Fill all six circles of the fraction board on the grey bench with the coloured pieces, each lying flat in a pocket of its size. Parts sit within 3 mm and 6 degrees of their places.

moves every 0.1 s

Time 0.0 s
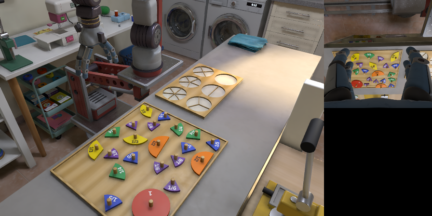C538 R444610453500600500561500580126t518426647i518574647m482574647r482426647e477514534

hold
B500496500
B500486500
B500471500
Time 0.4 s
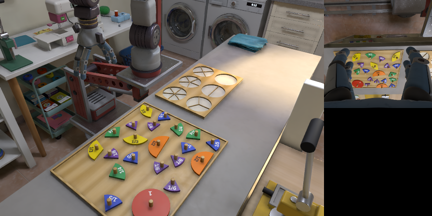C538 R442610450500600500561500580126t518426647i518574647m482574647r482426647e476514532

B500457500
B500447500
B500441500
B500438500
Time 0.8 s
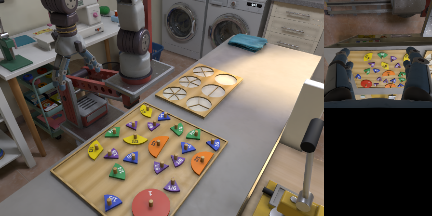C538 R428610432500600500561500580126t518426647i518574647m482574647r482426647e463514516

B500438500
B500443500
B500451500
B500463500
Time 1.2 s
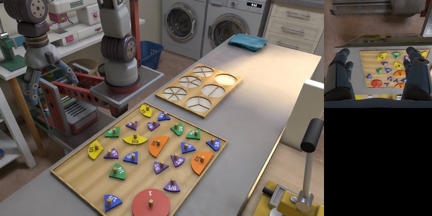C538 R414610414500600500561500580126t518426647i518574647m482574647r482426647e448514496

B500476500
hold
hold
hold
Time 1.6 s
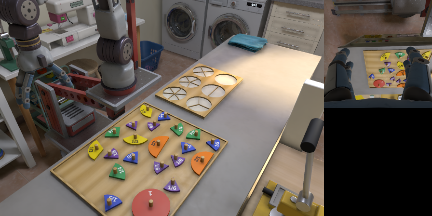C538 R412610411500600500561500580126t518426647i518574647m482574647r482426647e445514491

B500498500
hold
Re501505501
R500499500e502508502
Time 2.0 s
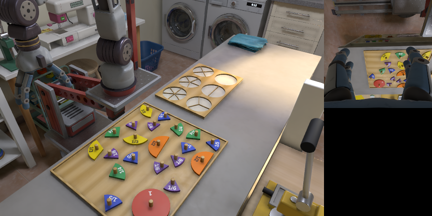C538 R411610410500600500561500580126t518426647i518574647m482574647r482426647e445514491

Re503510503
Re503511503
Re504513503
Re504515503
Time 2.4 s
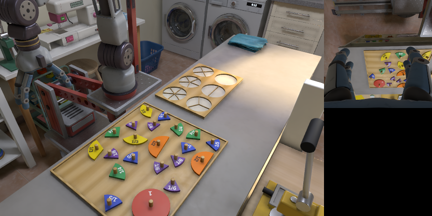C538 R411610410500600500561500580126t518426647i518574647m482574647r482426647e446519492

Re504516503
R500499500e504518504
Re504520504
Re504521503
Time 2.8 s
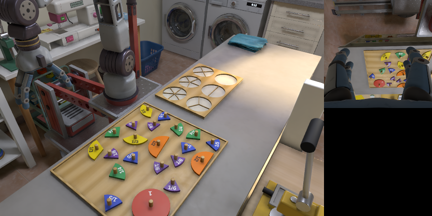C538 R411610410500600500561500580126t518426647i518574647m482574647r482426647e448527494

Re503521502
Re502521502
Re502521502
Re501521502
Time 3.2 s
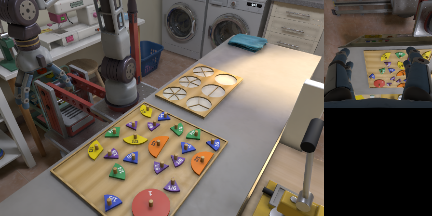C538 R411610410500600500561500580126t518426647i518574647m482574647r482426647e449535495

Re501521501
Re500521501
Re500521500
Re499521500
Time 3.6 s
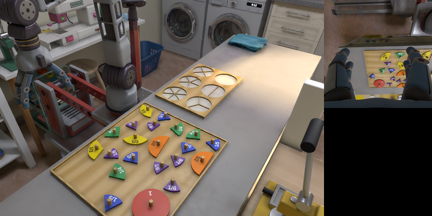C538 R411610410500600500561500580126t518426647i518574647m482574647r482426647e449544496

Re499521500
Re498521499
Re498519499
R500501499e498515499
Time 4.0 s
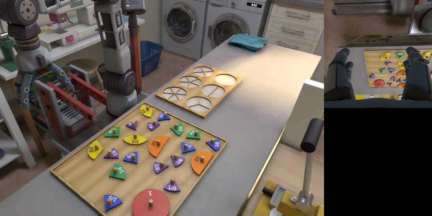C538 R411610410500600500561500580126t518426647i518574647m482574647r482426647e449553496

Re498512499
R500501500
Re499507500
hold
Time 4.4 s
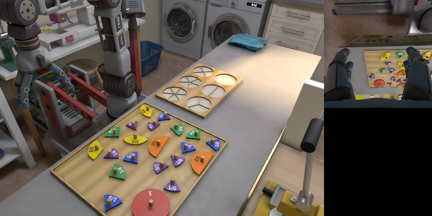C538 R411610410500600500561500580126t518426647i518574647m482574647r482426647e448557495

R500501500
hold
hold
hold
R504502497t500503500i500498500m500498500r500502500
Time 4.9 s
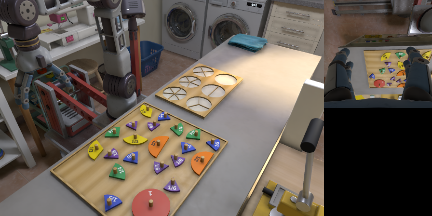C538 R411610410500600500561500580126t518426647i518574647m482574647r482426647e448557495

R510505493t500506500i500494500m500494500r500506500
R519509486t500509500i500491500m500491500r500509500
R526511480t500510500i500490500m500490500r500510500
R531514476t500509500i500490500m500490500r500510500
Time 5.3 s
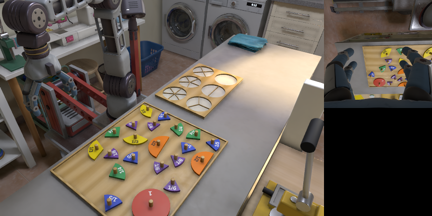C538 R420614403500600500561500580108t518438647i518562647m482562647r482438647e448558493

R534515474t500507500i500490500m500490500r500510500
R536515473t500505500i500489500m500489500r500511500
R535515473t500505500i500489500m500489500r500511500
R535516474t500506500i500489500m500489500r500511500
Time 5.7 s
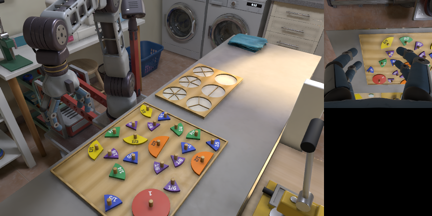C538 R435620392500600501561500580087t518446647i518549647m482549647r482451647e449559486

R535516473t500507500i500489500m500489500r500511500
R535515473t500508500i500489500m500489500r500511500
R535515473t500508500i500489500m500489500r500511500
R535515474t500509500i500489500m500489500r500511500
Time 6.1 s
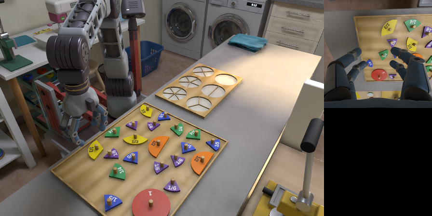C538 R450627381500600501561500580064t518456647i518536647m482536647r482464647e451561475

R535515474t500509500i500489500m500489500r500511500
R535516474t500509500i500488500m500488500r500512500
R535516473t500509500i500488500m500488500r500512500
R535516473t500510500i500494500m500494500r500506500
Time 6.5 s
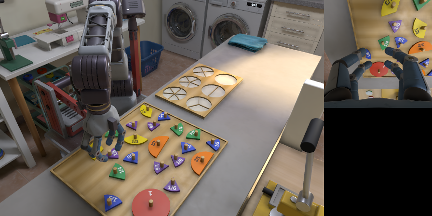C538 R465633369500600501561500580038t518468647i518522647m482522647r482478647e455565464

R535516474t500511499i500495499m500495499r500505499
R535516474t500511499
R535517474t500506500
R534518474t500505500
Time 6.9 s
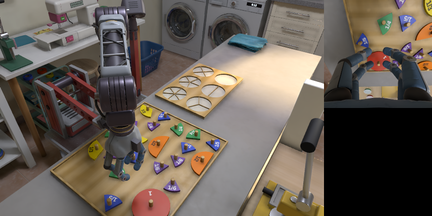C538 R480640358500600501561500580024t518479647i518519646m482519646r482481646e461572451

R534518474t500503499i500493498m500493498r500507498
R533518475t500501500i500500501m500500501r500500501
R532519476i500502501m500502501r500498501
R527518480i500503501m500503501r500497501
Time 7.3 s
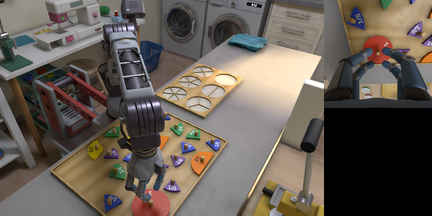C538 R494648348500600501561500580022t518481646i518518647m482518647r482482647e469581439

R520517485
R512513491
R506509495
R502504498
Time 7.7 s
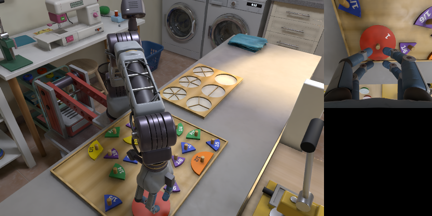C538 R499653344500600500561500580022t518480647i518519647m482519647r482481647e472586434

hold
hold
hold
R500507500
R500514500
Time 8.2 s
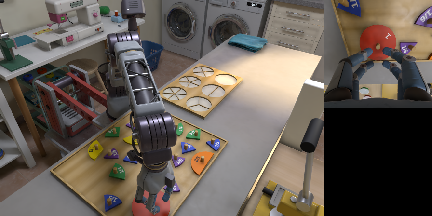C538 R499654344500600500561500580022t518480647i518519647m482519647r482481647e472586434

R500517501
R500515500t500502500i500498500m500498500r500502500
R500512500t500505500i500495500m500495500r500505500
R500508500t500505500i500495500m500495500r500505500
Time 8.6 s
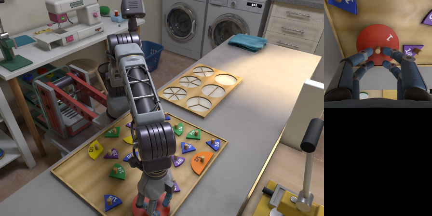C538 R499660344500600500561500580018t518483647i518517647m482517647r482483647e472587434

Rt500505500i500495500m500495500r500505500
Rt500505500i500495500m500495500r500505500
Rt500501499i500497499m500497499r500503499
Rt500505497i500491496m500492496r500508496
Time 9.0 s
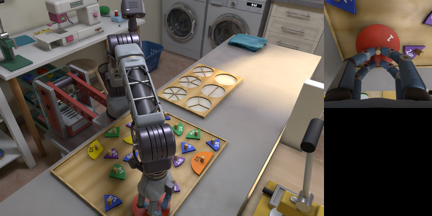C538 R499661344500600500561500580010t518487647i518513647m482511647r482489647e472587434

Rt500510495i500484492m500486493r500514493
Rt500513494i500481491m500484492r500516492
R500499500
R500493500t500513495
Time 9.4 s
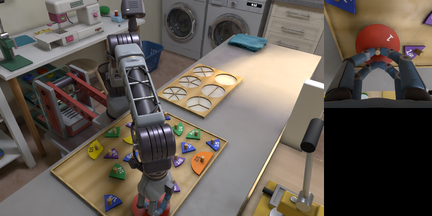C538 R499661344500600500561500580007t518488646i518511646m482506643r482494643e472587434

R501485501
R504475508
R509467517500499500500
R516470530500497500500
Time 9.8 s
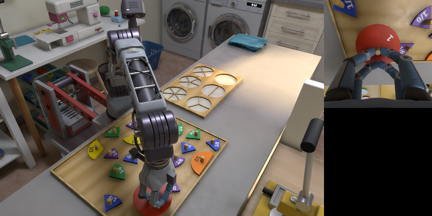C538 R500651348500600500560500580007t518488646i518511646m482506643r482494643e472583437

R523481541500495500500
R526490548501494500500
R527495549501494500500
R527498550500493500500
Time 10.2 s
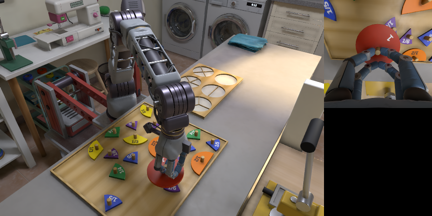C538 R511646367500600500554500584007t518488646i518511646m482506643r482494643e474573452

R526499550500493500500
R526499550501493500500
R527499549501493500500
R527499550500493500500
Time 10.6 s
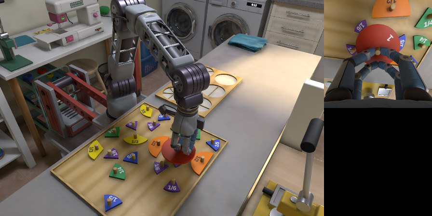C538 R522646388500600500544500590007t518488646i518511646m482506643r482494643e474566467

R526499550500493500500
R526499550501493499500
R527499549501494499500
R527499549501493500500
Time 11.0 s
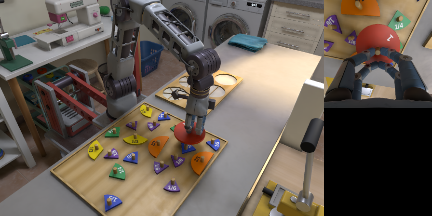C538 R533646410500600500535500594007t518488646i518511646m482506643r482494643e473562479

R527500550501493500500
R526500550500493500500
R526499550500493500500
R526499550501493500500
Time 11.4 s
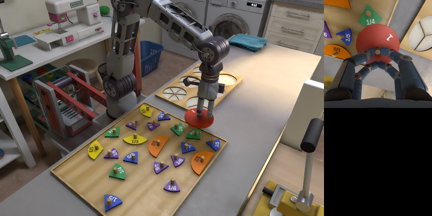C538 R544646431500600499525501597007t518488646i518511646m482506643r482494643e473560488

R526500550501493500500
R526499550501493499500
R527499550501494499500
R527500550501494500500
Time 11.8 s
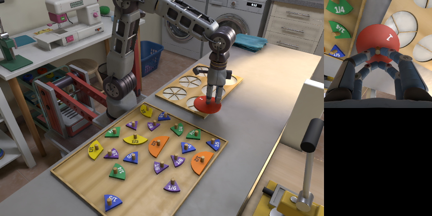C538 R555646452500600500516500599007t518488646i518511646m482506643r482494643e474560493

R526500550500493500500
R526500550500493500500
R526499550501493500500
R526500550501493500500
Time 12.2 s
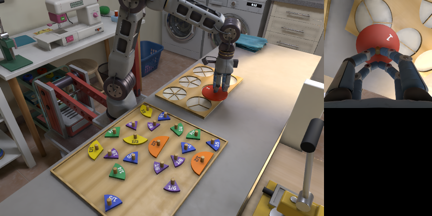C538 R566646474499600500506500600007t518488646i518511646m482506643r482494643e478561497

R526500550501493499500
R526500550501493499500
R526499550501493500500
R526500550500493500500
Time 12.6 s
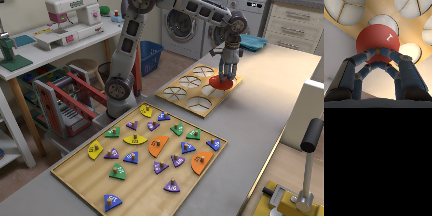C538 R577646495500600500495500600007t518488646i518511646m482506643r482494643e486563502

R526502549500493500500
R524506548501494500500
R523511545501494499500
R518517536501496499500
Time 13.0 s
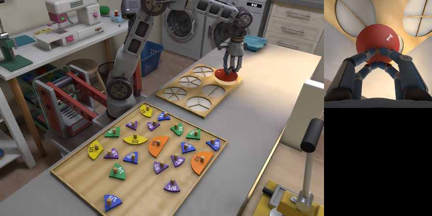C538 R587648516500600500486500599007t518488646i518511646m482506643r482494643e496567508

R513521524500497500500
R507519512
R502513504
R500506500
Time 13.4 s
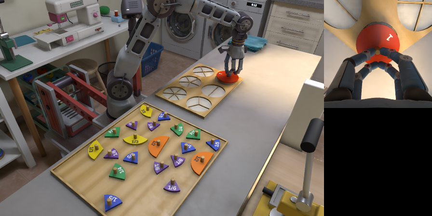C538 R591656522500600500483500599007t518488646i518511646m482506643r482494643e501569511

R500502500
hold
hold
hold
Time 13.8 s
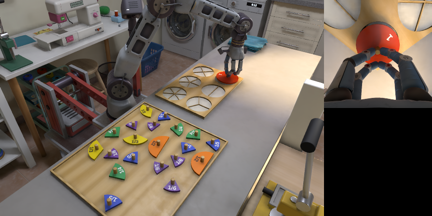C538 R591656522500600500483500599007t518488646i518511646m482506643r482494643e501569511

R498499500
R495499500
R496501500
R498504500
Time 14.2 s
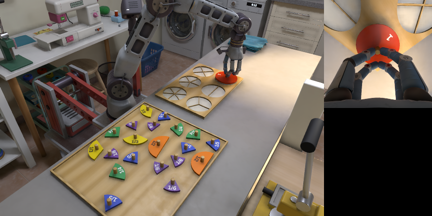C538 R589657522500600500483500599007t518488646i518511646m482506643r482494643e500569510

R500506500
R500505500
R500505500
R500505500
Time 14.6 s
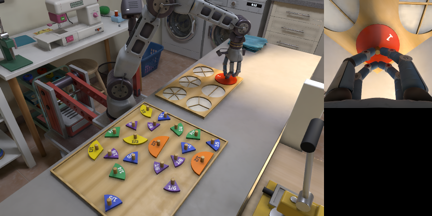C538 R589659522500600500483500599007t518488646i518511646m482506643r482494643e501569511

R500504500i500483492
R500502500
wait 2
Rt500509496i500488495m500491496r500509496
Rt500503499i500496499m500497499r500503499
Rt500499500i500501500m500501500r500499500
hold
Rt500499500m500501500r500499500
Rt500499500i500501500
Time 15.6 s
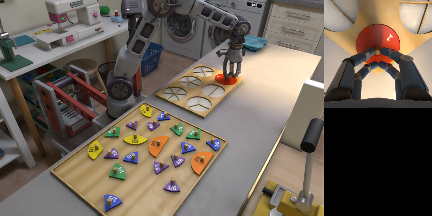C538 R589660522500600500483500599011t518486646i518513646m482508644r482492644e501569511

Rt500498500m500501500r500499500
Ri500501500
R500499500m500501500r500499500
R500492500t500497500i500504500m500506501r500494501
R498484498i500504500m500508502r500492502
R492478488i500504500m500508502r500492502
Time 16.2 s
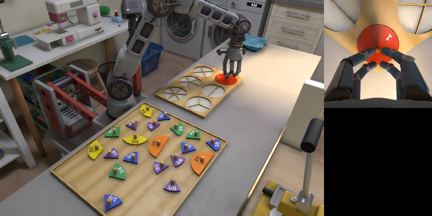C538 R589657522500600500483500599018t518482646i518517646m482513645r482487645e500569510

R483477477t500499500m500506501r500494501
R475482466
R470490459
R467496456
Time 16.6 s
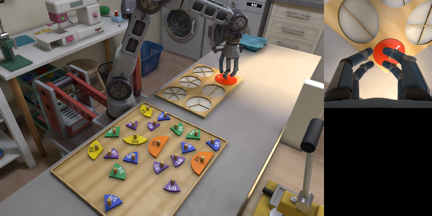C538 R580650509500600500483500599021t518481646i518519646m482518646r482482646e489564505

R467499456
R467500456
R467500456
R467499456
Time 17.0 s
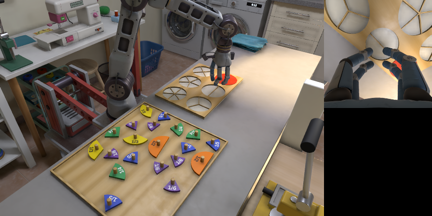C538 R566649490500600501483499599021t518481646i518519646m482519646r482481646e476560501

R467500456
R467500456
R467500456
R467500456
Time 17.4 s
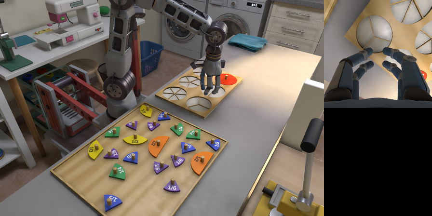C538 R552649471500600501483499599021t518481646i518519646m482519646r482481646e467558499

R467500456
R467500456
R467499456
R467500456
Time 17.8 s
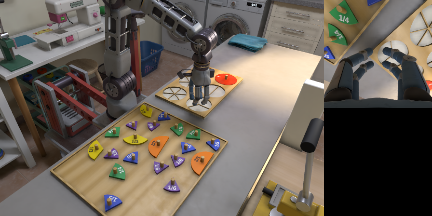C538 R538649453501600501483499599021t518481646i518519646m482519646r482481646e461558499

R467500456
R467500456
R467500456
R467501456
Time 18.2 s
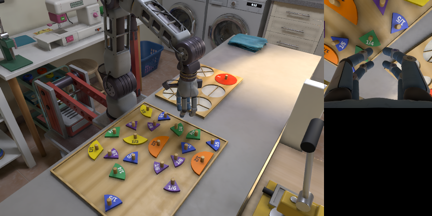C538 R524649434501600501483499599021t518481646i518519646m482519646r482481646e460558496

R467501456
R468502457
R469504459
R474508465
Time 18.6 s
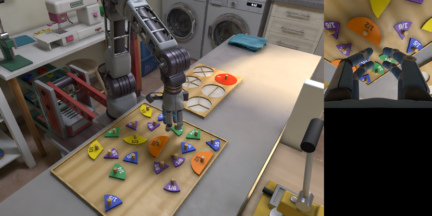C538 R510650416501600501483499599021t518481646i518519646m482519646r482481646e461558490

R481511474
R489511485
R495509493
hold
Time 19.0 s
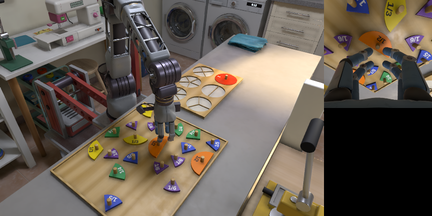C538 R504654408500600500483500599021t518481646i518519646m482519646r482481646e463559485

R500502500
hold
hold
R500505500
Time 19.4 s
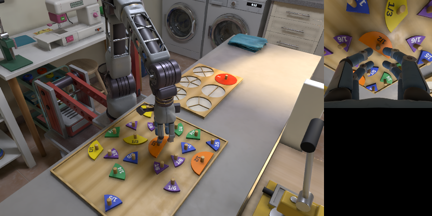C538 R504655408500600500483500599021t518481646i518519646m482519646r482481646e463559485

R500511501
R500514501
R500512500t500501500i500499500
R500509500t500505500i500496500m500496500r500504500
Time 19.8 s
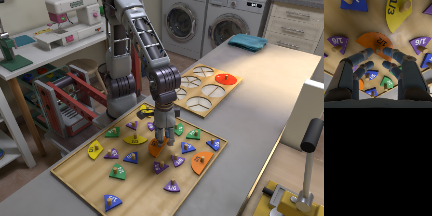C538 R504660408500600500483500599020t518482646i518518646m482518646r482482646e463560483

R500506500
R500503500t500505500i500496500
Rt500505500i500496500m500496500r500504500
Ri500496500
Rt500499500i500501500m500496500r500504500
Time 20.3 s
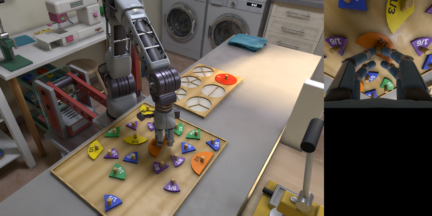C538 R504661408500600500483500599010t518488647i518514647m482513646r482487646e464560483

Rt500503499i500497499m500498500r500502500
Rt500508497i500489496m500492497r500508497
Rt500513494i500482492m500486493r500514493
R500498500t500514494i500480491m500485492r500515492
R500494500t500514494i500480491m500488494r500512494
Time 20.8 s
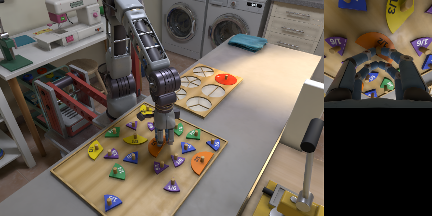C538 R504661408500600500483500599007t518490646i518513646m482506643r482494643e464560483

R500488500
R501484500
R502481503500501500500
R505481505500503500500
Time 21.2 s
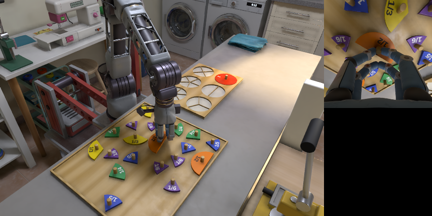C538 R505655408500600500484500599007t518490646i518513646m482506643r482494643e463559485

R507483508500508500500
R510486509501513500500
R512488511501517500500
R513491512500519500500
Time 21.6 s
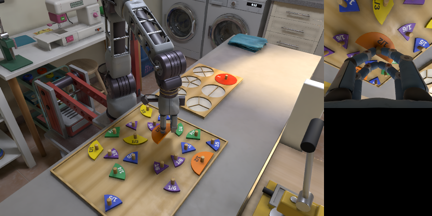C538 R509649412500600501501499600007t518490646i518513646m482506643r482494643e462559488

R513493513500519500500
R512495513500519500500
R513497514500519500500
R513498514500519500500
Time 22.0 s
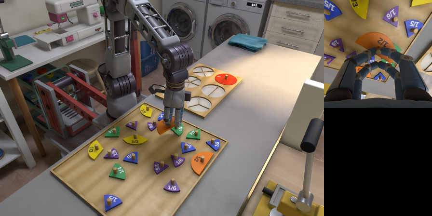C538 R514646418500600500529500596007t518490646i518513646m482506643r482494643e462558491

R512499514501519500500
R512499514501520499500
R512499514500520499500
R512500514500519500500
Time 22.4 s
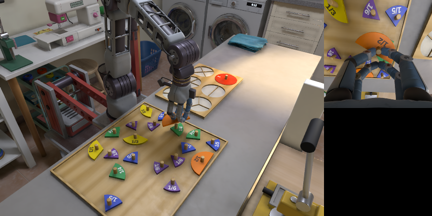C538 R519646424501600500555499583007t518490646i518513646m482506643r482494643e461558493

R512500514500519500500
R512500514501519500500
R512500515501519500500
R511500515500520500500
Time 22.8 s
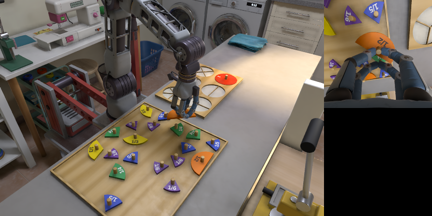C538 R524646430500600501576499565007t518490646i518513646m482506643r482494643e462558495

R511499515500520500500
R511500515500519500500
R511500515501519500500
R511500516501519500500
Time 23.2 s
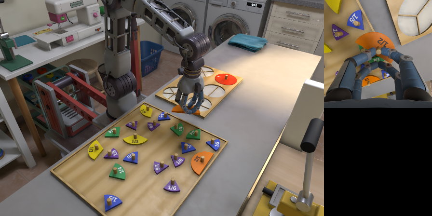C538 R529646437500600501592500540007t518490646i518513646m482506643r482494643e461558496

R511500516500519500500
R511500516500519500500
R511500516500520500500
R511500516500520500500
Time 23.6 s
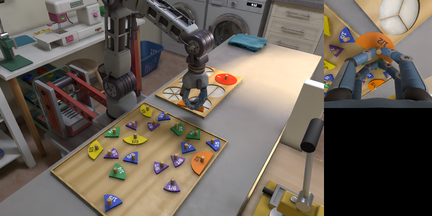C538 R533646443500600500599500512007t518490646i518513646m482506643r482494643e462558497

R511499517500519499500
R510500517501519499500
R510500517501520500500
R511500517500520500500
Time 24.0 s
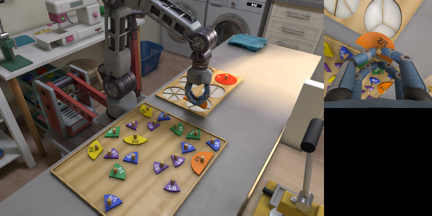C538 R538646451500600501599500484007t518490646i518513646m482506643r482494643e462558498

R511500517500519500500
R511500518501519500500
R511500518501519500500
R511500518500519500500
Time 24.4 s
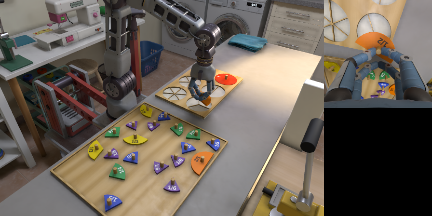C538 R542646458500600501590500457007t518490646i518513646m482506643r482494643e462558499

R511500518500520500500
R511500519500520500500
R511499519500519500500
R512499519500519500500
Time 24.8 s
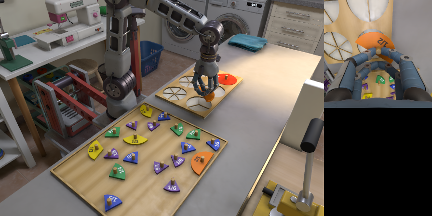C538 R547646466500600500574500433007t518490646i518513646m482506643r482494643e464558500

R512500519501520500500
R512501519501520500500
R511500519500519499500
R512500519500519499500
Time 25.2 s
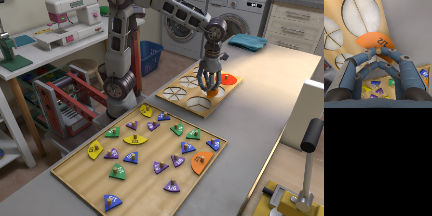C538 R552646474500600500552500414007t518490646i518513646m482506643r482494643e466558500

R512501520500519500500
R512503518501518500500
R507502511501512500500
R503500504
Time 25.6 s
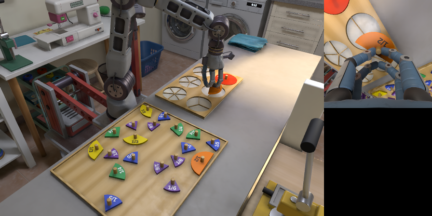C538 R557647481500600501530501405007t518490646i518513646m482506643r482494643e469558501

hold
hold
R505502507500508500500
R510505516500516500500
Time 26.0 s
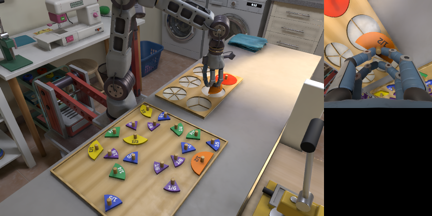C538 R557647482500600501525501403007t518490646i518513646m482506643r482494643e469558501

R512507519500519500500
R512508518500518500500
R511511516500515500500
R509514513500510500500
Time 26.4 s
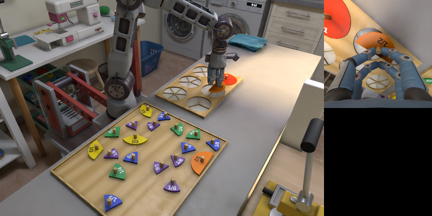C538 R562650490500600501499501400007t518490646i518513646m482506643r482494643e474559501

R506514508500505500500
R504512505
R501509502
R500506501
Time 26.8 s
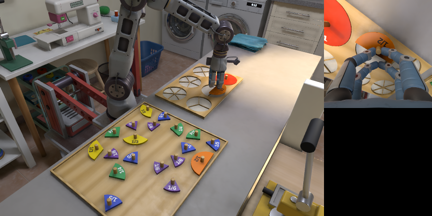C538 R564656493500600500495500400007t518490646i518513646m482506643r482494643e477560502

R500503500
hold
hold
hold
R499500500
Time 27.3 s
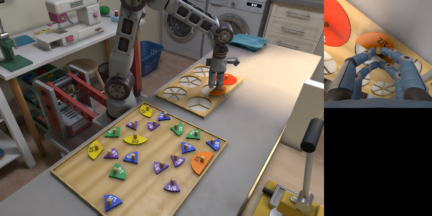C538 R564656493500600501495501400007t518490646i518513646m482506643r482494643e477560502

R498502501
R498504501
R500505501
R500506500
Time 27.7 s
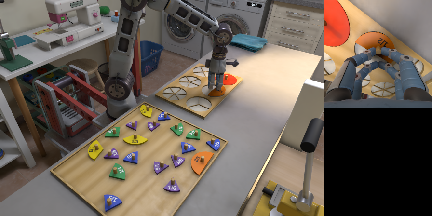C538 R564658493500600501495501400007t518490646i518513646m482506643r482494643e477560502

R500506500
R500506500
R500505500
R500503500
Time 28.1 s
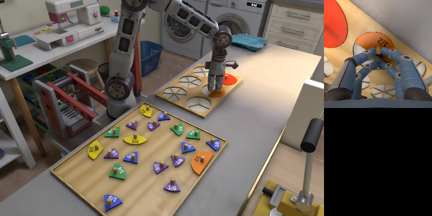C538 R564661493500600501495501400007t518490646i518513646m482506643r482494643e478560502

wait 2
Rt500510495i500484493m500491496r500509496
Rt500503499i500495498m500497499r500503499
Rt500499500i500501500m500501500r500499500
hold
Rt500499500
Ri500501500m500501500r500499500
Rt500498500i500502500m500502500r500498500
Rt500498500i500503500
Rt500498500i500501500m500502500r500498500
Rt500498500m500504502r500496502
R500499500t500498500m500505502r500495502
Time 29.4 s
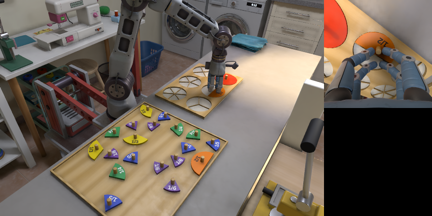C538 R564661493500600501495501400016t518485647i518517646m482510644r482490644e478560502

R500493500t500496500i500502500m500508502r500492502
R500486498
R496478488m500505501r500495501
R492474475t500499500
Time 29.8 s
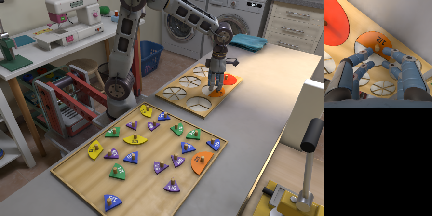C538 R563655491500600501495501400021t518482647i518519647m482518646r482482646e476560501

R488479461
R485488451
R484495446500499500500
R484498446
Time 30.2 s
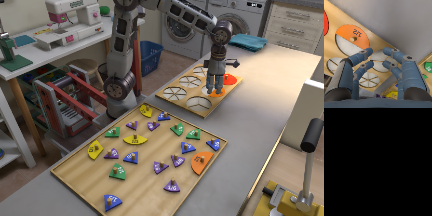C538 R557649472500600501496501400022t518481647i518519647m482519646r482481646e472559498

R484500446499499500500
R484501446499499501500
R483501446499499501500
R483501446499499500500
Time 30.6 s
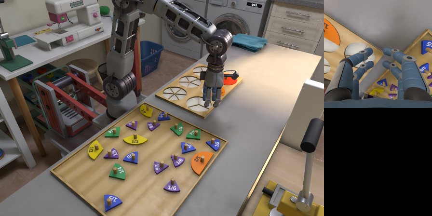C538 R551649449500600501497501400022t518481647i518519647m482519646r482481646e473560493

R483500446499499500500
R484501446
R484500446499499500500
R484500446499498500500
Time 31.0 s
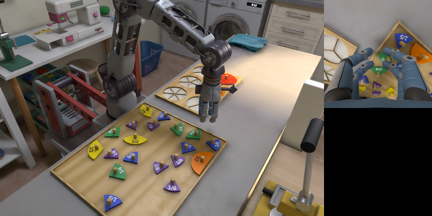C538 R544649426500600501498501400022t518481647i518519647m482519646r482481646e475562484

R483500446
R484501446
R484502447500499500500
R484505450
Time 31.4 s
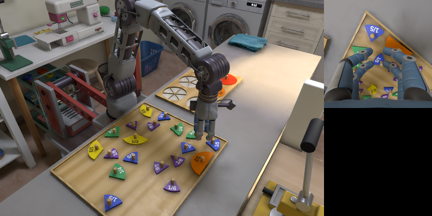C538 R537649403500600501500501400022t518481647i518519647m482519646r482481646e479566472

R487508457499499500500
R490511467
R494511480
R497509491
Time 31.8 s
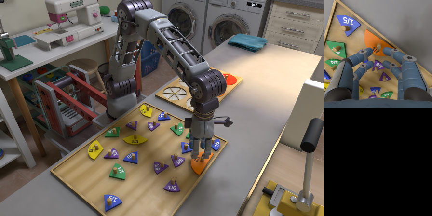C538 R533653388500600501501501400022t518481647i518519647m482519646r482481646e480570463

R500505498
R500502500
R500500500500499500500
R500500500
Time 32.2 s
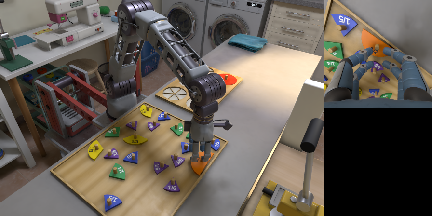C538 R533654387500600500502500400022t518481647i518519647m482519646r482481646e481570462

hold
R500501501
R500505502
R500510502
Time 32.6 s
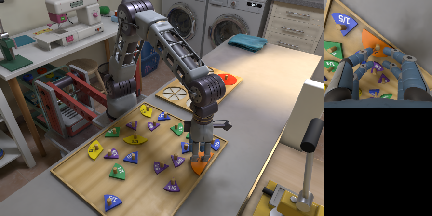C538 R533656388500600501502501400022t518481647i518519647m482519646r482481646e481570462

R500513501
R500512500t500502500i500498500m500499500r500501500
R500509501t500505500i500495500m500495500r500505500
R500506500t500505500
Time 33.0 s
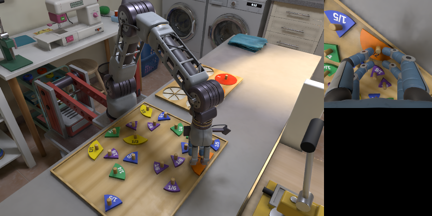C538 R533660388500600501502501400016t518485647i518516647m482516647r482484647e481570462

Rt500505500i500495500m500495500r500505500
Rt500505500i500495500m500495500r500505500
Rt500501500i500499500m500499500r500501500
Rt500505497i500492496m500493497r500507497
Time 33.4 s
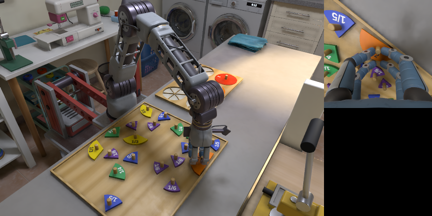C538 R533661388500600500502500400010t518487647i518514647m482512646r482488646e481571461

Rt500510495i500484493m500487494r500513494
Rt500514494i500481491m500483492r500517492
R500499500t500513494m500488494r500512494
R500493500t500514494i500481492m500488494r500512494
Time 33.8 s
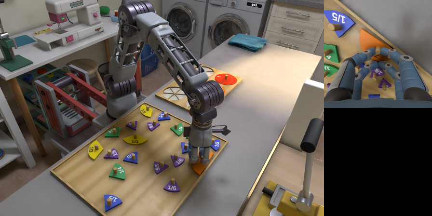C538 R533661388500600501502501400007t518489646i518512646m482506644r482494644e481571461

R500486501t500509496i500487495m500494497r500506497
R502475508t500506498i500492497m500498500r500502500
R504468519
R508471533500501500500
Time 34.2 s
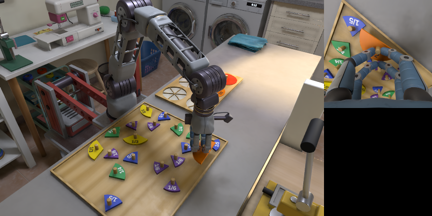C538 R534650394501600500502500400008t518488647i518513646m482507645r482493645e480568466

R510481545
R511490552500501500500
R512495553500501500500t500507497i500490496m500496498r500504498
R512499553501501500500i500491497m500497499r500503499
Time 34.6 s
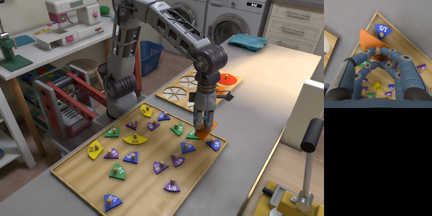C538 R538646415500600500500500400008t518488647i518513646m482506645r482494645e475563479

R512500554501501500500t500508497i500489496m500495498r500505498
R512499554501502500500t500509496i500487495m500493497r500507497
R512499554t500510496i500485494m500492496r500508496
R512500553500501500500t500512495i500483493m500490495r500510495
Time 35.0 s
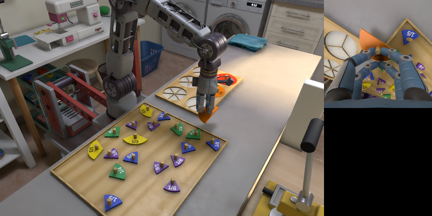C538 R543646438500600500498500400007t518489646i518512646m482506644r482494644e470560490

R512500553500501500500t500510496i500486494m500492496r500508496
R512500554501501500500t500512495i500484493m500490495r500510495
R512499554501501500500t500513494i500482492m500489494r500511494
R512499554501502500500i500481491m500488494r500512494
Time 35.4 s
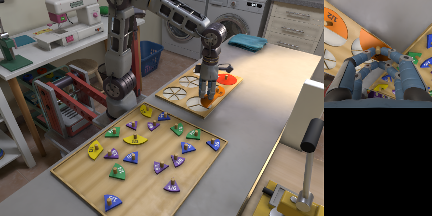C538 R548646461500600500497500400007t518489646i518512646m482506644r482494644e466558498

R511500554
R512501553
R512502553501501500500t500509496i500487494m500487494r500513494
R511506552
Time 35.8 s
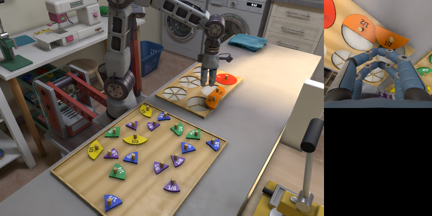C538 R553647484499600500495500400000t518494644i518505644m482506644r482494644e465558501

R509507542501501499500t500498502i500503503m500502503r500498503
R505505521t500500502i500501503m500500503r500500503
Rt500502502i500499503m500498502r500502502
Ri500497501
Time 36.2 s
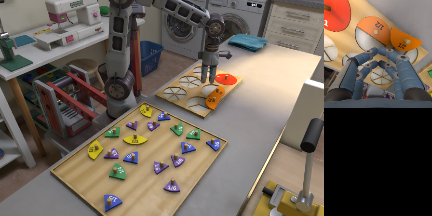C538 R554648492500600500494500400000t518494647i518507647m482507648r482493648e466558503

R500500500500500500500t500504498i500494497m500493497r500507497
R499499493t500502498i500496497m500496497r500504497
R497499482t500495499i500504499m500504499r500496499
R495499467t500489500i500511500m500511500r500489500
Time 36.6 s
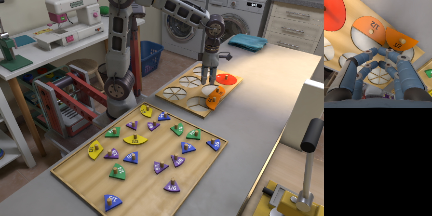C538 R554648487500600500494500400001t518491646i518508646m482508646r482492646e465558502

R493499455t500488500i500512500m500512500r500488500
R493500458
R495500471t500497500
R498500485
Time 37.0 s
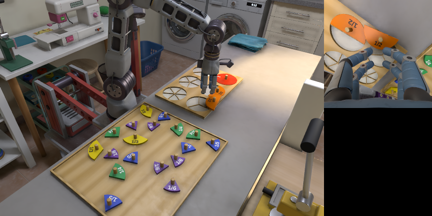C538 R551648472500600501494501400022t518481647i518519646m482519647r482481647e466558500

hold
R500501499
hold
hold
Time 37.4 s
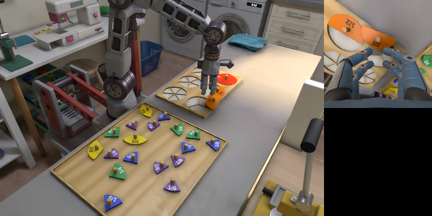C538 R551648471500600500494500400022t518481647i518519646m482519647r482481647e466558500

R503503500
R508508499
R511512499
R511513499
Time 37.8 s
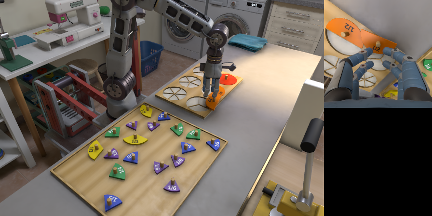C538 R555652471500600500494500400022t518481647i518519646m482519647r482481647e470559499

R508514499
R503516499t500501500r500501500
R500514500t500504500i500497500m500496500r500504500
R500510500t500505500i500496500m500495500r500505500
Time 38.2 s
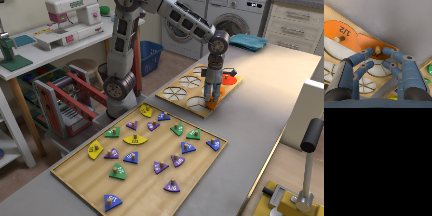C538 R556658471500600500494500400018t518483647i518518646m482517647r482483647e473559497

R500505500t500505500i500496500m500495500r500505500
Rt500505500i500496500m500495500r500505500
Rt500504500i500496500m500495500r500505500
Rt500503500i500496500
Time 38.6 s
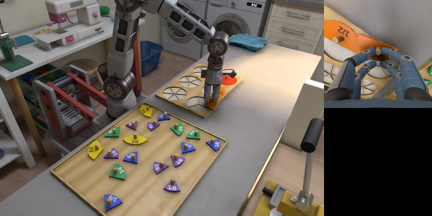C538 R556658471500600500494500400010t518488647i518514647m482511647r482489647e474560497

Rt500504498i500495498m500496498r500504498
Rt500509496i500488495m500490495r500510495
Rt500513494i500482492m500484492r500516492
R500496500t500513494i500481491m500486493r500514493
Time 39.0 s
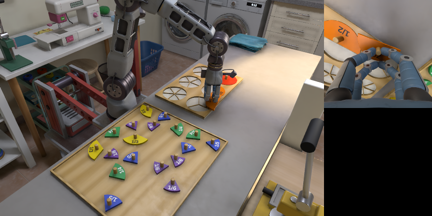C538 R556658471500600500494500400007t518490646i518513646m482506644r482494644e474560497

R500489500t500514494i500480491m500486493r500514493
R500479506
R501471514500501500500
R501474528500504500500t500513494i500482492m500487494r500513494
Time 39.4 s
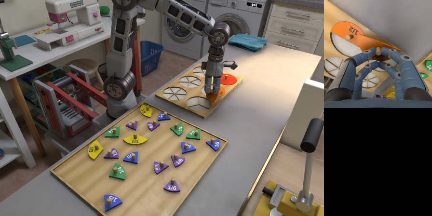C538 R556649475500600500493500400007t518490646i518513646m482506644r482495644e471559499

R500484542500508500500t500508496i500487495m500493497r500507497
R500496550500511501500t500506498i500491497m500497499r500503499
R500506550500512501500m500496499r500504499
R501516539501510500500t500508497i500489496m500494498r500506498
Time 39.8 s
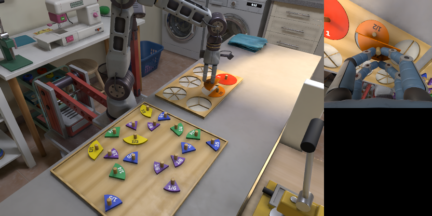C538 R556648495499600499478499403008t518489647i518513646m482506645r482494645e467558503

R500522526501506500500t500510495i500486494m500492496r500508496
R500521513t500511495i500485494m500490495r500510495
R500515505
R500508501t500509496i500486494m500492496r500508496
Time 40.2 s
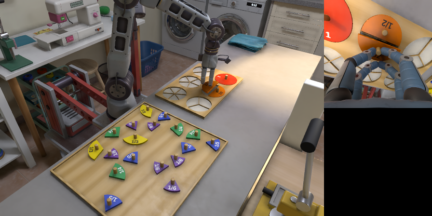C538 R556656500499600500474500403007t518490646i518513646m482506644r482494644e469558504

Rt500506498i500491497m500497499r500503499
hold
hold
Rm500496498r500504498
R500501500500501500500
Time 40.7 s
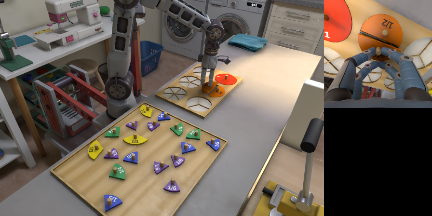C538 R556656500499600500474500403008t518489647i518514647m482506645r482494645e470558504

R501503501
R501504501500501500500
R500505501
R500506500
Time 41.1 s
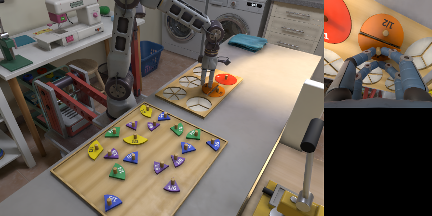C538 R556658500499600500473500404008t518489647i518514647m482506645r482494645e470559504

R500506500
R500506500
R500505500
hold
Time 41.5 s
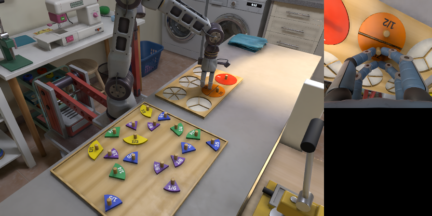C538 R556661500499600500473500404008t518490647i518514647m482506645r482494645e472559504

Ri500490496
Rt500508496i500488495m500494497r500506497
Rt500506497i500491496m500496498r500504498
Rt500504498i500494498m500497499r500503499
Rt500501500i500499500m500499500r500501500
Rt500500501i500501500m500501500r500499500
Rt500499500
Ri500501500m500501500r500499500
Rt500499499i500501500m500501500r500499500
Rt500496500i500504500m500504500r500496500
hold
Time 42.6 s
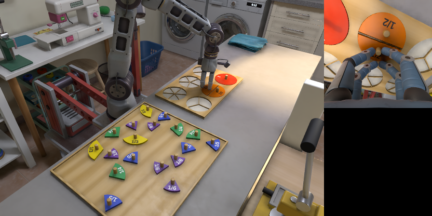C538 R556661500499600500473500404014t518486647i518516647m482509645r482491645e472559504

Rt500497500i500502500m500504501r500495501
Ri500499500m500504501r500496501
R500498500t500498499i500501500m500505501r500495501
R500492500t500497500m500506501r500494501
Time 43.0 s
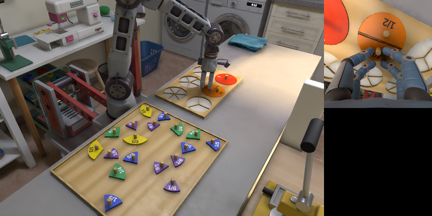C538 R556660500499600500473500404019t518483647i518518647m482514646r482486646e471559504

R497485498i500501500
R487478493
R475476486
R463481479500499500500
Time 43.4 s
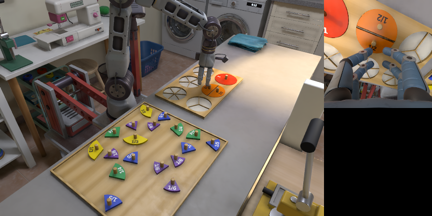C538 R551652497500600500473500404022t518481647i518519647m482518646r482482646e463558504

R455490475500498500500
R452496474500497500500m500501500
R452499473500497500500
R452500473499497501500
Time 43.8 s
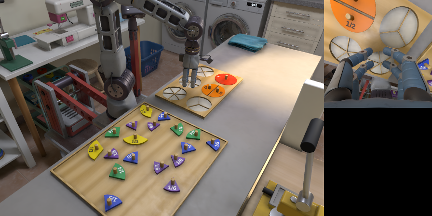C538 R531650486500600501476501403022t518481647i518519647m482519646r482482646e445557506

R452499473499498501500
R452499473499498501500
R452500473500497500500
R452500472500497500500
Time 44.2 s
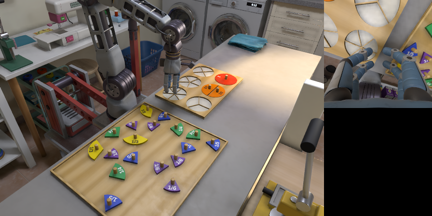C538 R511650475501600501480501402022t518481647i518519647m482519646r482482646e431560516

R452500472499498501500
R453502473499498501500
R455505475499497501500
R462508479499497501500
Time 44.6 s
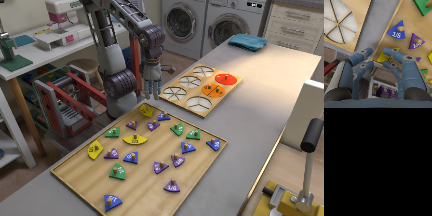C538 R491651464501600501484501401022t518481647i518519647m482519646r482482646e429563529

R472510484
R484510490499498501500
R493509495
R498505498
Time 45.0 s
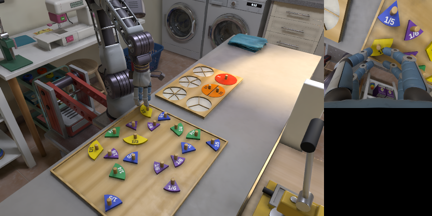C538 R483655459500600500486500401022t518481647i518519647m482519646r482482646e433563533

hold
hold
R500505500
R500511500
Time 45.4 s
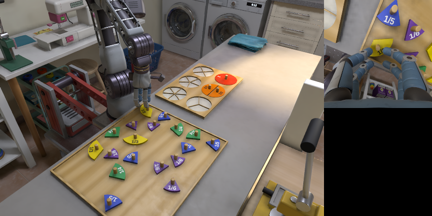C538 R483657459500600500486500401022t518481647i518519647m482519646r482482646e433563532

R500513500
R500512500t500502500i500498500m500499500r500501500
R500509500t500506500i500495500m500496500r500504500
R500506500
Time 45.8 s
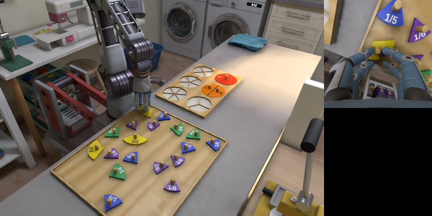C538 R483661459500600500486500401015t518485647i518516647m482517646r482484646e434562531

R500503500t500506500i500495500m500496500r500504500
Rt500505500i500495500m500496500r500504500
Rt500501500i500495500m500496500r500504500
Ri500500499m500496500r500504500
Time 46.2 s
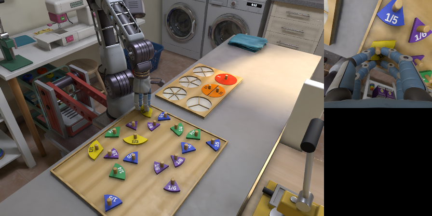C538 R483662459500600500486500401010t518487647i518513647m482512646r482488646e435562530

Rt500507497i500492497m500495498r500505498
Rt500513495i500485494m500488495r500512495
Rt500516493i500479491m500484492r500516492
R500496500i500479490
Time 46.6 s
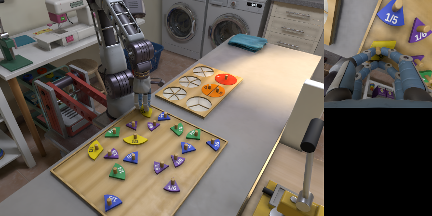C538 R483662459500600500486500401007t518490647i518513647m482506644r482495644e435562530

R500491500i500478490m500488494r500512494
R502482501
R505476501500499500500
R512475500500496500500
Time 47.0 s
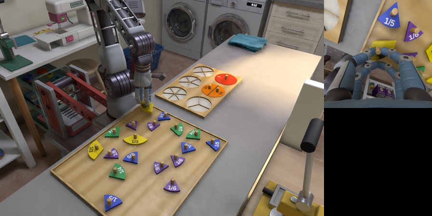C538 R485654459500600500488500401007t518490647i518512647m482506644r482495644e433563532

R520478500500492500500
R526483500501487500500
R530488500501483500500
R533493500500481500500
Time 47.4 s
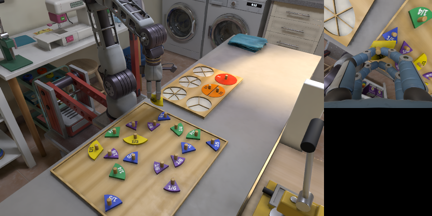C538 R496647459500600500508500400007t518490647i518512647m482506644r482495644e433561526

R534496500500481500500
R534498500500481500500
R534500500500481499500
R534500500500481499500
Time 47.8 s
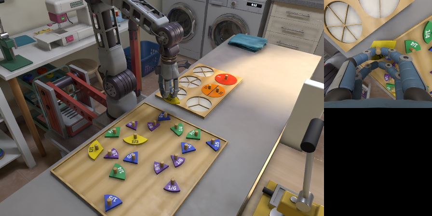C538 R510646459500600500536500407007t518490647i518512647m482506644r482495644e438559516

R534500500500481500500
R535501500500481500500
R535502501501481499500
R534504501501481499500
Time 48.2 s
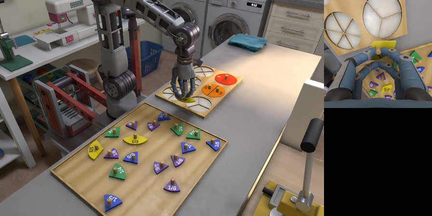C538 R525646460500600500560500420007t518490647i518512647m482506644r482495644e448557507

R534507500500481500500
R532511500500483500500
R529514501500486499500
R520517501500491499500
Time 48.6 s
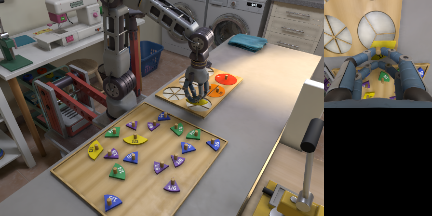C538 R538651460500600500577500437007t518490647i518512647m482506644r482495644e459557501

R513517501
R506513500500499500500
R502508500
R500504500
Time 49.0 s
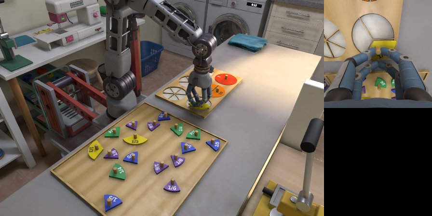C538 R540656460499600500578501438007t518490647i518512647m482506644r482495644e463558499

hold
hold
hold
R499502500500499500500
R498503500
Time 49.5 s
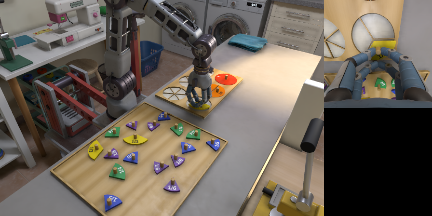C538 R540657460500600500579500439007t518490647i518512647m482506644r482495644e463558499

R498505500500499500500
R499505500
R500506500
R501505500
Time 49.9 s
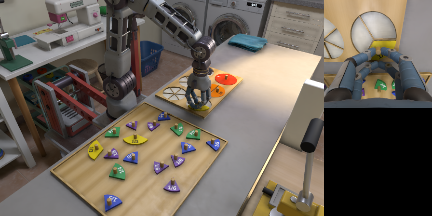C538 R540659460500600500579500439007t518490647i518512647m482506644r482495644e464558498

R501506500
R500505500
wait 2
Rt500507497i500489496m500494497r500506497
Rt500500499i500499500m500499500r500501500
Rt500499500i500501500m500501500r500499500
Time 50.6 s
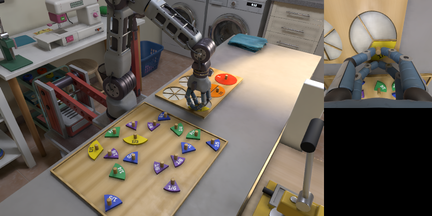C538 R540661460500600500579500439009t518488647i518513647m482507644r482494644e465558498

hold
Rt500499500i500501500m500501500r500499500
hold
Rt500497500i500503500m500503500r500497500
Rm500502500
Rt500498500i500502500m500503501r500497501
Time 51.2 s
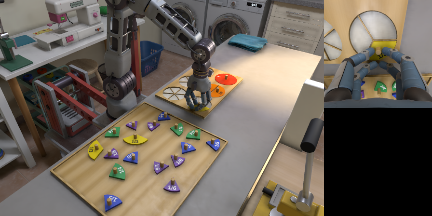C538 R540661460500600500579500439016t518485647i518517647m482510644r482490644e465558498

Ri500499499m500504501r500496501
R500496500t500497500i500501500m500507502r500493502
R500490500t500496500i500502500m500507502r500493502
R495483496t500497500m500505501r500494501
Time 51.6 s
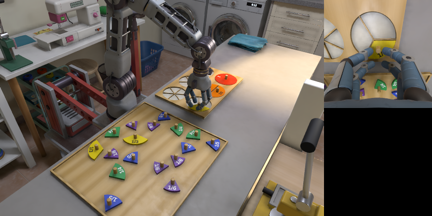C538 R540658460499600500579500439020t518482647i518518647m482517646r482484646e464558498

R486476490m500503500
R475476481500499500500
R465484474500498500500m500501500
R459493470500498500500
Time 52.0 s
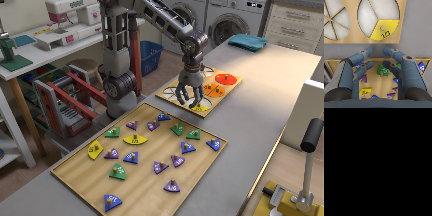C538 R528650451500600500580500440022t518481647i518519647m482519646r482481646e456557502

R457497469500498500500
R457499469500498501500
R457500469500497501500
R457500468499497501500
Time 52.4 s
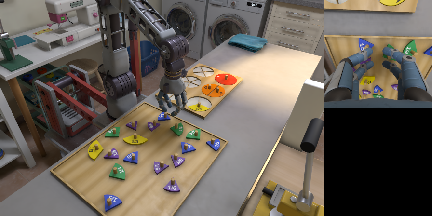C538 R510649438500600501583500444022t518481647i518519647m482519646r482481646e452557504

R457500468499498501500
R458500468499498501500
R458501468499497500500
R458502468499497500500
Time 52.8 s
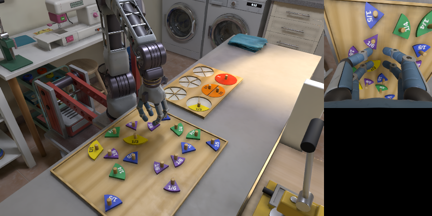C538 R492650425501600500585499447022t518481647i518519647m482519646r482481646e452557504

R458503469500497501500
R462506472
R469509477499498501500
R479511484499498501500
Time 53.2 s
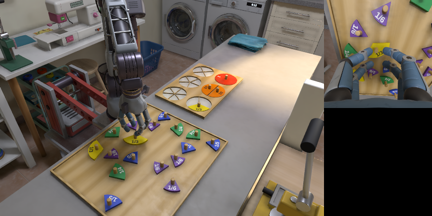C538 R478652414501600500586500449022t518481647i518519647m482519646r482481646e454557499

R489511492500498501500
R496508497
hold
hold
hold
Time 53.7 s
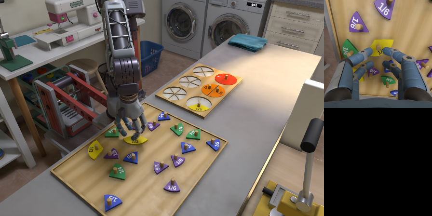C538 R476655412500600501587500450022t518481647i518519647m482519646r482481646e454557496

R500505499
R500510499
R500513499
R500512500t500502500i500498500m500499500r500501500
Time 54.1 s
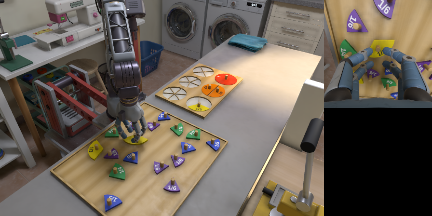C538 R476658412500600501587501450022t518481647i518519647m482519646r482481646e455558494

R500509500t500505500i500494500m500496500r500505500
R500506500t500505500
Rt500505500i500494500m500496500r500505500
Rt500505500i500495500m500496500r500505500
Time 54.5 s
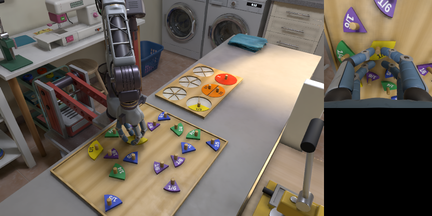C538 R476661412500600501587501450011t518486647i518513647m482515646r482486647e455558493

Rt500501500i500499500m500496500r500504500
Rt500502499i500497499m500499500r500501500
Rt500507497i500489496m500493497r500507497
Rt500512495i500482492m500487494r500514494
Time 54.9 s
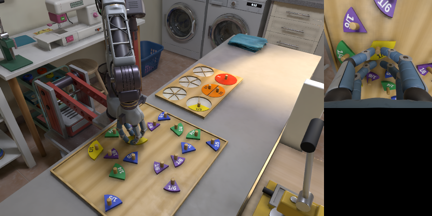C538 R476661412500600501587501450009t518487647i518512647m482511646r482490646e455558493

Rt500515493i500478489m500483492r500517491
R500497500m500488494r500513493
R500492500t500515494m500487494
R501484501
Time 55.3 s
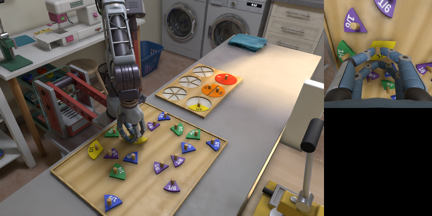C538 R476660412500600500587500450007t518488646i518511647m482506644r482495644e455558494

R503479502500499500500
R508476505500497500500
R513478509500494500500
R519482512500488500500
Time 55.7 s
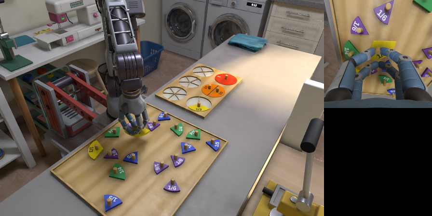C538 R479651414500600500589500454007t518489647i518511647m482506644r482495644e454557499

R522487514500484500500
R525492516500482500500
R526494517501481500500
R526497517501481499500
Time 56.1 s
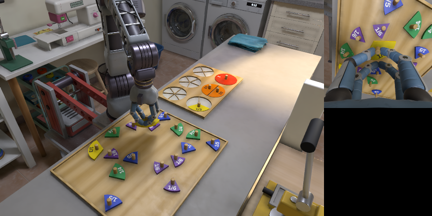C538 R489646421499600500598501479007t518489647i518511647m482506644r482495644e453557503

R526498517500481499500
R526499518500481500500
R526500518500481500500
R526500518501481499500
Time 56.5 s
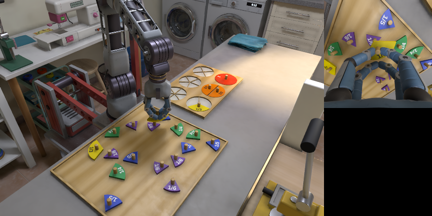C538 R500646428499600500600501507007t518489647i518511647m482506644r482495644e452557504

R526500518501481499500
R527500518500481500500
R527500519500481500500
R526500519500481499500
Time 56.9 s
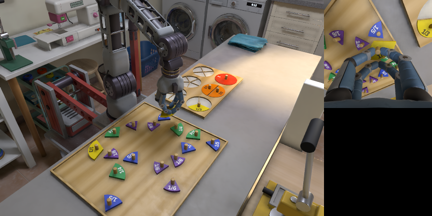C538 R511646436499600500594501534007t518489647i518511647m482506644r482495644e452557504

R525500519501481499500
R526500519501481500500
R526500520500481500500
R526500520500481499500
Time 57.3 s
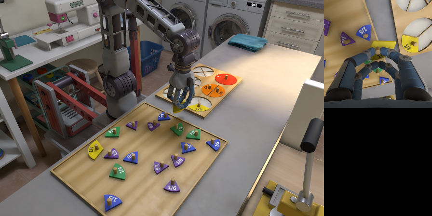C538 R522646445499600500580501559007t518489647i518511647m482506644r482495644e454557503

R525500520500481499500
R525500520501481500500
R525500520501481500500
R525501520500481500500
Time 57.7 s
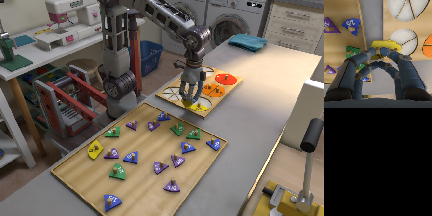C538 R533646453499600500561500580007t518489647i518511647m482506644r482495644e457557501

R525501520500481499500
R525501520500481499500
R525503520501481500500
R524505521501481500500
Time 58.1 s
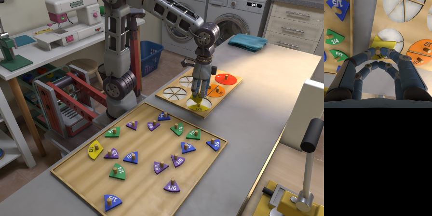C538 R543646462499600500536500593007t518489647i518511647m482506644r482495644e462558500

R523507520500482500500
R521511518500484499500
R518514516500487499500
R512516511500492500500
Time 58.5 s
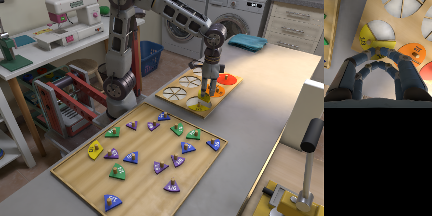C538 R552651470500600500513500599007t518489647i518511647m482506644r482495644e468558499

R508515506
R504513502501499500500
R501508501
hold
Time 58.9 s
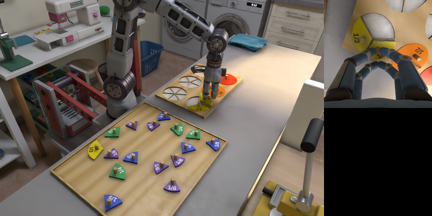C538 R554656471499600500509500600007t518489647i518511647m482506644r482495644e472559498

hold
hold
R500501500
R500502500
R501504500
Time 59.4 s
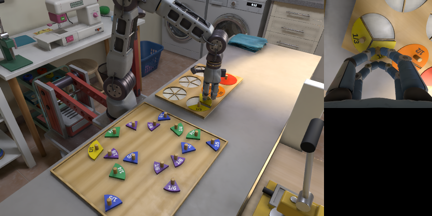C538 R554657471499600500510500600007t518489647i518511647m482506644r482495644e472559498

R501505500
R500506500
R500506500
R500506500
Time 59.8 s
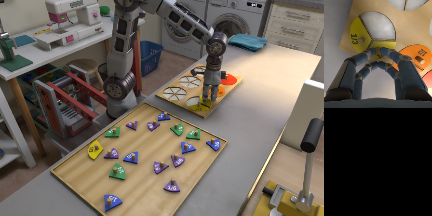C538 R554660471499600500510500600007t518489647i518511647m482506644r482495644e473559498

R500505500
R500503500
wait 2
Rt500508497i500489496m500494497r500506497
Rt499500500i500499500m500499500r500501500
Rt500499500i500501500m500501500r500499500
hold
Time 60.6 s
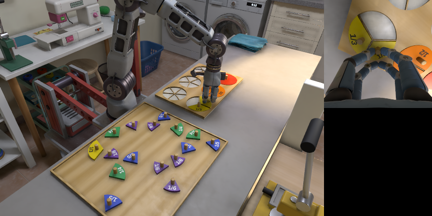C538 R554660471499600500510500600010t518487647i518513647m482508644r482493644e473559497

Rt500499500m500501500
Ri500501500r500499500
Rt500497500i500503500m500503500r500497500
Ri500503500m500502500
Rm500502500r500497500
Rm500504501r500495501
R500498500t500498500i500502500m500506502r500493502
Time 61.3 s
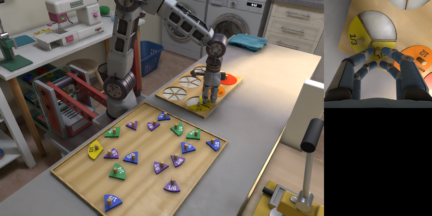C538 R554661471499600500510500600017t518484647i518516647m482511644r482489644e473559497

R500493500t500497499i500503499m500507502r500493502
R498486499r500494501
R494480496500501500500m500503501
R488479491500504500500m500502500
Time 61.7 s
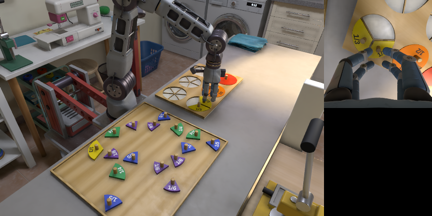C538 R553655471500600500510500599022t518481646i518519646m482518646r482482646e471559498

R479483485500508500500
R473489481500513500500m500501500
R470493478500516500500
R470496477500518500500
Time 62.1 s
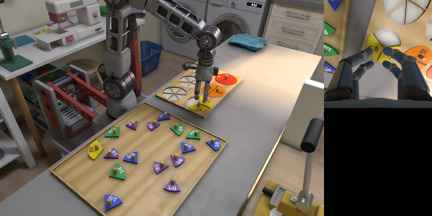C538 R543650463500600501527499596022t518481646i518519646m482519646r482481646e462558500

R470498478500519501500
R470499478499520501500
R469500478499520501500
R468500478500519500500
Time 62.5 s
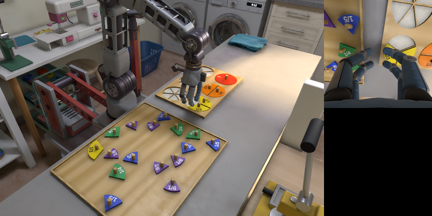C538 R530649454500600500553500585022t518481646i518519646m482519646r482481646e456557502

R468500478500519500500
R469499478499519501500
R469500478499519501500
R468500478500520500500
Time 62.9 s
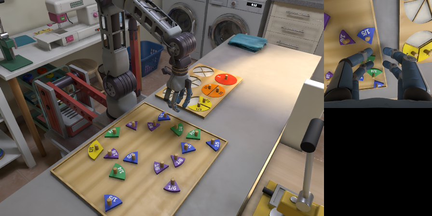C538 R517649444500600500575500566022t518481646i518519646m482519646r482481646e452557505

R468500479500520500500
R468500479500519501500
R468500479500519501500
R467500479499519501500
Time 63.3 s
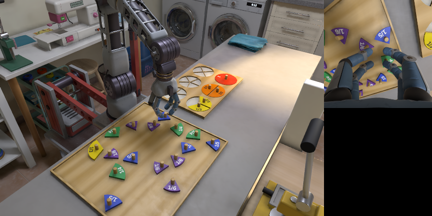C538 R503649435500600501591499542022t518481646i518519646m482519646r482481646e451557506

R467500480499519501500
R468500480500519500500
R468500480500519500500
R467500480500519501500
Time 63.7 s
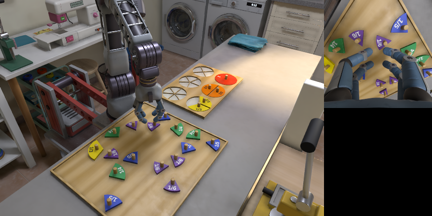C538 R489649427501600501599499515022t518481646i518519646m482519646r482481646e451557506

R467500481499520501500
R468501481499520501500
R468500481500519501500
R468500481500519500500
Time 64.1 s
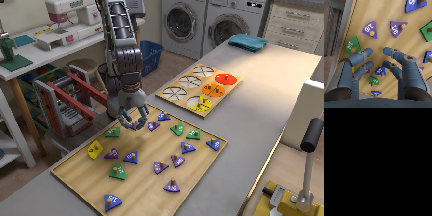C538 R476649418500600501599500486022t518481646i518519646m482519646r482481646e452557504

R467500481499519500500
R467500481500519501500
R468500481500519501500
R468501482500519501500
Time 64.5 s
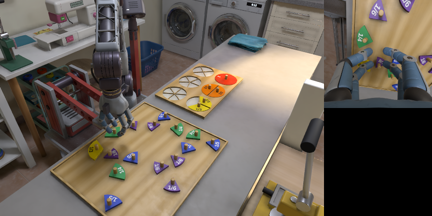C538 R462649410500600501591500459022t518481646i518519646m482519646r482481646e453557498

R468502483500519500500
R468503483500520500500
R469504483499520501500
R473507486499519501500
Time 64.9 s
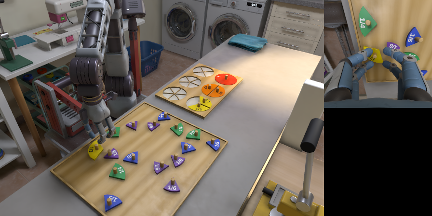C538 R448651403500600501575500434022t518481646i518519646m482519646r482481646e451558491

R478509489500519501500
R485510493500516500500
R492509497500512500500
R497506500500507500500
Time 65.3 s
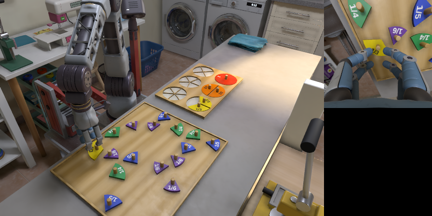C538 R442654399501600500558500418022t518481646i518519646m482519646r482481646e450559486

hold
hold
hold
R500505500
R500510499
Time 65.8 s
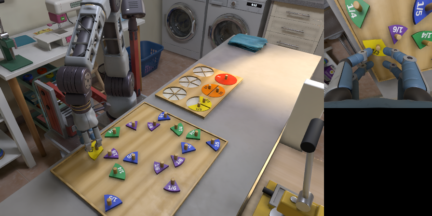C538 R441656399500600500556500417022t518481646i518519646m482519646r482481646e450559486

R500513499
R500512500t500501500i500499500m500499500r500501500
R500509500t500504500i500496500m500495500r500504500
R500506500
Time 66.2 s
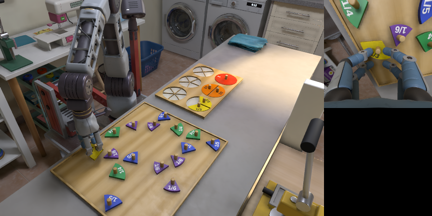C538 R441661399500600501556500417020t518482646i518518646m482518647r482482646e450559484

Rt500504500i500496500m500495500r500504500
Rt500504500i500496500m500495500r500504500
Rt500504500i500496500m500495500r500504500
Rt500504500i500496500m500497500r500504500
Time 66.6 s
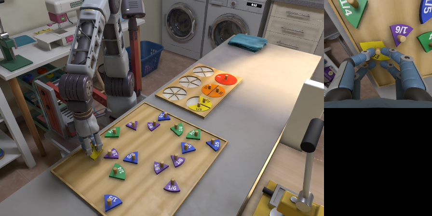C538 R441661399500600500556500417011t518487646i518514647m482511647r482487646e450559483

Rt500502499i500496498m500497498r500502499
Rt500506497i500489495m500490495r500509496
R500499500t500511494i500482491m500484492r500515492
R500494500t500513494i500482492m500485493r500515493
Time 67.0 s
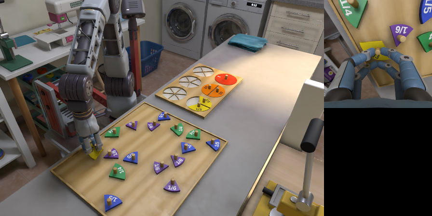C538 R441661399500600501556500417007t518488646i518512646m482505644r482493644e450559483

R501486501i500482492
R506475504
R513468510500502500500
R525472519500505500500
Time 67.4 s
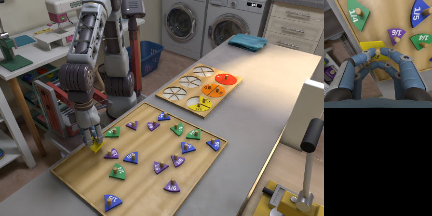C538 R444652401500600500555500417007t518489646i518512645m482504644r482493644e451558489

R535480526500507500500
R539489531500509500500
R541495533500510500500
R541498533501510499500
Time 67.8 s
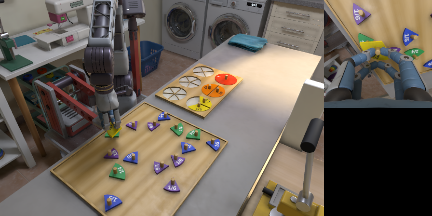C538 R460646414500600500544500410007t518489646i518512645m482504644r482493644e452557504

R541499533501511499500
R542500533500511499500
R542500533500511500500
R542500533501511500500
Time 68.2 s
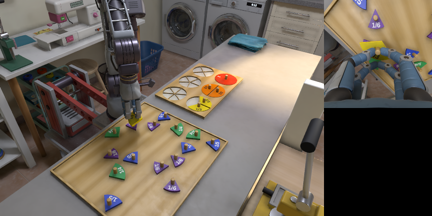C538 R477646428499600500529500404007t518489646i518512645m482504644r482493644e449557514

R542500533501511499500
R542500533500510499500
R542500533500510499500
R542500533501511499500
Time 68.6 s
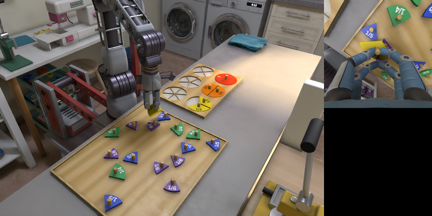C538 R494646442499600500514500401007t518489646i518512645m482504644r482493644e444558517

R543500533501511499500
R543500533501511499500
R543500533500511499500
R543501533500511499500
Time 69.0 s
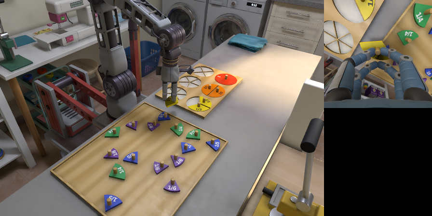C538 R512646456499600500498500400007t518489646i518512645m482504644r482493644e442558513

R543503533501510499500
R542507532501510500500
R539512529501510500500
R531518523501507499500
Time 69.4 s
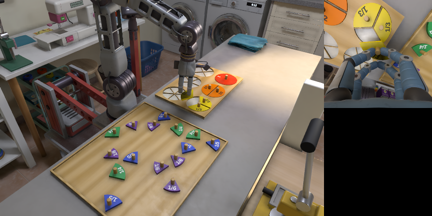C538 R529649470499600500483500401007t518489646i518512645m482504644r482493644e448557506

R521521515500504499500
R511518507
R505513502
R501506500
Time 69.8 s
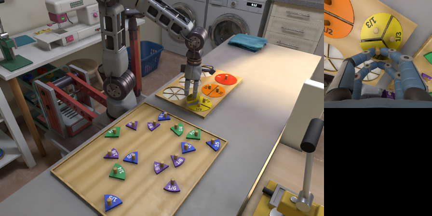C538 R535656474499600500479499402007t518489646i518512645m482504644r482493644e454557504

R500502500
hold
hold
R500501500501499500500
R500502500501498500500
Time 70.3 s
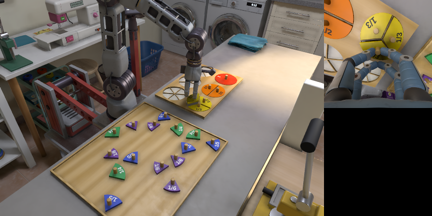C538 R535657474500600500480500402007t518489646i518512645m482504644r482493644e454557504

R499504500500498500500
R499505500
R500506500
R500506500
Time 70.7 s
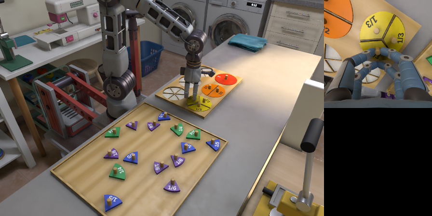C538 R535659474500600500482500402007t518489646i518512645m482504644r482493644e455557503

R500506500
R500505500
R500504500
hold
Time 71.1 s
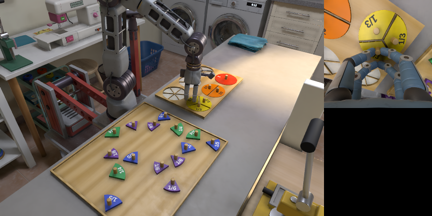C538 R535661474500600500482500402007t518489646i518512645m482504644r482493644e456557503

hold
Rt500508497i500489496m500492497r500508497
Rt500502499i500497499m500498499r500502499
Rt500499500i500501500m500501500r500499500
hold
Rt500499500m500501500
Rt500499500i500501500r500499500
R500498500t500498500m500501500
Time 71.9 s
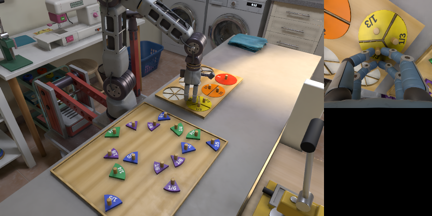C538 R535661474500600500482500402012t518486646i518514646m482507644r482491644e456557503

R500492500t500496500i500504500m500504500r500496500
R499484497t500497500
R493477486t500498500m500508501r500494501
R486475474500499500500m500508502r500494502
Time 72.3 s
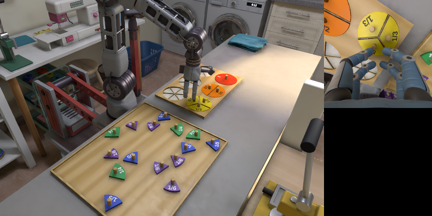C538 R533653470500600500482500402019t518483646i518517646m482512645r482486645e453557504

R480482462500498500500t500499501i500501501m500507502r500495502
R477490453500497500500
R475496449500496500500m500503501r500498501
R474500450499495501500t500499500i500501500
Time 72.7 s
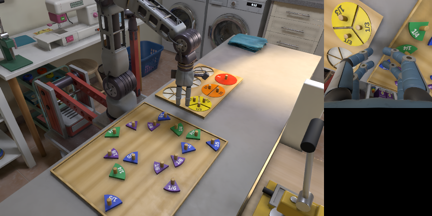C538 R523649451501600501487501401021t518482647i518518647m482518647r482482647e452557505

R474503450499495501500r500499500
R476505453499496500500
R480509461499496500500
R485511471499496501500
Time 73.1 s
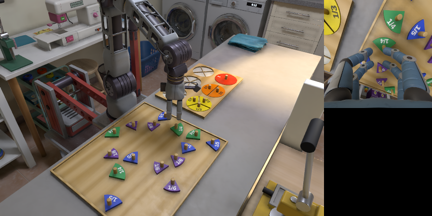C538 R514652433500600501493501400022t518481647i518519647m482519647r482481647e456557500

R492512483499497501500
R497509492499498500500
hold
hold
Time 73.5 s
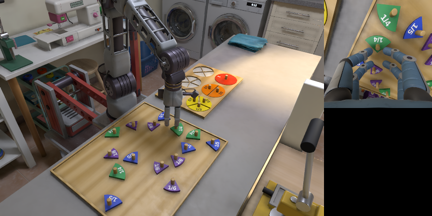C538 R512655430500600500496500400022t518481647i518519647m482519647r482481647e458557497

hold
R500505500
R500511501
R500513501
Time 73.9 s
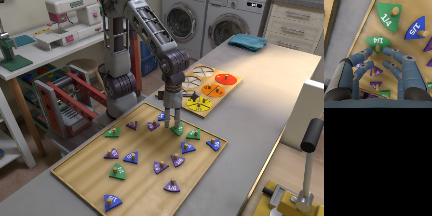C538 R512658430500600500495500400022t518481647i518519647m482519647r482481647e458557497

R500512501t500502500i500498500m500498500r500502500
R500509500t500505500i500495500m500495500r500505500
R500506500t500505500m500495500
R500503500t500505500i500495500m500495500r500505500
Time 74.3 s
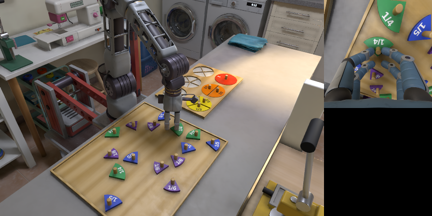C538 R512661430500600500495500400013t518486647i518515647m482514647r482486647e459558496

Rt500505500i500495500m500495500r500505500
Rt500501499i500498499m500498499r500502499
Rt500506497i500491496m500492496r500508496
Rt500511495i500484493m500486493r500514493
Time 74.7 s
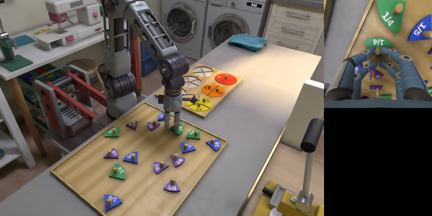C538 R512661430500600500495500400008t518488646i518513646m482508644r482492644e459558495

Rt500514494i500481491m500483492r500516492
R500499500t500513494m500487494
R500494500
R501486501
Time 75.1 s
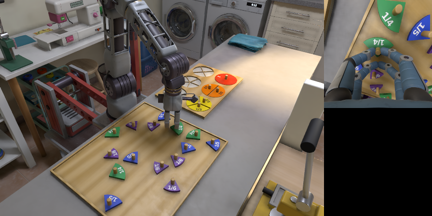C538 R512660430500600500495500400007t518489646i518512646m482505643r482494643e459558496

R503475506
R507468515500501500500
R512471528500503500500
R518480540500504500500
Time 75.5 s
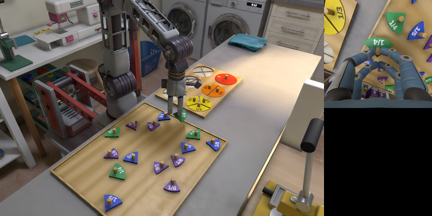C538 R516648439500600500493500400007t518489646i518512646m482505643r482494643e455557502

R521489547501506500500
R521495549501507500500
R522498549501507500500
R522500549501507500500
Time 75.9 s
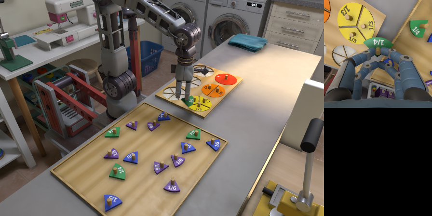C538 R525646459500600500483500401007t518489646i518512646m482505643r482494643e449557506

R522501549500507500500
R521500549500507499500
R522500549501507499500
R522500549501507500500
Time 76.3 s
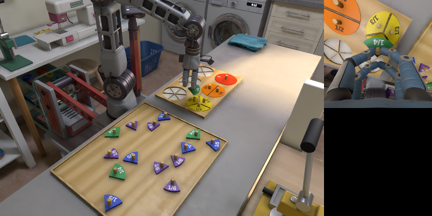C538 R534646480500600499473499404007t518489646i518512646m482505643r482494643e447557506

R522501550501507500500
R522501550501507499500
R522501549501507499500
R522501549501507500500
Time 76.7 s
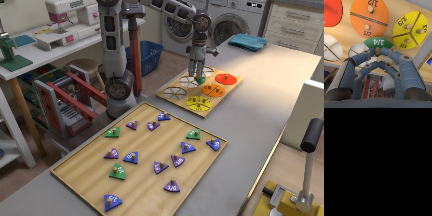C538 R543646501500600499463499407007t518489646i518512646m482505643r482494643e452557504

R522500549501507500500
R522500549501507500500
R522501549501506500500
R522503548501506500500
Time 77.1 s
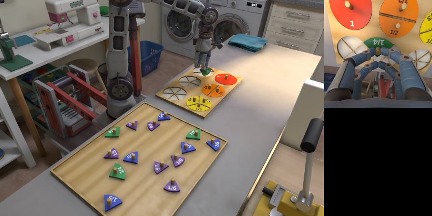C538 R552646522499600499455499411007t518489646i518512646m482505643r482494643e462558506

R521507547501507499500
R520512544501506499500
R515518534501504500500
R510521523
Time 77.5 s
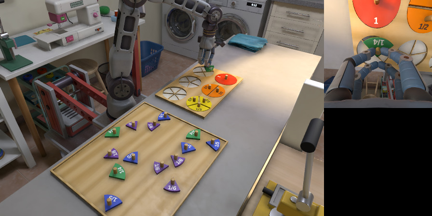C538 R559652538499600500448499415007t518489646i518512646m482505643r482494643e474559511

R505518511500501500500
R502513504
hold
R500501500501500499500
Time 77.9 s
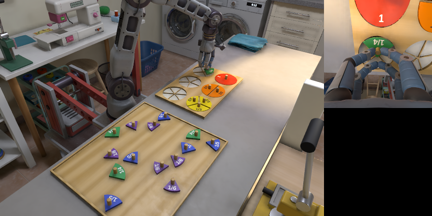C538 R560656540499600500447499415007t518489646i518512646m482505643r482494643e478560513

hold
hold
hold
R500502500500499500500
R500504500500498500500
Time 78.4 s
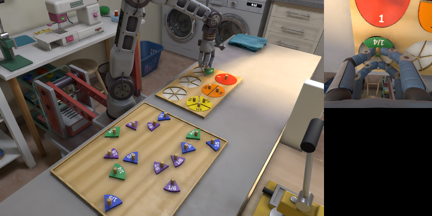C538 R560657540500600500448500415007t518489646i518512646m482505643r482494643e477560513

R500505500
R500505500
R500506500
R500506500
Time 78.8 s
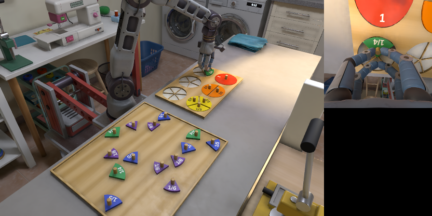C538 R560659540500600500449500414007t518489646i518512646m482505643r482494643e478561513

R500505500
R500505499
hold
R500501500
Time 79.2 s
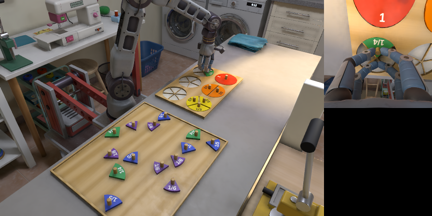C538 R560661540500600500449500414007t518489646i518512646m482505643r482494643e478561513

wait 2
Rt500508497i500489496m500492497r500508497
Rt500501500i500498500m500499500r500501500
Rt500499500i500501500m500501500r500499500
hold
Rt500499499i500500499r500499499
Ri500501500m500501500
Rt500499500r500499500
Rt500499500i500501500
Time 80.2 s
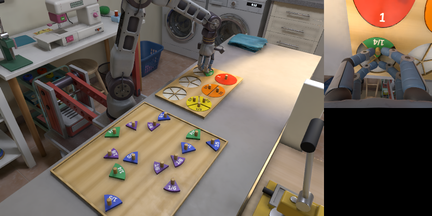C538 R560661540500600500449500414012t518486646i518515646m482508644r482492643e479561513

R500497500t500497500i500503500m500503500r500497500
R500491500t500496500i500504500m500507501r500493501
R499483495m500508501r500492502
R496476484t500498501m500507502r500493503
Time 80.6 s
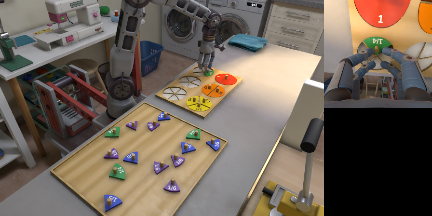C538 R560656539500600500449500414020t518483646i518518646m482515645r482485645e477560512

R493475470t500498501m500505502
R490483457i500501501r500497501
R487491448
R486496445m500501500
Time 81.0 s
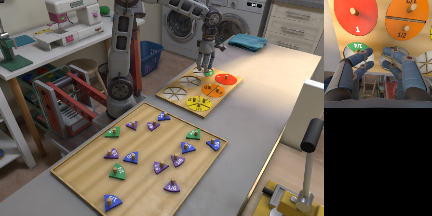C538 R555649520500600501449501414022t518481647i518519647m482518647r482481647e468558507

R486499445
R487500445
R487500445
R486500446
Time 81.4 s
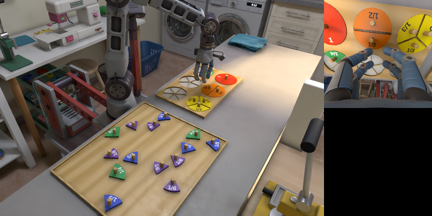C538 R550649496500600501449501414022t518481647i518519647m482519647r482481647e461557504

R486500446
R487500445
R487500445
R487500445
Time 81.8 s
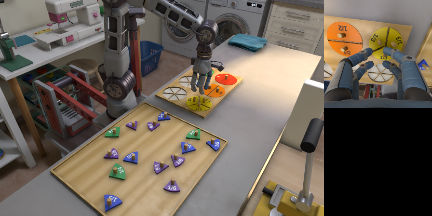C538 R544649473500600501449501414022t518481647i518519647m482519647r482481647e460557502

R486500445
R486501445
R486500446
R487500446
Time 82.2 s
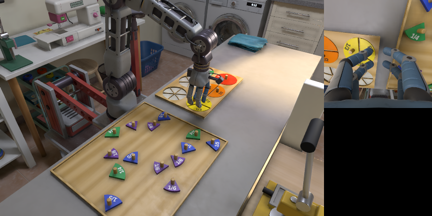C538 R538649450500600501449501414022t518481647i518519647m482519647r482481647e462558498

R487501446
R487503446
R488505451
R490509459
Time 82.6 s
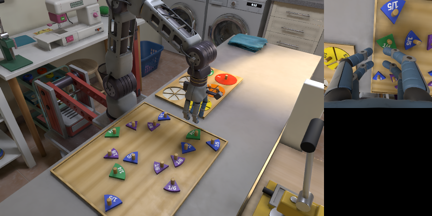C538 R533651429500600501449501414022t518481647i518519647m482519647r482481647e468559490

R492511470
R495511483
R498508493
R500504499
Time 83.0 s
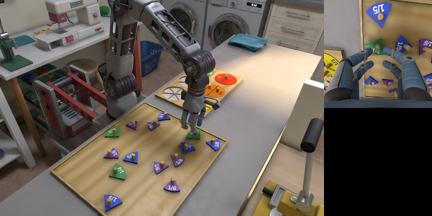C538 R531655422500600501449501414022t518481647i518519647m482519647r482481647e470560485

hold
hold
hold
R500505500
R500511500
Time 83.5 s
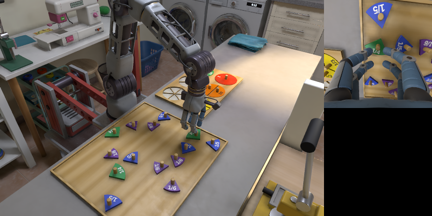C538 R532656422500600500449501414022t518481647i518519647m482519647r482481647e470560485

R501513500
R500512500t500502500i500497500m500498500r500502500
R500509500t500505500i500494500m500495500r500505500
R500506500t500505500m500495500
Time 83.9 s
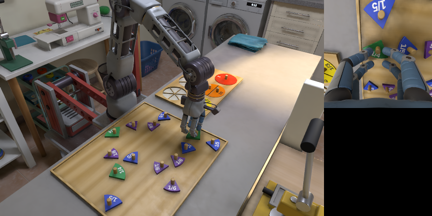C538 R532660422500600500449501414018t518483647i518517647m482517647r482483647e472561484

Rt500505500i500494500m500495500r500505500
R500501500t500505500i500495500m500495500r500505500
Rt500502499i500496498m500497499r500503499
Rt500507497i500489495m500491496r500509496
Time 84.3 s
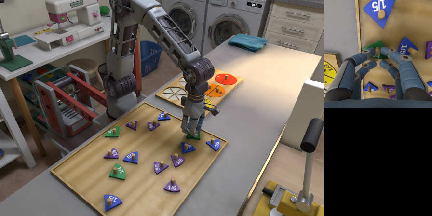C538 R532661422500600500449501414010t518487647i518513647m482511647r482488646e472561484

Rt500512494i500482491m500485492r500515492
Rt500514494i500481491m500484492r500515493
R500499500t500514494i500480491r500513494
R500493500
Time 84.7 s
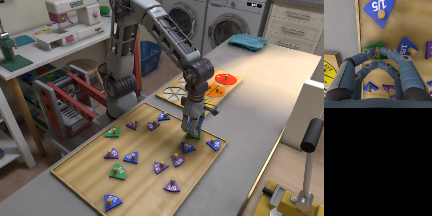C538 R532661422500600500449501414007t518489646i518512646m482505643r482494643e472561484

R500485501
R502475509
R503468519
R505471534500499500500
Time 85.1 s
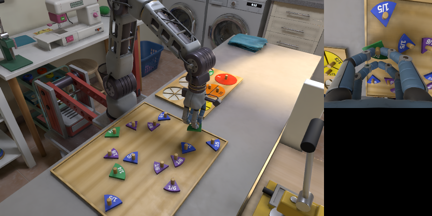C538 R532652426500600500449500414007t518489646i518511646m482505643r482494643e469560488

R507480546500497500500
R508490553500496500500
R508496555500497500500
R508499555501497500500
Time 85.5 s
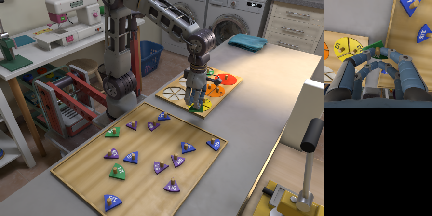C538 R535646447500600499453500412007t518489646i518511646m482505643r482494643e461558498

R508500555501496500500
R508500555501496500500
R508500555501497500500
R509500555501497500500
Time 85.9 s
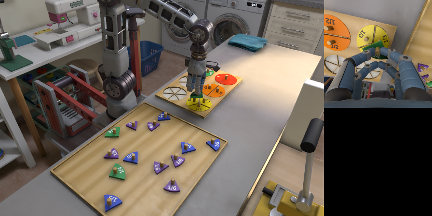C538 R538646470500600500458500409007t518489646i518511646m482505643r482494643e455557503

R509500555501496500500
R508500555501496500500
R508500555501497500500
R509500555501497500500
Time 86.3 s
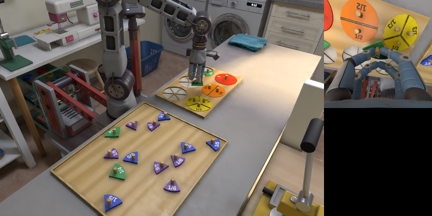C538 R541646494500600500462499407007t518489646i518511646m482505643r482494643e452557504

R509500555501496500500
R508500555501496500500
R508500555501497500500
R509501555501497500500
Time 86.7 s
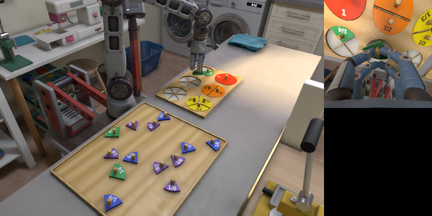C538 R545646517500600499467499405007t518489646i518511646m482505643r482494643e456557505

R509502555501496500500
R509506554501496500500
R508511550501497500500
R506518539
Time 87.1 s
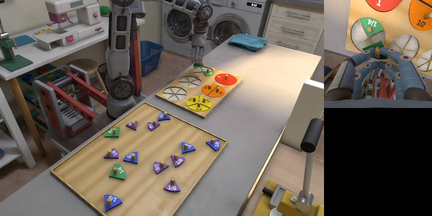C538 R548648540500600499472499404007t518489646i518511646m482505643r482494643e464558509

R504522527501499500500
R502519514
R501513505
R500507501
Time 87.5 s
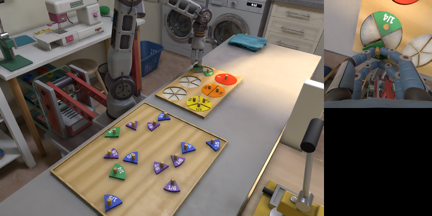C538 R549656547499600500473500404007t518489646i518511646m482505643r482494643e470559512

hold
hold
hold
R501500499500499500500
R501502499500498500500
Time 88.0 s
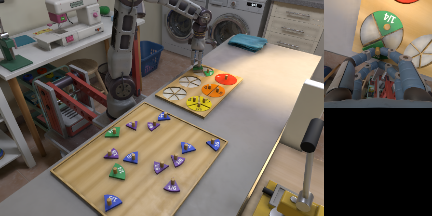C538 R549657547499600500474500404007t518489646i518511646m482505643r482494643e470559512

R500504500
R500505500
R500506500
R500506500
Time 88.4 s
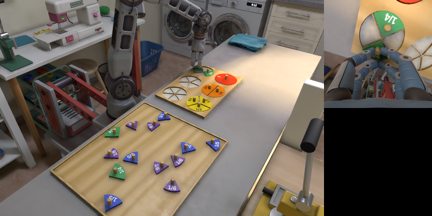C538 R549659547499600500475500403007t518489646i518511646m482505643r482494643e471559512

R500506500
R500505500
R500503500
hold
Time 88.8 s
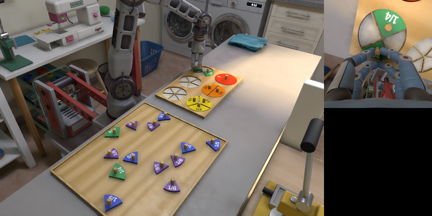C538 R549661547499600500475500403007t518489646i518511646m482505643r482494643e471559513

hold
Rt500508497i500489496m500493497r500507497
Rt500501500i500499500m500499500r500501500
Rt500499500i500501500m500501500r500499500
R500501500
Rt500499499i500500499m500501499r500499499
Ri500501500
Rt500498500i500502500m500502500r500498500
Rm500501500
R500497500t500497500i500503500m500504501r500496501
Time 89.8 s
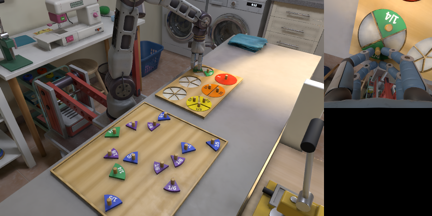C538 R549661547499600500475500403014t518485646i518515647m482509644r482491644e471559513

R500490500t500496500i500504500m500507502r500493502
R497483495m500508502r500492502
R489476486m500507502r500494502
R480476475500501500500r500496501
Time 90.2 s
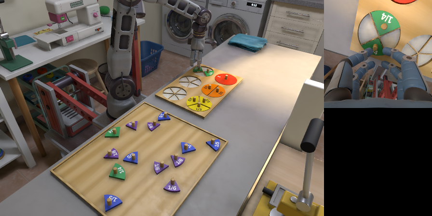C538 R547654544500600500475500403021t518481646i518519647m482516646r482484646e467558511

R472484464500503500500
R468492459500504500500
R466496457499504500500
R466498457499504500500
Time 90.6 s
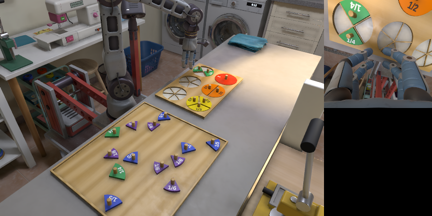C538 R534650528500600501470501405021t518481646i518519647m482518646r482482646e449557504

R466500456499504500500m500501500
R466500456500504501500
R466500457500504501500
R466500457499504500500
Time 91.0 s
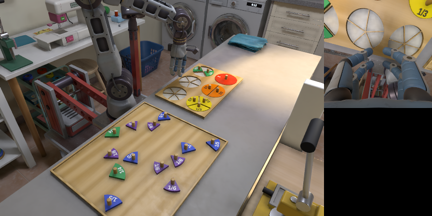C538 R520650510500600501464501407021t518481646i518519647m482519646r482482646e431559503

R465499456499504500500
R466499456499504501500
R466500456499505501500
R466500456499505501500
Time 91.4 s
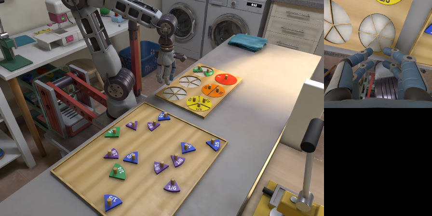C538 R506650491500600501458501409021t518481646i518519647m482519646r482482646e418563514

R465500455499504500500
R466500455499504501500
R466500455498504501500
R466500455498504501500
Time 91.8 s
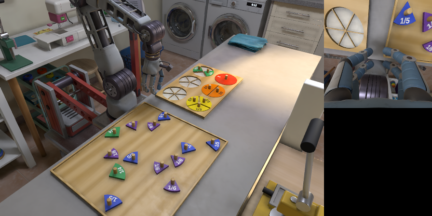C538 R491650473500600501453501412021t518481646i518519647m482519646r482482646e421565531

R465499455499504501500
R465500455499504501500
R465500455499504501500
R471500463499503501500
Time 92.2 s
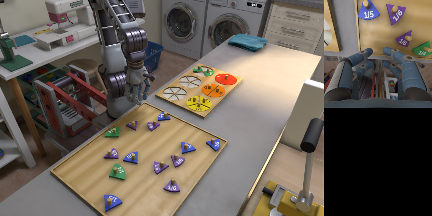C538 R477650455501600501448501415021t518481646i518519647m482519646r482482646e437563536

R485500480499502501500
hold
hold
R500500499
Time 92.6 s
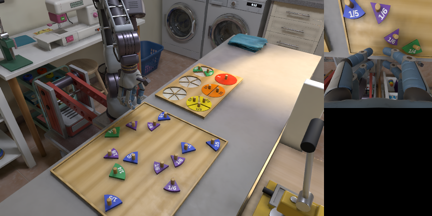C538 R473650450500600500446500416022t518481646i518519647m482519646r482482646e441562534

hold
Re501496498
R500501500e502491497
Re503487496
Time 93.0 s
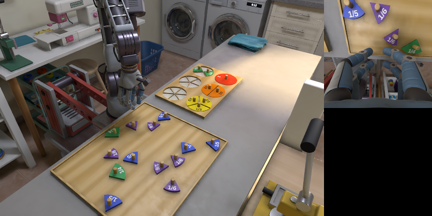C538 R473650449500600500446500416022t518481646i518519647m482519646r482482646e441560533

Re503484495
Re504481494
Re504479493
Re504478492
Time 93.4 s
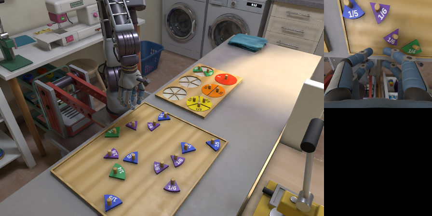C538 R473650449500600500446500416022t518481646i518519647m482519646r482482646e443552531

Re504477491
Re504478490
Re503480491
R500499500e503484492
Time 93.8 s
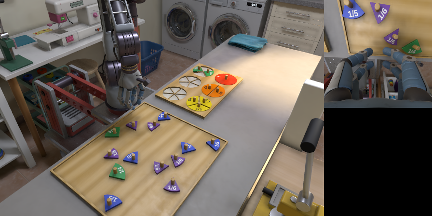C538 R473650449500600500446500416022t518481646i518519647m482519646r482482646e445543527

Re502488494
hold
hold
hold
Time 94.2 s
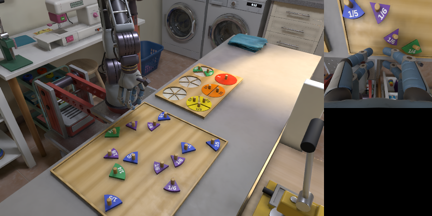C538 R473650449500600500446500416022t518481646i518519647m482519646r482482646e445540525

hold
hold
R486500482500502500500
R472500465500503500500
R466502457500504500500
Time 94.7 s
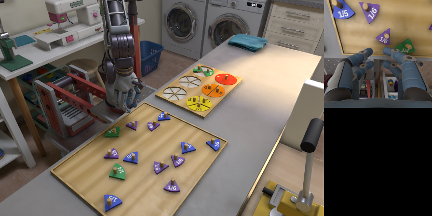C538 R467650442500600500444500417022t518481646i518519647m482519646r482482646e449539520

R467504459500504500500
R472508465500504500500
R478511473500504501500
R487511483499504501500
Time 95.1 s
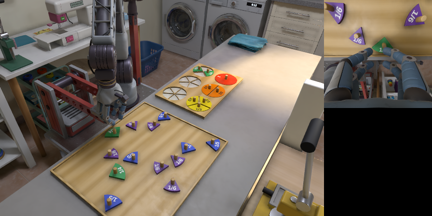C538 R456653428501600501439501421022t518481646i518519647m482519646r482482646e453537505

R494509492
R498505498
hold
R500500500
hold
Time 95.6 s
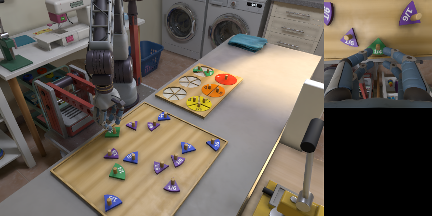C538 R454655425500600500438500422022t518481646i518519647m482519646r482482646e453537501

R500501500
R500505500
R501510500
R501512500
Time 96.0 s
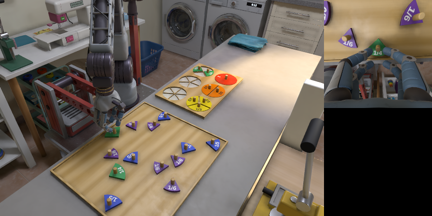C538 R454658425500600500438500422022t518481646i518519647m482519646r482482646e453537500

R500512500t500501500i500498500m500499500r500501500
R500509500t500504500i500495500m500496500r500504500
R500506500
Rt500504500i500495500m500496500r500504500
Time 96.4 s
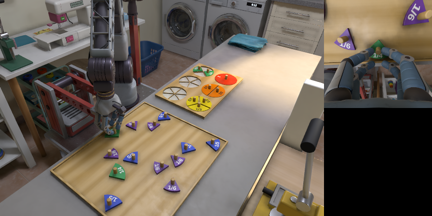C538 R454661425500600500438500422014t518485646i518515647m482516646r482485646e453538497

Rt500504500i500495500m500496500r500504500
Rt500504500m500496500r500504500
Rt500499500i500499500m500496500r500504500
Rt500504498i500492497m500495498r500505498
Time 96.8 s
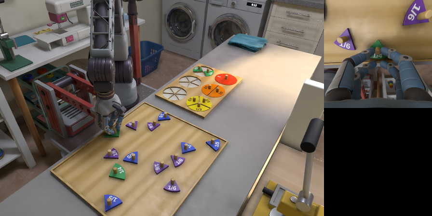C538 R454661425500600500438500422011t518486647i518513647m482511646r482489646e453538497

Rt500509496i500485493m500488494r500511494
R500499500t500514494i500480490m500484492r500516492
R500493500r500512494
R501485501
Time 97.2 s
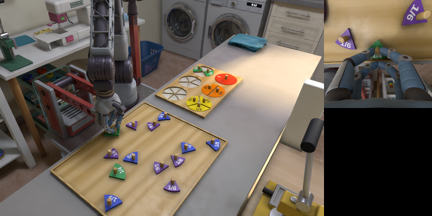C538 R454659425500600500438500422007t518488646i518511646m482506643r482495643e453538497

R506475506500499500500r500511495
R513468513500497500500
R524471522500493500500
R533480530500488500500
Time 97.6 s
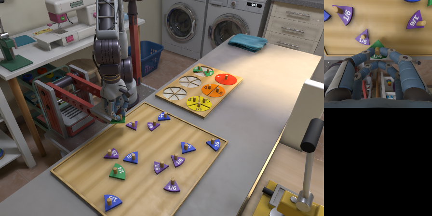C538 R462648432500600499444499417007t518488646i518511646m482506643r482495643e452538511

R537489535501484500500
R538495537501482500500
R538499538501481499500
R538501539501481499500
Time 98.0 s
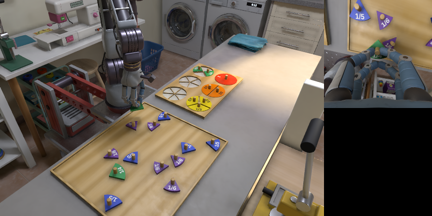C538 R477646448500600500467500406007t518488646i518511646m482506643r482495643e445540523

R538501538500481499500
R538501538500481499500
R538500539501481499500
R538500539501481500500
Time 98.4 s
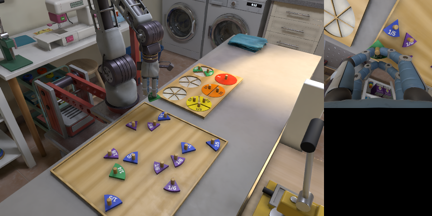C538 R493646464500600499494499400007t518488646i518511646m482506643r482495643e434541524

R538501539501481500500
R538501540501481499500
R538501540501481499500
R537501540501481499500
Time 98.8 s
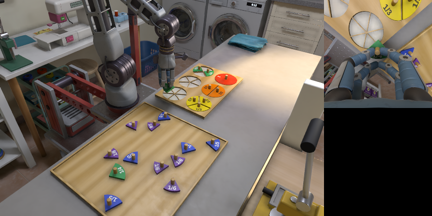C538 R509646481499600499522499402007t518488646i518511646m482506643r482495643e431540514

R538501541501481500500
R538500541501481500500
R538501541501481499500
R537501542502481499500
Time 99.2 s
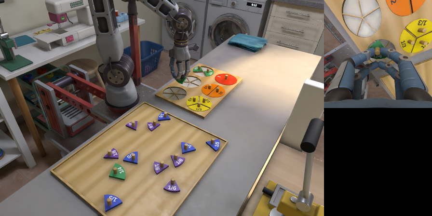C538 R524646498500600499548499412007t518488646i518511646m482506643r482495643e440538505

R536501543501481500500
R536501542501482500500
R536502543501482499500
R536503543501481499500
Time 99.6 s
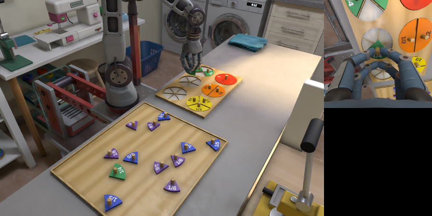C538 R539646516500600499569500428007t518488646i518511646m482506643r482495643e456537504

R535507542501481500500
R533513539501483500500
R526519532501488500500
R517522522501493500500
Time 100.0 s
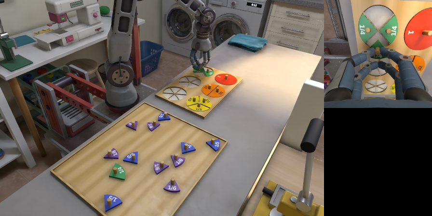C538 R551652531499600500583500444007t518488646i518511646m482506643r482495643e473539509

R509519511
R503513504
R500507501500500499500
hold
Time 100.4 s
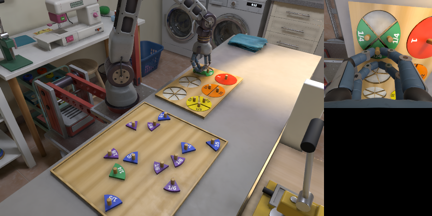C538 R552657533500600500584500446007t518488646i518511646m482506643r482495643e479541511

hold
hold
hold
R501502500500499500500
R501504499
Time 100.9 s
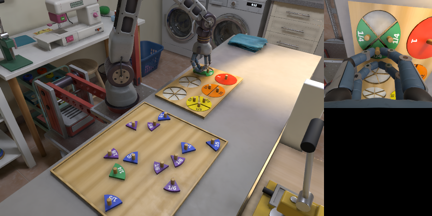C538 R552657533500600500584500446007t518488646i518511646m482506643r482495643e479541511

R501505499
R500505500t500514494i500482492
R500506500
R499506500
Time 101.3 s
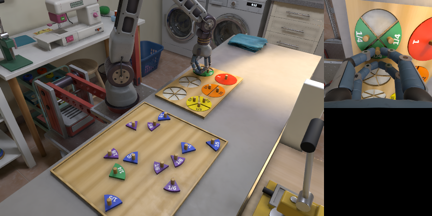C538 R553659533500600500584500446007t518488646i518511646m482506643r482495643e480541512

R499506500
R500504500
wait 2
Rt500511496i500485494m500491496r500509496
Rt500504499i500494498m500496499r500504499
Rt500499500i500501500m500501500r500499500
hold
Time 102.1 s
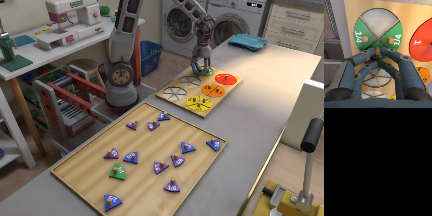C538 R553661533500600500584500446010t518486646i518513647m482507644r482493644e481541512

hold
Rt500499500i500501500m500501500r500499500
hold
Ri500501500r500499500
R500499500
R500493500t500497500i500504500m500504500r500496500
R499486499i500505500m500507501r500493501
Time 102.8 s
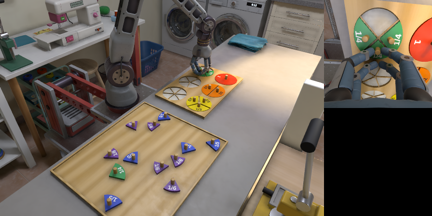C538 R552660533500600500584500446014t518485646i518515647m482509644r482491644e480541512

R494479490500499500500t500497500m500508502r500492502
R488474478500498500500t500498500m500507502r500493502
R482478464500495500500
R477488455500491500500r500497501
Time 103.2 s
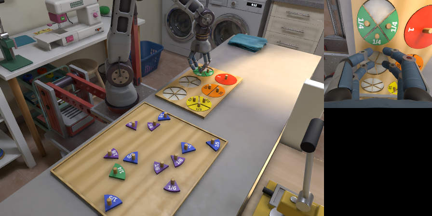C538 R548650524500600500586500450021t518481646i518519647m482517646r482483646e470539507

R474495450500489500500
R473498449499488500500
R474500449499488501500
R474500449499488501500
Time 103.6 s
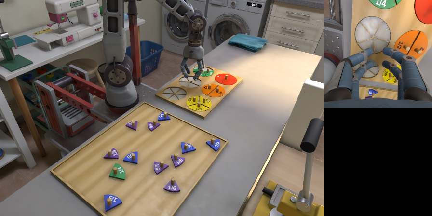C538 R537649503500600501594500465021t518481646i518519647m482518646r482481646e457537504

R474500449499488500500
R473500449499488500500
R474500449499487500500
R474500449499487501500
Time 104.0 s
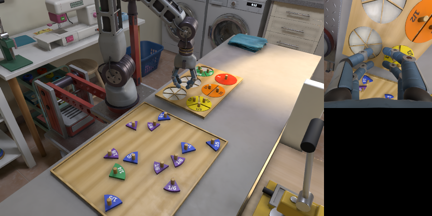C538 R526649482501600501598500482021t518481646i518519647m482518646r482481646e449537505

R473500449499488501500
R473501449499488501500
R474501449499488500500
R474501449499487500500
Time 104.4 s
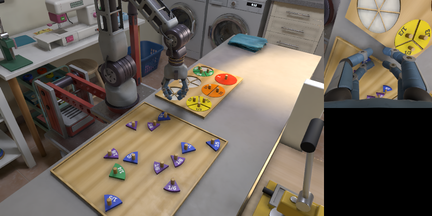C538 R515649460501600501600499500021t518481646i518519647m482518646r482481646e449537506

R474500449499487501500
R474500449499488501500
R474500449499488501500
R473501450498488500500
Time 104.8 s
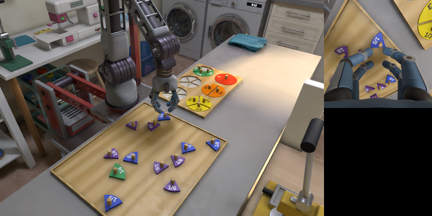C538 R504649439500600501598499518021t518481646i518519647m482518646r482481646e455537502

R474501450499487500500
R474500449499487501500
R474501449499488501500
R473501450499488501500
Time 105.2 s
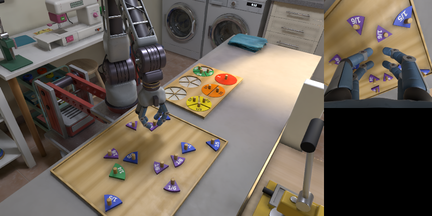C538 R493649419501600501593499536021t518481646i518519647m482518646r482481646e459538491

R473501450499488501500
R474501450499488501500
R474501450499488500500
R474501451499487500500
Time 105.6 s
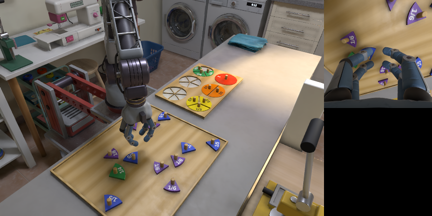C538 R482649397500600501586499552021t518481646i518519647m482518646r482481646e460541476

R474502452499487500500
R475504454500488501500
R478507461500488501500
R483510470499489500500
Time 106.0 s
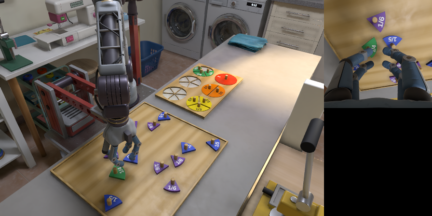C538 R471651378500600501574499567021t518481646i518519647m482518646r482481646e459547461

R490511481499491500500
R496510491499494500500
R499506497
R499502500500499500500
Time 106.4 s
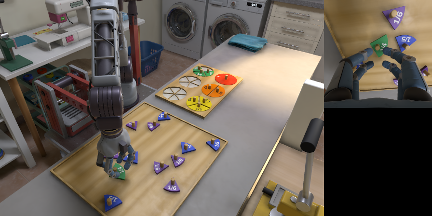C538 R469655373501600500568499573021t518481646i518519647m482518646r482481646e458549455

hold
R500500500
hold
R501505500
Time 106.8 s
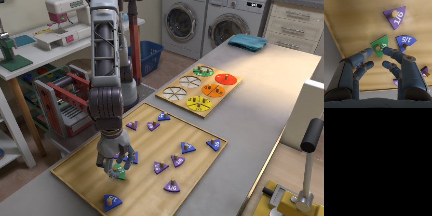C538 R469655373500600500567499574021t518481646i518519647m482518646r482481646e458549455

R501510500
R500513500
R500512500t500501500i500498500r500501500
R500510500t500504500i500495500m500496500r500504500
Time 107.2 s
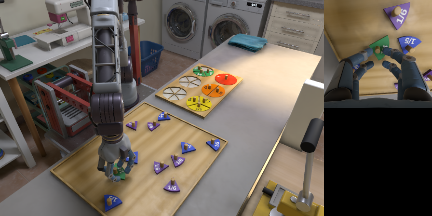C538 R469660373500600501567499574020t518482646i518518647m482518646r482482646e459550453

R500506500t500504500i500495500
R500503500t500504500i500495500r500504500
Rt500504500i500495500m500496500r500504500
R500500500t500504500i500496500m500496500r500504500
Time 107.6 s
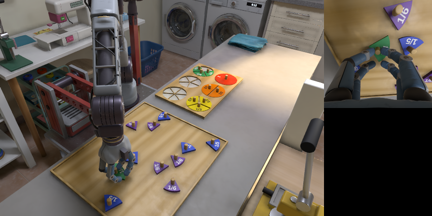C538 R469661373500600501567499574010t518486647i518513647m482513646r482487646e459551452

Rt500499500i500499499m500496500r500504500
Rt500503499i500494498m500497499r500503499
Rt500508497i500487495m500491496r500509496
R500499500t500514494i500481491m500485492r500516492
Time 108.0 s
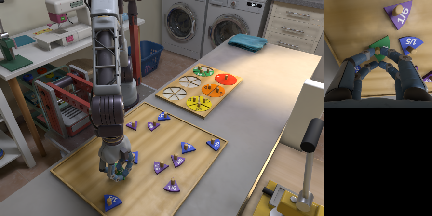C538 R469661373500600501567499574008t518487647i518511647m482507644r482493644e459551453

R500494500t500514494i500480491m500486493r500515493
R500487501t500515493m500488494
R504476507i500480491
R509467515
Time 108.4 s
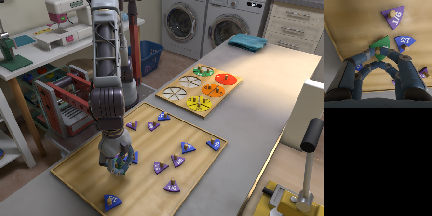C538 R470654375500600500567499574007t518488646i518511646m482506643r482495644e459549456

R517470528500499500500t500514494
R523480540500498500500
R527489546500497500500
R528495547500497500500
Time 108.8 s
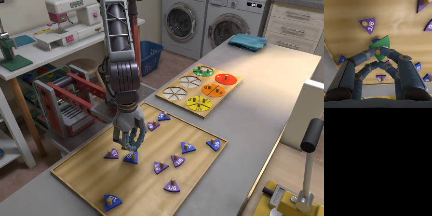C538 R480646392500600500565500576007t518488646i518511647m482506643r482495644e460543472

R529499548501497500500
R528499549501497500500
R528499548501496500500
R528499548501496499500
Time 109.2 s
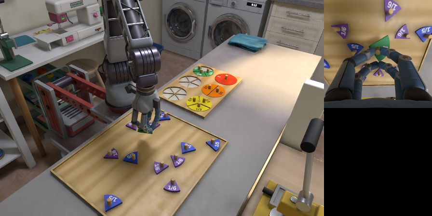C538 R491646412500600500561500579007t518488646i518511647m482506643r482495644e460539487

R529500548501497499500
R529500548500497500500
R528500548500497500500
R528499549501497499500
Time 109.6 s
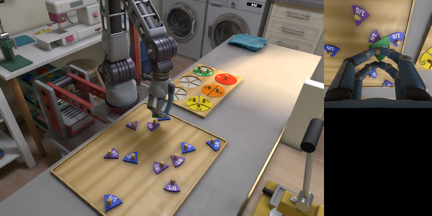C538 R503646433500600500558501582007t518488646i518511647m482506643r482495644e456538499

R529500548501497499500
R529500548501497499500
R528500549501497500500
R529499549501497500500
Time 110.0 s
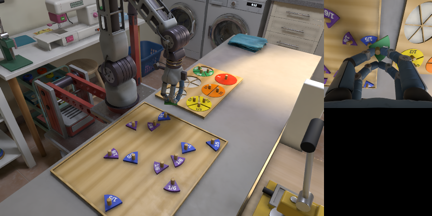C538 R515646454499600500554501584007t518488646i518511647m482506643r482495644e452537505

R529500548501497499500
R529500548501497499500
R529500549501497499500
R529500549501496500500
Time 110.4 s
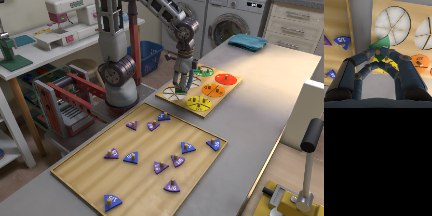C538 R526646475500600500550500587007t518488646i518511647m482506643r482495644e450537505

R529499548501496500500
R530500548501497499500
R530500549501497499500
R530500549501497500500
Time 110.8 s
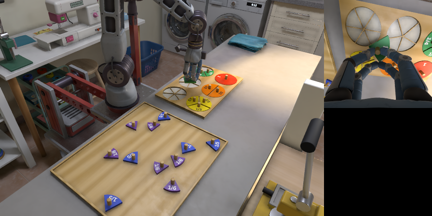C538 R538646495500600500546501589007t518488646i518511647m482506643r482495644e456537503

R529500549501497500500
R529500549501497499500
R529500549501497499500
R530501549501497500500
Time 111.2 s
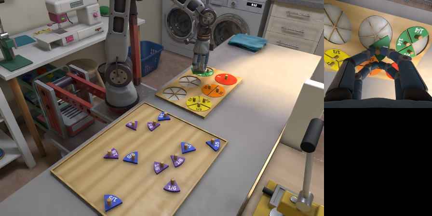C538 R550646516500600500542500591007t518488646i518511647m482506643r482495644e467538505

R530501549501497500500
R529502548501497500500
R528506547501497500500
R526511545500497500500
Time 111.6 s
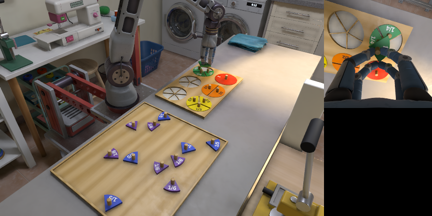C538 R562648536499600500538501593007t518488646i518511647m482506643r482495644e481541511

R520517536500497499500
R514521524
R508519512
R503514505501500500500
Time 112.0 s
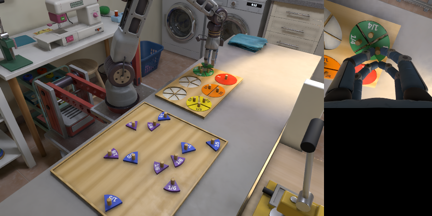C538 R567655545500600500536501593007t518488646i518511647m482506643r482495644e491545517

R500507501
R500503500
hold
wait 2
R500501500
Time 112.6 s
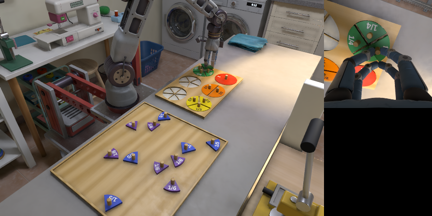C538 R567656546500600500536500593007t518488646i518511647m482506643r482495644e492546518

R501503500500501500500
R501505500
R500505500
R499505500
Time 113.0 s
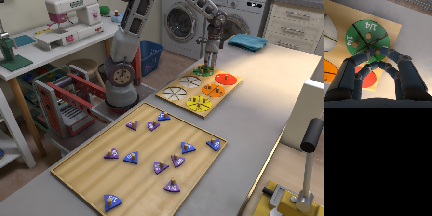C538 R567658546500600500536500593007t518488646i518511647m482506643r482495644e493546518

R500506500
R500506500
R500505500
hold
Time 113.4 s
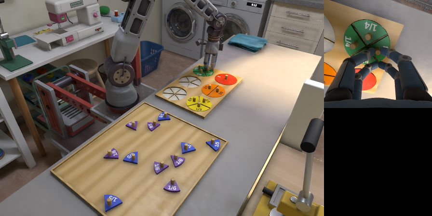C538 R567660546500600500536500593008t518487646i518512647m482506644r482494644e494547518

hold
Rt500512495i500483492m500490495r500510495
Rt500505498i500493497m500496498r500504498
Rt500499500i500500501m500501500r500499500
Ri500501500
hold
Rt500499500i500501500m500501500r500499500
Rt500498500i500502500m500502500r500498500
hold
Rr500498500
Ri500502500m500504502r500495502
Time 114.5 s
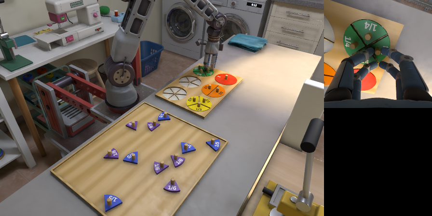C538 R567661546500600500536500593014t518484647i518515647m482509644r482491644e494547518

Rm500505502r500494502
R500495500t500497500i500504500m500508502r500492502
R500488499r500494501
R495480491m500505501
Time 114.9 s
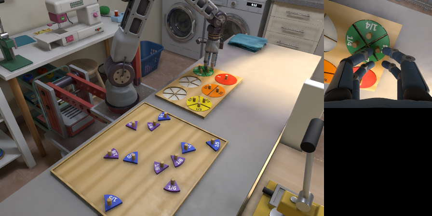C538 R567657545500600500536500593020t518482647i518518647m482517646r482483646e493546518

R489475481500501500500r500498500
R482478469500502500500
R477486459500504500500r500499500
R474494453500505500500
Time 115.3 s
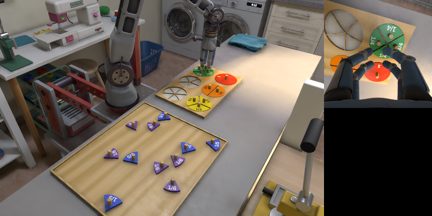C538 R559650531500600501540499592021t518481647i518519647m482519647r482482646e481542511

R473498453500505500500
R473499453499505501500
R473499453499506501500
R474500453499506500500
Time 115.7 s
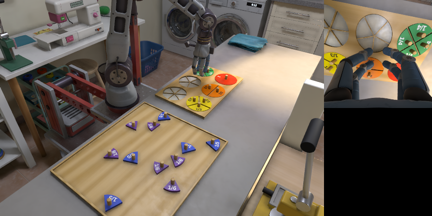C538 R548649511500600501548499588021t518481647i518519647m482519647r482481646e469539505

R473500453499505500500
R473500453499505500500
R473500453499505501500
R473500453499506501500
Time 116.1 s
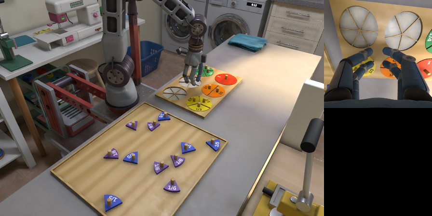C538 R536650491500600501554500584021t518481647i518519647m482519647r482481646e458538503

R473500453500506500500
R473500452500505500500
R473500452499505501500
R473500453499506501500
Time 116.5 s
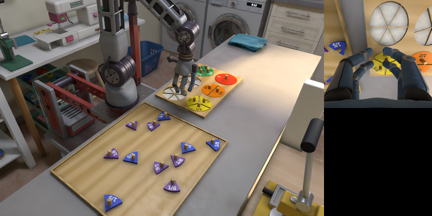C538 R525650471500600501561499579021t518481647i518519647m482519647r482481646e453537504

R473500453499506500500
R474501453499505500500
R474503454499505501500
R478507460499505501500
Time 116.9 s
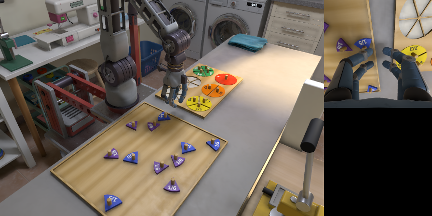C538 R514650452501600501567499574021t518481647i518519647m482519647r482481646e454537503

R482510468499505501500
R489511479499505501500
R495510489
R498507496
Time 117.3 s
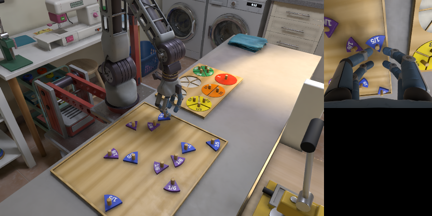C538 R510655444500600501571500571021t518481647i518519647m482519647r482481646e457538499

R499503499499501500500
R500500501
R501499501500500500500
hold
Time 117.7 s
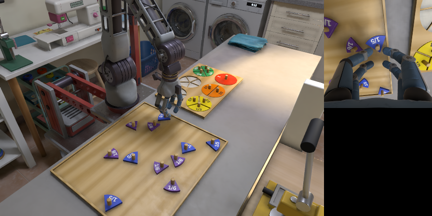C538 R510655444500600500571500570021t518481647i518519647m482519647r482481646e457538499

R500500500
R500504500
R500510499
R500513499
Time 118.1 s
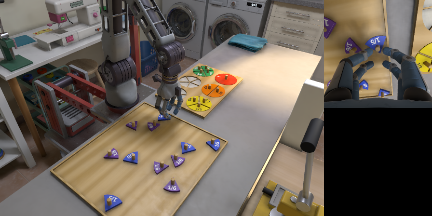C538 R510658444500600500571500570021t518481647i518519647m482519647r482481646e458538498

R500512500t500501500i500498499m500499500r500501500
R500509500t500504500i500494499m500496500r500504500
R500507500t500505500m500495500r500505500
Rt500505500i500495500m500495500r500505500
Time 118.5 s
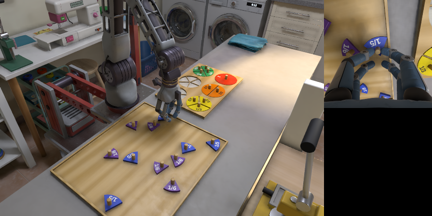C538 R510661444500600500571500570012t518486647i518514646m482515647r482485646e461538496

Rt500505500i500496500m500495500r500505500
Rt501500500i500496500m500495500r500505500
Rt500504498i500494498m500494498r500505498
Rt500509495i500487494m500488494r500511494
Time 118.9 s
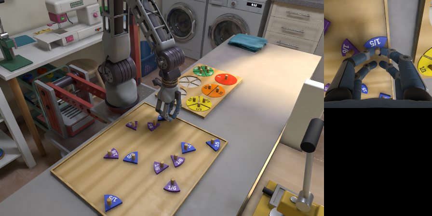C538 R510661444500600500571500570009t519487646i518512647m482508646r482491645e461538496

Rt500514493i500482490m500484491r500516491
Rt500513494i500482491r500513493
R500496500t500513495
R500491500t500512496i500484493m500490496r500510496
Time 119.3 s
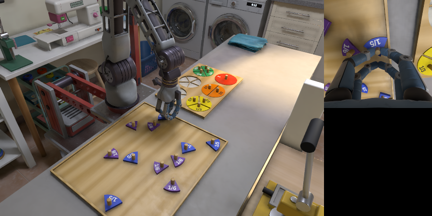C538 R510660444500600500571500570007t518488646i518511646m482505643r482494643e460538496

R501482503t500508498i500490497m500496499r500504499
R503474507500499500500t500506498i500493498m500499500r500502500
R507472516500496500500i500492497
R511476526500491500500
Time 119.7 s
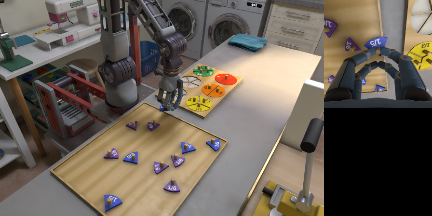C538 R512650449500600500568500573008t519488647i518512646m482506644r482493644e455537502

R515483533500486500500
R516490537501483500500i500490496m500496498
R517495539501482500500t500508497i500488495m500494498r500505498
R517498540501481500500t500509496i500486494m500493497r500507497
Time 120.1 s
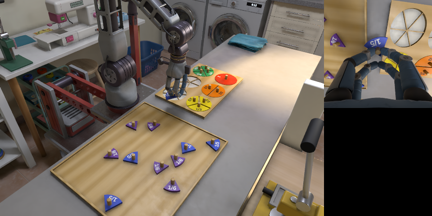C538 R518646464500600500548500588008t519488647i518512646m482506644r482493644e449537507

R517500540501481500500t500511495i500484493m500491496r500509496
R516500540500482500500t500512495i500483492m500490495r500511495
R516500540500482499500t500513494i501481491m500488494r500512494
R516500540501481499500r500512494
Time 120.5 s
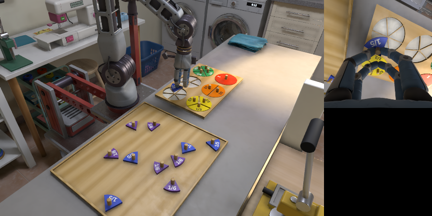C538 R525646481500600499523501597007t519489646i518512646m482506644r482494644e447538506

R516500540501481500500
R516500540501481500500i501481491
R515502540501481500500
R515504540501482500500
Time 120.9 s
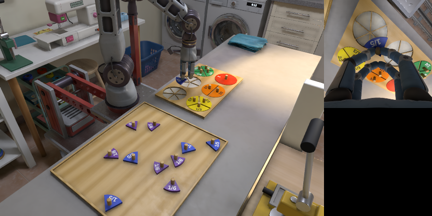C538 R531647499499600499495500600007t519489646i518512646m482506644r482494644e450537504

R514508538501483500500
R513513535501484500500
R510517527501489500500
R507519518501494499500t500511495i501483492m500490495r500510495
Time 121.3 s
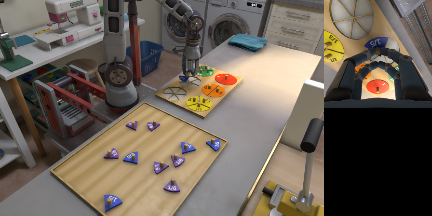C538 R536652512499600500475500597007t519489646i518512646m482506644r482494644e458537504

R503517509t500510495i501485493m500492496r500508496
R501511503t500506498i501491497m500497499r500502499
R500505500500500500500t500505498i501492497m500498499
R500502500i501492497r500502499
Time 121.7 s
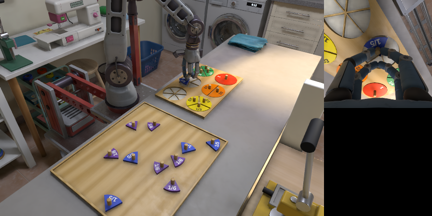C538 R537656513500600500474500597008t519488647i518512646m482506644r482493644e462538505

Ri501492497
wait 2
R500501500500498500500
R499503500500496500500i501492497
R499504500500497500500i501492497
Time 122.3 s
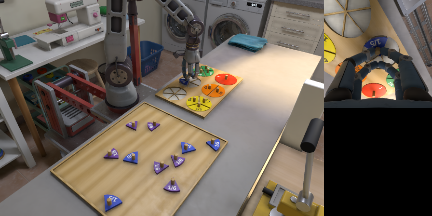C538 R537657513500600500471500596008t519488647i518512646m482506644r482493644e463538505

R499505500i501492497
R500506500i501492497
R500506500i501492497
R500506500i501492497
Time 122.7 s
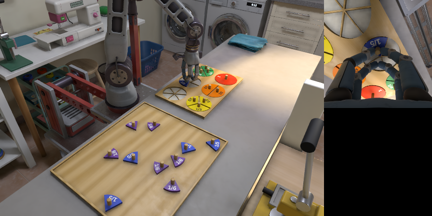C538 R537659513500600500470500596008t519488647i518512646m482506644r482493644e464538505

R500505500i501492497
Ri501492497
Rt500507497i501491496r500504498
Rt500508496i501489495m500495497r500506497
Rt500509496i502486494m500493497r500507497
Rt500506498i501492497m500496498r500504498
Rt500501500i500499500m500499500r500501500
Rt500499500i500501500m500501500r500499500
Rt500499500i500501500m500501500r500499500
Rt500499500i500501500m500501500r500499500
Rt500499500i500501500m500502500r500498500
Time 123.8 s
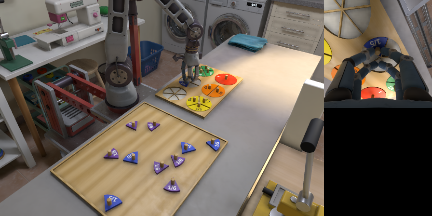C538 R537661513500600500470500596012t519486647i518514646m482508644r482491644e465538505

Rt500498500i500502500m500502500r500498500
Rm500502500r500498500
R500498500t500498500i500502500m500505501r500496501
R500491500t500497500i500504500m500508502r500492502
R501483496t500497500m500508502
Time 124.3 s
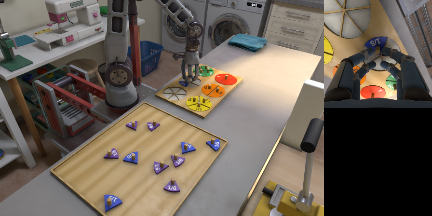C538 R537658513500600500470500596019t519482647i518517646m482515646r482486645e464538505

R503476485r500494501
R504476471500501500500r500497501
R507483458500503500500
R508491450500505500500m500501500
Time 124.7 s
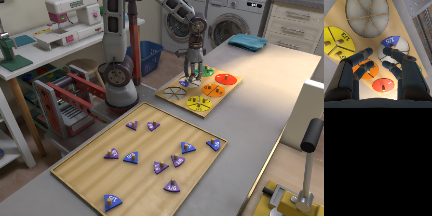C538 R539650500500600501473499596022t519481647i518519646m482518646r482481647e459538504

R509496446499506500500
R508499445499506500500
R508501445499506501500
R509501446499506500500
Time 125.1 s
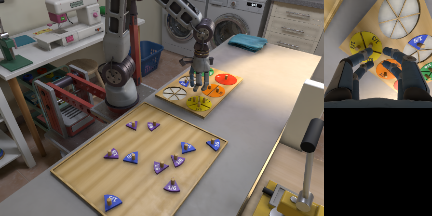C538 R543649477500600501482499598022t519481647i518519646m482519646r482481647e465538500

R509501446499506500500
R508500446499506500500
R508501445499506500500
R508501446499506500500
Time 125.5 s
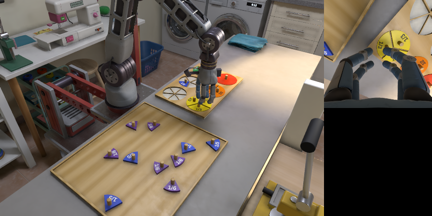C538 R547649454500600501491499600022t519481647i518519646m482519646r482481647e474540493

R509501446499506500500
R509500446499507500500
R508501446500507500500
R508501447500506500500
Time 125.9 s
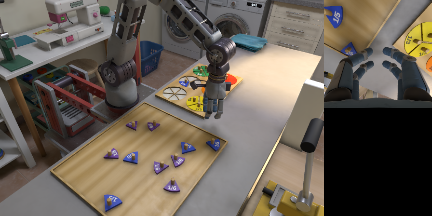C538 R550649431500600501501499600022t519481647i518519646m482519646r482481647e482544482

R508503448499506500500
R507506452499506500500
R506509460499506500500
R505510471499505500500
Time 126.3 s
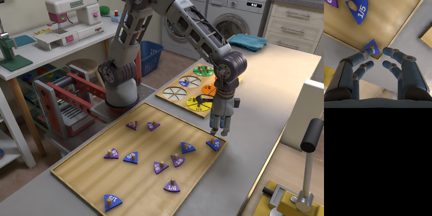C538 R553652412500600501509499600022t518481647i518519646m482519646r482481647e490550470

R503510483499504500500
R501509493
R500505498500501500500
hold
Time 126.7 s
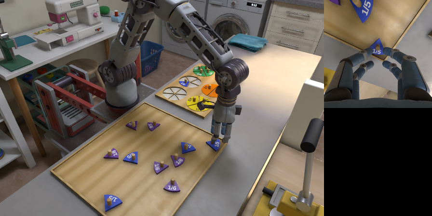C538 R554655409500600500512500599022t518481647i518519646m482519646r482481647e492552466

hold
R500505500
R500510500
R500513500
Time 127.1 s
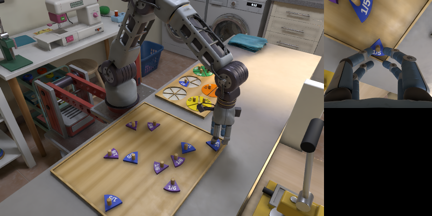C538 R554657409500600500512500599022t519481647i518519646m482519646r482481647e493553466

R500512501t500502500i500499500m500499500r500502500
R500509501t500505500i500495500m500495500r500505500
R500506500t500505500r500505500
Rt500505500i500495500m500495500r500505500
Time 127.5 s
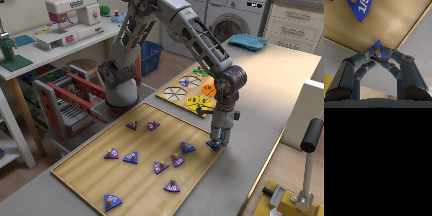C538 R554661409500600500512500599013t519486647i518515646m482515646r482486647e494554465

Rt500505500i500495500m500495500r500505500
Ri500495500m500496500
Rt500504498i500493497m500494498r500506497
Rt500509495i500486493m500488494r500512494
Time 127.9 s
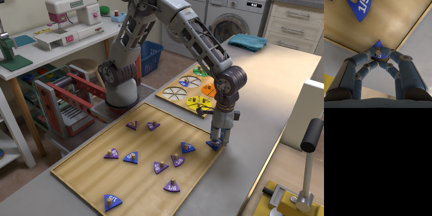C538 R554661409500600500512500599008t519488647i518513647m482508645r482492645e494554465

Rt500512493i500483491m500486492r500515492
R500499500t500513494i500483492m500488494r500513494
R500493500i500483492
R500486501
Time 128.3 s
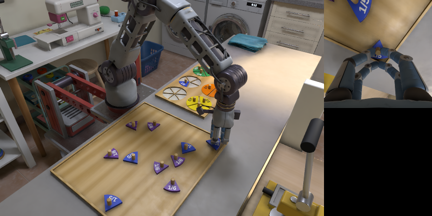C538 R554659409500600500512500599007t519489646i518512646m482506644r482495644e494553465

R500475508500501500500
R499469518500502500500
R497471533500506500500
R496481544500511500500
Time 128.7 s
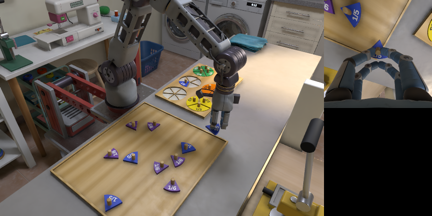C538 R553648419500600500519500598007t519489646i518512646m482506644r482495644e489548472

R495489550500514500500
R495496551500515500500
R495499552501516500500
R495500552501516500500
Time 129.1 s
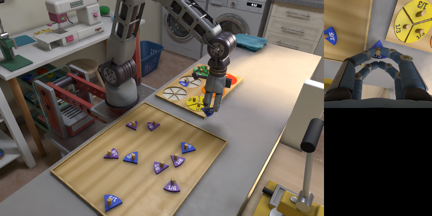C538 R551646441500600500540500592007t519489646i518512646m482506644r482495644e481543485

R494500552501516500500
R494499552501516500500
R494499552501516500500
R494500552500516500500
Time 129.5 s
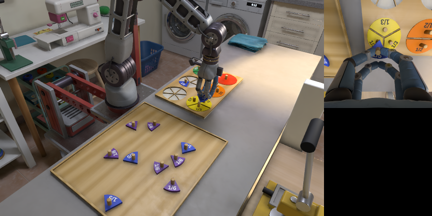C538 R548646463500600500561500580007t519489646i518512646m482506644r482495644e473540495

R494500552500516500500
R494500552501516500500
R494500552501516500500
R494501553501516500500
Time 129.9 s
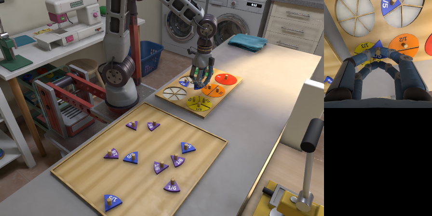C538 R545646485500600499577500563007t519489646i518512646m482506644r482495644e465538501

R494506552501515500500
R494511548501514500500
R495517537501510500500
R497521525501506500500
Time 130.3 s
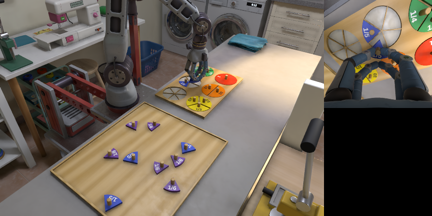C538 R542652503500600499587500549007t519489646i518512646m482506644r482495644e463538504

R499519513
R500513505
R500507501
hold
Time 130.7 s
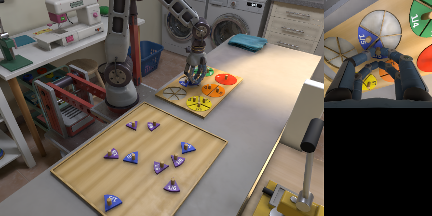C538 R542657505500600500588500548007t519489646i518512646m482506644r482495644e467538504

hold
hold
R500500500500501500500
R499502500500502500500
R499504500500502500500
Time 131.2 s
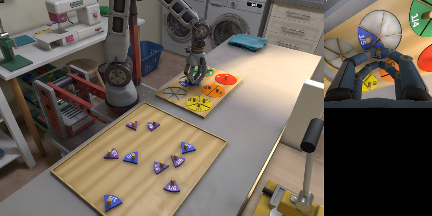C538 R542657505500600500589500546007t519489646i518512646m482506644r482495644e467538504

R499505500
R500506500
R500506500
R500506500
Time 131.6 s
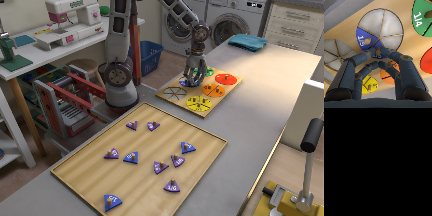C538 R542660505500600500589500546007t519489646i518512646m482506644r482495644e469539504

R500505500
R500503500
hold
hold
Rt500506497i500491496m500494497r500506497
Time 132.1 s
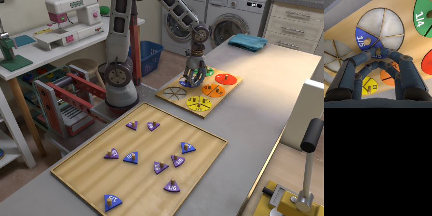C538 R542661505500600500589500546007t519489646i518512646m482506644r482495644e470539504

Rt500501500i500499500m500499500r500501500
Rt500499500i500501500m500501500r500499500
hold
Rt500499500m500501500r500499500
Rt500499500i500501500
Rt500498500m500501500r500499500
Ri500501500
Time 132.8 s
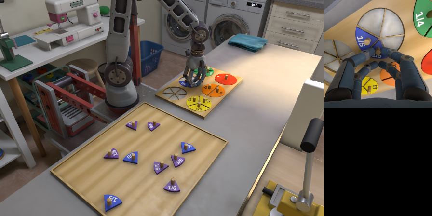C538 R542661505500600500589500546013t519485646i518515646m482509644r482493644e469539504

Rm500503501r500496501
Rm500505501r500494501
R500497500t500497500i500503500m500508501r500491501
R500490500t500496500i500504500m500507501r500492501
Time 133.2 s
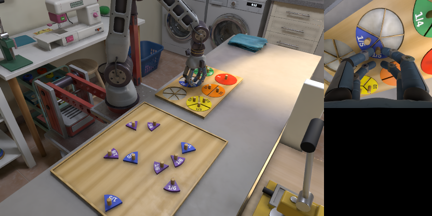C538 R542660505500600500589500546017t519483646i518516646m482515645r482485645e469539504

R499482493m500505501r500494501
R498475481500502500500m500503501r500497501
R495476467500505500500
R492484454500509500500
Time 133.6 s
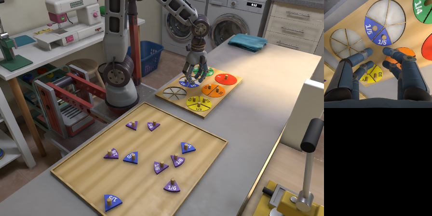C538 R540650495500600501591500541022t518481646i518519646m482518646r482481646e462538503

R490493447500512500500
R490498444499514500500
R489499444499515501500
R489500444499516501500
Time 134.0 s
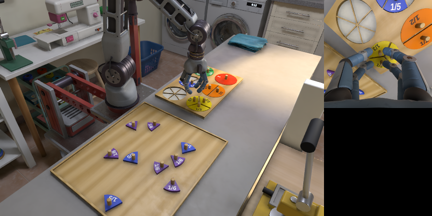C538 R536649472500600501598500522022t518481646i518519646m482519646r482481646e461538501

R489501444499515500500
R490501444499515500500
R489501444499515500500
R489501444499515501500
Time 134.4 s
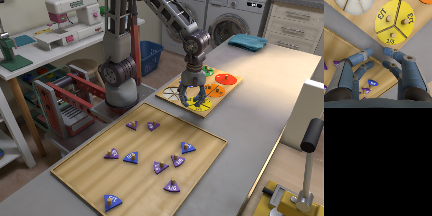C538 R532649449500600501600500500022t518481646i518519646m482519646r482481646e465538496

R489501444499515501500
R490501445499515500500
R489501445499515500500
R489501445499516500500
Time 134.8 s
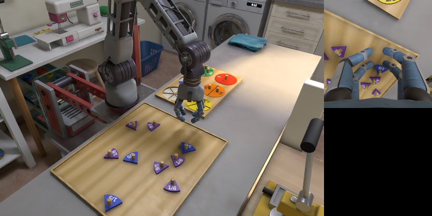C538 R527649425500600501597500477022t518481646i518519646m482519646r482481646e471540486

R490502446499516500500
R490503448499515500500
R490506453499514501500
R491509462499514501500
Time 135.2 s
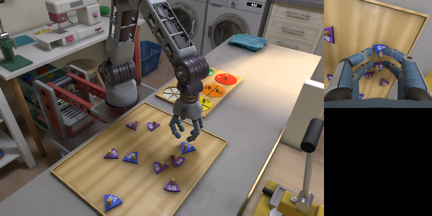C538 R523651404500600500590500457022t518481646i518519646m482519646r482481646e475544473

R494511474500513500500
R497510486500510500500
R499508495499506500500
hold
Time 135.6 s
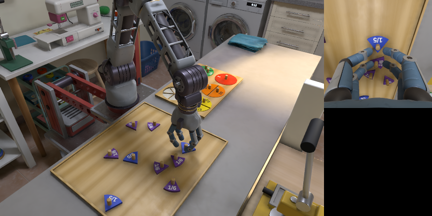C538 R522655399500600500584500445022t518481646i518519646m482519646r482481646e477547467

hold
hold
R500505500
R499510499
R499513500
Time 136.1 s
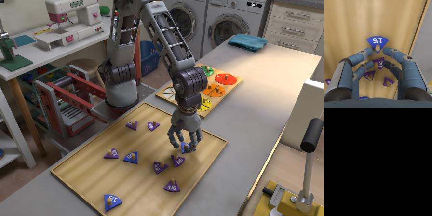C538 R522657399500600500584500445022t518481646i518519646m482519646r482481646e477547466

R500512500t500501500i500499500m500499500r500501500
R501509500t500504500i500496500m500495500r500504500
R500506500t500504500
Rt500504500i500496500m500495500r500505500
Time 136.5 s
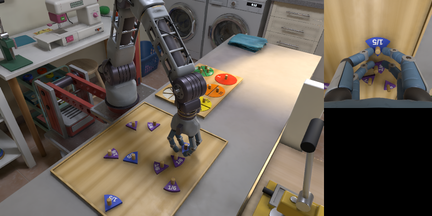C538 R522661399500600500584500445016t519484646i518516646m482515647r482484646e478548465

Rt500504500i500496500m500495500r500505500
R500500500t500504500i500496500m500496500r500505500
Rt500504500i500496500
Rt500503499i500496498m500496498r500504498
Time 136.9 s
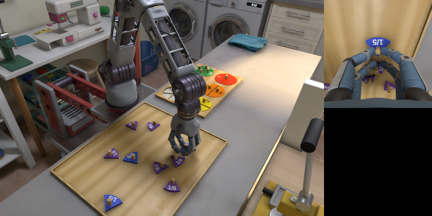C538 R522661399500600500584500445010t519488647i518513647m482510647r482489646e478548465

Rt500507496i500488495m500489495r500510495
R500499500t500512494i500481491m500483492r500516492
R500494500t500512494m500486493r500514493
R500487501t500513494i500481491m500486493r500514493
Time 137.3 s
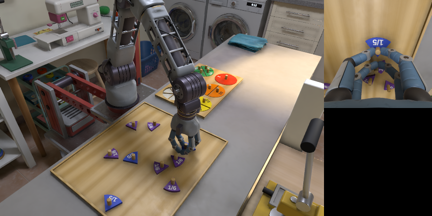C538 R522660399500600500584500445007t519489646i518512646m482505644r482494644e478548465

R501476507
R503468515500502500500
R506471530500505500500
R507480542500509500500
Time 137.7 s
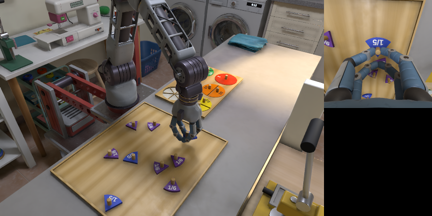C538 R523649405500600500582500443007t519489646i518512646m482505644r482494644e474544474

R508489549500511500500
R508495551501513500500
R508498552501514500500
R508499551501514500500
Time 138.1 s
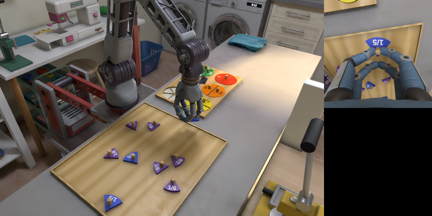C538 R526646427500600500570500429007t519489646i518512646m482505644r482494644e469540487

R509500551500513500500
R509500552500513500500
R508500552501513500500
R508500552501514499500
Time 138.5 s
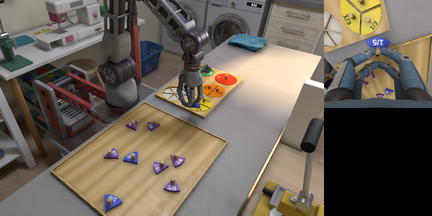C538 R530646449499600499555500416007t519489646i518512646m482505644r482494644e463538497

R509500552501514499500
R509499552501513500500
R509500552501513500500
R509500552501514499500
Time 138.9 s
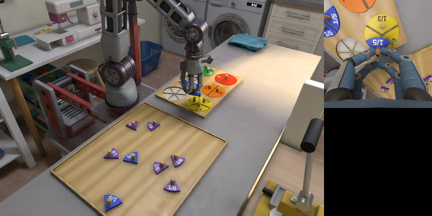C538 R533646471500600499537500407007t519489646i518512646m482505644r482494644e457537502

R509500552501514500500
R510500552501513500500
R510500552501513500500
R510502552501514499500
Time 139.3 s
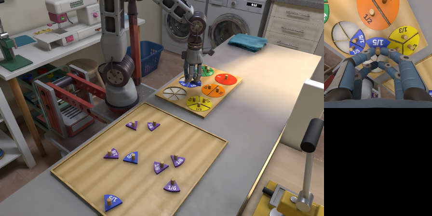C538 R537646493499600499518500402007t519489646i518512646m482505644r482494644e456537503

R510507551501513499500
R509512547501512500500
R507518536501509500500
R506521524501505500500
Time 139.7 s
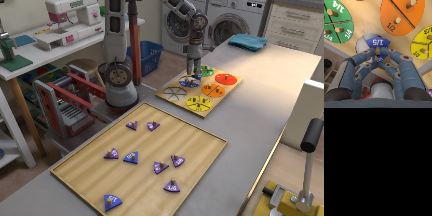C538 R540651512500600499501499400007t519489646i518512646m482505644r482494644e461538505

R503518513
R501512505
R500506501
hold
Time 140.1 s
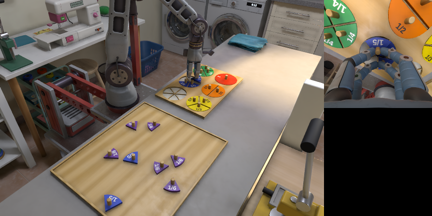C538 R541657516499600500500500400007t519489646i518512646m482505644r482494644e466538505

hold
hold
R500501500
R500502500500499500500
R501504500
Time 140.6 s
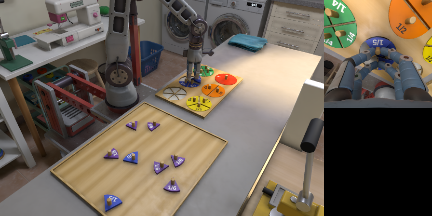C538 R541657516500600500501500400007t519489646i518512646m482505644r482494644e466538505

R501505500
R500506500
R499506500
R499506500
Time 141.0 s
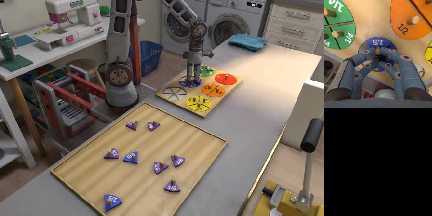C538 R541660516500600500501500400007t519489646i518512646m482505644r482494644e468538506

R500505500
R500504500
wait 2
Rt500507498i500490496m500492497r500508497
Rt500501500i500499500m500499500r500501500
Rt500499500i500501500m500501500r500499500
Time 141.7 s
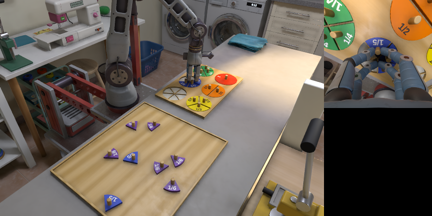C538 R541661516500600500501500400009t519488646i518513646m482506645r482493645e469539506

hold
Rt500499499m500501499r500499499
Ri500501500
Rt500498500i500502500m500501500r500499500
Rm500501500r500499500
R500496500t500497501i500503500m500504501r500496501
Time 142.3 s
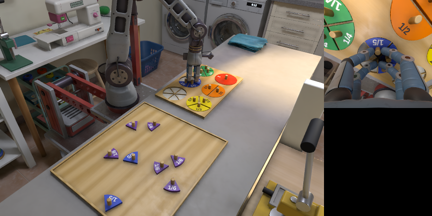C538 R541661516500600500501500400014t519485646i518515646m482508644r482491644e469539506

R500490500t500497500i500503500m500509501r500492501
R498483495m500509502r500492502
R493476485500501500500t500498500i500502500m500507501
R486475473500503500500m500504501r500496501
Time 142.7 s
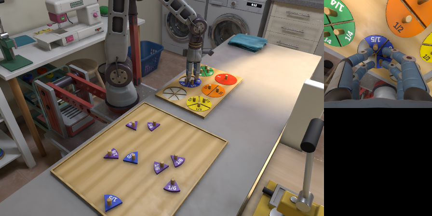C538 R539654513500600500500500400020t519482646i518518646m482517646r482484646e463538505

R479483462500507500500
R475491455500509500500
R474496453499511500500
R474499453499512500500
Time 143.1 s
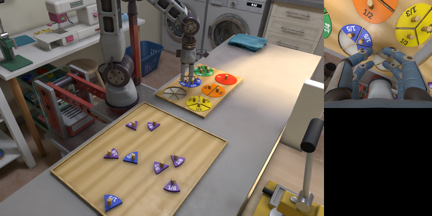C538 R530649495500600501488501401021t519482646i518519646m482518646r482481646e450537504

R474501453499512501500
R474501453499511501500
R474500452499511501500
R474500452499511500500
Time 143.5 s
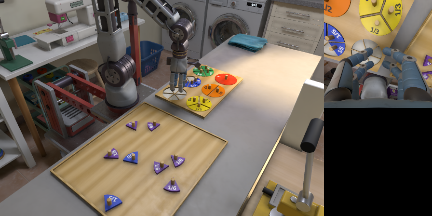C538 R519649476500600501471501404021t519482646i518519646m482518646r482481646e445538507

R474501453499512500500
R474501453499512501500
R475501452499511501500
R475501452499511501500
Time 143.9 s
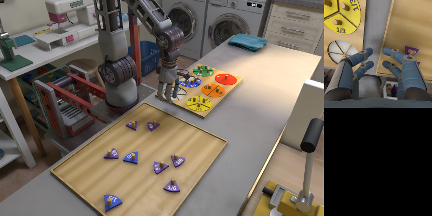C538 R508649456500600501456501410021t519482646i518519646m482518646r482481646e448538508

R474500452499512501500
R474500452499512501500
R475501452499511500500
R475501452499511500500
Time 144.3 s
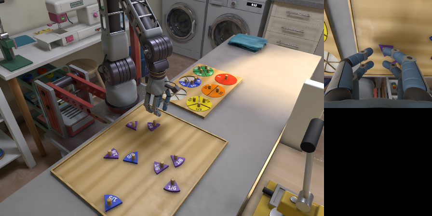C538 R498649436501600501441501419021t519482646i518519646m482518646r482481646e454537502

R475501451499511501500
R475501451499512501500
R475501452499512501500
R475502453499511501500
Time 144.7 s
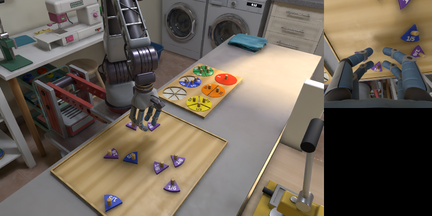C538 R487649416500600501428501431021t519482646i518519646m482518646r482481646e458538490

R476504453499511501500
R478506458499511500500
R482509466500511500500
R488511476500510500500
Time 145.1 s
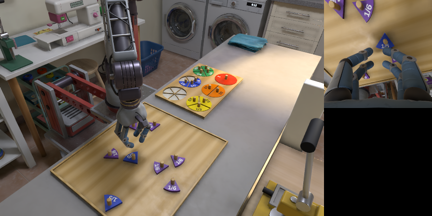C538 R478651398501600501418501443021t519482646i518519646m482518646r482481646e459541476

R494511487499508501500
R498507495499505501500
R500504498
hold
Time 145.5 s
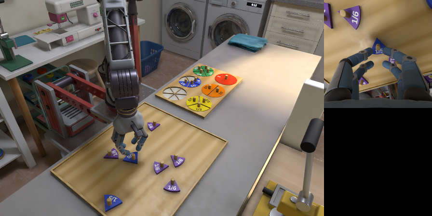C538 R476655394500600501413500450021t519482646i518519646m482518646r482481646e460543472

hold
R500505501
R500510501
R500513501
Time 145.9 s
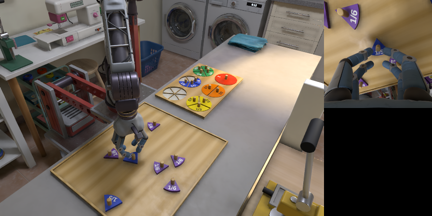C538 R476658395500600500413500450021t519482646i518519646m482518646r482481646e460543471

R500512500t500501500m500499500r500501500
R500510500t500504500i500496500m500496500r500504500
R500506500
R500503500t500504500m500496500r500504500
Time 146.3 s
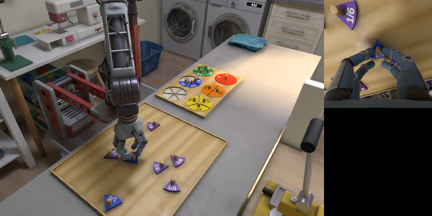C538 R476661395500600500413500450014t519485646i518516646m482515646r482484646e460544469

Rt500504500i500496500m500496500r500504500
Rt500504500i500496500m500496500r500504500
Rt500503500m500496500r500504500
Rt500502499i500496499m500496499r500504499
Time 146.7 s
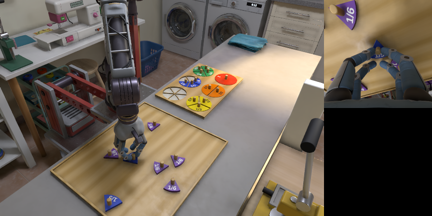C538 R476661395500600500413500450010t519488647i518514647m482511646r482489646e460544469

Rt500507496i500489495m500490495r500510495
R500499500t500512494i500482491m500484492r500516492
R500493500i500482491
R501485502t500512495i500482492m500487494r500512494
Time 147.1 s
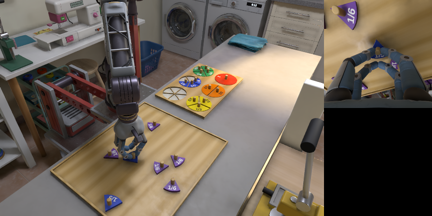C538 R476659395500600500413500450007t519489646i518512645m482505644r482494644e460543469

R504474509m500488494
R508468518
R514471531500499500500
R519481543500498500500
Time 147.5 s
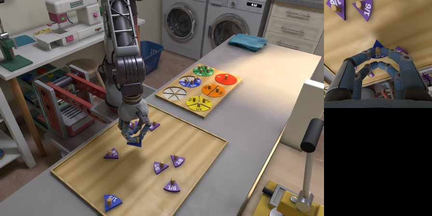C538 R481648405500600500414500449007t519489646i518512645m482505644r482494644e459540481

R521490550500497500500
R521496551500497500500
R522499551501497500500
R522500551501497499500
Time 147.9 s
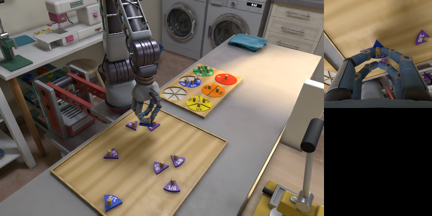C538 R490646426499600500416499445007t519489646i518512645m482505644r482494644e455538499

R522500551501497499500
R522500551501497500500
R522500552501497500500
R522500552501497499500
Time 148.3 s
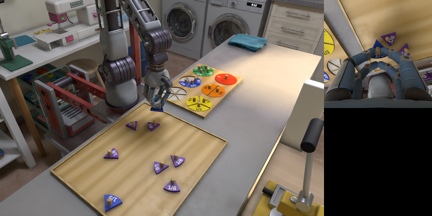C538 R499646448499600500419499442007t519489646i518512645m482505644r482494644e448538510

R522499552501497499500
R523500551501497499500
R523500552501497500500
R523500552501497500500
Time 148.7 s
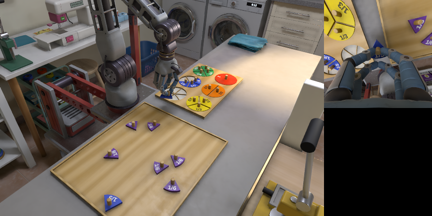C538 R508646470499600500421499438007t519489646i518512645m482505644r482494644e438539514

R522499552501497499500
R523500552501498499500
R523500552501498500500
R523500552501497500500
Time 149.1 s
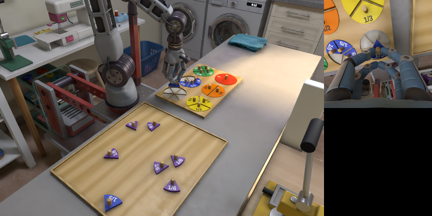C538 R517646492499600499424499435007t519489646i518512645m482505644r482494644e435539508

R523500552501497499500
R523502552501497499500
R522506551501497500500
R521511548501497500500
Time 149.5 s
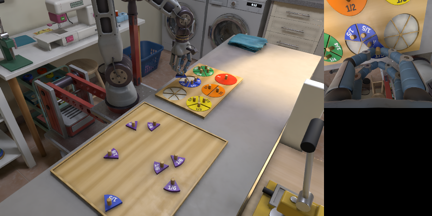C538 R525648514499600499427499432007t519489646i518512645m482505644r482494644e444538503

R517518538
R512522526
R507519514
R503513506
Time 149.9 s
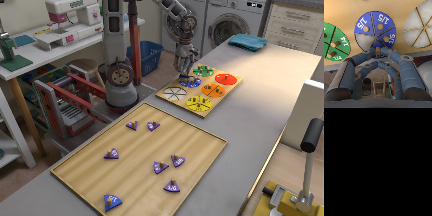C538 R530655523500600499428499431007t519489646i518512645m482505644r482494644e456537504

R501507501
hold
hold
hold
R500501500
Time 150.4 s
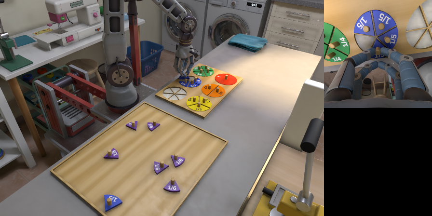C538 R530657523500600500428500431007t519489646i518512645m482505644r482494644e457537505

R500502501
R500504501
R500505500
R500506500
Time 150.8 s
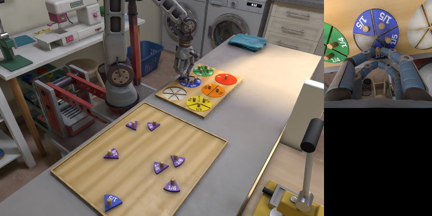C538 R530658523500600500428500431007t519489646i518512645m482505644r482494644e458538505

R500506500
R500506500
R500505500
R500504500
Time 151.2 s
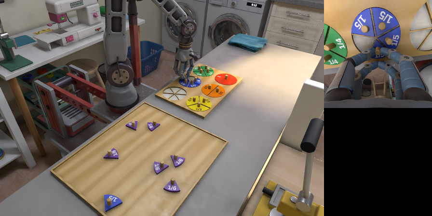C538 R530661523500600500428500431007t519489646i518512645m482505644r482494644e460538506

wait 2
Rt500511495i500485494m500490495r500510495
Rt500504498i500494498m500496498r500504498
Rt500499500i500500501m500501500r500499500
Ri500501500
hold
Rt500499500i500501499m500501500r500499500
Rt500498500
Ri500501500r500499500
R500499500
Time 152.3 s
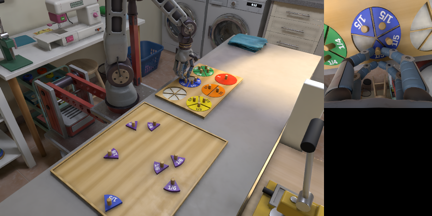C538 R530661523500600500428500431013t519486646i518515646m482508644r482492644e461538506

R500494500t500496500i500504500m500507501r500493501
R500488499i500504501m500509502r500492502
R496480491500499500500t500497501m500509502r500492502
R492473480500497500500
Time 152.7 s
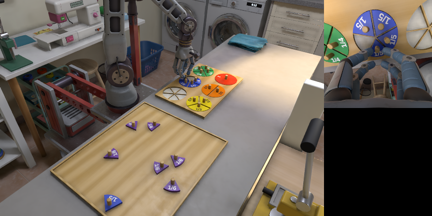C538 R529656522500600500428500431020t519482646i518518646m482515646r482484646e456537505

R487476467500493500500m500503501r500497501
R482485456500489500500
R479493449500486500500m500501500
R478497447499484500500t500499500m500501500r500499500
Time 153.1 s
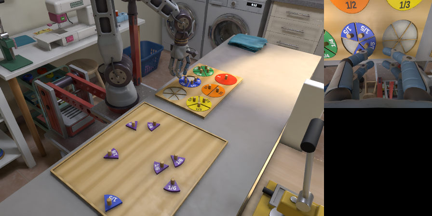C538 R522649505500600501439501421021t519482647i518518647m482518647r482482647e442538504

R478500447499483500500
R478501447499483501500
R479501447499483501500
R479500446498483500500
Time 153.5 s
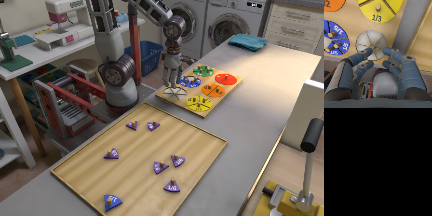C538 R513649483500600501460501408022t519481647i518519647m482519646r482481647e437539510

R478500446498483500500
R478501446499483501500
R479501446499483501500
R479501446499483501500
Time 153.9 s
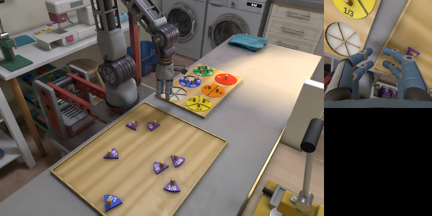C538 R505649460500600501483501401022t519481647i518519647m482519646r482481647e443538512

R479501446499483501500
R480501446499483501500
R480501446499483500500
R480501446499483500500
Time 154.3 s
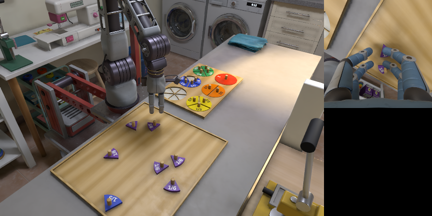C538 R496649438501600501508501400022t519481647i518519647m482519646r482481647e452537505

R480501446499483501500
R480501446499483501500
R480501446499483501500
R481501447499483500500
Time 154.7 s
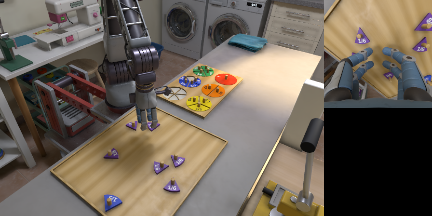C538 R488649415500600501532501405022t519481647i518519647m482519646r482481647e458538490

R481501447499483500500
R481501447499483501500
R481501447499483501500
R481501448499483500500
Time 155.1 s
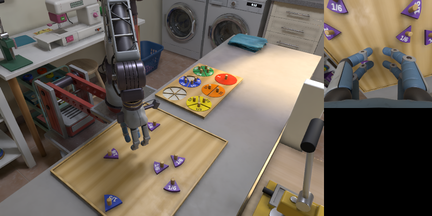C538 R480649393500600500555500416022t519481647i518519647m482519646r482481647e460542473

R481501448500484500500
R482501448500484500500
R482501448499483500500
R482501449499483500500
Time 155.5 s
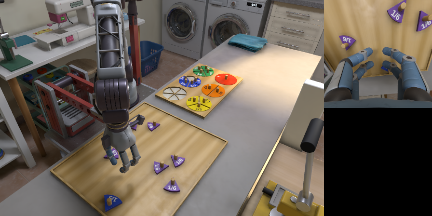C538 R472649371501600501574500432022t519481647i518519647m482519646r482481647e460549455

R482502450499484501500
R483504451499484501500
R486507457500483500500
R489511466500484500500
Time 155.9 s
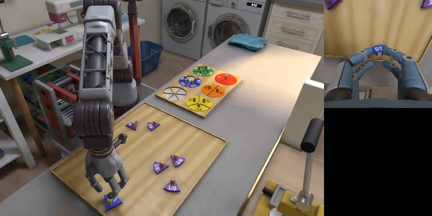C538 R465651350500600501588500452022t519481647i518519647m482519646r482481647e458560439

R493511479499487500500
R498510489499491500500
R500506496499495500500
hold
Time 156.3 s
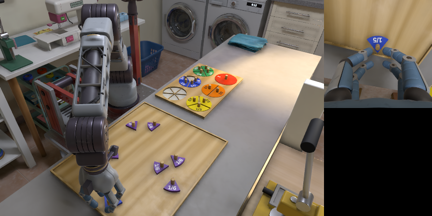C538 R464655344500600500594500466022t519481647i518519647m482519646r482481647e457564433

hold
hold
R500505500
R500510500
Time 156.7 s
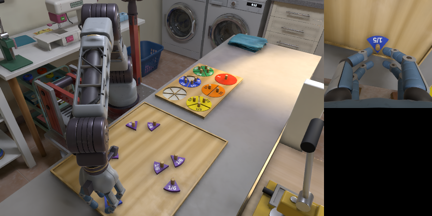C538 R464656344500600500594500466022t519481647i518519647m482519646r482481647e457564433

R500513500
R500513500t500502500i500498500m500499500r500502500
R500510500t500506500i500495500m500495500r500505500
R500506500
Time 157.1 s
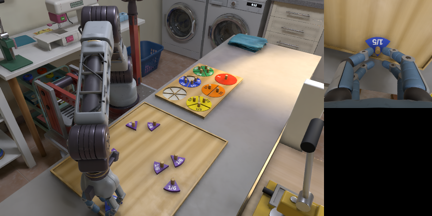C538 R464660344500600500594500466015t519485647i518516647m482516647r482484647e457566432

Rt500506500i500495500m500495500r500505500
Rt500505500i500495500m500495500r500505500
Rt500501499i500498499m500499499r500501499
Rt500506497i500491496m500493497r500507497
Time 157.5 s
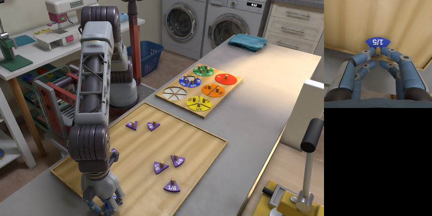C538 R464661344500600500594500466010t519487647i518513647m482512646r482488646e457566432

Rt500511495i500484493m500487494r500513494
Rt500514494i500481491m500483492r500516492
R500499500m500488494r500512494
R500493500t500514494i500480491m500488494r500512494
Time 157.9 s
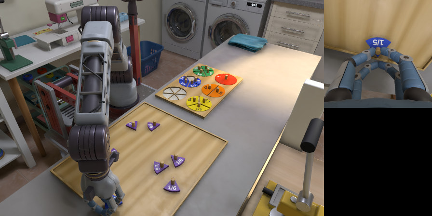C538 R464660344500600500594500466007t519489646i518512646m482506643r482494643e457566432

R501485502
R504474509
R508468518
R514471532
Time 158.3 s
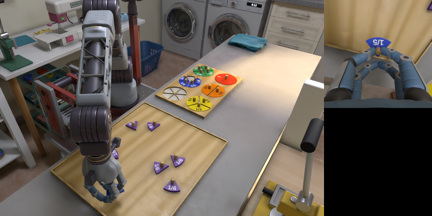C538 R466649349500600499594500466007t519489646i518512646m482506643r482494643e458561437

R520482544
R523490550
R523496551
R523499551501499500500
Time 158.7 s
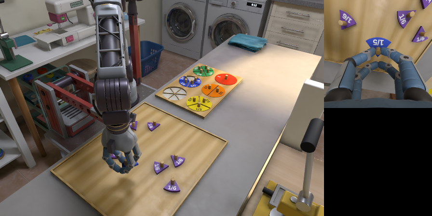C538 R475646371500600499594500466007t519489646i518512646m482506643r482494643e460550455

R523500552
R523500552
R523499551
R523499551
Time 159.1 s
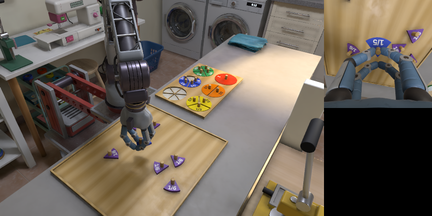C538 R485646393500600500594500466007t519489646i518512646m482506643r482494643e462543472

R523499552
R523499552
R523500551
R523500551501499500500
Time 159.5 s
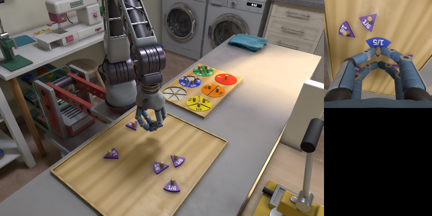C538 R494646415500600500594500467007t519489646i518512646m482506643r482494643e460539488

R523499552
R523499552
R523500552
R524500551
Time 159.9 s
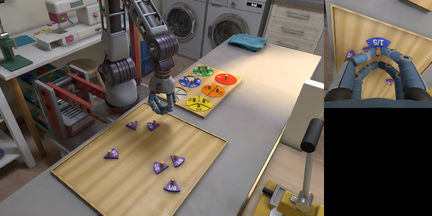C538 R504646437499600500594501467007t519489646i518512646m482506643r482494643e455537501

R524499551500499499500
R523499552
R523500552
R524500552
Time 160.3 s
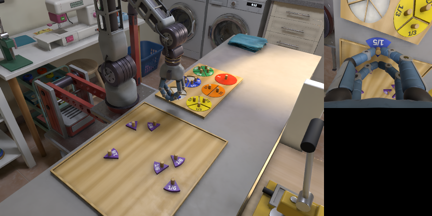C538 R513646459499600499595500468007t519489646i518512646m482506643r482494643e448538508

R524500552
R524499552
R524500552
R524500552
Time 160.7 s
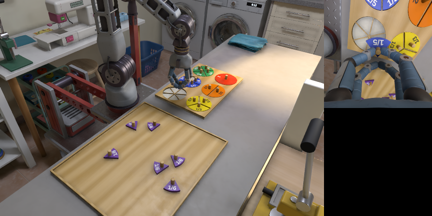C538 R523646481500600499595500468007t519489646i518512646m482506643r482494643e445538507

R525500552502499500500
R525500552
R525501552
R524506551
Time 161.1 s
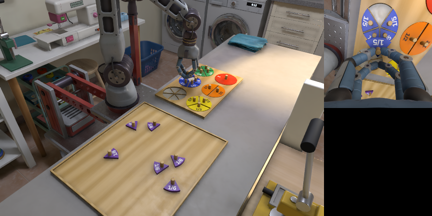C538 R532647503499600499595501469007t519489646i518512646m482506643r482494643e450537504

R522511548
R518517538
R513521526
R508519514
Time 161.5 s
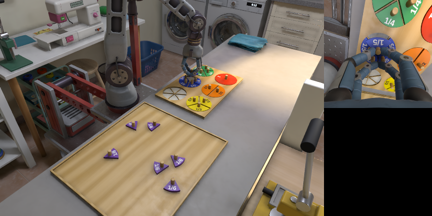C538 R539654517499600500595501469007t519489646i518512646m482506643r482494643e462538505

R503513506
R501507501
hold
hold
hold
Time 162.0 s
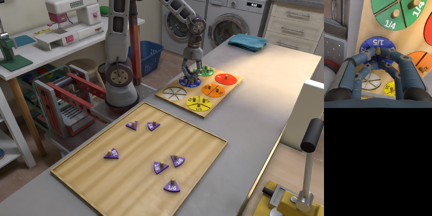C538 R539657518499600500595501469007t519489646i518512646m482506643r482494643e465538506

R500501500500499499500
R500502500500498500500
R499504500500498500500
R500505500
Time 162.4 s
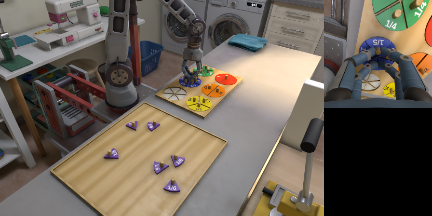C538 R539658518500600500596500471007t519489646i518512646m482506643r482494643e465538506

R500505500
R500506500
R500506500
R500505501500502500500
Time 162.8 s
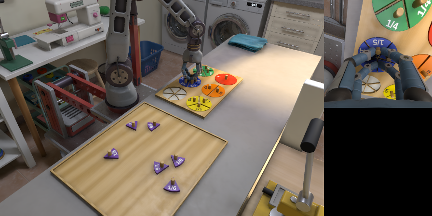C538 R539660518500600500596500471007t519489646i518512646m482506643r482494643e467538506

R500504501
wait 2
Rt500510496i500485494m500491496r500509496
Rt500503499i500495498m500497499r500503499
Rt500499500i500501500m500501500r500499500
hold
Rt500499500
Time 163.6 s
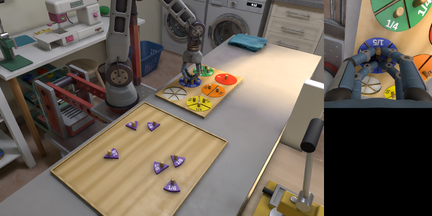C538 R539661518500600500595500469011t519487647i518514646m482507644r482493644e468538506

Ri500501500m500501500r500499500
Rt500498500i500502500m500502500r500498500
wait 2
Ri500499500
hold
R500498500
R500496501t500499500i500501500m500501500
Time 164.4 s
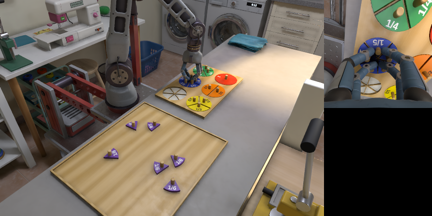C538 R539661518500600500595500469013t519485647i518515646m482509644r482491644e468538506

R500492500t500496500i500503500m500505501r500495501
R499488498i500504500m500507502r500493502
R494480487m500507502r500493502
R488475475500499500500m500505502r500495502
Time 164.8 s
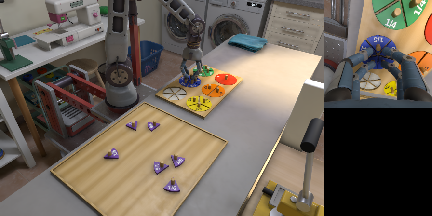C538 R538655516500600500595500469021t519482647i518518646m482515645r482485645e463538505

R481480462500496500500m500503501r500496501
R476489454500493500500m500502501
R474495450499491500500
R472499450499491501500m500501500
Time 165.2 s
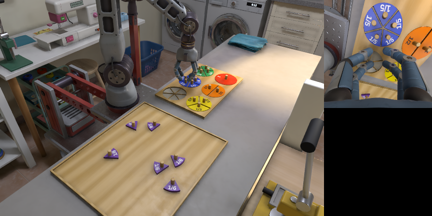C538 R529649498501600501598500478021t519481647i518519646m482518647r482481646e449537504

R471500450499491501500
R470500451499491500500
R469500452499491500500
R468501452499491500500
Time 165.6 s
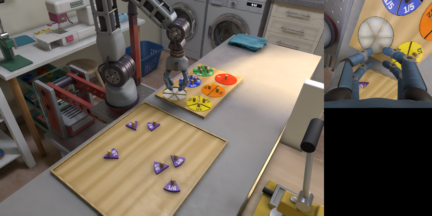C538 R517649478501600501600500491021t519481647i518519646m482519646r482481646e442538508

R467501452499491501500
R466500453499490501500
R466500454499490501500
R464500455498491501500
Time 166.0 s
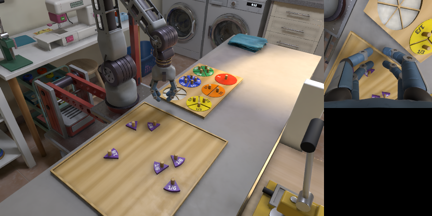C538 R503649458501600502600499505021t519481647i518519646m482519646r482481646e444538513

R463501456498491501500
R463501456499491501500
R463503457499491501500
R463504460499491501500
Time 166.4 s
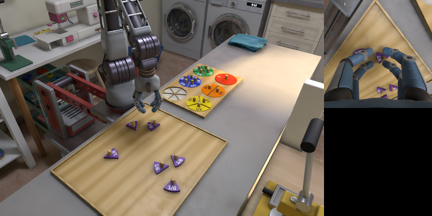C538 R487650440500600501598499518021t519481647i518519646m482519646r482481646e450538510

R468508467499491501500
R476511475499491501500
R486512484499493500500
R493510492500495500500
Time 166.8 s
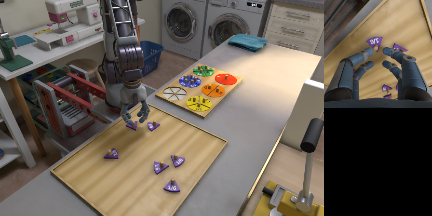C538 R477654429501600500596499529021t519481647i518519646m482519646r482481646e453537503

R497506498
hold
R500500500
hold
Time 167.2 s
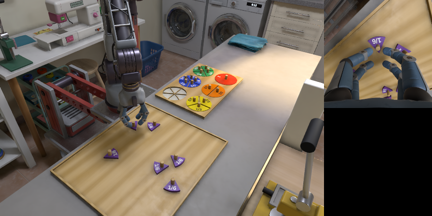C538 R476655429500600501595499531021t519481647i518519646m482519646r482481646e454537501

R501501500
R501505500
R500510499
R500512499
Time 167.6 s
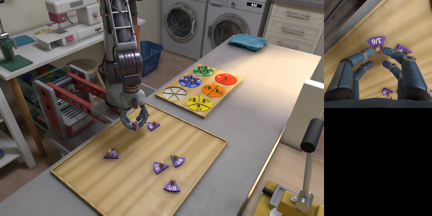C538 R476658428500600501595500531021t519481647i518519646m482519646r482481646e454537499

R500512500t500502500i500499500m500499500r500501500
R500510501t500505500i500495500m500495500r500504500
R500506500t500505500
R500503500t500505500i500495500m500495500r500504500
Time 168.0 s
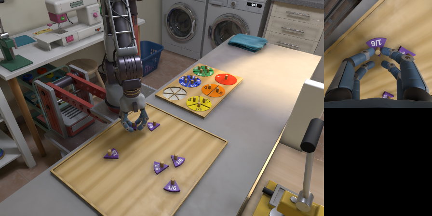C538 R476661428500600501595500531012t519486647i518515647m482515647r482484646e455538496

Rt500505500i500495500m500495500r500504500
R500500500i500495500m500496500r500504500
Rt500499500i500500499m500497500r500504500
Rt500506497i500492496m500494497r500506497
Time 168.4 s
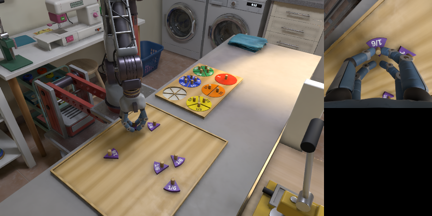C538 R476661428500600501595500531010t519487647i518514647m482510646r482489646e455538496

Rt500511495i500485493m500488494r500512494
R500499500t500515493i500480491m500484491r500516492
R500494500m500487493r500512494
R501486501
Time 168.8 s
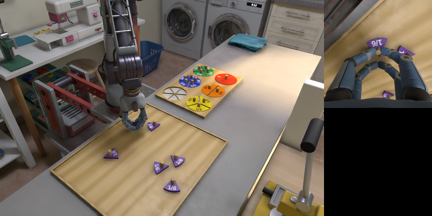C538 R476660428500600500595500531007t519489646i518512646m482505643r482494643e455538497

R504476506
R508469514500499500500
R516471525500496500500
R523479536500494500500
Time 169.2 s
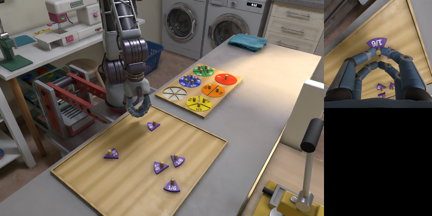C538 R481648436500600500594500535007t519489646i518512646m482505643r482494643e451538509

R527489542500492500500
R528495544501491500500
R529499545501491500500
R529500545501490499500
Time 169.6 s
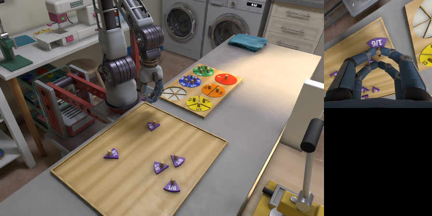C538 R493646455499600500589501546007t519489646i518512646m482505643r482494643e442539519

R529500545501490499500
R529500545501491500500
R529502546501491500500
R529503545501490499500
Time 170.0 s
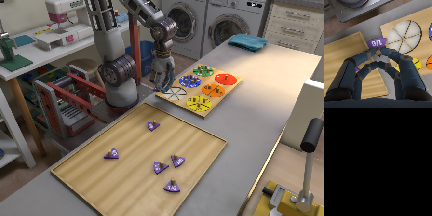C538 R505646474499600500581501558007t519489646i518512646m482505643r482494643e433540516

R528507544501491499500
R526512541501492499500
R520519532501494500500
R514522522501496500500
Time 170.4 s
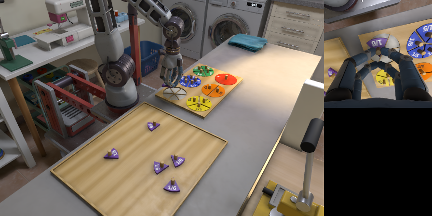C538 R514652489499600499575501567007t519489646i518512646m482505643r482494643e436539508

R507519511
R502513504
R501506501
hold
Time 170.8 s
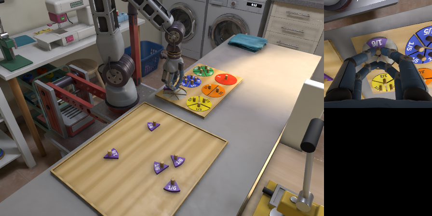C538 R515657491499600500574500567007t519489646i518512646m482505643r482494643e442538506

R500500500500500499500
hold
hold
hold
R500499500
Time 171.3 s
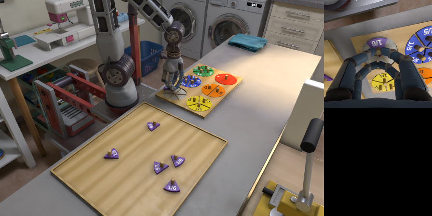C538 R515657491500600500574500567007t519489646i518512646m482505643r482494643e441538506

Re496506501
Re492513502
Re489518502
Re489519503
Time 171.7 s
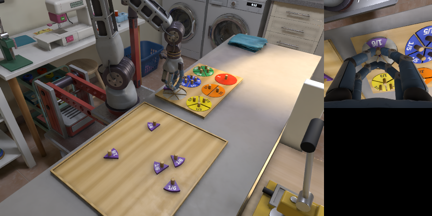C538 R515656491500600500574500567007t519489646i518512646m482505643r482494643e438542507

R500500500e491517502
Re494513502
hold
hold
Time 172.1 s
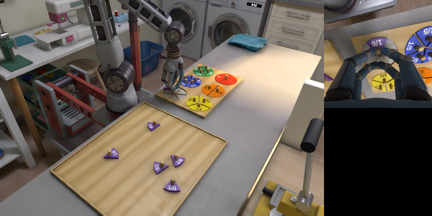C538 R515656491500600500574500567007t519489646i518512646m482505643r482494643e435548508

R500501500
hold
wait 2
R500501500
R499503500
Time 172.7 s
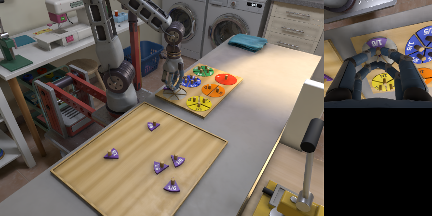C538 R515657491500600500574500567007t519489646i518512646m482505643r482494643e435548508

R498504500
R499505500
R500506500
R500506500
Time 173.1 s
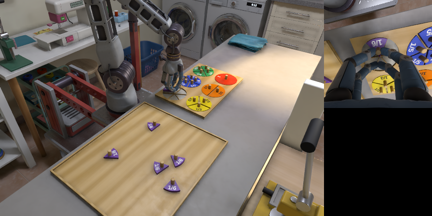C538 R515659491500600500574500567007t519489646i518512646m482505643r482494643e436547507

R500505500500499500500
R500506500
hold
R500502500
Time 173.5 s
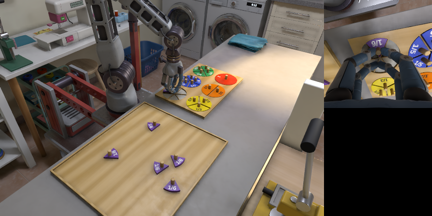C538 R515661491500600500573500568007t519490646i518512646m482505643r482494643e438547507

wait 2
Rt500509496i500487495m500492496r500508496
Rt500502499i500497499m500498499r500502499
Rt500499500i500501500m500501500r500499500
hold
Rt500499500m500501500r500499500
Ri500501500
Rt500498500i500502500m500502500r500499500
Rr500499500
Rt500498500m500502500r500498500
Rm500504501r500496501
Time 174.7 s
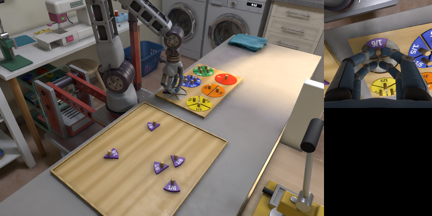C538 R515661491500600500573500568015t519485646i518516646m482509644r482490644e438547507

R500498500t500497500i500501500m500507502r500493502
R500493500t500496500i500503500m500508502r500492502
R499486497m500507502
R497478489500501500500r500496501
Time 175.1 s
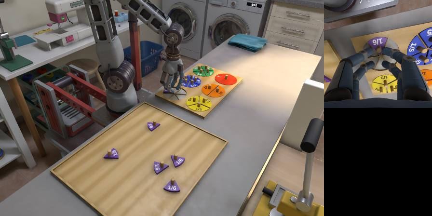C538 R514657490500600500573500568021t519481646i518519646m482517646r482483646e436547508

R494475479500502500500
R490481466500504500500
R488488457500507501500
R486495453500508501500
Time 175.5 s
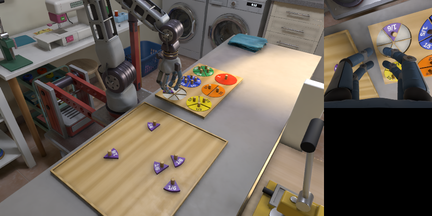C538 R510650475500600501578499562022t519481646i518519646m482519647r482481646e434548513

R486498452499509501500
R485500452499509500500
R485501451499509500500
R485501452499509501500
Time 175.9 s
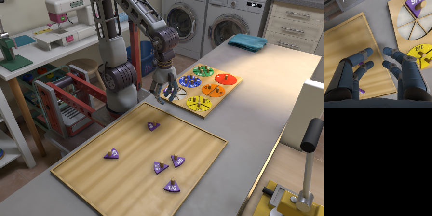C538 R504649455500600501586499551022t519481646i518519646m482519647r482481646e442547514

R486502452499509501500
R486504453499509501500
R487506456499509500500
R489509464499509500500
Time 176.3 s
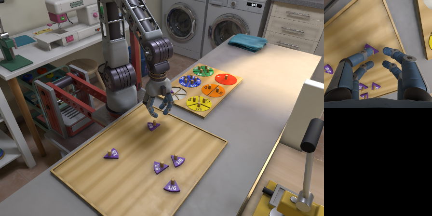C538 R499651436500600501592499540022t519481646i518519646m482519647r482481646e451546506

R491511473499508501500
R495511484499506501500
R498508493499504500500
R499504499
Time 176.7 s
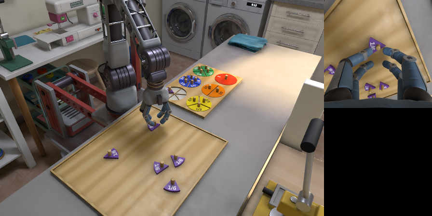C538 R497655430500600500595500532022t519481646i518519646m482519647r482481646e455546500

hold
hold
R501505500
R501511500
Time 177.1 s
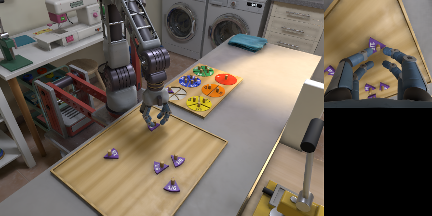C538 R497656430500600500595500532022t519481646i518519646m482519647r482481646e455546500

R501513500
R500512500t500501500i500499500m500498500r500501500
R500510500t500505500i500496500m500495500r500504500
R500506500m500495500
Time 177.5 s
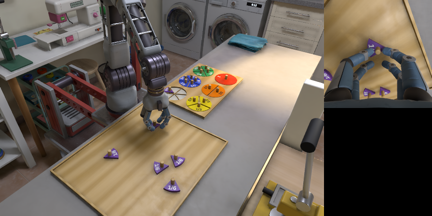C538 R497661430500600500595500532017t519484646i518517646m482516647r482483646e457546497

R500503500t500505500i500496500m500495500r500504500
Rt500504500i500496500m500495500r500504500
Rt500504500i500496500r500504500
Rt499500500i500499500m500499500r500502500
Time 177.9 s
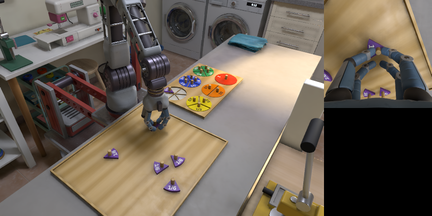C538 R497662430500600500595500532010t518488647i518514647m482511647r482488646e457546497

Rt500505498i500493497m500493497r500506497
Rt500510495i500485493m500486493r500513494
R500499500t500514494i500481491m500482491r500517492
R500493500m500487493r500513494
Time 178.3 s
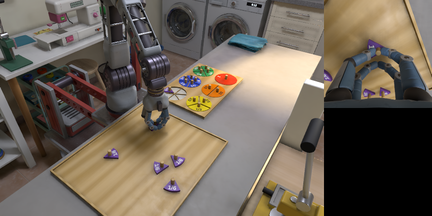C538 R497661430500600500595500532007t518490646i518513646m482505644r482493644e457546497

R500485502i500481492m500487493r500513494
R502475509
R506468518
R510472532
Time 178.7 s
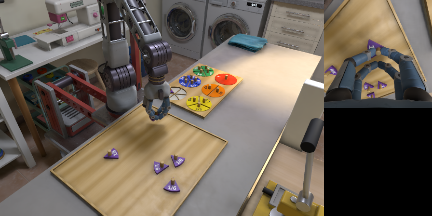C538 R499650436500600500595500532007t518489646i518512646m482505644r482494644e453546504

R514481544500499500500
R516490551
R516496553501498500500
R516499553
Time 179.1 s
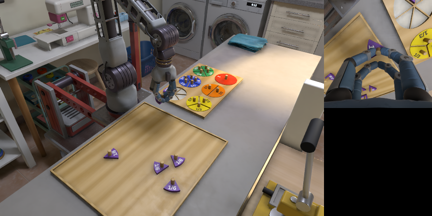C538 R505646457500600499594501534007t518489646i518512646m482505644r482494644e442547514

R516502554501498500500
R516507553
R516512549
R512518538501499500500
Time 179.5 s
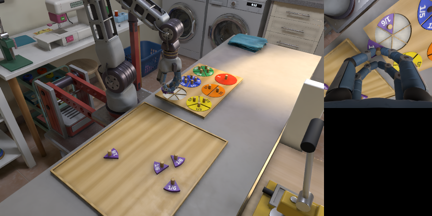C538 R511650478499600499593501536007t518489646i518512646m482505644r482494644e433548513

R508522526
R504519514
R501513506501500499500
R501507501
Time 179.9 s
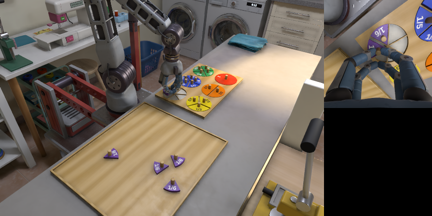C538 R513657483500600500593501536007t518489646i518512646m482505644r482494644e435548510

R500503500
hold
hold
hold
R500502500
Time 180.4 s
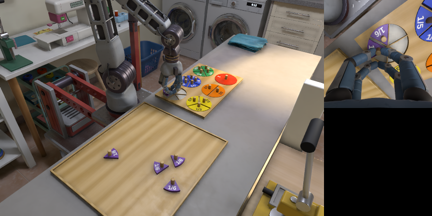C538 R513657483500600500593500536007t518489646i518512646m482505644r482494644e436548510

R499503500
R499505500
R500505500
R500506500t501513494i499482492
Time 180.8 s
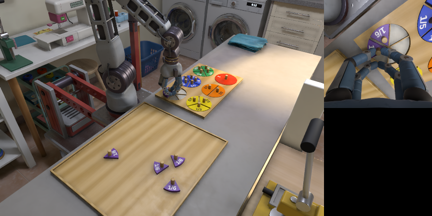C538 R512659483500600500593500536007t518489646i518512646m482505644r482494644e437547510

R500506501
R500506500i499482492
R500505500t500513494i499482492
hold
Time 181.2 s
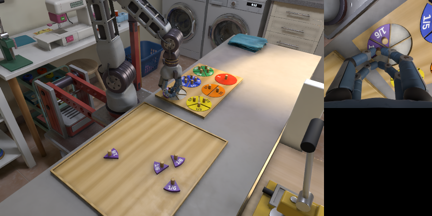C538 R512661483500600500593500536007t519490646i518512646m482505644r482494644e438547509

hold
R500500500
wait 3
Rt500509496i499487495m500491496r500509496
Rt500503499i500496499m500497499r500503499
Rt500499500i500501500m500501500r500499500
Rm500501500r500499500
Rt500499500m500501500r500499500
Ri500501500
Rt500498500i500502500m500502500r500498500
hold
hold
Rt500499500m500505501r500497501
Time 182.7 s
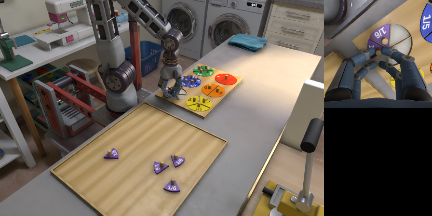C538 R512661483500600500593500536014t519486646i518516646m482508644r482490644e438547509

R500499500t500498500i500501500m500507501r500495501
R500493500t500496500i500503500m500509502r500492502
R500486497
R499477487500501500500m500504501
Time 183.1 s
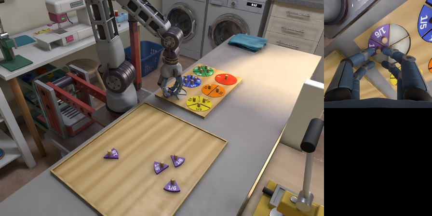C538 R512658483500600500593500536020t519482646i518518646m482517646r482483646e436547510

R498473475t500499500
R496479461500503500500
R495489450500505501500m500501500r500499500
R494496446500506501500
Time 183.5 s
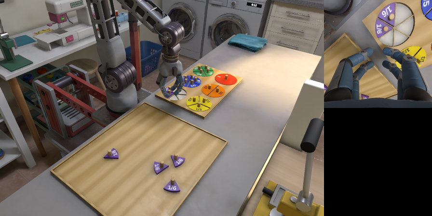C538 R511650468500600501595500532022t519481646i518519646m482518647r482482646e439547513

R494499445499506500500
R494500445499506500500
R494501445499506501500
R495501445499506501500
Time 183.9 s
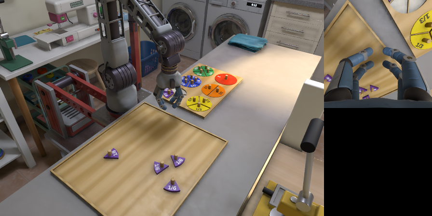C538 R509649445500600501597500524022t519481646i518519646m482519647r482481646e451546506

R495501445499506500500
R494501445499506500500
R494501445499506500500
R495501446499506501500
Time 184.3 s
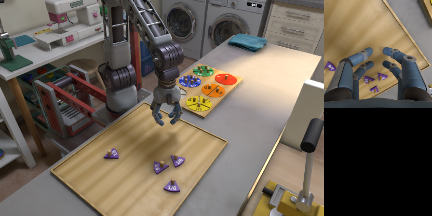C538 R507649421500600501599500515022t519481646i518519646m482519647r482481646e460547492

R495501446499506501500
R495501446499506500500
R494501446499506500500
R494503447499506500500
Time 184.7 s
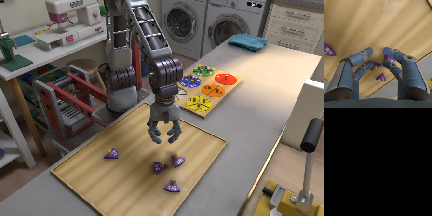C538 R504649398500600501600500506022t519481646i518519646m482519647r482481646e467551476

R495505450499506500500
R496508458500506500500
R497511469500506500500
R498511481499504500500
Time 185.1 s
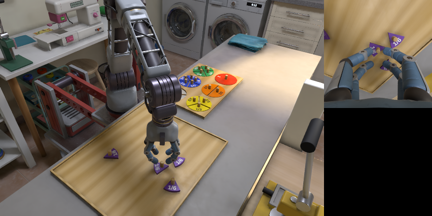C538 R503652380500600501600500497022t519481646i518519646m482519647r482481646e470557461

R499509492499502500500
R499505498
hold
hold
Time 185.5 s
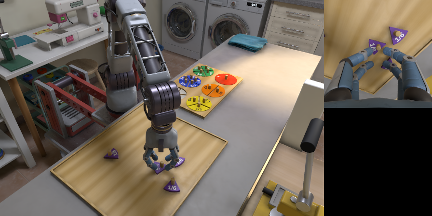C538 R502655378500600500600500495022t519481646i518519646m482519647r482481646e470558459

R501505500
R501510500
R501513500
R500512500t500501500i500499500m500498500r500501500
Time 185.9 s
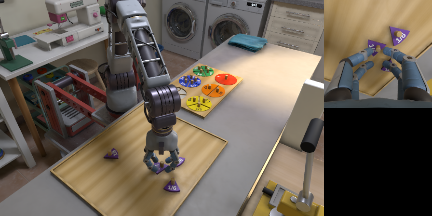C538 R503658378500600500600500495022t519481646i518519646m482519647r482481646e471558458

R500510500t500505500i500496500m500495500r500505500
R500506500
Rt500505500i500496500m500495500r500505500
Rt500505500i500496500m500495500r500505500
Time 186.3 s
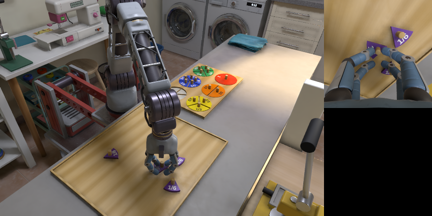C538 R503661378500600500600500495013t519486646i518515646m482514647r482486646e471559457

R500500500i500496500m500495500r500505500
Rt500501500i500499500m500499500r500501500
Rt500505498i500492497m500493497r500506497
Rt500510495i500485493m500487493r500513493
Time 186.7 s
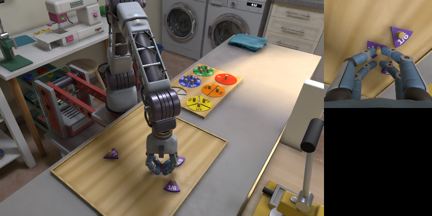C538 R503661378500600500600500495009t519489647i518514647m482509646r482490646e471559457

R500499500t500513493i500480490m500483491r500517491
R500494500i500482492r500513494
R500487501t500513494i500481492r500513494
R501477507
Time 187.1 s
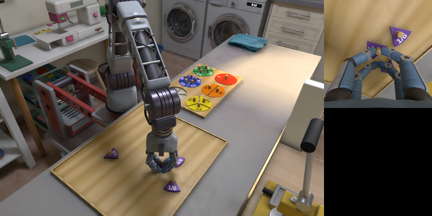C538 R503658378500600500600500495007t519490646i518513646m482505644r482494644e471558458

R503470515500498500500
R505472529500493500500
R508480540500488500500
R509488546500484500500
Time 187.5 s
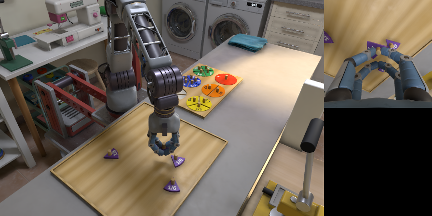C538 R505648389500600500600500505007t519490646i518513646m482505644r482494644e468553470

R510495549501482500500
R510498550501481500500
R510499550501481500500
R510500550500481500500
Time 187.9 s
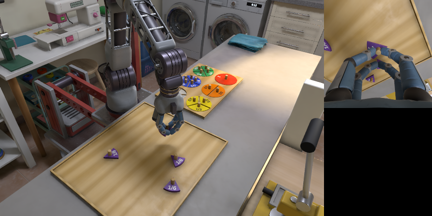C538 R509646411500600500595500532007t519490646i518513646m482505644r482494644e464548485

R510500550500481500500
R510499550501481500500
R510499550501482500500
R510500551501482500500
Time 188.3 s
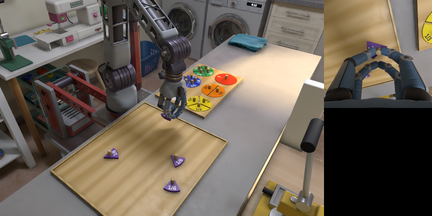C538 R513646432499600500583501556007t519490646i518513646m482505644r482494644e458546498

R510500551501481500500
R510500551501481500500
R509500551501481500500
R509500551501481500500
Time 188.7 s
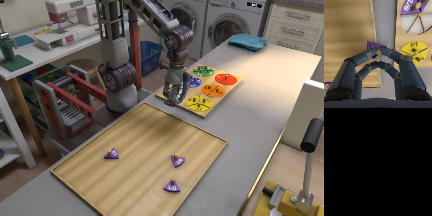C538 R516646454499600500564501577007t519490646i518513646m482505644r482494644e449546507

R509502551501482500500
R509507550501482499500
R508512546501484499500
R506517535501489500500
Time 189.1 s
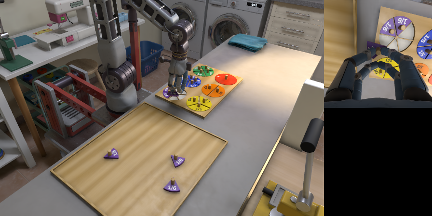C538 R520649475500600499541501591007t519490646i518513646m482505644r482494644e442547509

R504520524501494500500
R502518512
R501512505
R500506501
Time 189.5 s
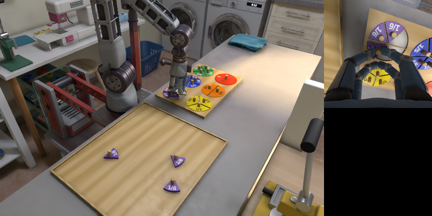C538 R521656481499600500536500593007t519490646i518513646m482505644r482494644e444546507

R500502500
R500500499500500500500
hold
R500500500
R500502500
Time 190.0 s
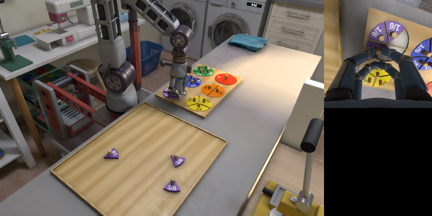C538 R521657481500600500536500593007t519490646i518513646m482505644r482494644e444546507

R500503499
R500504499
R500505500
R500506500
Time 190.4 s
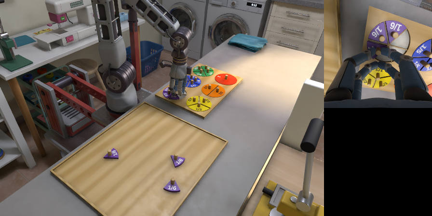C538 R521659481500600500536500593007t519490646i518513646m482505644r482494644e446546506

R500506500
R500506500
R500505500
hold
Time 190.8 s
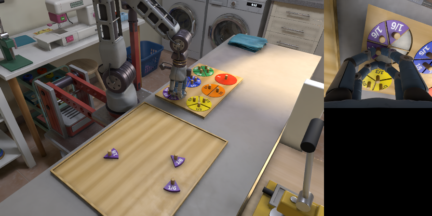C538 R521661481500600500536500593007t519490646i518513646m482505644r482494644e447546506

hold
R500500500
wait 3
Rt500508497i500487495m500491496r500509496
Rt500502499i500497499m500498499r500502499
Rt500499500i500501500m500501500r500499500
Rm500501500r500499500
Rt500499500
Ri500501500m500501500r500499500
Rt500498500i500502500m500502500r500498500
hold
Rm500502500r500498500
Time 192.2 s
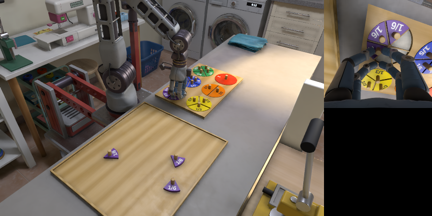C538 R521661481500600500536500593014t519486646i518516646m482509644r482491644e447546506

Rt500499500m500504501r500496501
R500498500t500497500i500501500m500507502r500494502
R500492500t500496500i500503500m500508502r500492502
R498485497
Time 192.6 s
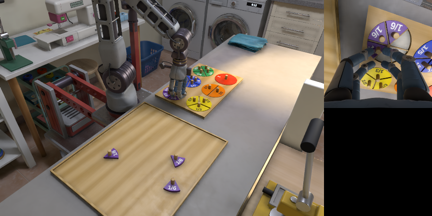C538 R521659481500600500536500593019t519482646i518518646m482516646r482484646e446546506

R492477488m500504501r500496501
R485475477500501500500
R477481465500504500500
R471490457500506501500r500499500
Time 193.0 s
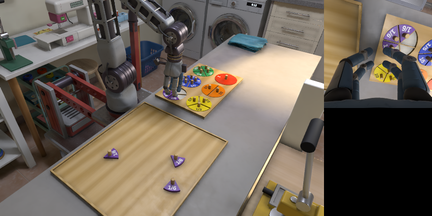C538 R513650470500600501540499592021t519482646i518519646m482519647r482482647e440547511

R469496454500507501500
R468499454499507501500
R468500454499507501500
R468500454499507500500
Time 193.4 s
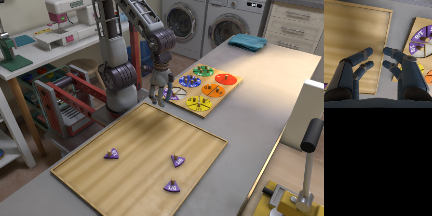C538 R500649450500600501549499587021t519482646i518519646m482519647r482481647e443547514

R468501453499507500500
R468501453499507501500
R468501453499507501500
R468501454499507501500
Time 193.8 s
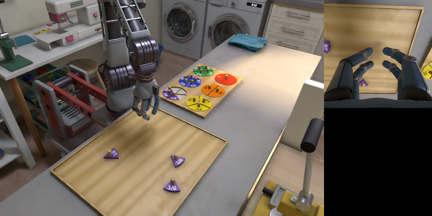C538 R487649431501600501558499582021t519482646i518519646m482519647r482481647e451546509

R468501454499507501500
R469501453499507501500
R468501453499508501500
R468502454500508501500
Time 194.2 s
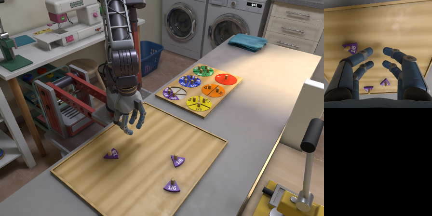C538 R473649411500600500566500575021t519482646i518519646m482519647r482481647e455546496

R469503455500507501500
R471506458499507500500
R476509465499507500500
R482511474499506501500
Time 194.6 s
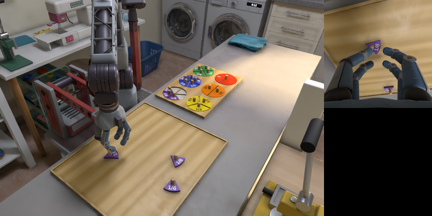C538 R462652395500600501573499568021t519482646i518519646m482519647r482481647e455549480

R490511485499505501500
R495508493
R499504498500501500500
hold
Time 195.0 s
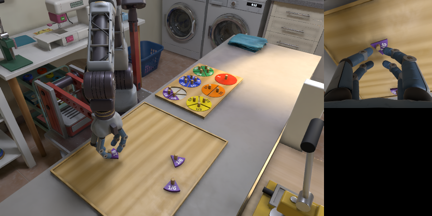C538 R460655392500600500576500565021t519482646i518519646m482519647r482481647e455550475

hold
R500505500
R501511500
R501514500
R500512500t500501500i500499500m500498500r500502500
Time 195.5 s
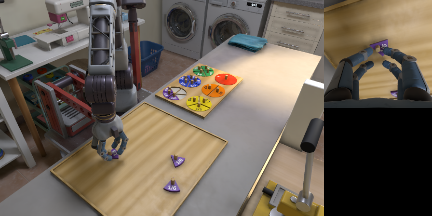C538 R461658392500600500576500565021t519482646i518519646m482519647r482481647e455550473

R500509500t500504500i500496500m500495500r500505500
R500506500m500495500
Rt500504500i500496500m500494500r500505500
R500501500t500504500i500496500m500495500r500505500
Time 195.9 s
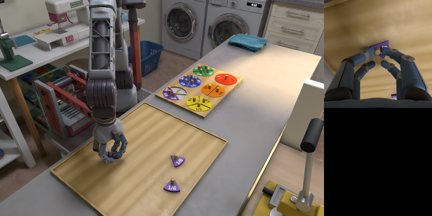C538 R461661392500600500576500565014t519486646i518515646m482514647r482486647e455551472

Rt500504500i500496500r500505500
Ri500496500
Rt500502499i500495498m500495498r500504498
Rt500507497i500488495m500488495r500510495
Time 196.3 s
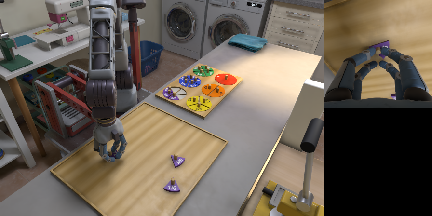C538 R461661392500600500576500565009t519488647i518513647m482509646r482491646e455551472

R500499500t499513494i500482491m500482491r500516491
R500494500i500482492r500515493
R500486501t500514494i500482492m500485492r500515493
R504475507t500513494
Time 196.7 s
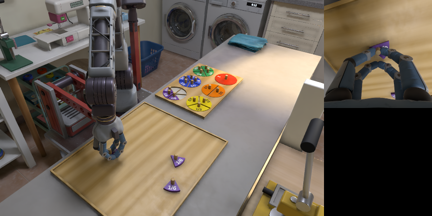C538 R461658392500600500576500565007t518489646i518512646m482505645r482494644e455550474

R509468515500498500500
R517472527500495500500
R523481537500492500500
R528489544500489500500
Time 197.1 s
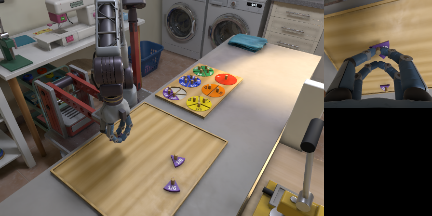C538 R467647403500600500571500570007t518489646i518512646m482505645r482494644e455547488

R529495546501487500500
R529499546501487500500
R528500546501487500500
R528499546500487499500
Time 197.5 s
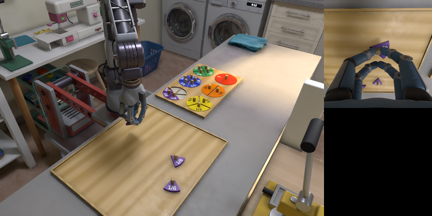C538 R479646422499600500557501582007t518489646i518512646m482505645r482494644e453546504

R529500546501487499500
R529500547501487500500
R529500547501488500500
R528499547501488499500
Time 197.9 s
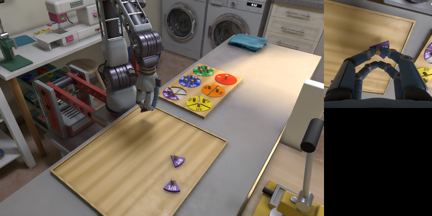C538 R491646442499600500541501591007t518489646i518512646m482505645r482494644e446547515

R528500546501487499500
R529500546501487499500
R529500547501487500500
R529500547501487499500
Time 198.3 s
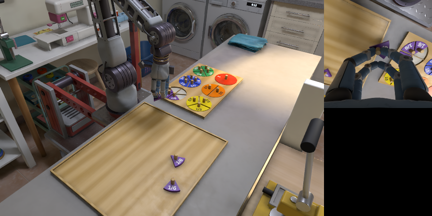C538 R503646462499600500523501597007t518489646i518512646m482505645r482494644e436548518

R529500547501487499500
R528501547501487499500
R528502547501487500500
R528507546501488500500i499482492
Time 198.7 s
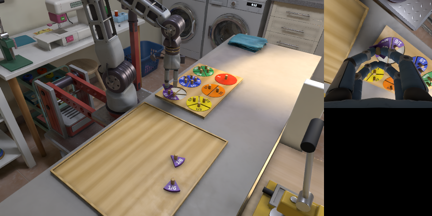C538 R514647482499600499503501600007t518489646i518512646m482505645r482494644e433548511

R526512543501489499500i499482492
R520518533501492499500i499482492
R514521522501495500500i499482492
R508518511i498482492
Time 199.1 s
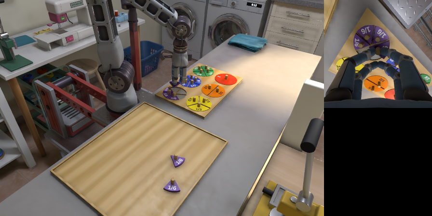C538 R522653496499600499491501600007t518489646i518512646m482505645r482494644e440547505

R504512504i498482492
R501507501i498482492
Ri498482492
Ri498482492
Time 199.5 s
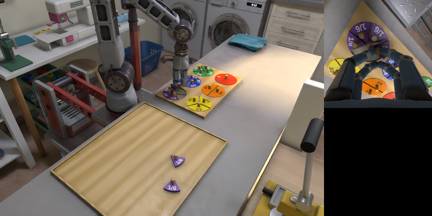C538 R523657497499600500491500600007t518489646i518512646m482505645r482494644e443546505

Ri498482492
Ri498482492
R500501500500501500500i498482492
R500503499i498482492
R500505499i498482492
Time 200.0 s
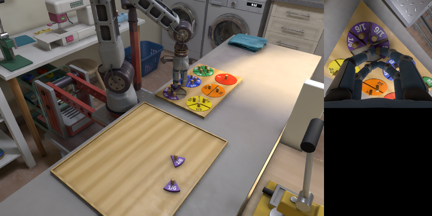C538 R523658497499600500492500600007t518489646i518512646m482505645r482494644e443546505

R500506500i498482492
R500506500i498482492
R500505500t501513494i498482492
R500505500i498482492
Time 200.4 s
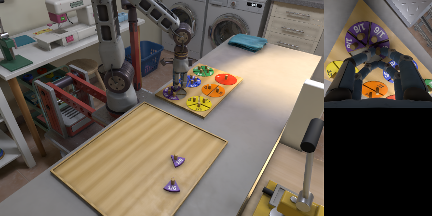C538 R523660497499600500492500600007t519489646i518512646m482505645r482494644e445546505

R500505500i498482492
Rt500513494i498482492
Ri498482492
Ri498482492
Ri498482492
Rt500507498i499490497m500492497r500508497
Rt501500500i500499500m500499500r500501500
Rt500499500i500501500m500501500r500499500
hold
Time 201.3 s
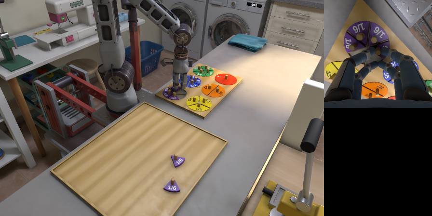C538 R523661497499600500492500600010t519488646i518514646m482507645r482492645e446546505

Rt500499499i500500499m500500499r500499499
Ri500501500m500501500
Rt500497500i500502500m500502500r500498500
Rt500498500i500502500
R500496500t500497500i500503500m500504500r500496500
R500490500t499497500i500504500m500509501r500493501
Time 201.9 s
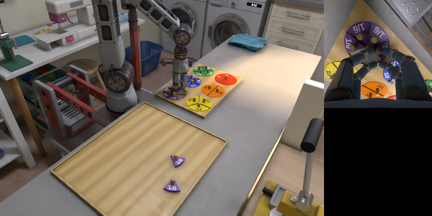C538 R523660497499600500492500600017t519484646i518517646m482510645r482489645e445546505

R500482494500501500500i500503500m500509501r500492501
R499475482500502500500t499498500i500501500r500494501
R499476467500506500500t500499501m500504501r500496502
R498483453500511500500t500499501r500498501
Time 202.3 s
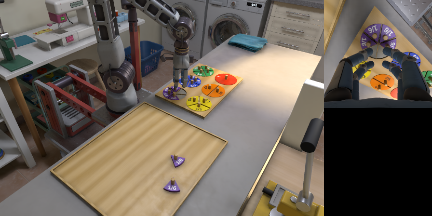C538 R523651487499600500498500600021t519482646i518519646m482518646r482482646e441547506

R498492445500515501500
R497497442499517501500
R497500442499518500500
R497501442499518500500
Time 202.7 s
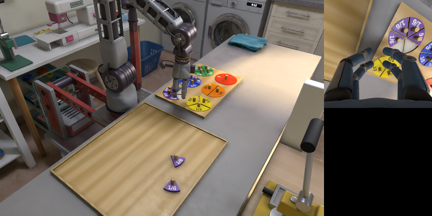C538 R522649463500600501523499597022t519481647i518519646m482519647r482481647e448546507

R497501442499518500500
R497501442499518501500
R496501442499518501500
R496501442499518500500
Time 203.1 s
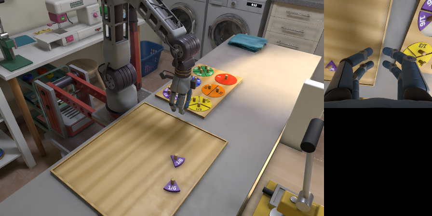C538 R520649439499600501547499588022t519481647i518519646m482519647r482481647e459546498

R496501443498519500500
R496501443499519500500
R496501443499518500500
R496501443499518500500
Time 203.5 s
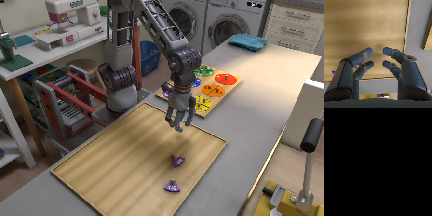C538 R519649414500600501569500572022t519481647i518519646m482519647r482481647e467549485

R496502445499518500500
R496504446499518500500
R496506451499518500500
R496509459499518500500
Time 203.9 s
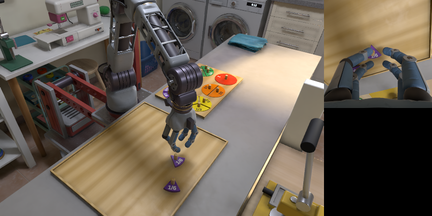C538 R517651393500600501586500551022t519481647i518519646m482519647r482481647e473554469

R496511472499515500500
R498511485500511500500
R499507495500506500500
hold
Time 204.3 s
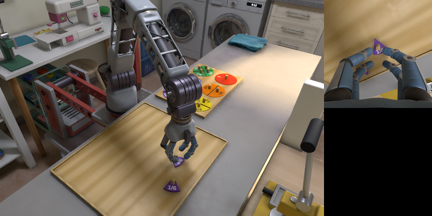C538 R516655387500600501592500539022t519481647i518519646m482519647r482481647e475557462

R500501500499501500500
hold
hold
R500505500
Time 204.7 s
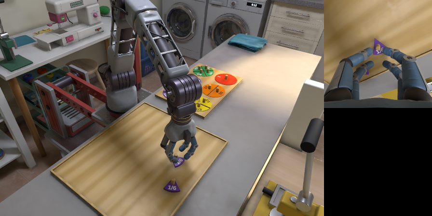C538 R517655387500600500592500538022t519481647i518519646m482519647r482481647e475557463

R500510500
R500513500
R500512500t500502500m500498500r500502500
R500510500t500505500i500496501m500495500r500505500
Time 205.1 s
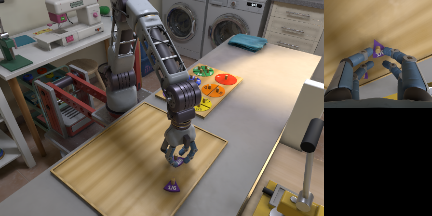C538 R517660387500600500592500538020t519482647i518519646m482518647r482482647e476558461

R500506500t500505500m500495500
Rt500505500i500495500m500495500r500505500
Rt500505500i500494500m500495500r500505500
Rt500502499i500497499m500498499r500502499
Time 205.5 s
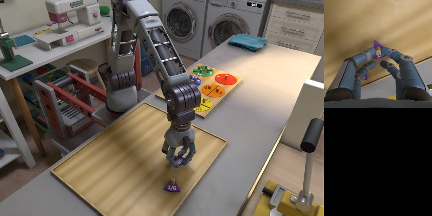C538 R517661386500600500592500538010t519488647i518514647m482512647r482488647e476558461

Rt500506497i500490496m500491496r500508496
Rt500511495i500483492m500485493r500514493
Rt500514494i500480491m500483492r500516492
R500499500t500513494i500481491m500488494r500513494
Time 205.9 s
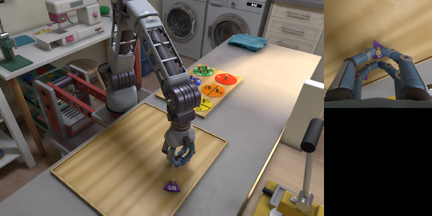C538 R517661386500600500592500538007t519489646i518512646m482505644r482494643e476558461

R500494500t500513494m500488494
R500487501
R501477507500499500500
R502469516500498500500
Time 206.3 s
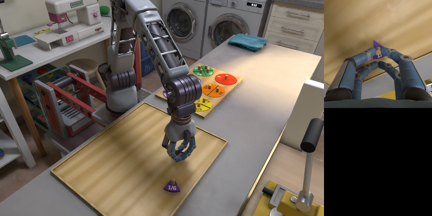C538 R517654388500600500592500539007t519489646i518512646m482505644r482494643e475557463

R504471529500494500500
R506480541500489500500
R507489549501485501500
R507495551501483500500
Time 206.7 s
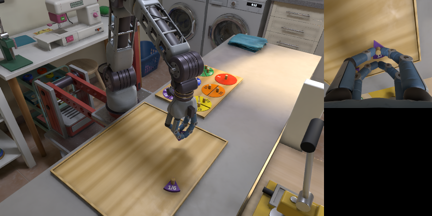C538 R519646406499600500584501554007t519489646i518512646m482505644r482494643e471551477

R508498551501482500500
R508499551500482500500
R508500552500482500500
R507500552501483500500
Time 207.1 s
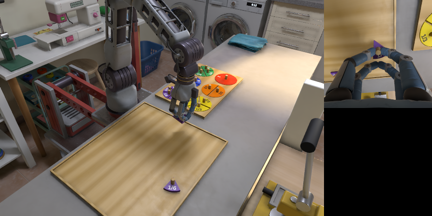C538 R522646428500600499567501574007t519489646i518512646m482505644r482494643e465547491

R506500552501483500500
R507499552501482500500
R507499552501482500500
R507500552501483500500
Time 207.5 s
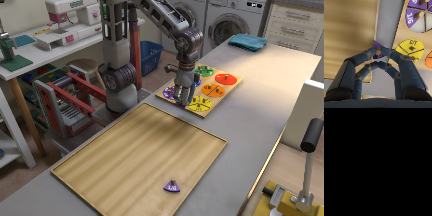C538 R525646450499600499545501589007t519489646i518512646m482505644r482494643e457546501

R506500552501483500500
R506500552501482500500
R506500552501482500500
R506502553501483500500
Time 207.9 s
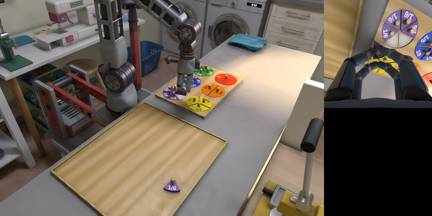C538 R527646473499600499521501598007t519489646i518512646m482505644r482494643e449546506

R506507551501483500500
R506512547501484500500
R505517536501489499500
R503521524501495499500
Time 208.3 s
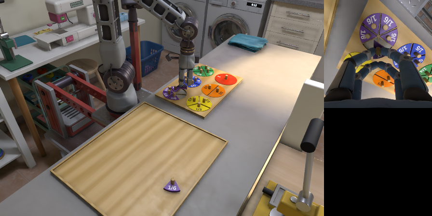C538 R529652490500600499502501600007t519489646i518512646m482505644r482494643e447546505

R501518512501498500500
R500512505
R500506501
hold
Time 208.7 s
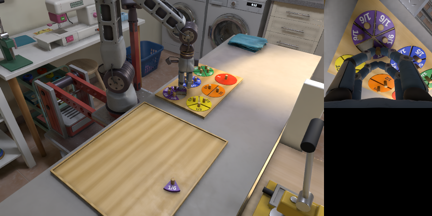C538 R529657492499600500500500600007t519489646i518512646m482505644r482494643e450546504

hold
hold
R501501500500501500500
R501503500500503500500
R500505499
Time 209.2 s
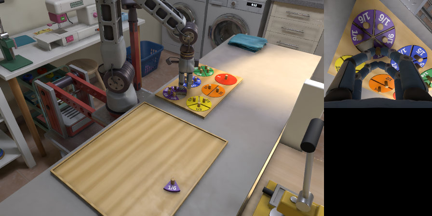C538 R529658492499600500503500600007t519489646i518512646m482505644r482494643e450546504

R499505499
R500506500
R500506500
R500506500
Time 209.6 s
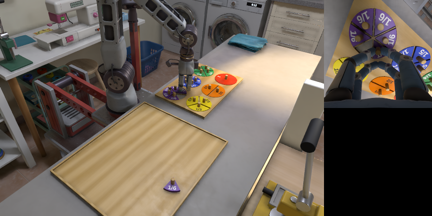C538 R529660492499600500503500600007t519489646i518512646m482505644r482494643e452546504

R500505500
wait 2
Rt500511495i500484493m500489495r500511495
Rt500505498i500493497m500496498r500505498
Rt500499500i500500501m500501500r500499500
Ri500501500
Rt500499500r500499500
Ri500501500m500501500
Rt500498500i500502500m500502500r500498500
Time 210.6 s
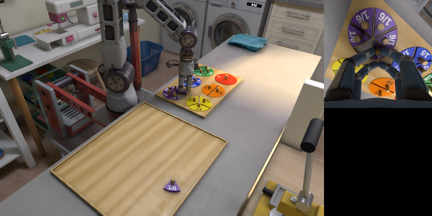C538 R529661492499600500503500600012t519487646i518515647m482508644r482492644e452546504

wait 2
Rt500499500m500504501r500496501
Rt500499500m500506502r500495502
R500495500t500496500i500503500m500509502r500492502
R500488499
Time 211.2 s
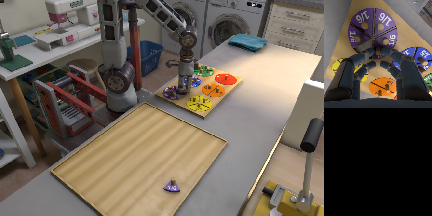C538 R529660492499600500503500600017t519484646i518517647m482514646r482486646e452546504

R499479491r500495501
R498473479
R496477465500502500500
R495486453500504500500m500501500
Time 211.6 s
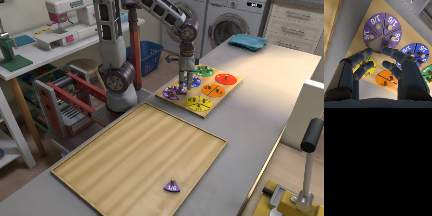C538 R528651484500600500504500600021t519481646i518519647m482518646r482481646e447546505

R494494447500505500500
R494498445499505500500
R494500445499505501500
R494500445499505501500
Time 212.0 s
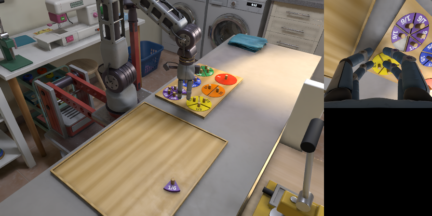C538 R526649461500600501511499599021t519481646i518519647m482519646r482481646e453546504

R494501445499505500500
R494501445499505500500
R494501445499505500500
R493501445499505501500
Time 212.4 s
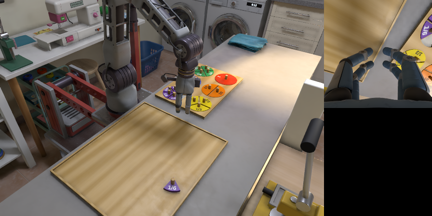C538 R523649438500600501519499598021t519481646i518519647m482519646r482481646e462547496

R493501445499505501500
R494501446499505500500
R494501446499505500500
R494501446499505500500
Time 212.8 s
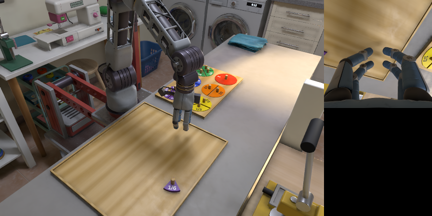C538 R521649415500600501526499597021t519481646i518519647m482519646r482481646e469549483

R494501446499505500500
R494500446499505500500
R494500446499505500500
R493501446500505500500
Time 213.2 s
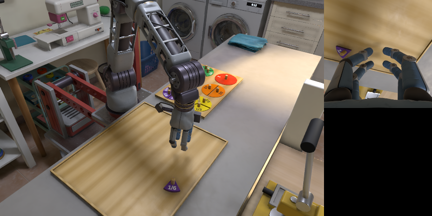C538 R518649392500600500533500594021t519481646i518519647m482519646r482481646e474555468

R493503447500505500500
R494504448499505500500
R495507456499505500500
R496510464499505500500
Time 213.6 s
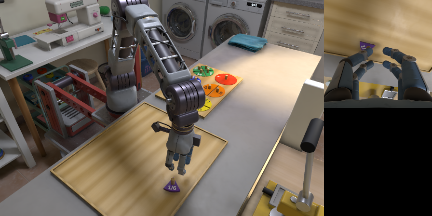C538 R516651370500600501540499592021t519481646i518519647m482519646r482481646e477563451

R497511477499504500500
R498510489
R500506497500501500500
hold
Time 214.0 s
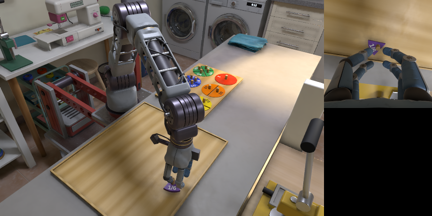C538 R515654364500600500543500590021t519481646i518519647m482519646r482481646e478567446

hold
R500505500
R500511500
R500514501
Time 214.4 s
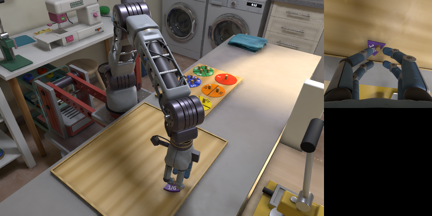C538 R515657364500600501543500590021t519481646i518519647m482519646r482481646e479567445

R500512501t500501500i500498500m500499500r500501500
R500509500t500504500i500495500m500496500r500505500
R500506499t500504500
Rt500504500i500495500m500496500r500505500
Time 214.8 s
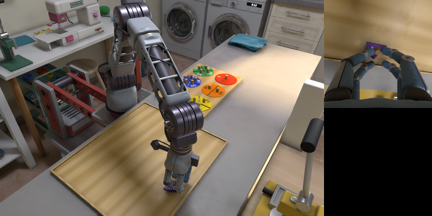C538 R515661364500600501543500590015t519485646i518515647m482516646r482485646e479568445

Rt500504500i500495500m500496500r500505500
Rt500504500m500496500r500505500
Rt500499500i500499500m500496500r500503500
Rt500503498i500494497m500496498r500504498
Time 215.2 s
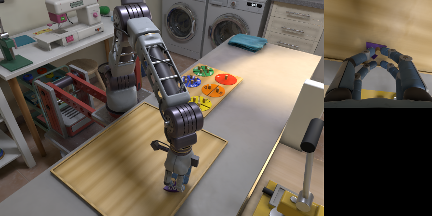C538 R515661364500600500543500590010t519487647i518513647m482512646r482490647e479568444

Rt500509496i500486494m500490495r500510495
R500499500t500514494i500481491m500484492r500516492
R500494500t500514494i500481491r500514493
R500486502i500481491
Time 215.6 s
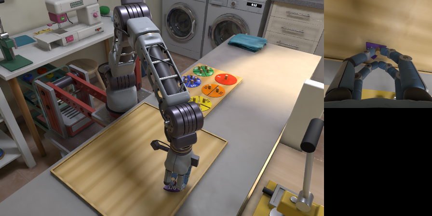C538 R515660364500600501543500590007t519488646i518511646m482506643r482495644e479568445

R501476508
R502469518500498500500
R504472532500494500500
R505481545500491500500
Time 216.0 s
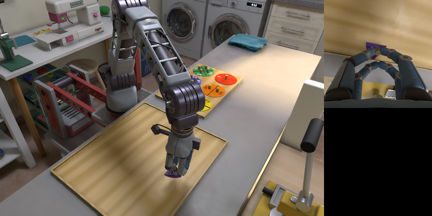C538 R516649372500600500540500592007t519488646i518511646m482506643r482495644e477562453

R507489552500488500500
R506495554501486500500
R506499555501486500500
R506499555500486500500
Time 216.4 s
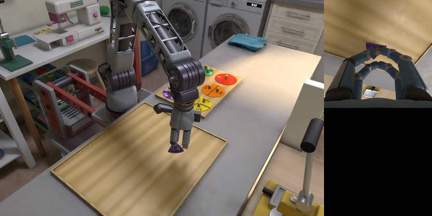C538 R518646394500600500522500598007t519488646i518511646m482506643r482495644e473553470

R507499555500486500500
R506500554501486500500
R506500554501485500500
R506499555501485500500
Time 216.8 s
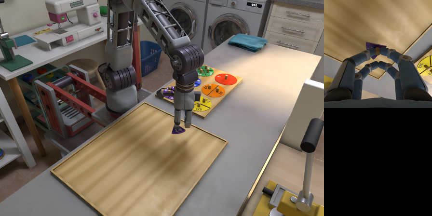C538 R521646418500600500501500600007t519488646i518511646m482506643r482495644e467548486

R506499555501486500500
R506499554501486500500
R505500554501486500500
R505500555500486500500
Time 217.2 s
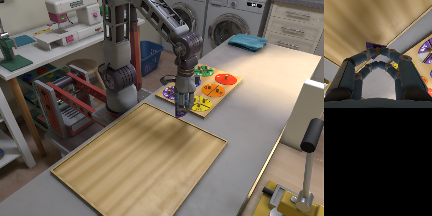C538 R523646441499600500480500598007t519488646i518511646m482506643r482495644e459546498

R506500555500486500500
R506499555501486500500
R505500554501486500500
R505501554501486500500
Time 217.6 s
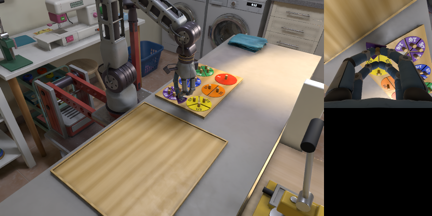C538 R525646464499600499460500592007t519488646i518511646m482506643r482495644e450546506

R505506553501486500500
R505512549501488500500
R504517538501491499500
R503521526501495500500
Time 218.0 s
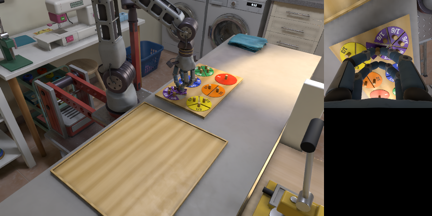C538 R526651484499600499444500583007t519488646i518511646m482506643r482495644e446546506

R501518513501498500500
R501513505
R500506501
hold
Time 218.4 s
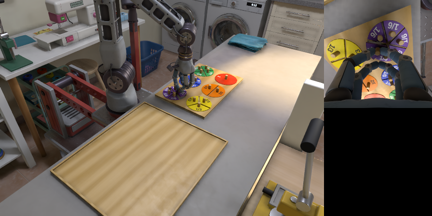C538 R527657488499600500443500582007t519488646i518511646m482506643r482495644e448546505

hold
hold
R500501500
R500503500
R500504500
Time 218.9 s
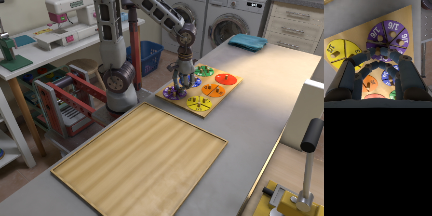C538 R527657488499600500443500582007t519488646i518511646m482506643r482495644e449546505

R500505500
R500506500
R500506500
R500505500
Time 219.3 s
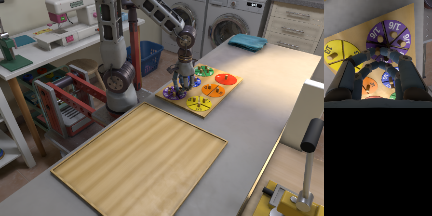C538 R527660488499600500443500582007t519488646i518511646m482506643r482495644e450546504

R500505500
R500504500
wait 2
Rt500509497i500487495m500492497r500508496
Rt500502499i500497499m500498499r500502499
Rt500499500i500501500m500501500r500499500
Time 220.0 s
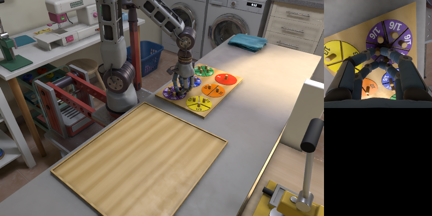C538 R527661488499600500443500582009t519487646i518512646m482507644r482494644e451546504

hold
Rt500499500m500501500r500499500
Ri500501500
Rt500498500m500501500r500499500
Ri500501500
R500498500i500501500m500501500r500499500
R500493500t500497500i500505500m500507501r500492501
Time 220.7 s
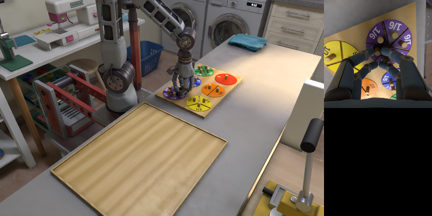C538 R527661488499600500443500582014t519484646i518514646m482509644r482492644e451546504

R500485500t500498500i500503500m500506502r500492502
R501473500t500495500i500506500m500509502r500489502
R501463500t500493500i500508500m500510501r500489501
R501454500t500490500i500510500m500512501r500488501
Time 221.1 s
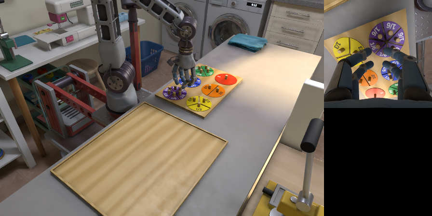C538 R527648488500600500443500582029t519477646i518522646m482520646r482479646e445546506

R500450500t500489500i500511500m500513500r500488500
R500450500t500489500i500511500m500512500r500488500
R500455500t500489500i500511500m500512500r500488500
R501462500t500489500i500512500m500512500r500488500
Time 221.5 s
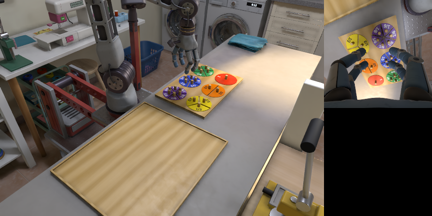C538 R527628488500600500443500582056t519463646i518535647m482535646r482465647e437547507

R501471500t500489500i500512500m500512500r500488500
R500480500t500489500i500512500m500512500r500488500
R500488500t500490500i500511500m500512500r500488500
R500495500t500490500i500511500m500511500r500489500
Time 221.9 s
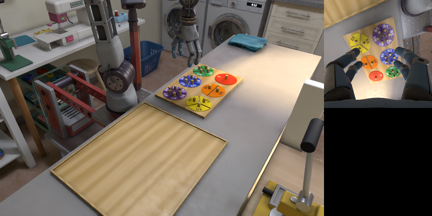C538 R527620488500600500443500582084t519449646i518550647m482550647r482450647e436547508

R500499500t500489500i500511500m500511500r500489500
Rt500488500i500512500m500511500r500489500
Rt500489500i500512500m500511500r500489500
Rt500489500i500511500m500511500r500489500
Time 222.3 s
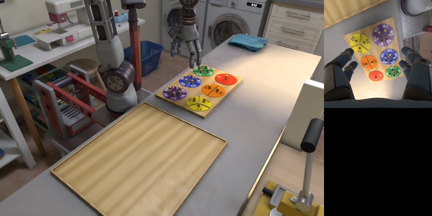C538 R527620488499600500443500582114t519434647i518565647m482564647r482436647e436547508

Rt500491501i500511500m500511500r500489500
Rt500496501m500508500r500492500
Rt500497500
Ri500501500r500499500
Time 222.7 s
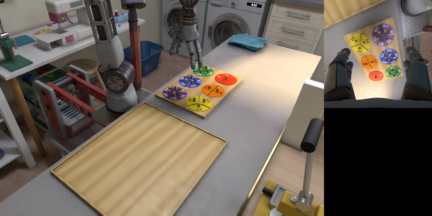C538 R527620488499600500443500582126t519427647i518574647m482574647r482426647e436547508

hold
hold
hold
hold
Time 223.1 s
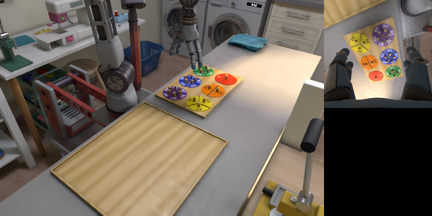C538 R527620488499600500443500582126t519426647i518574647m482574647r482426647e436547508

hold
hold
hold
hold
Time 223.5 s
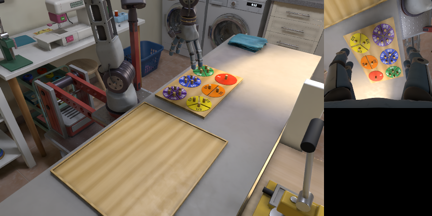C538 R527620488499600500443500582126t519426647i518574647m482574647r482426647e436547508

done
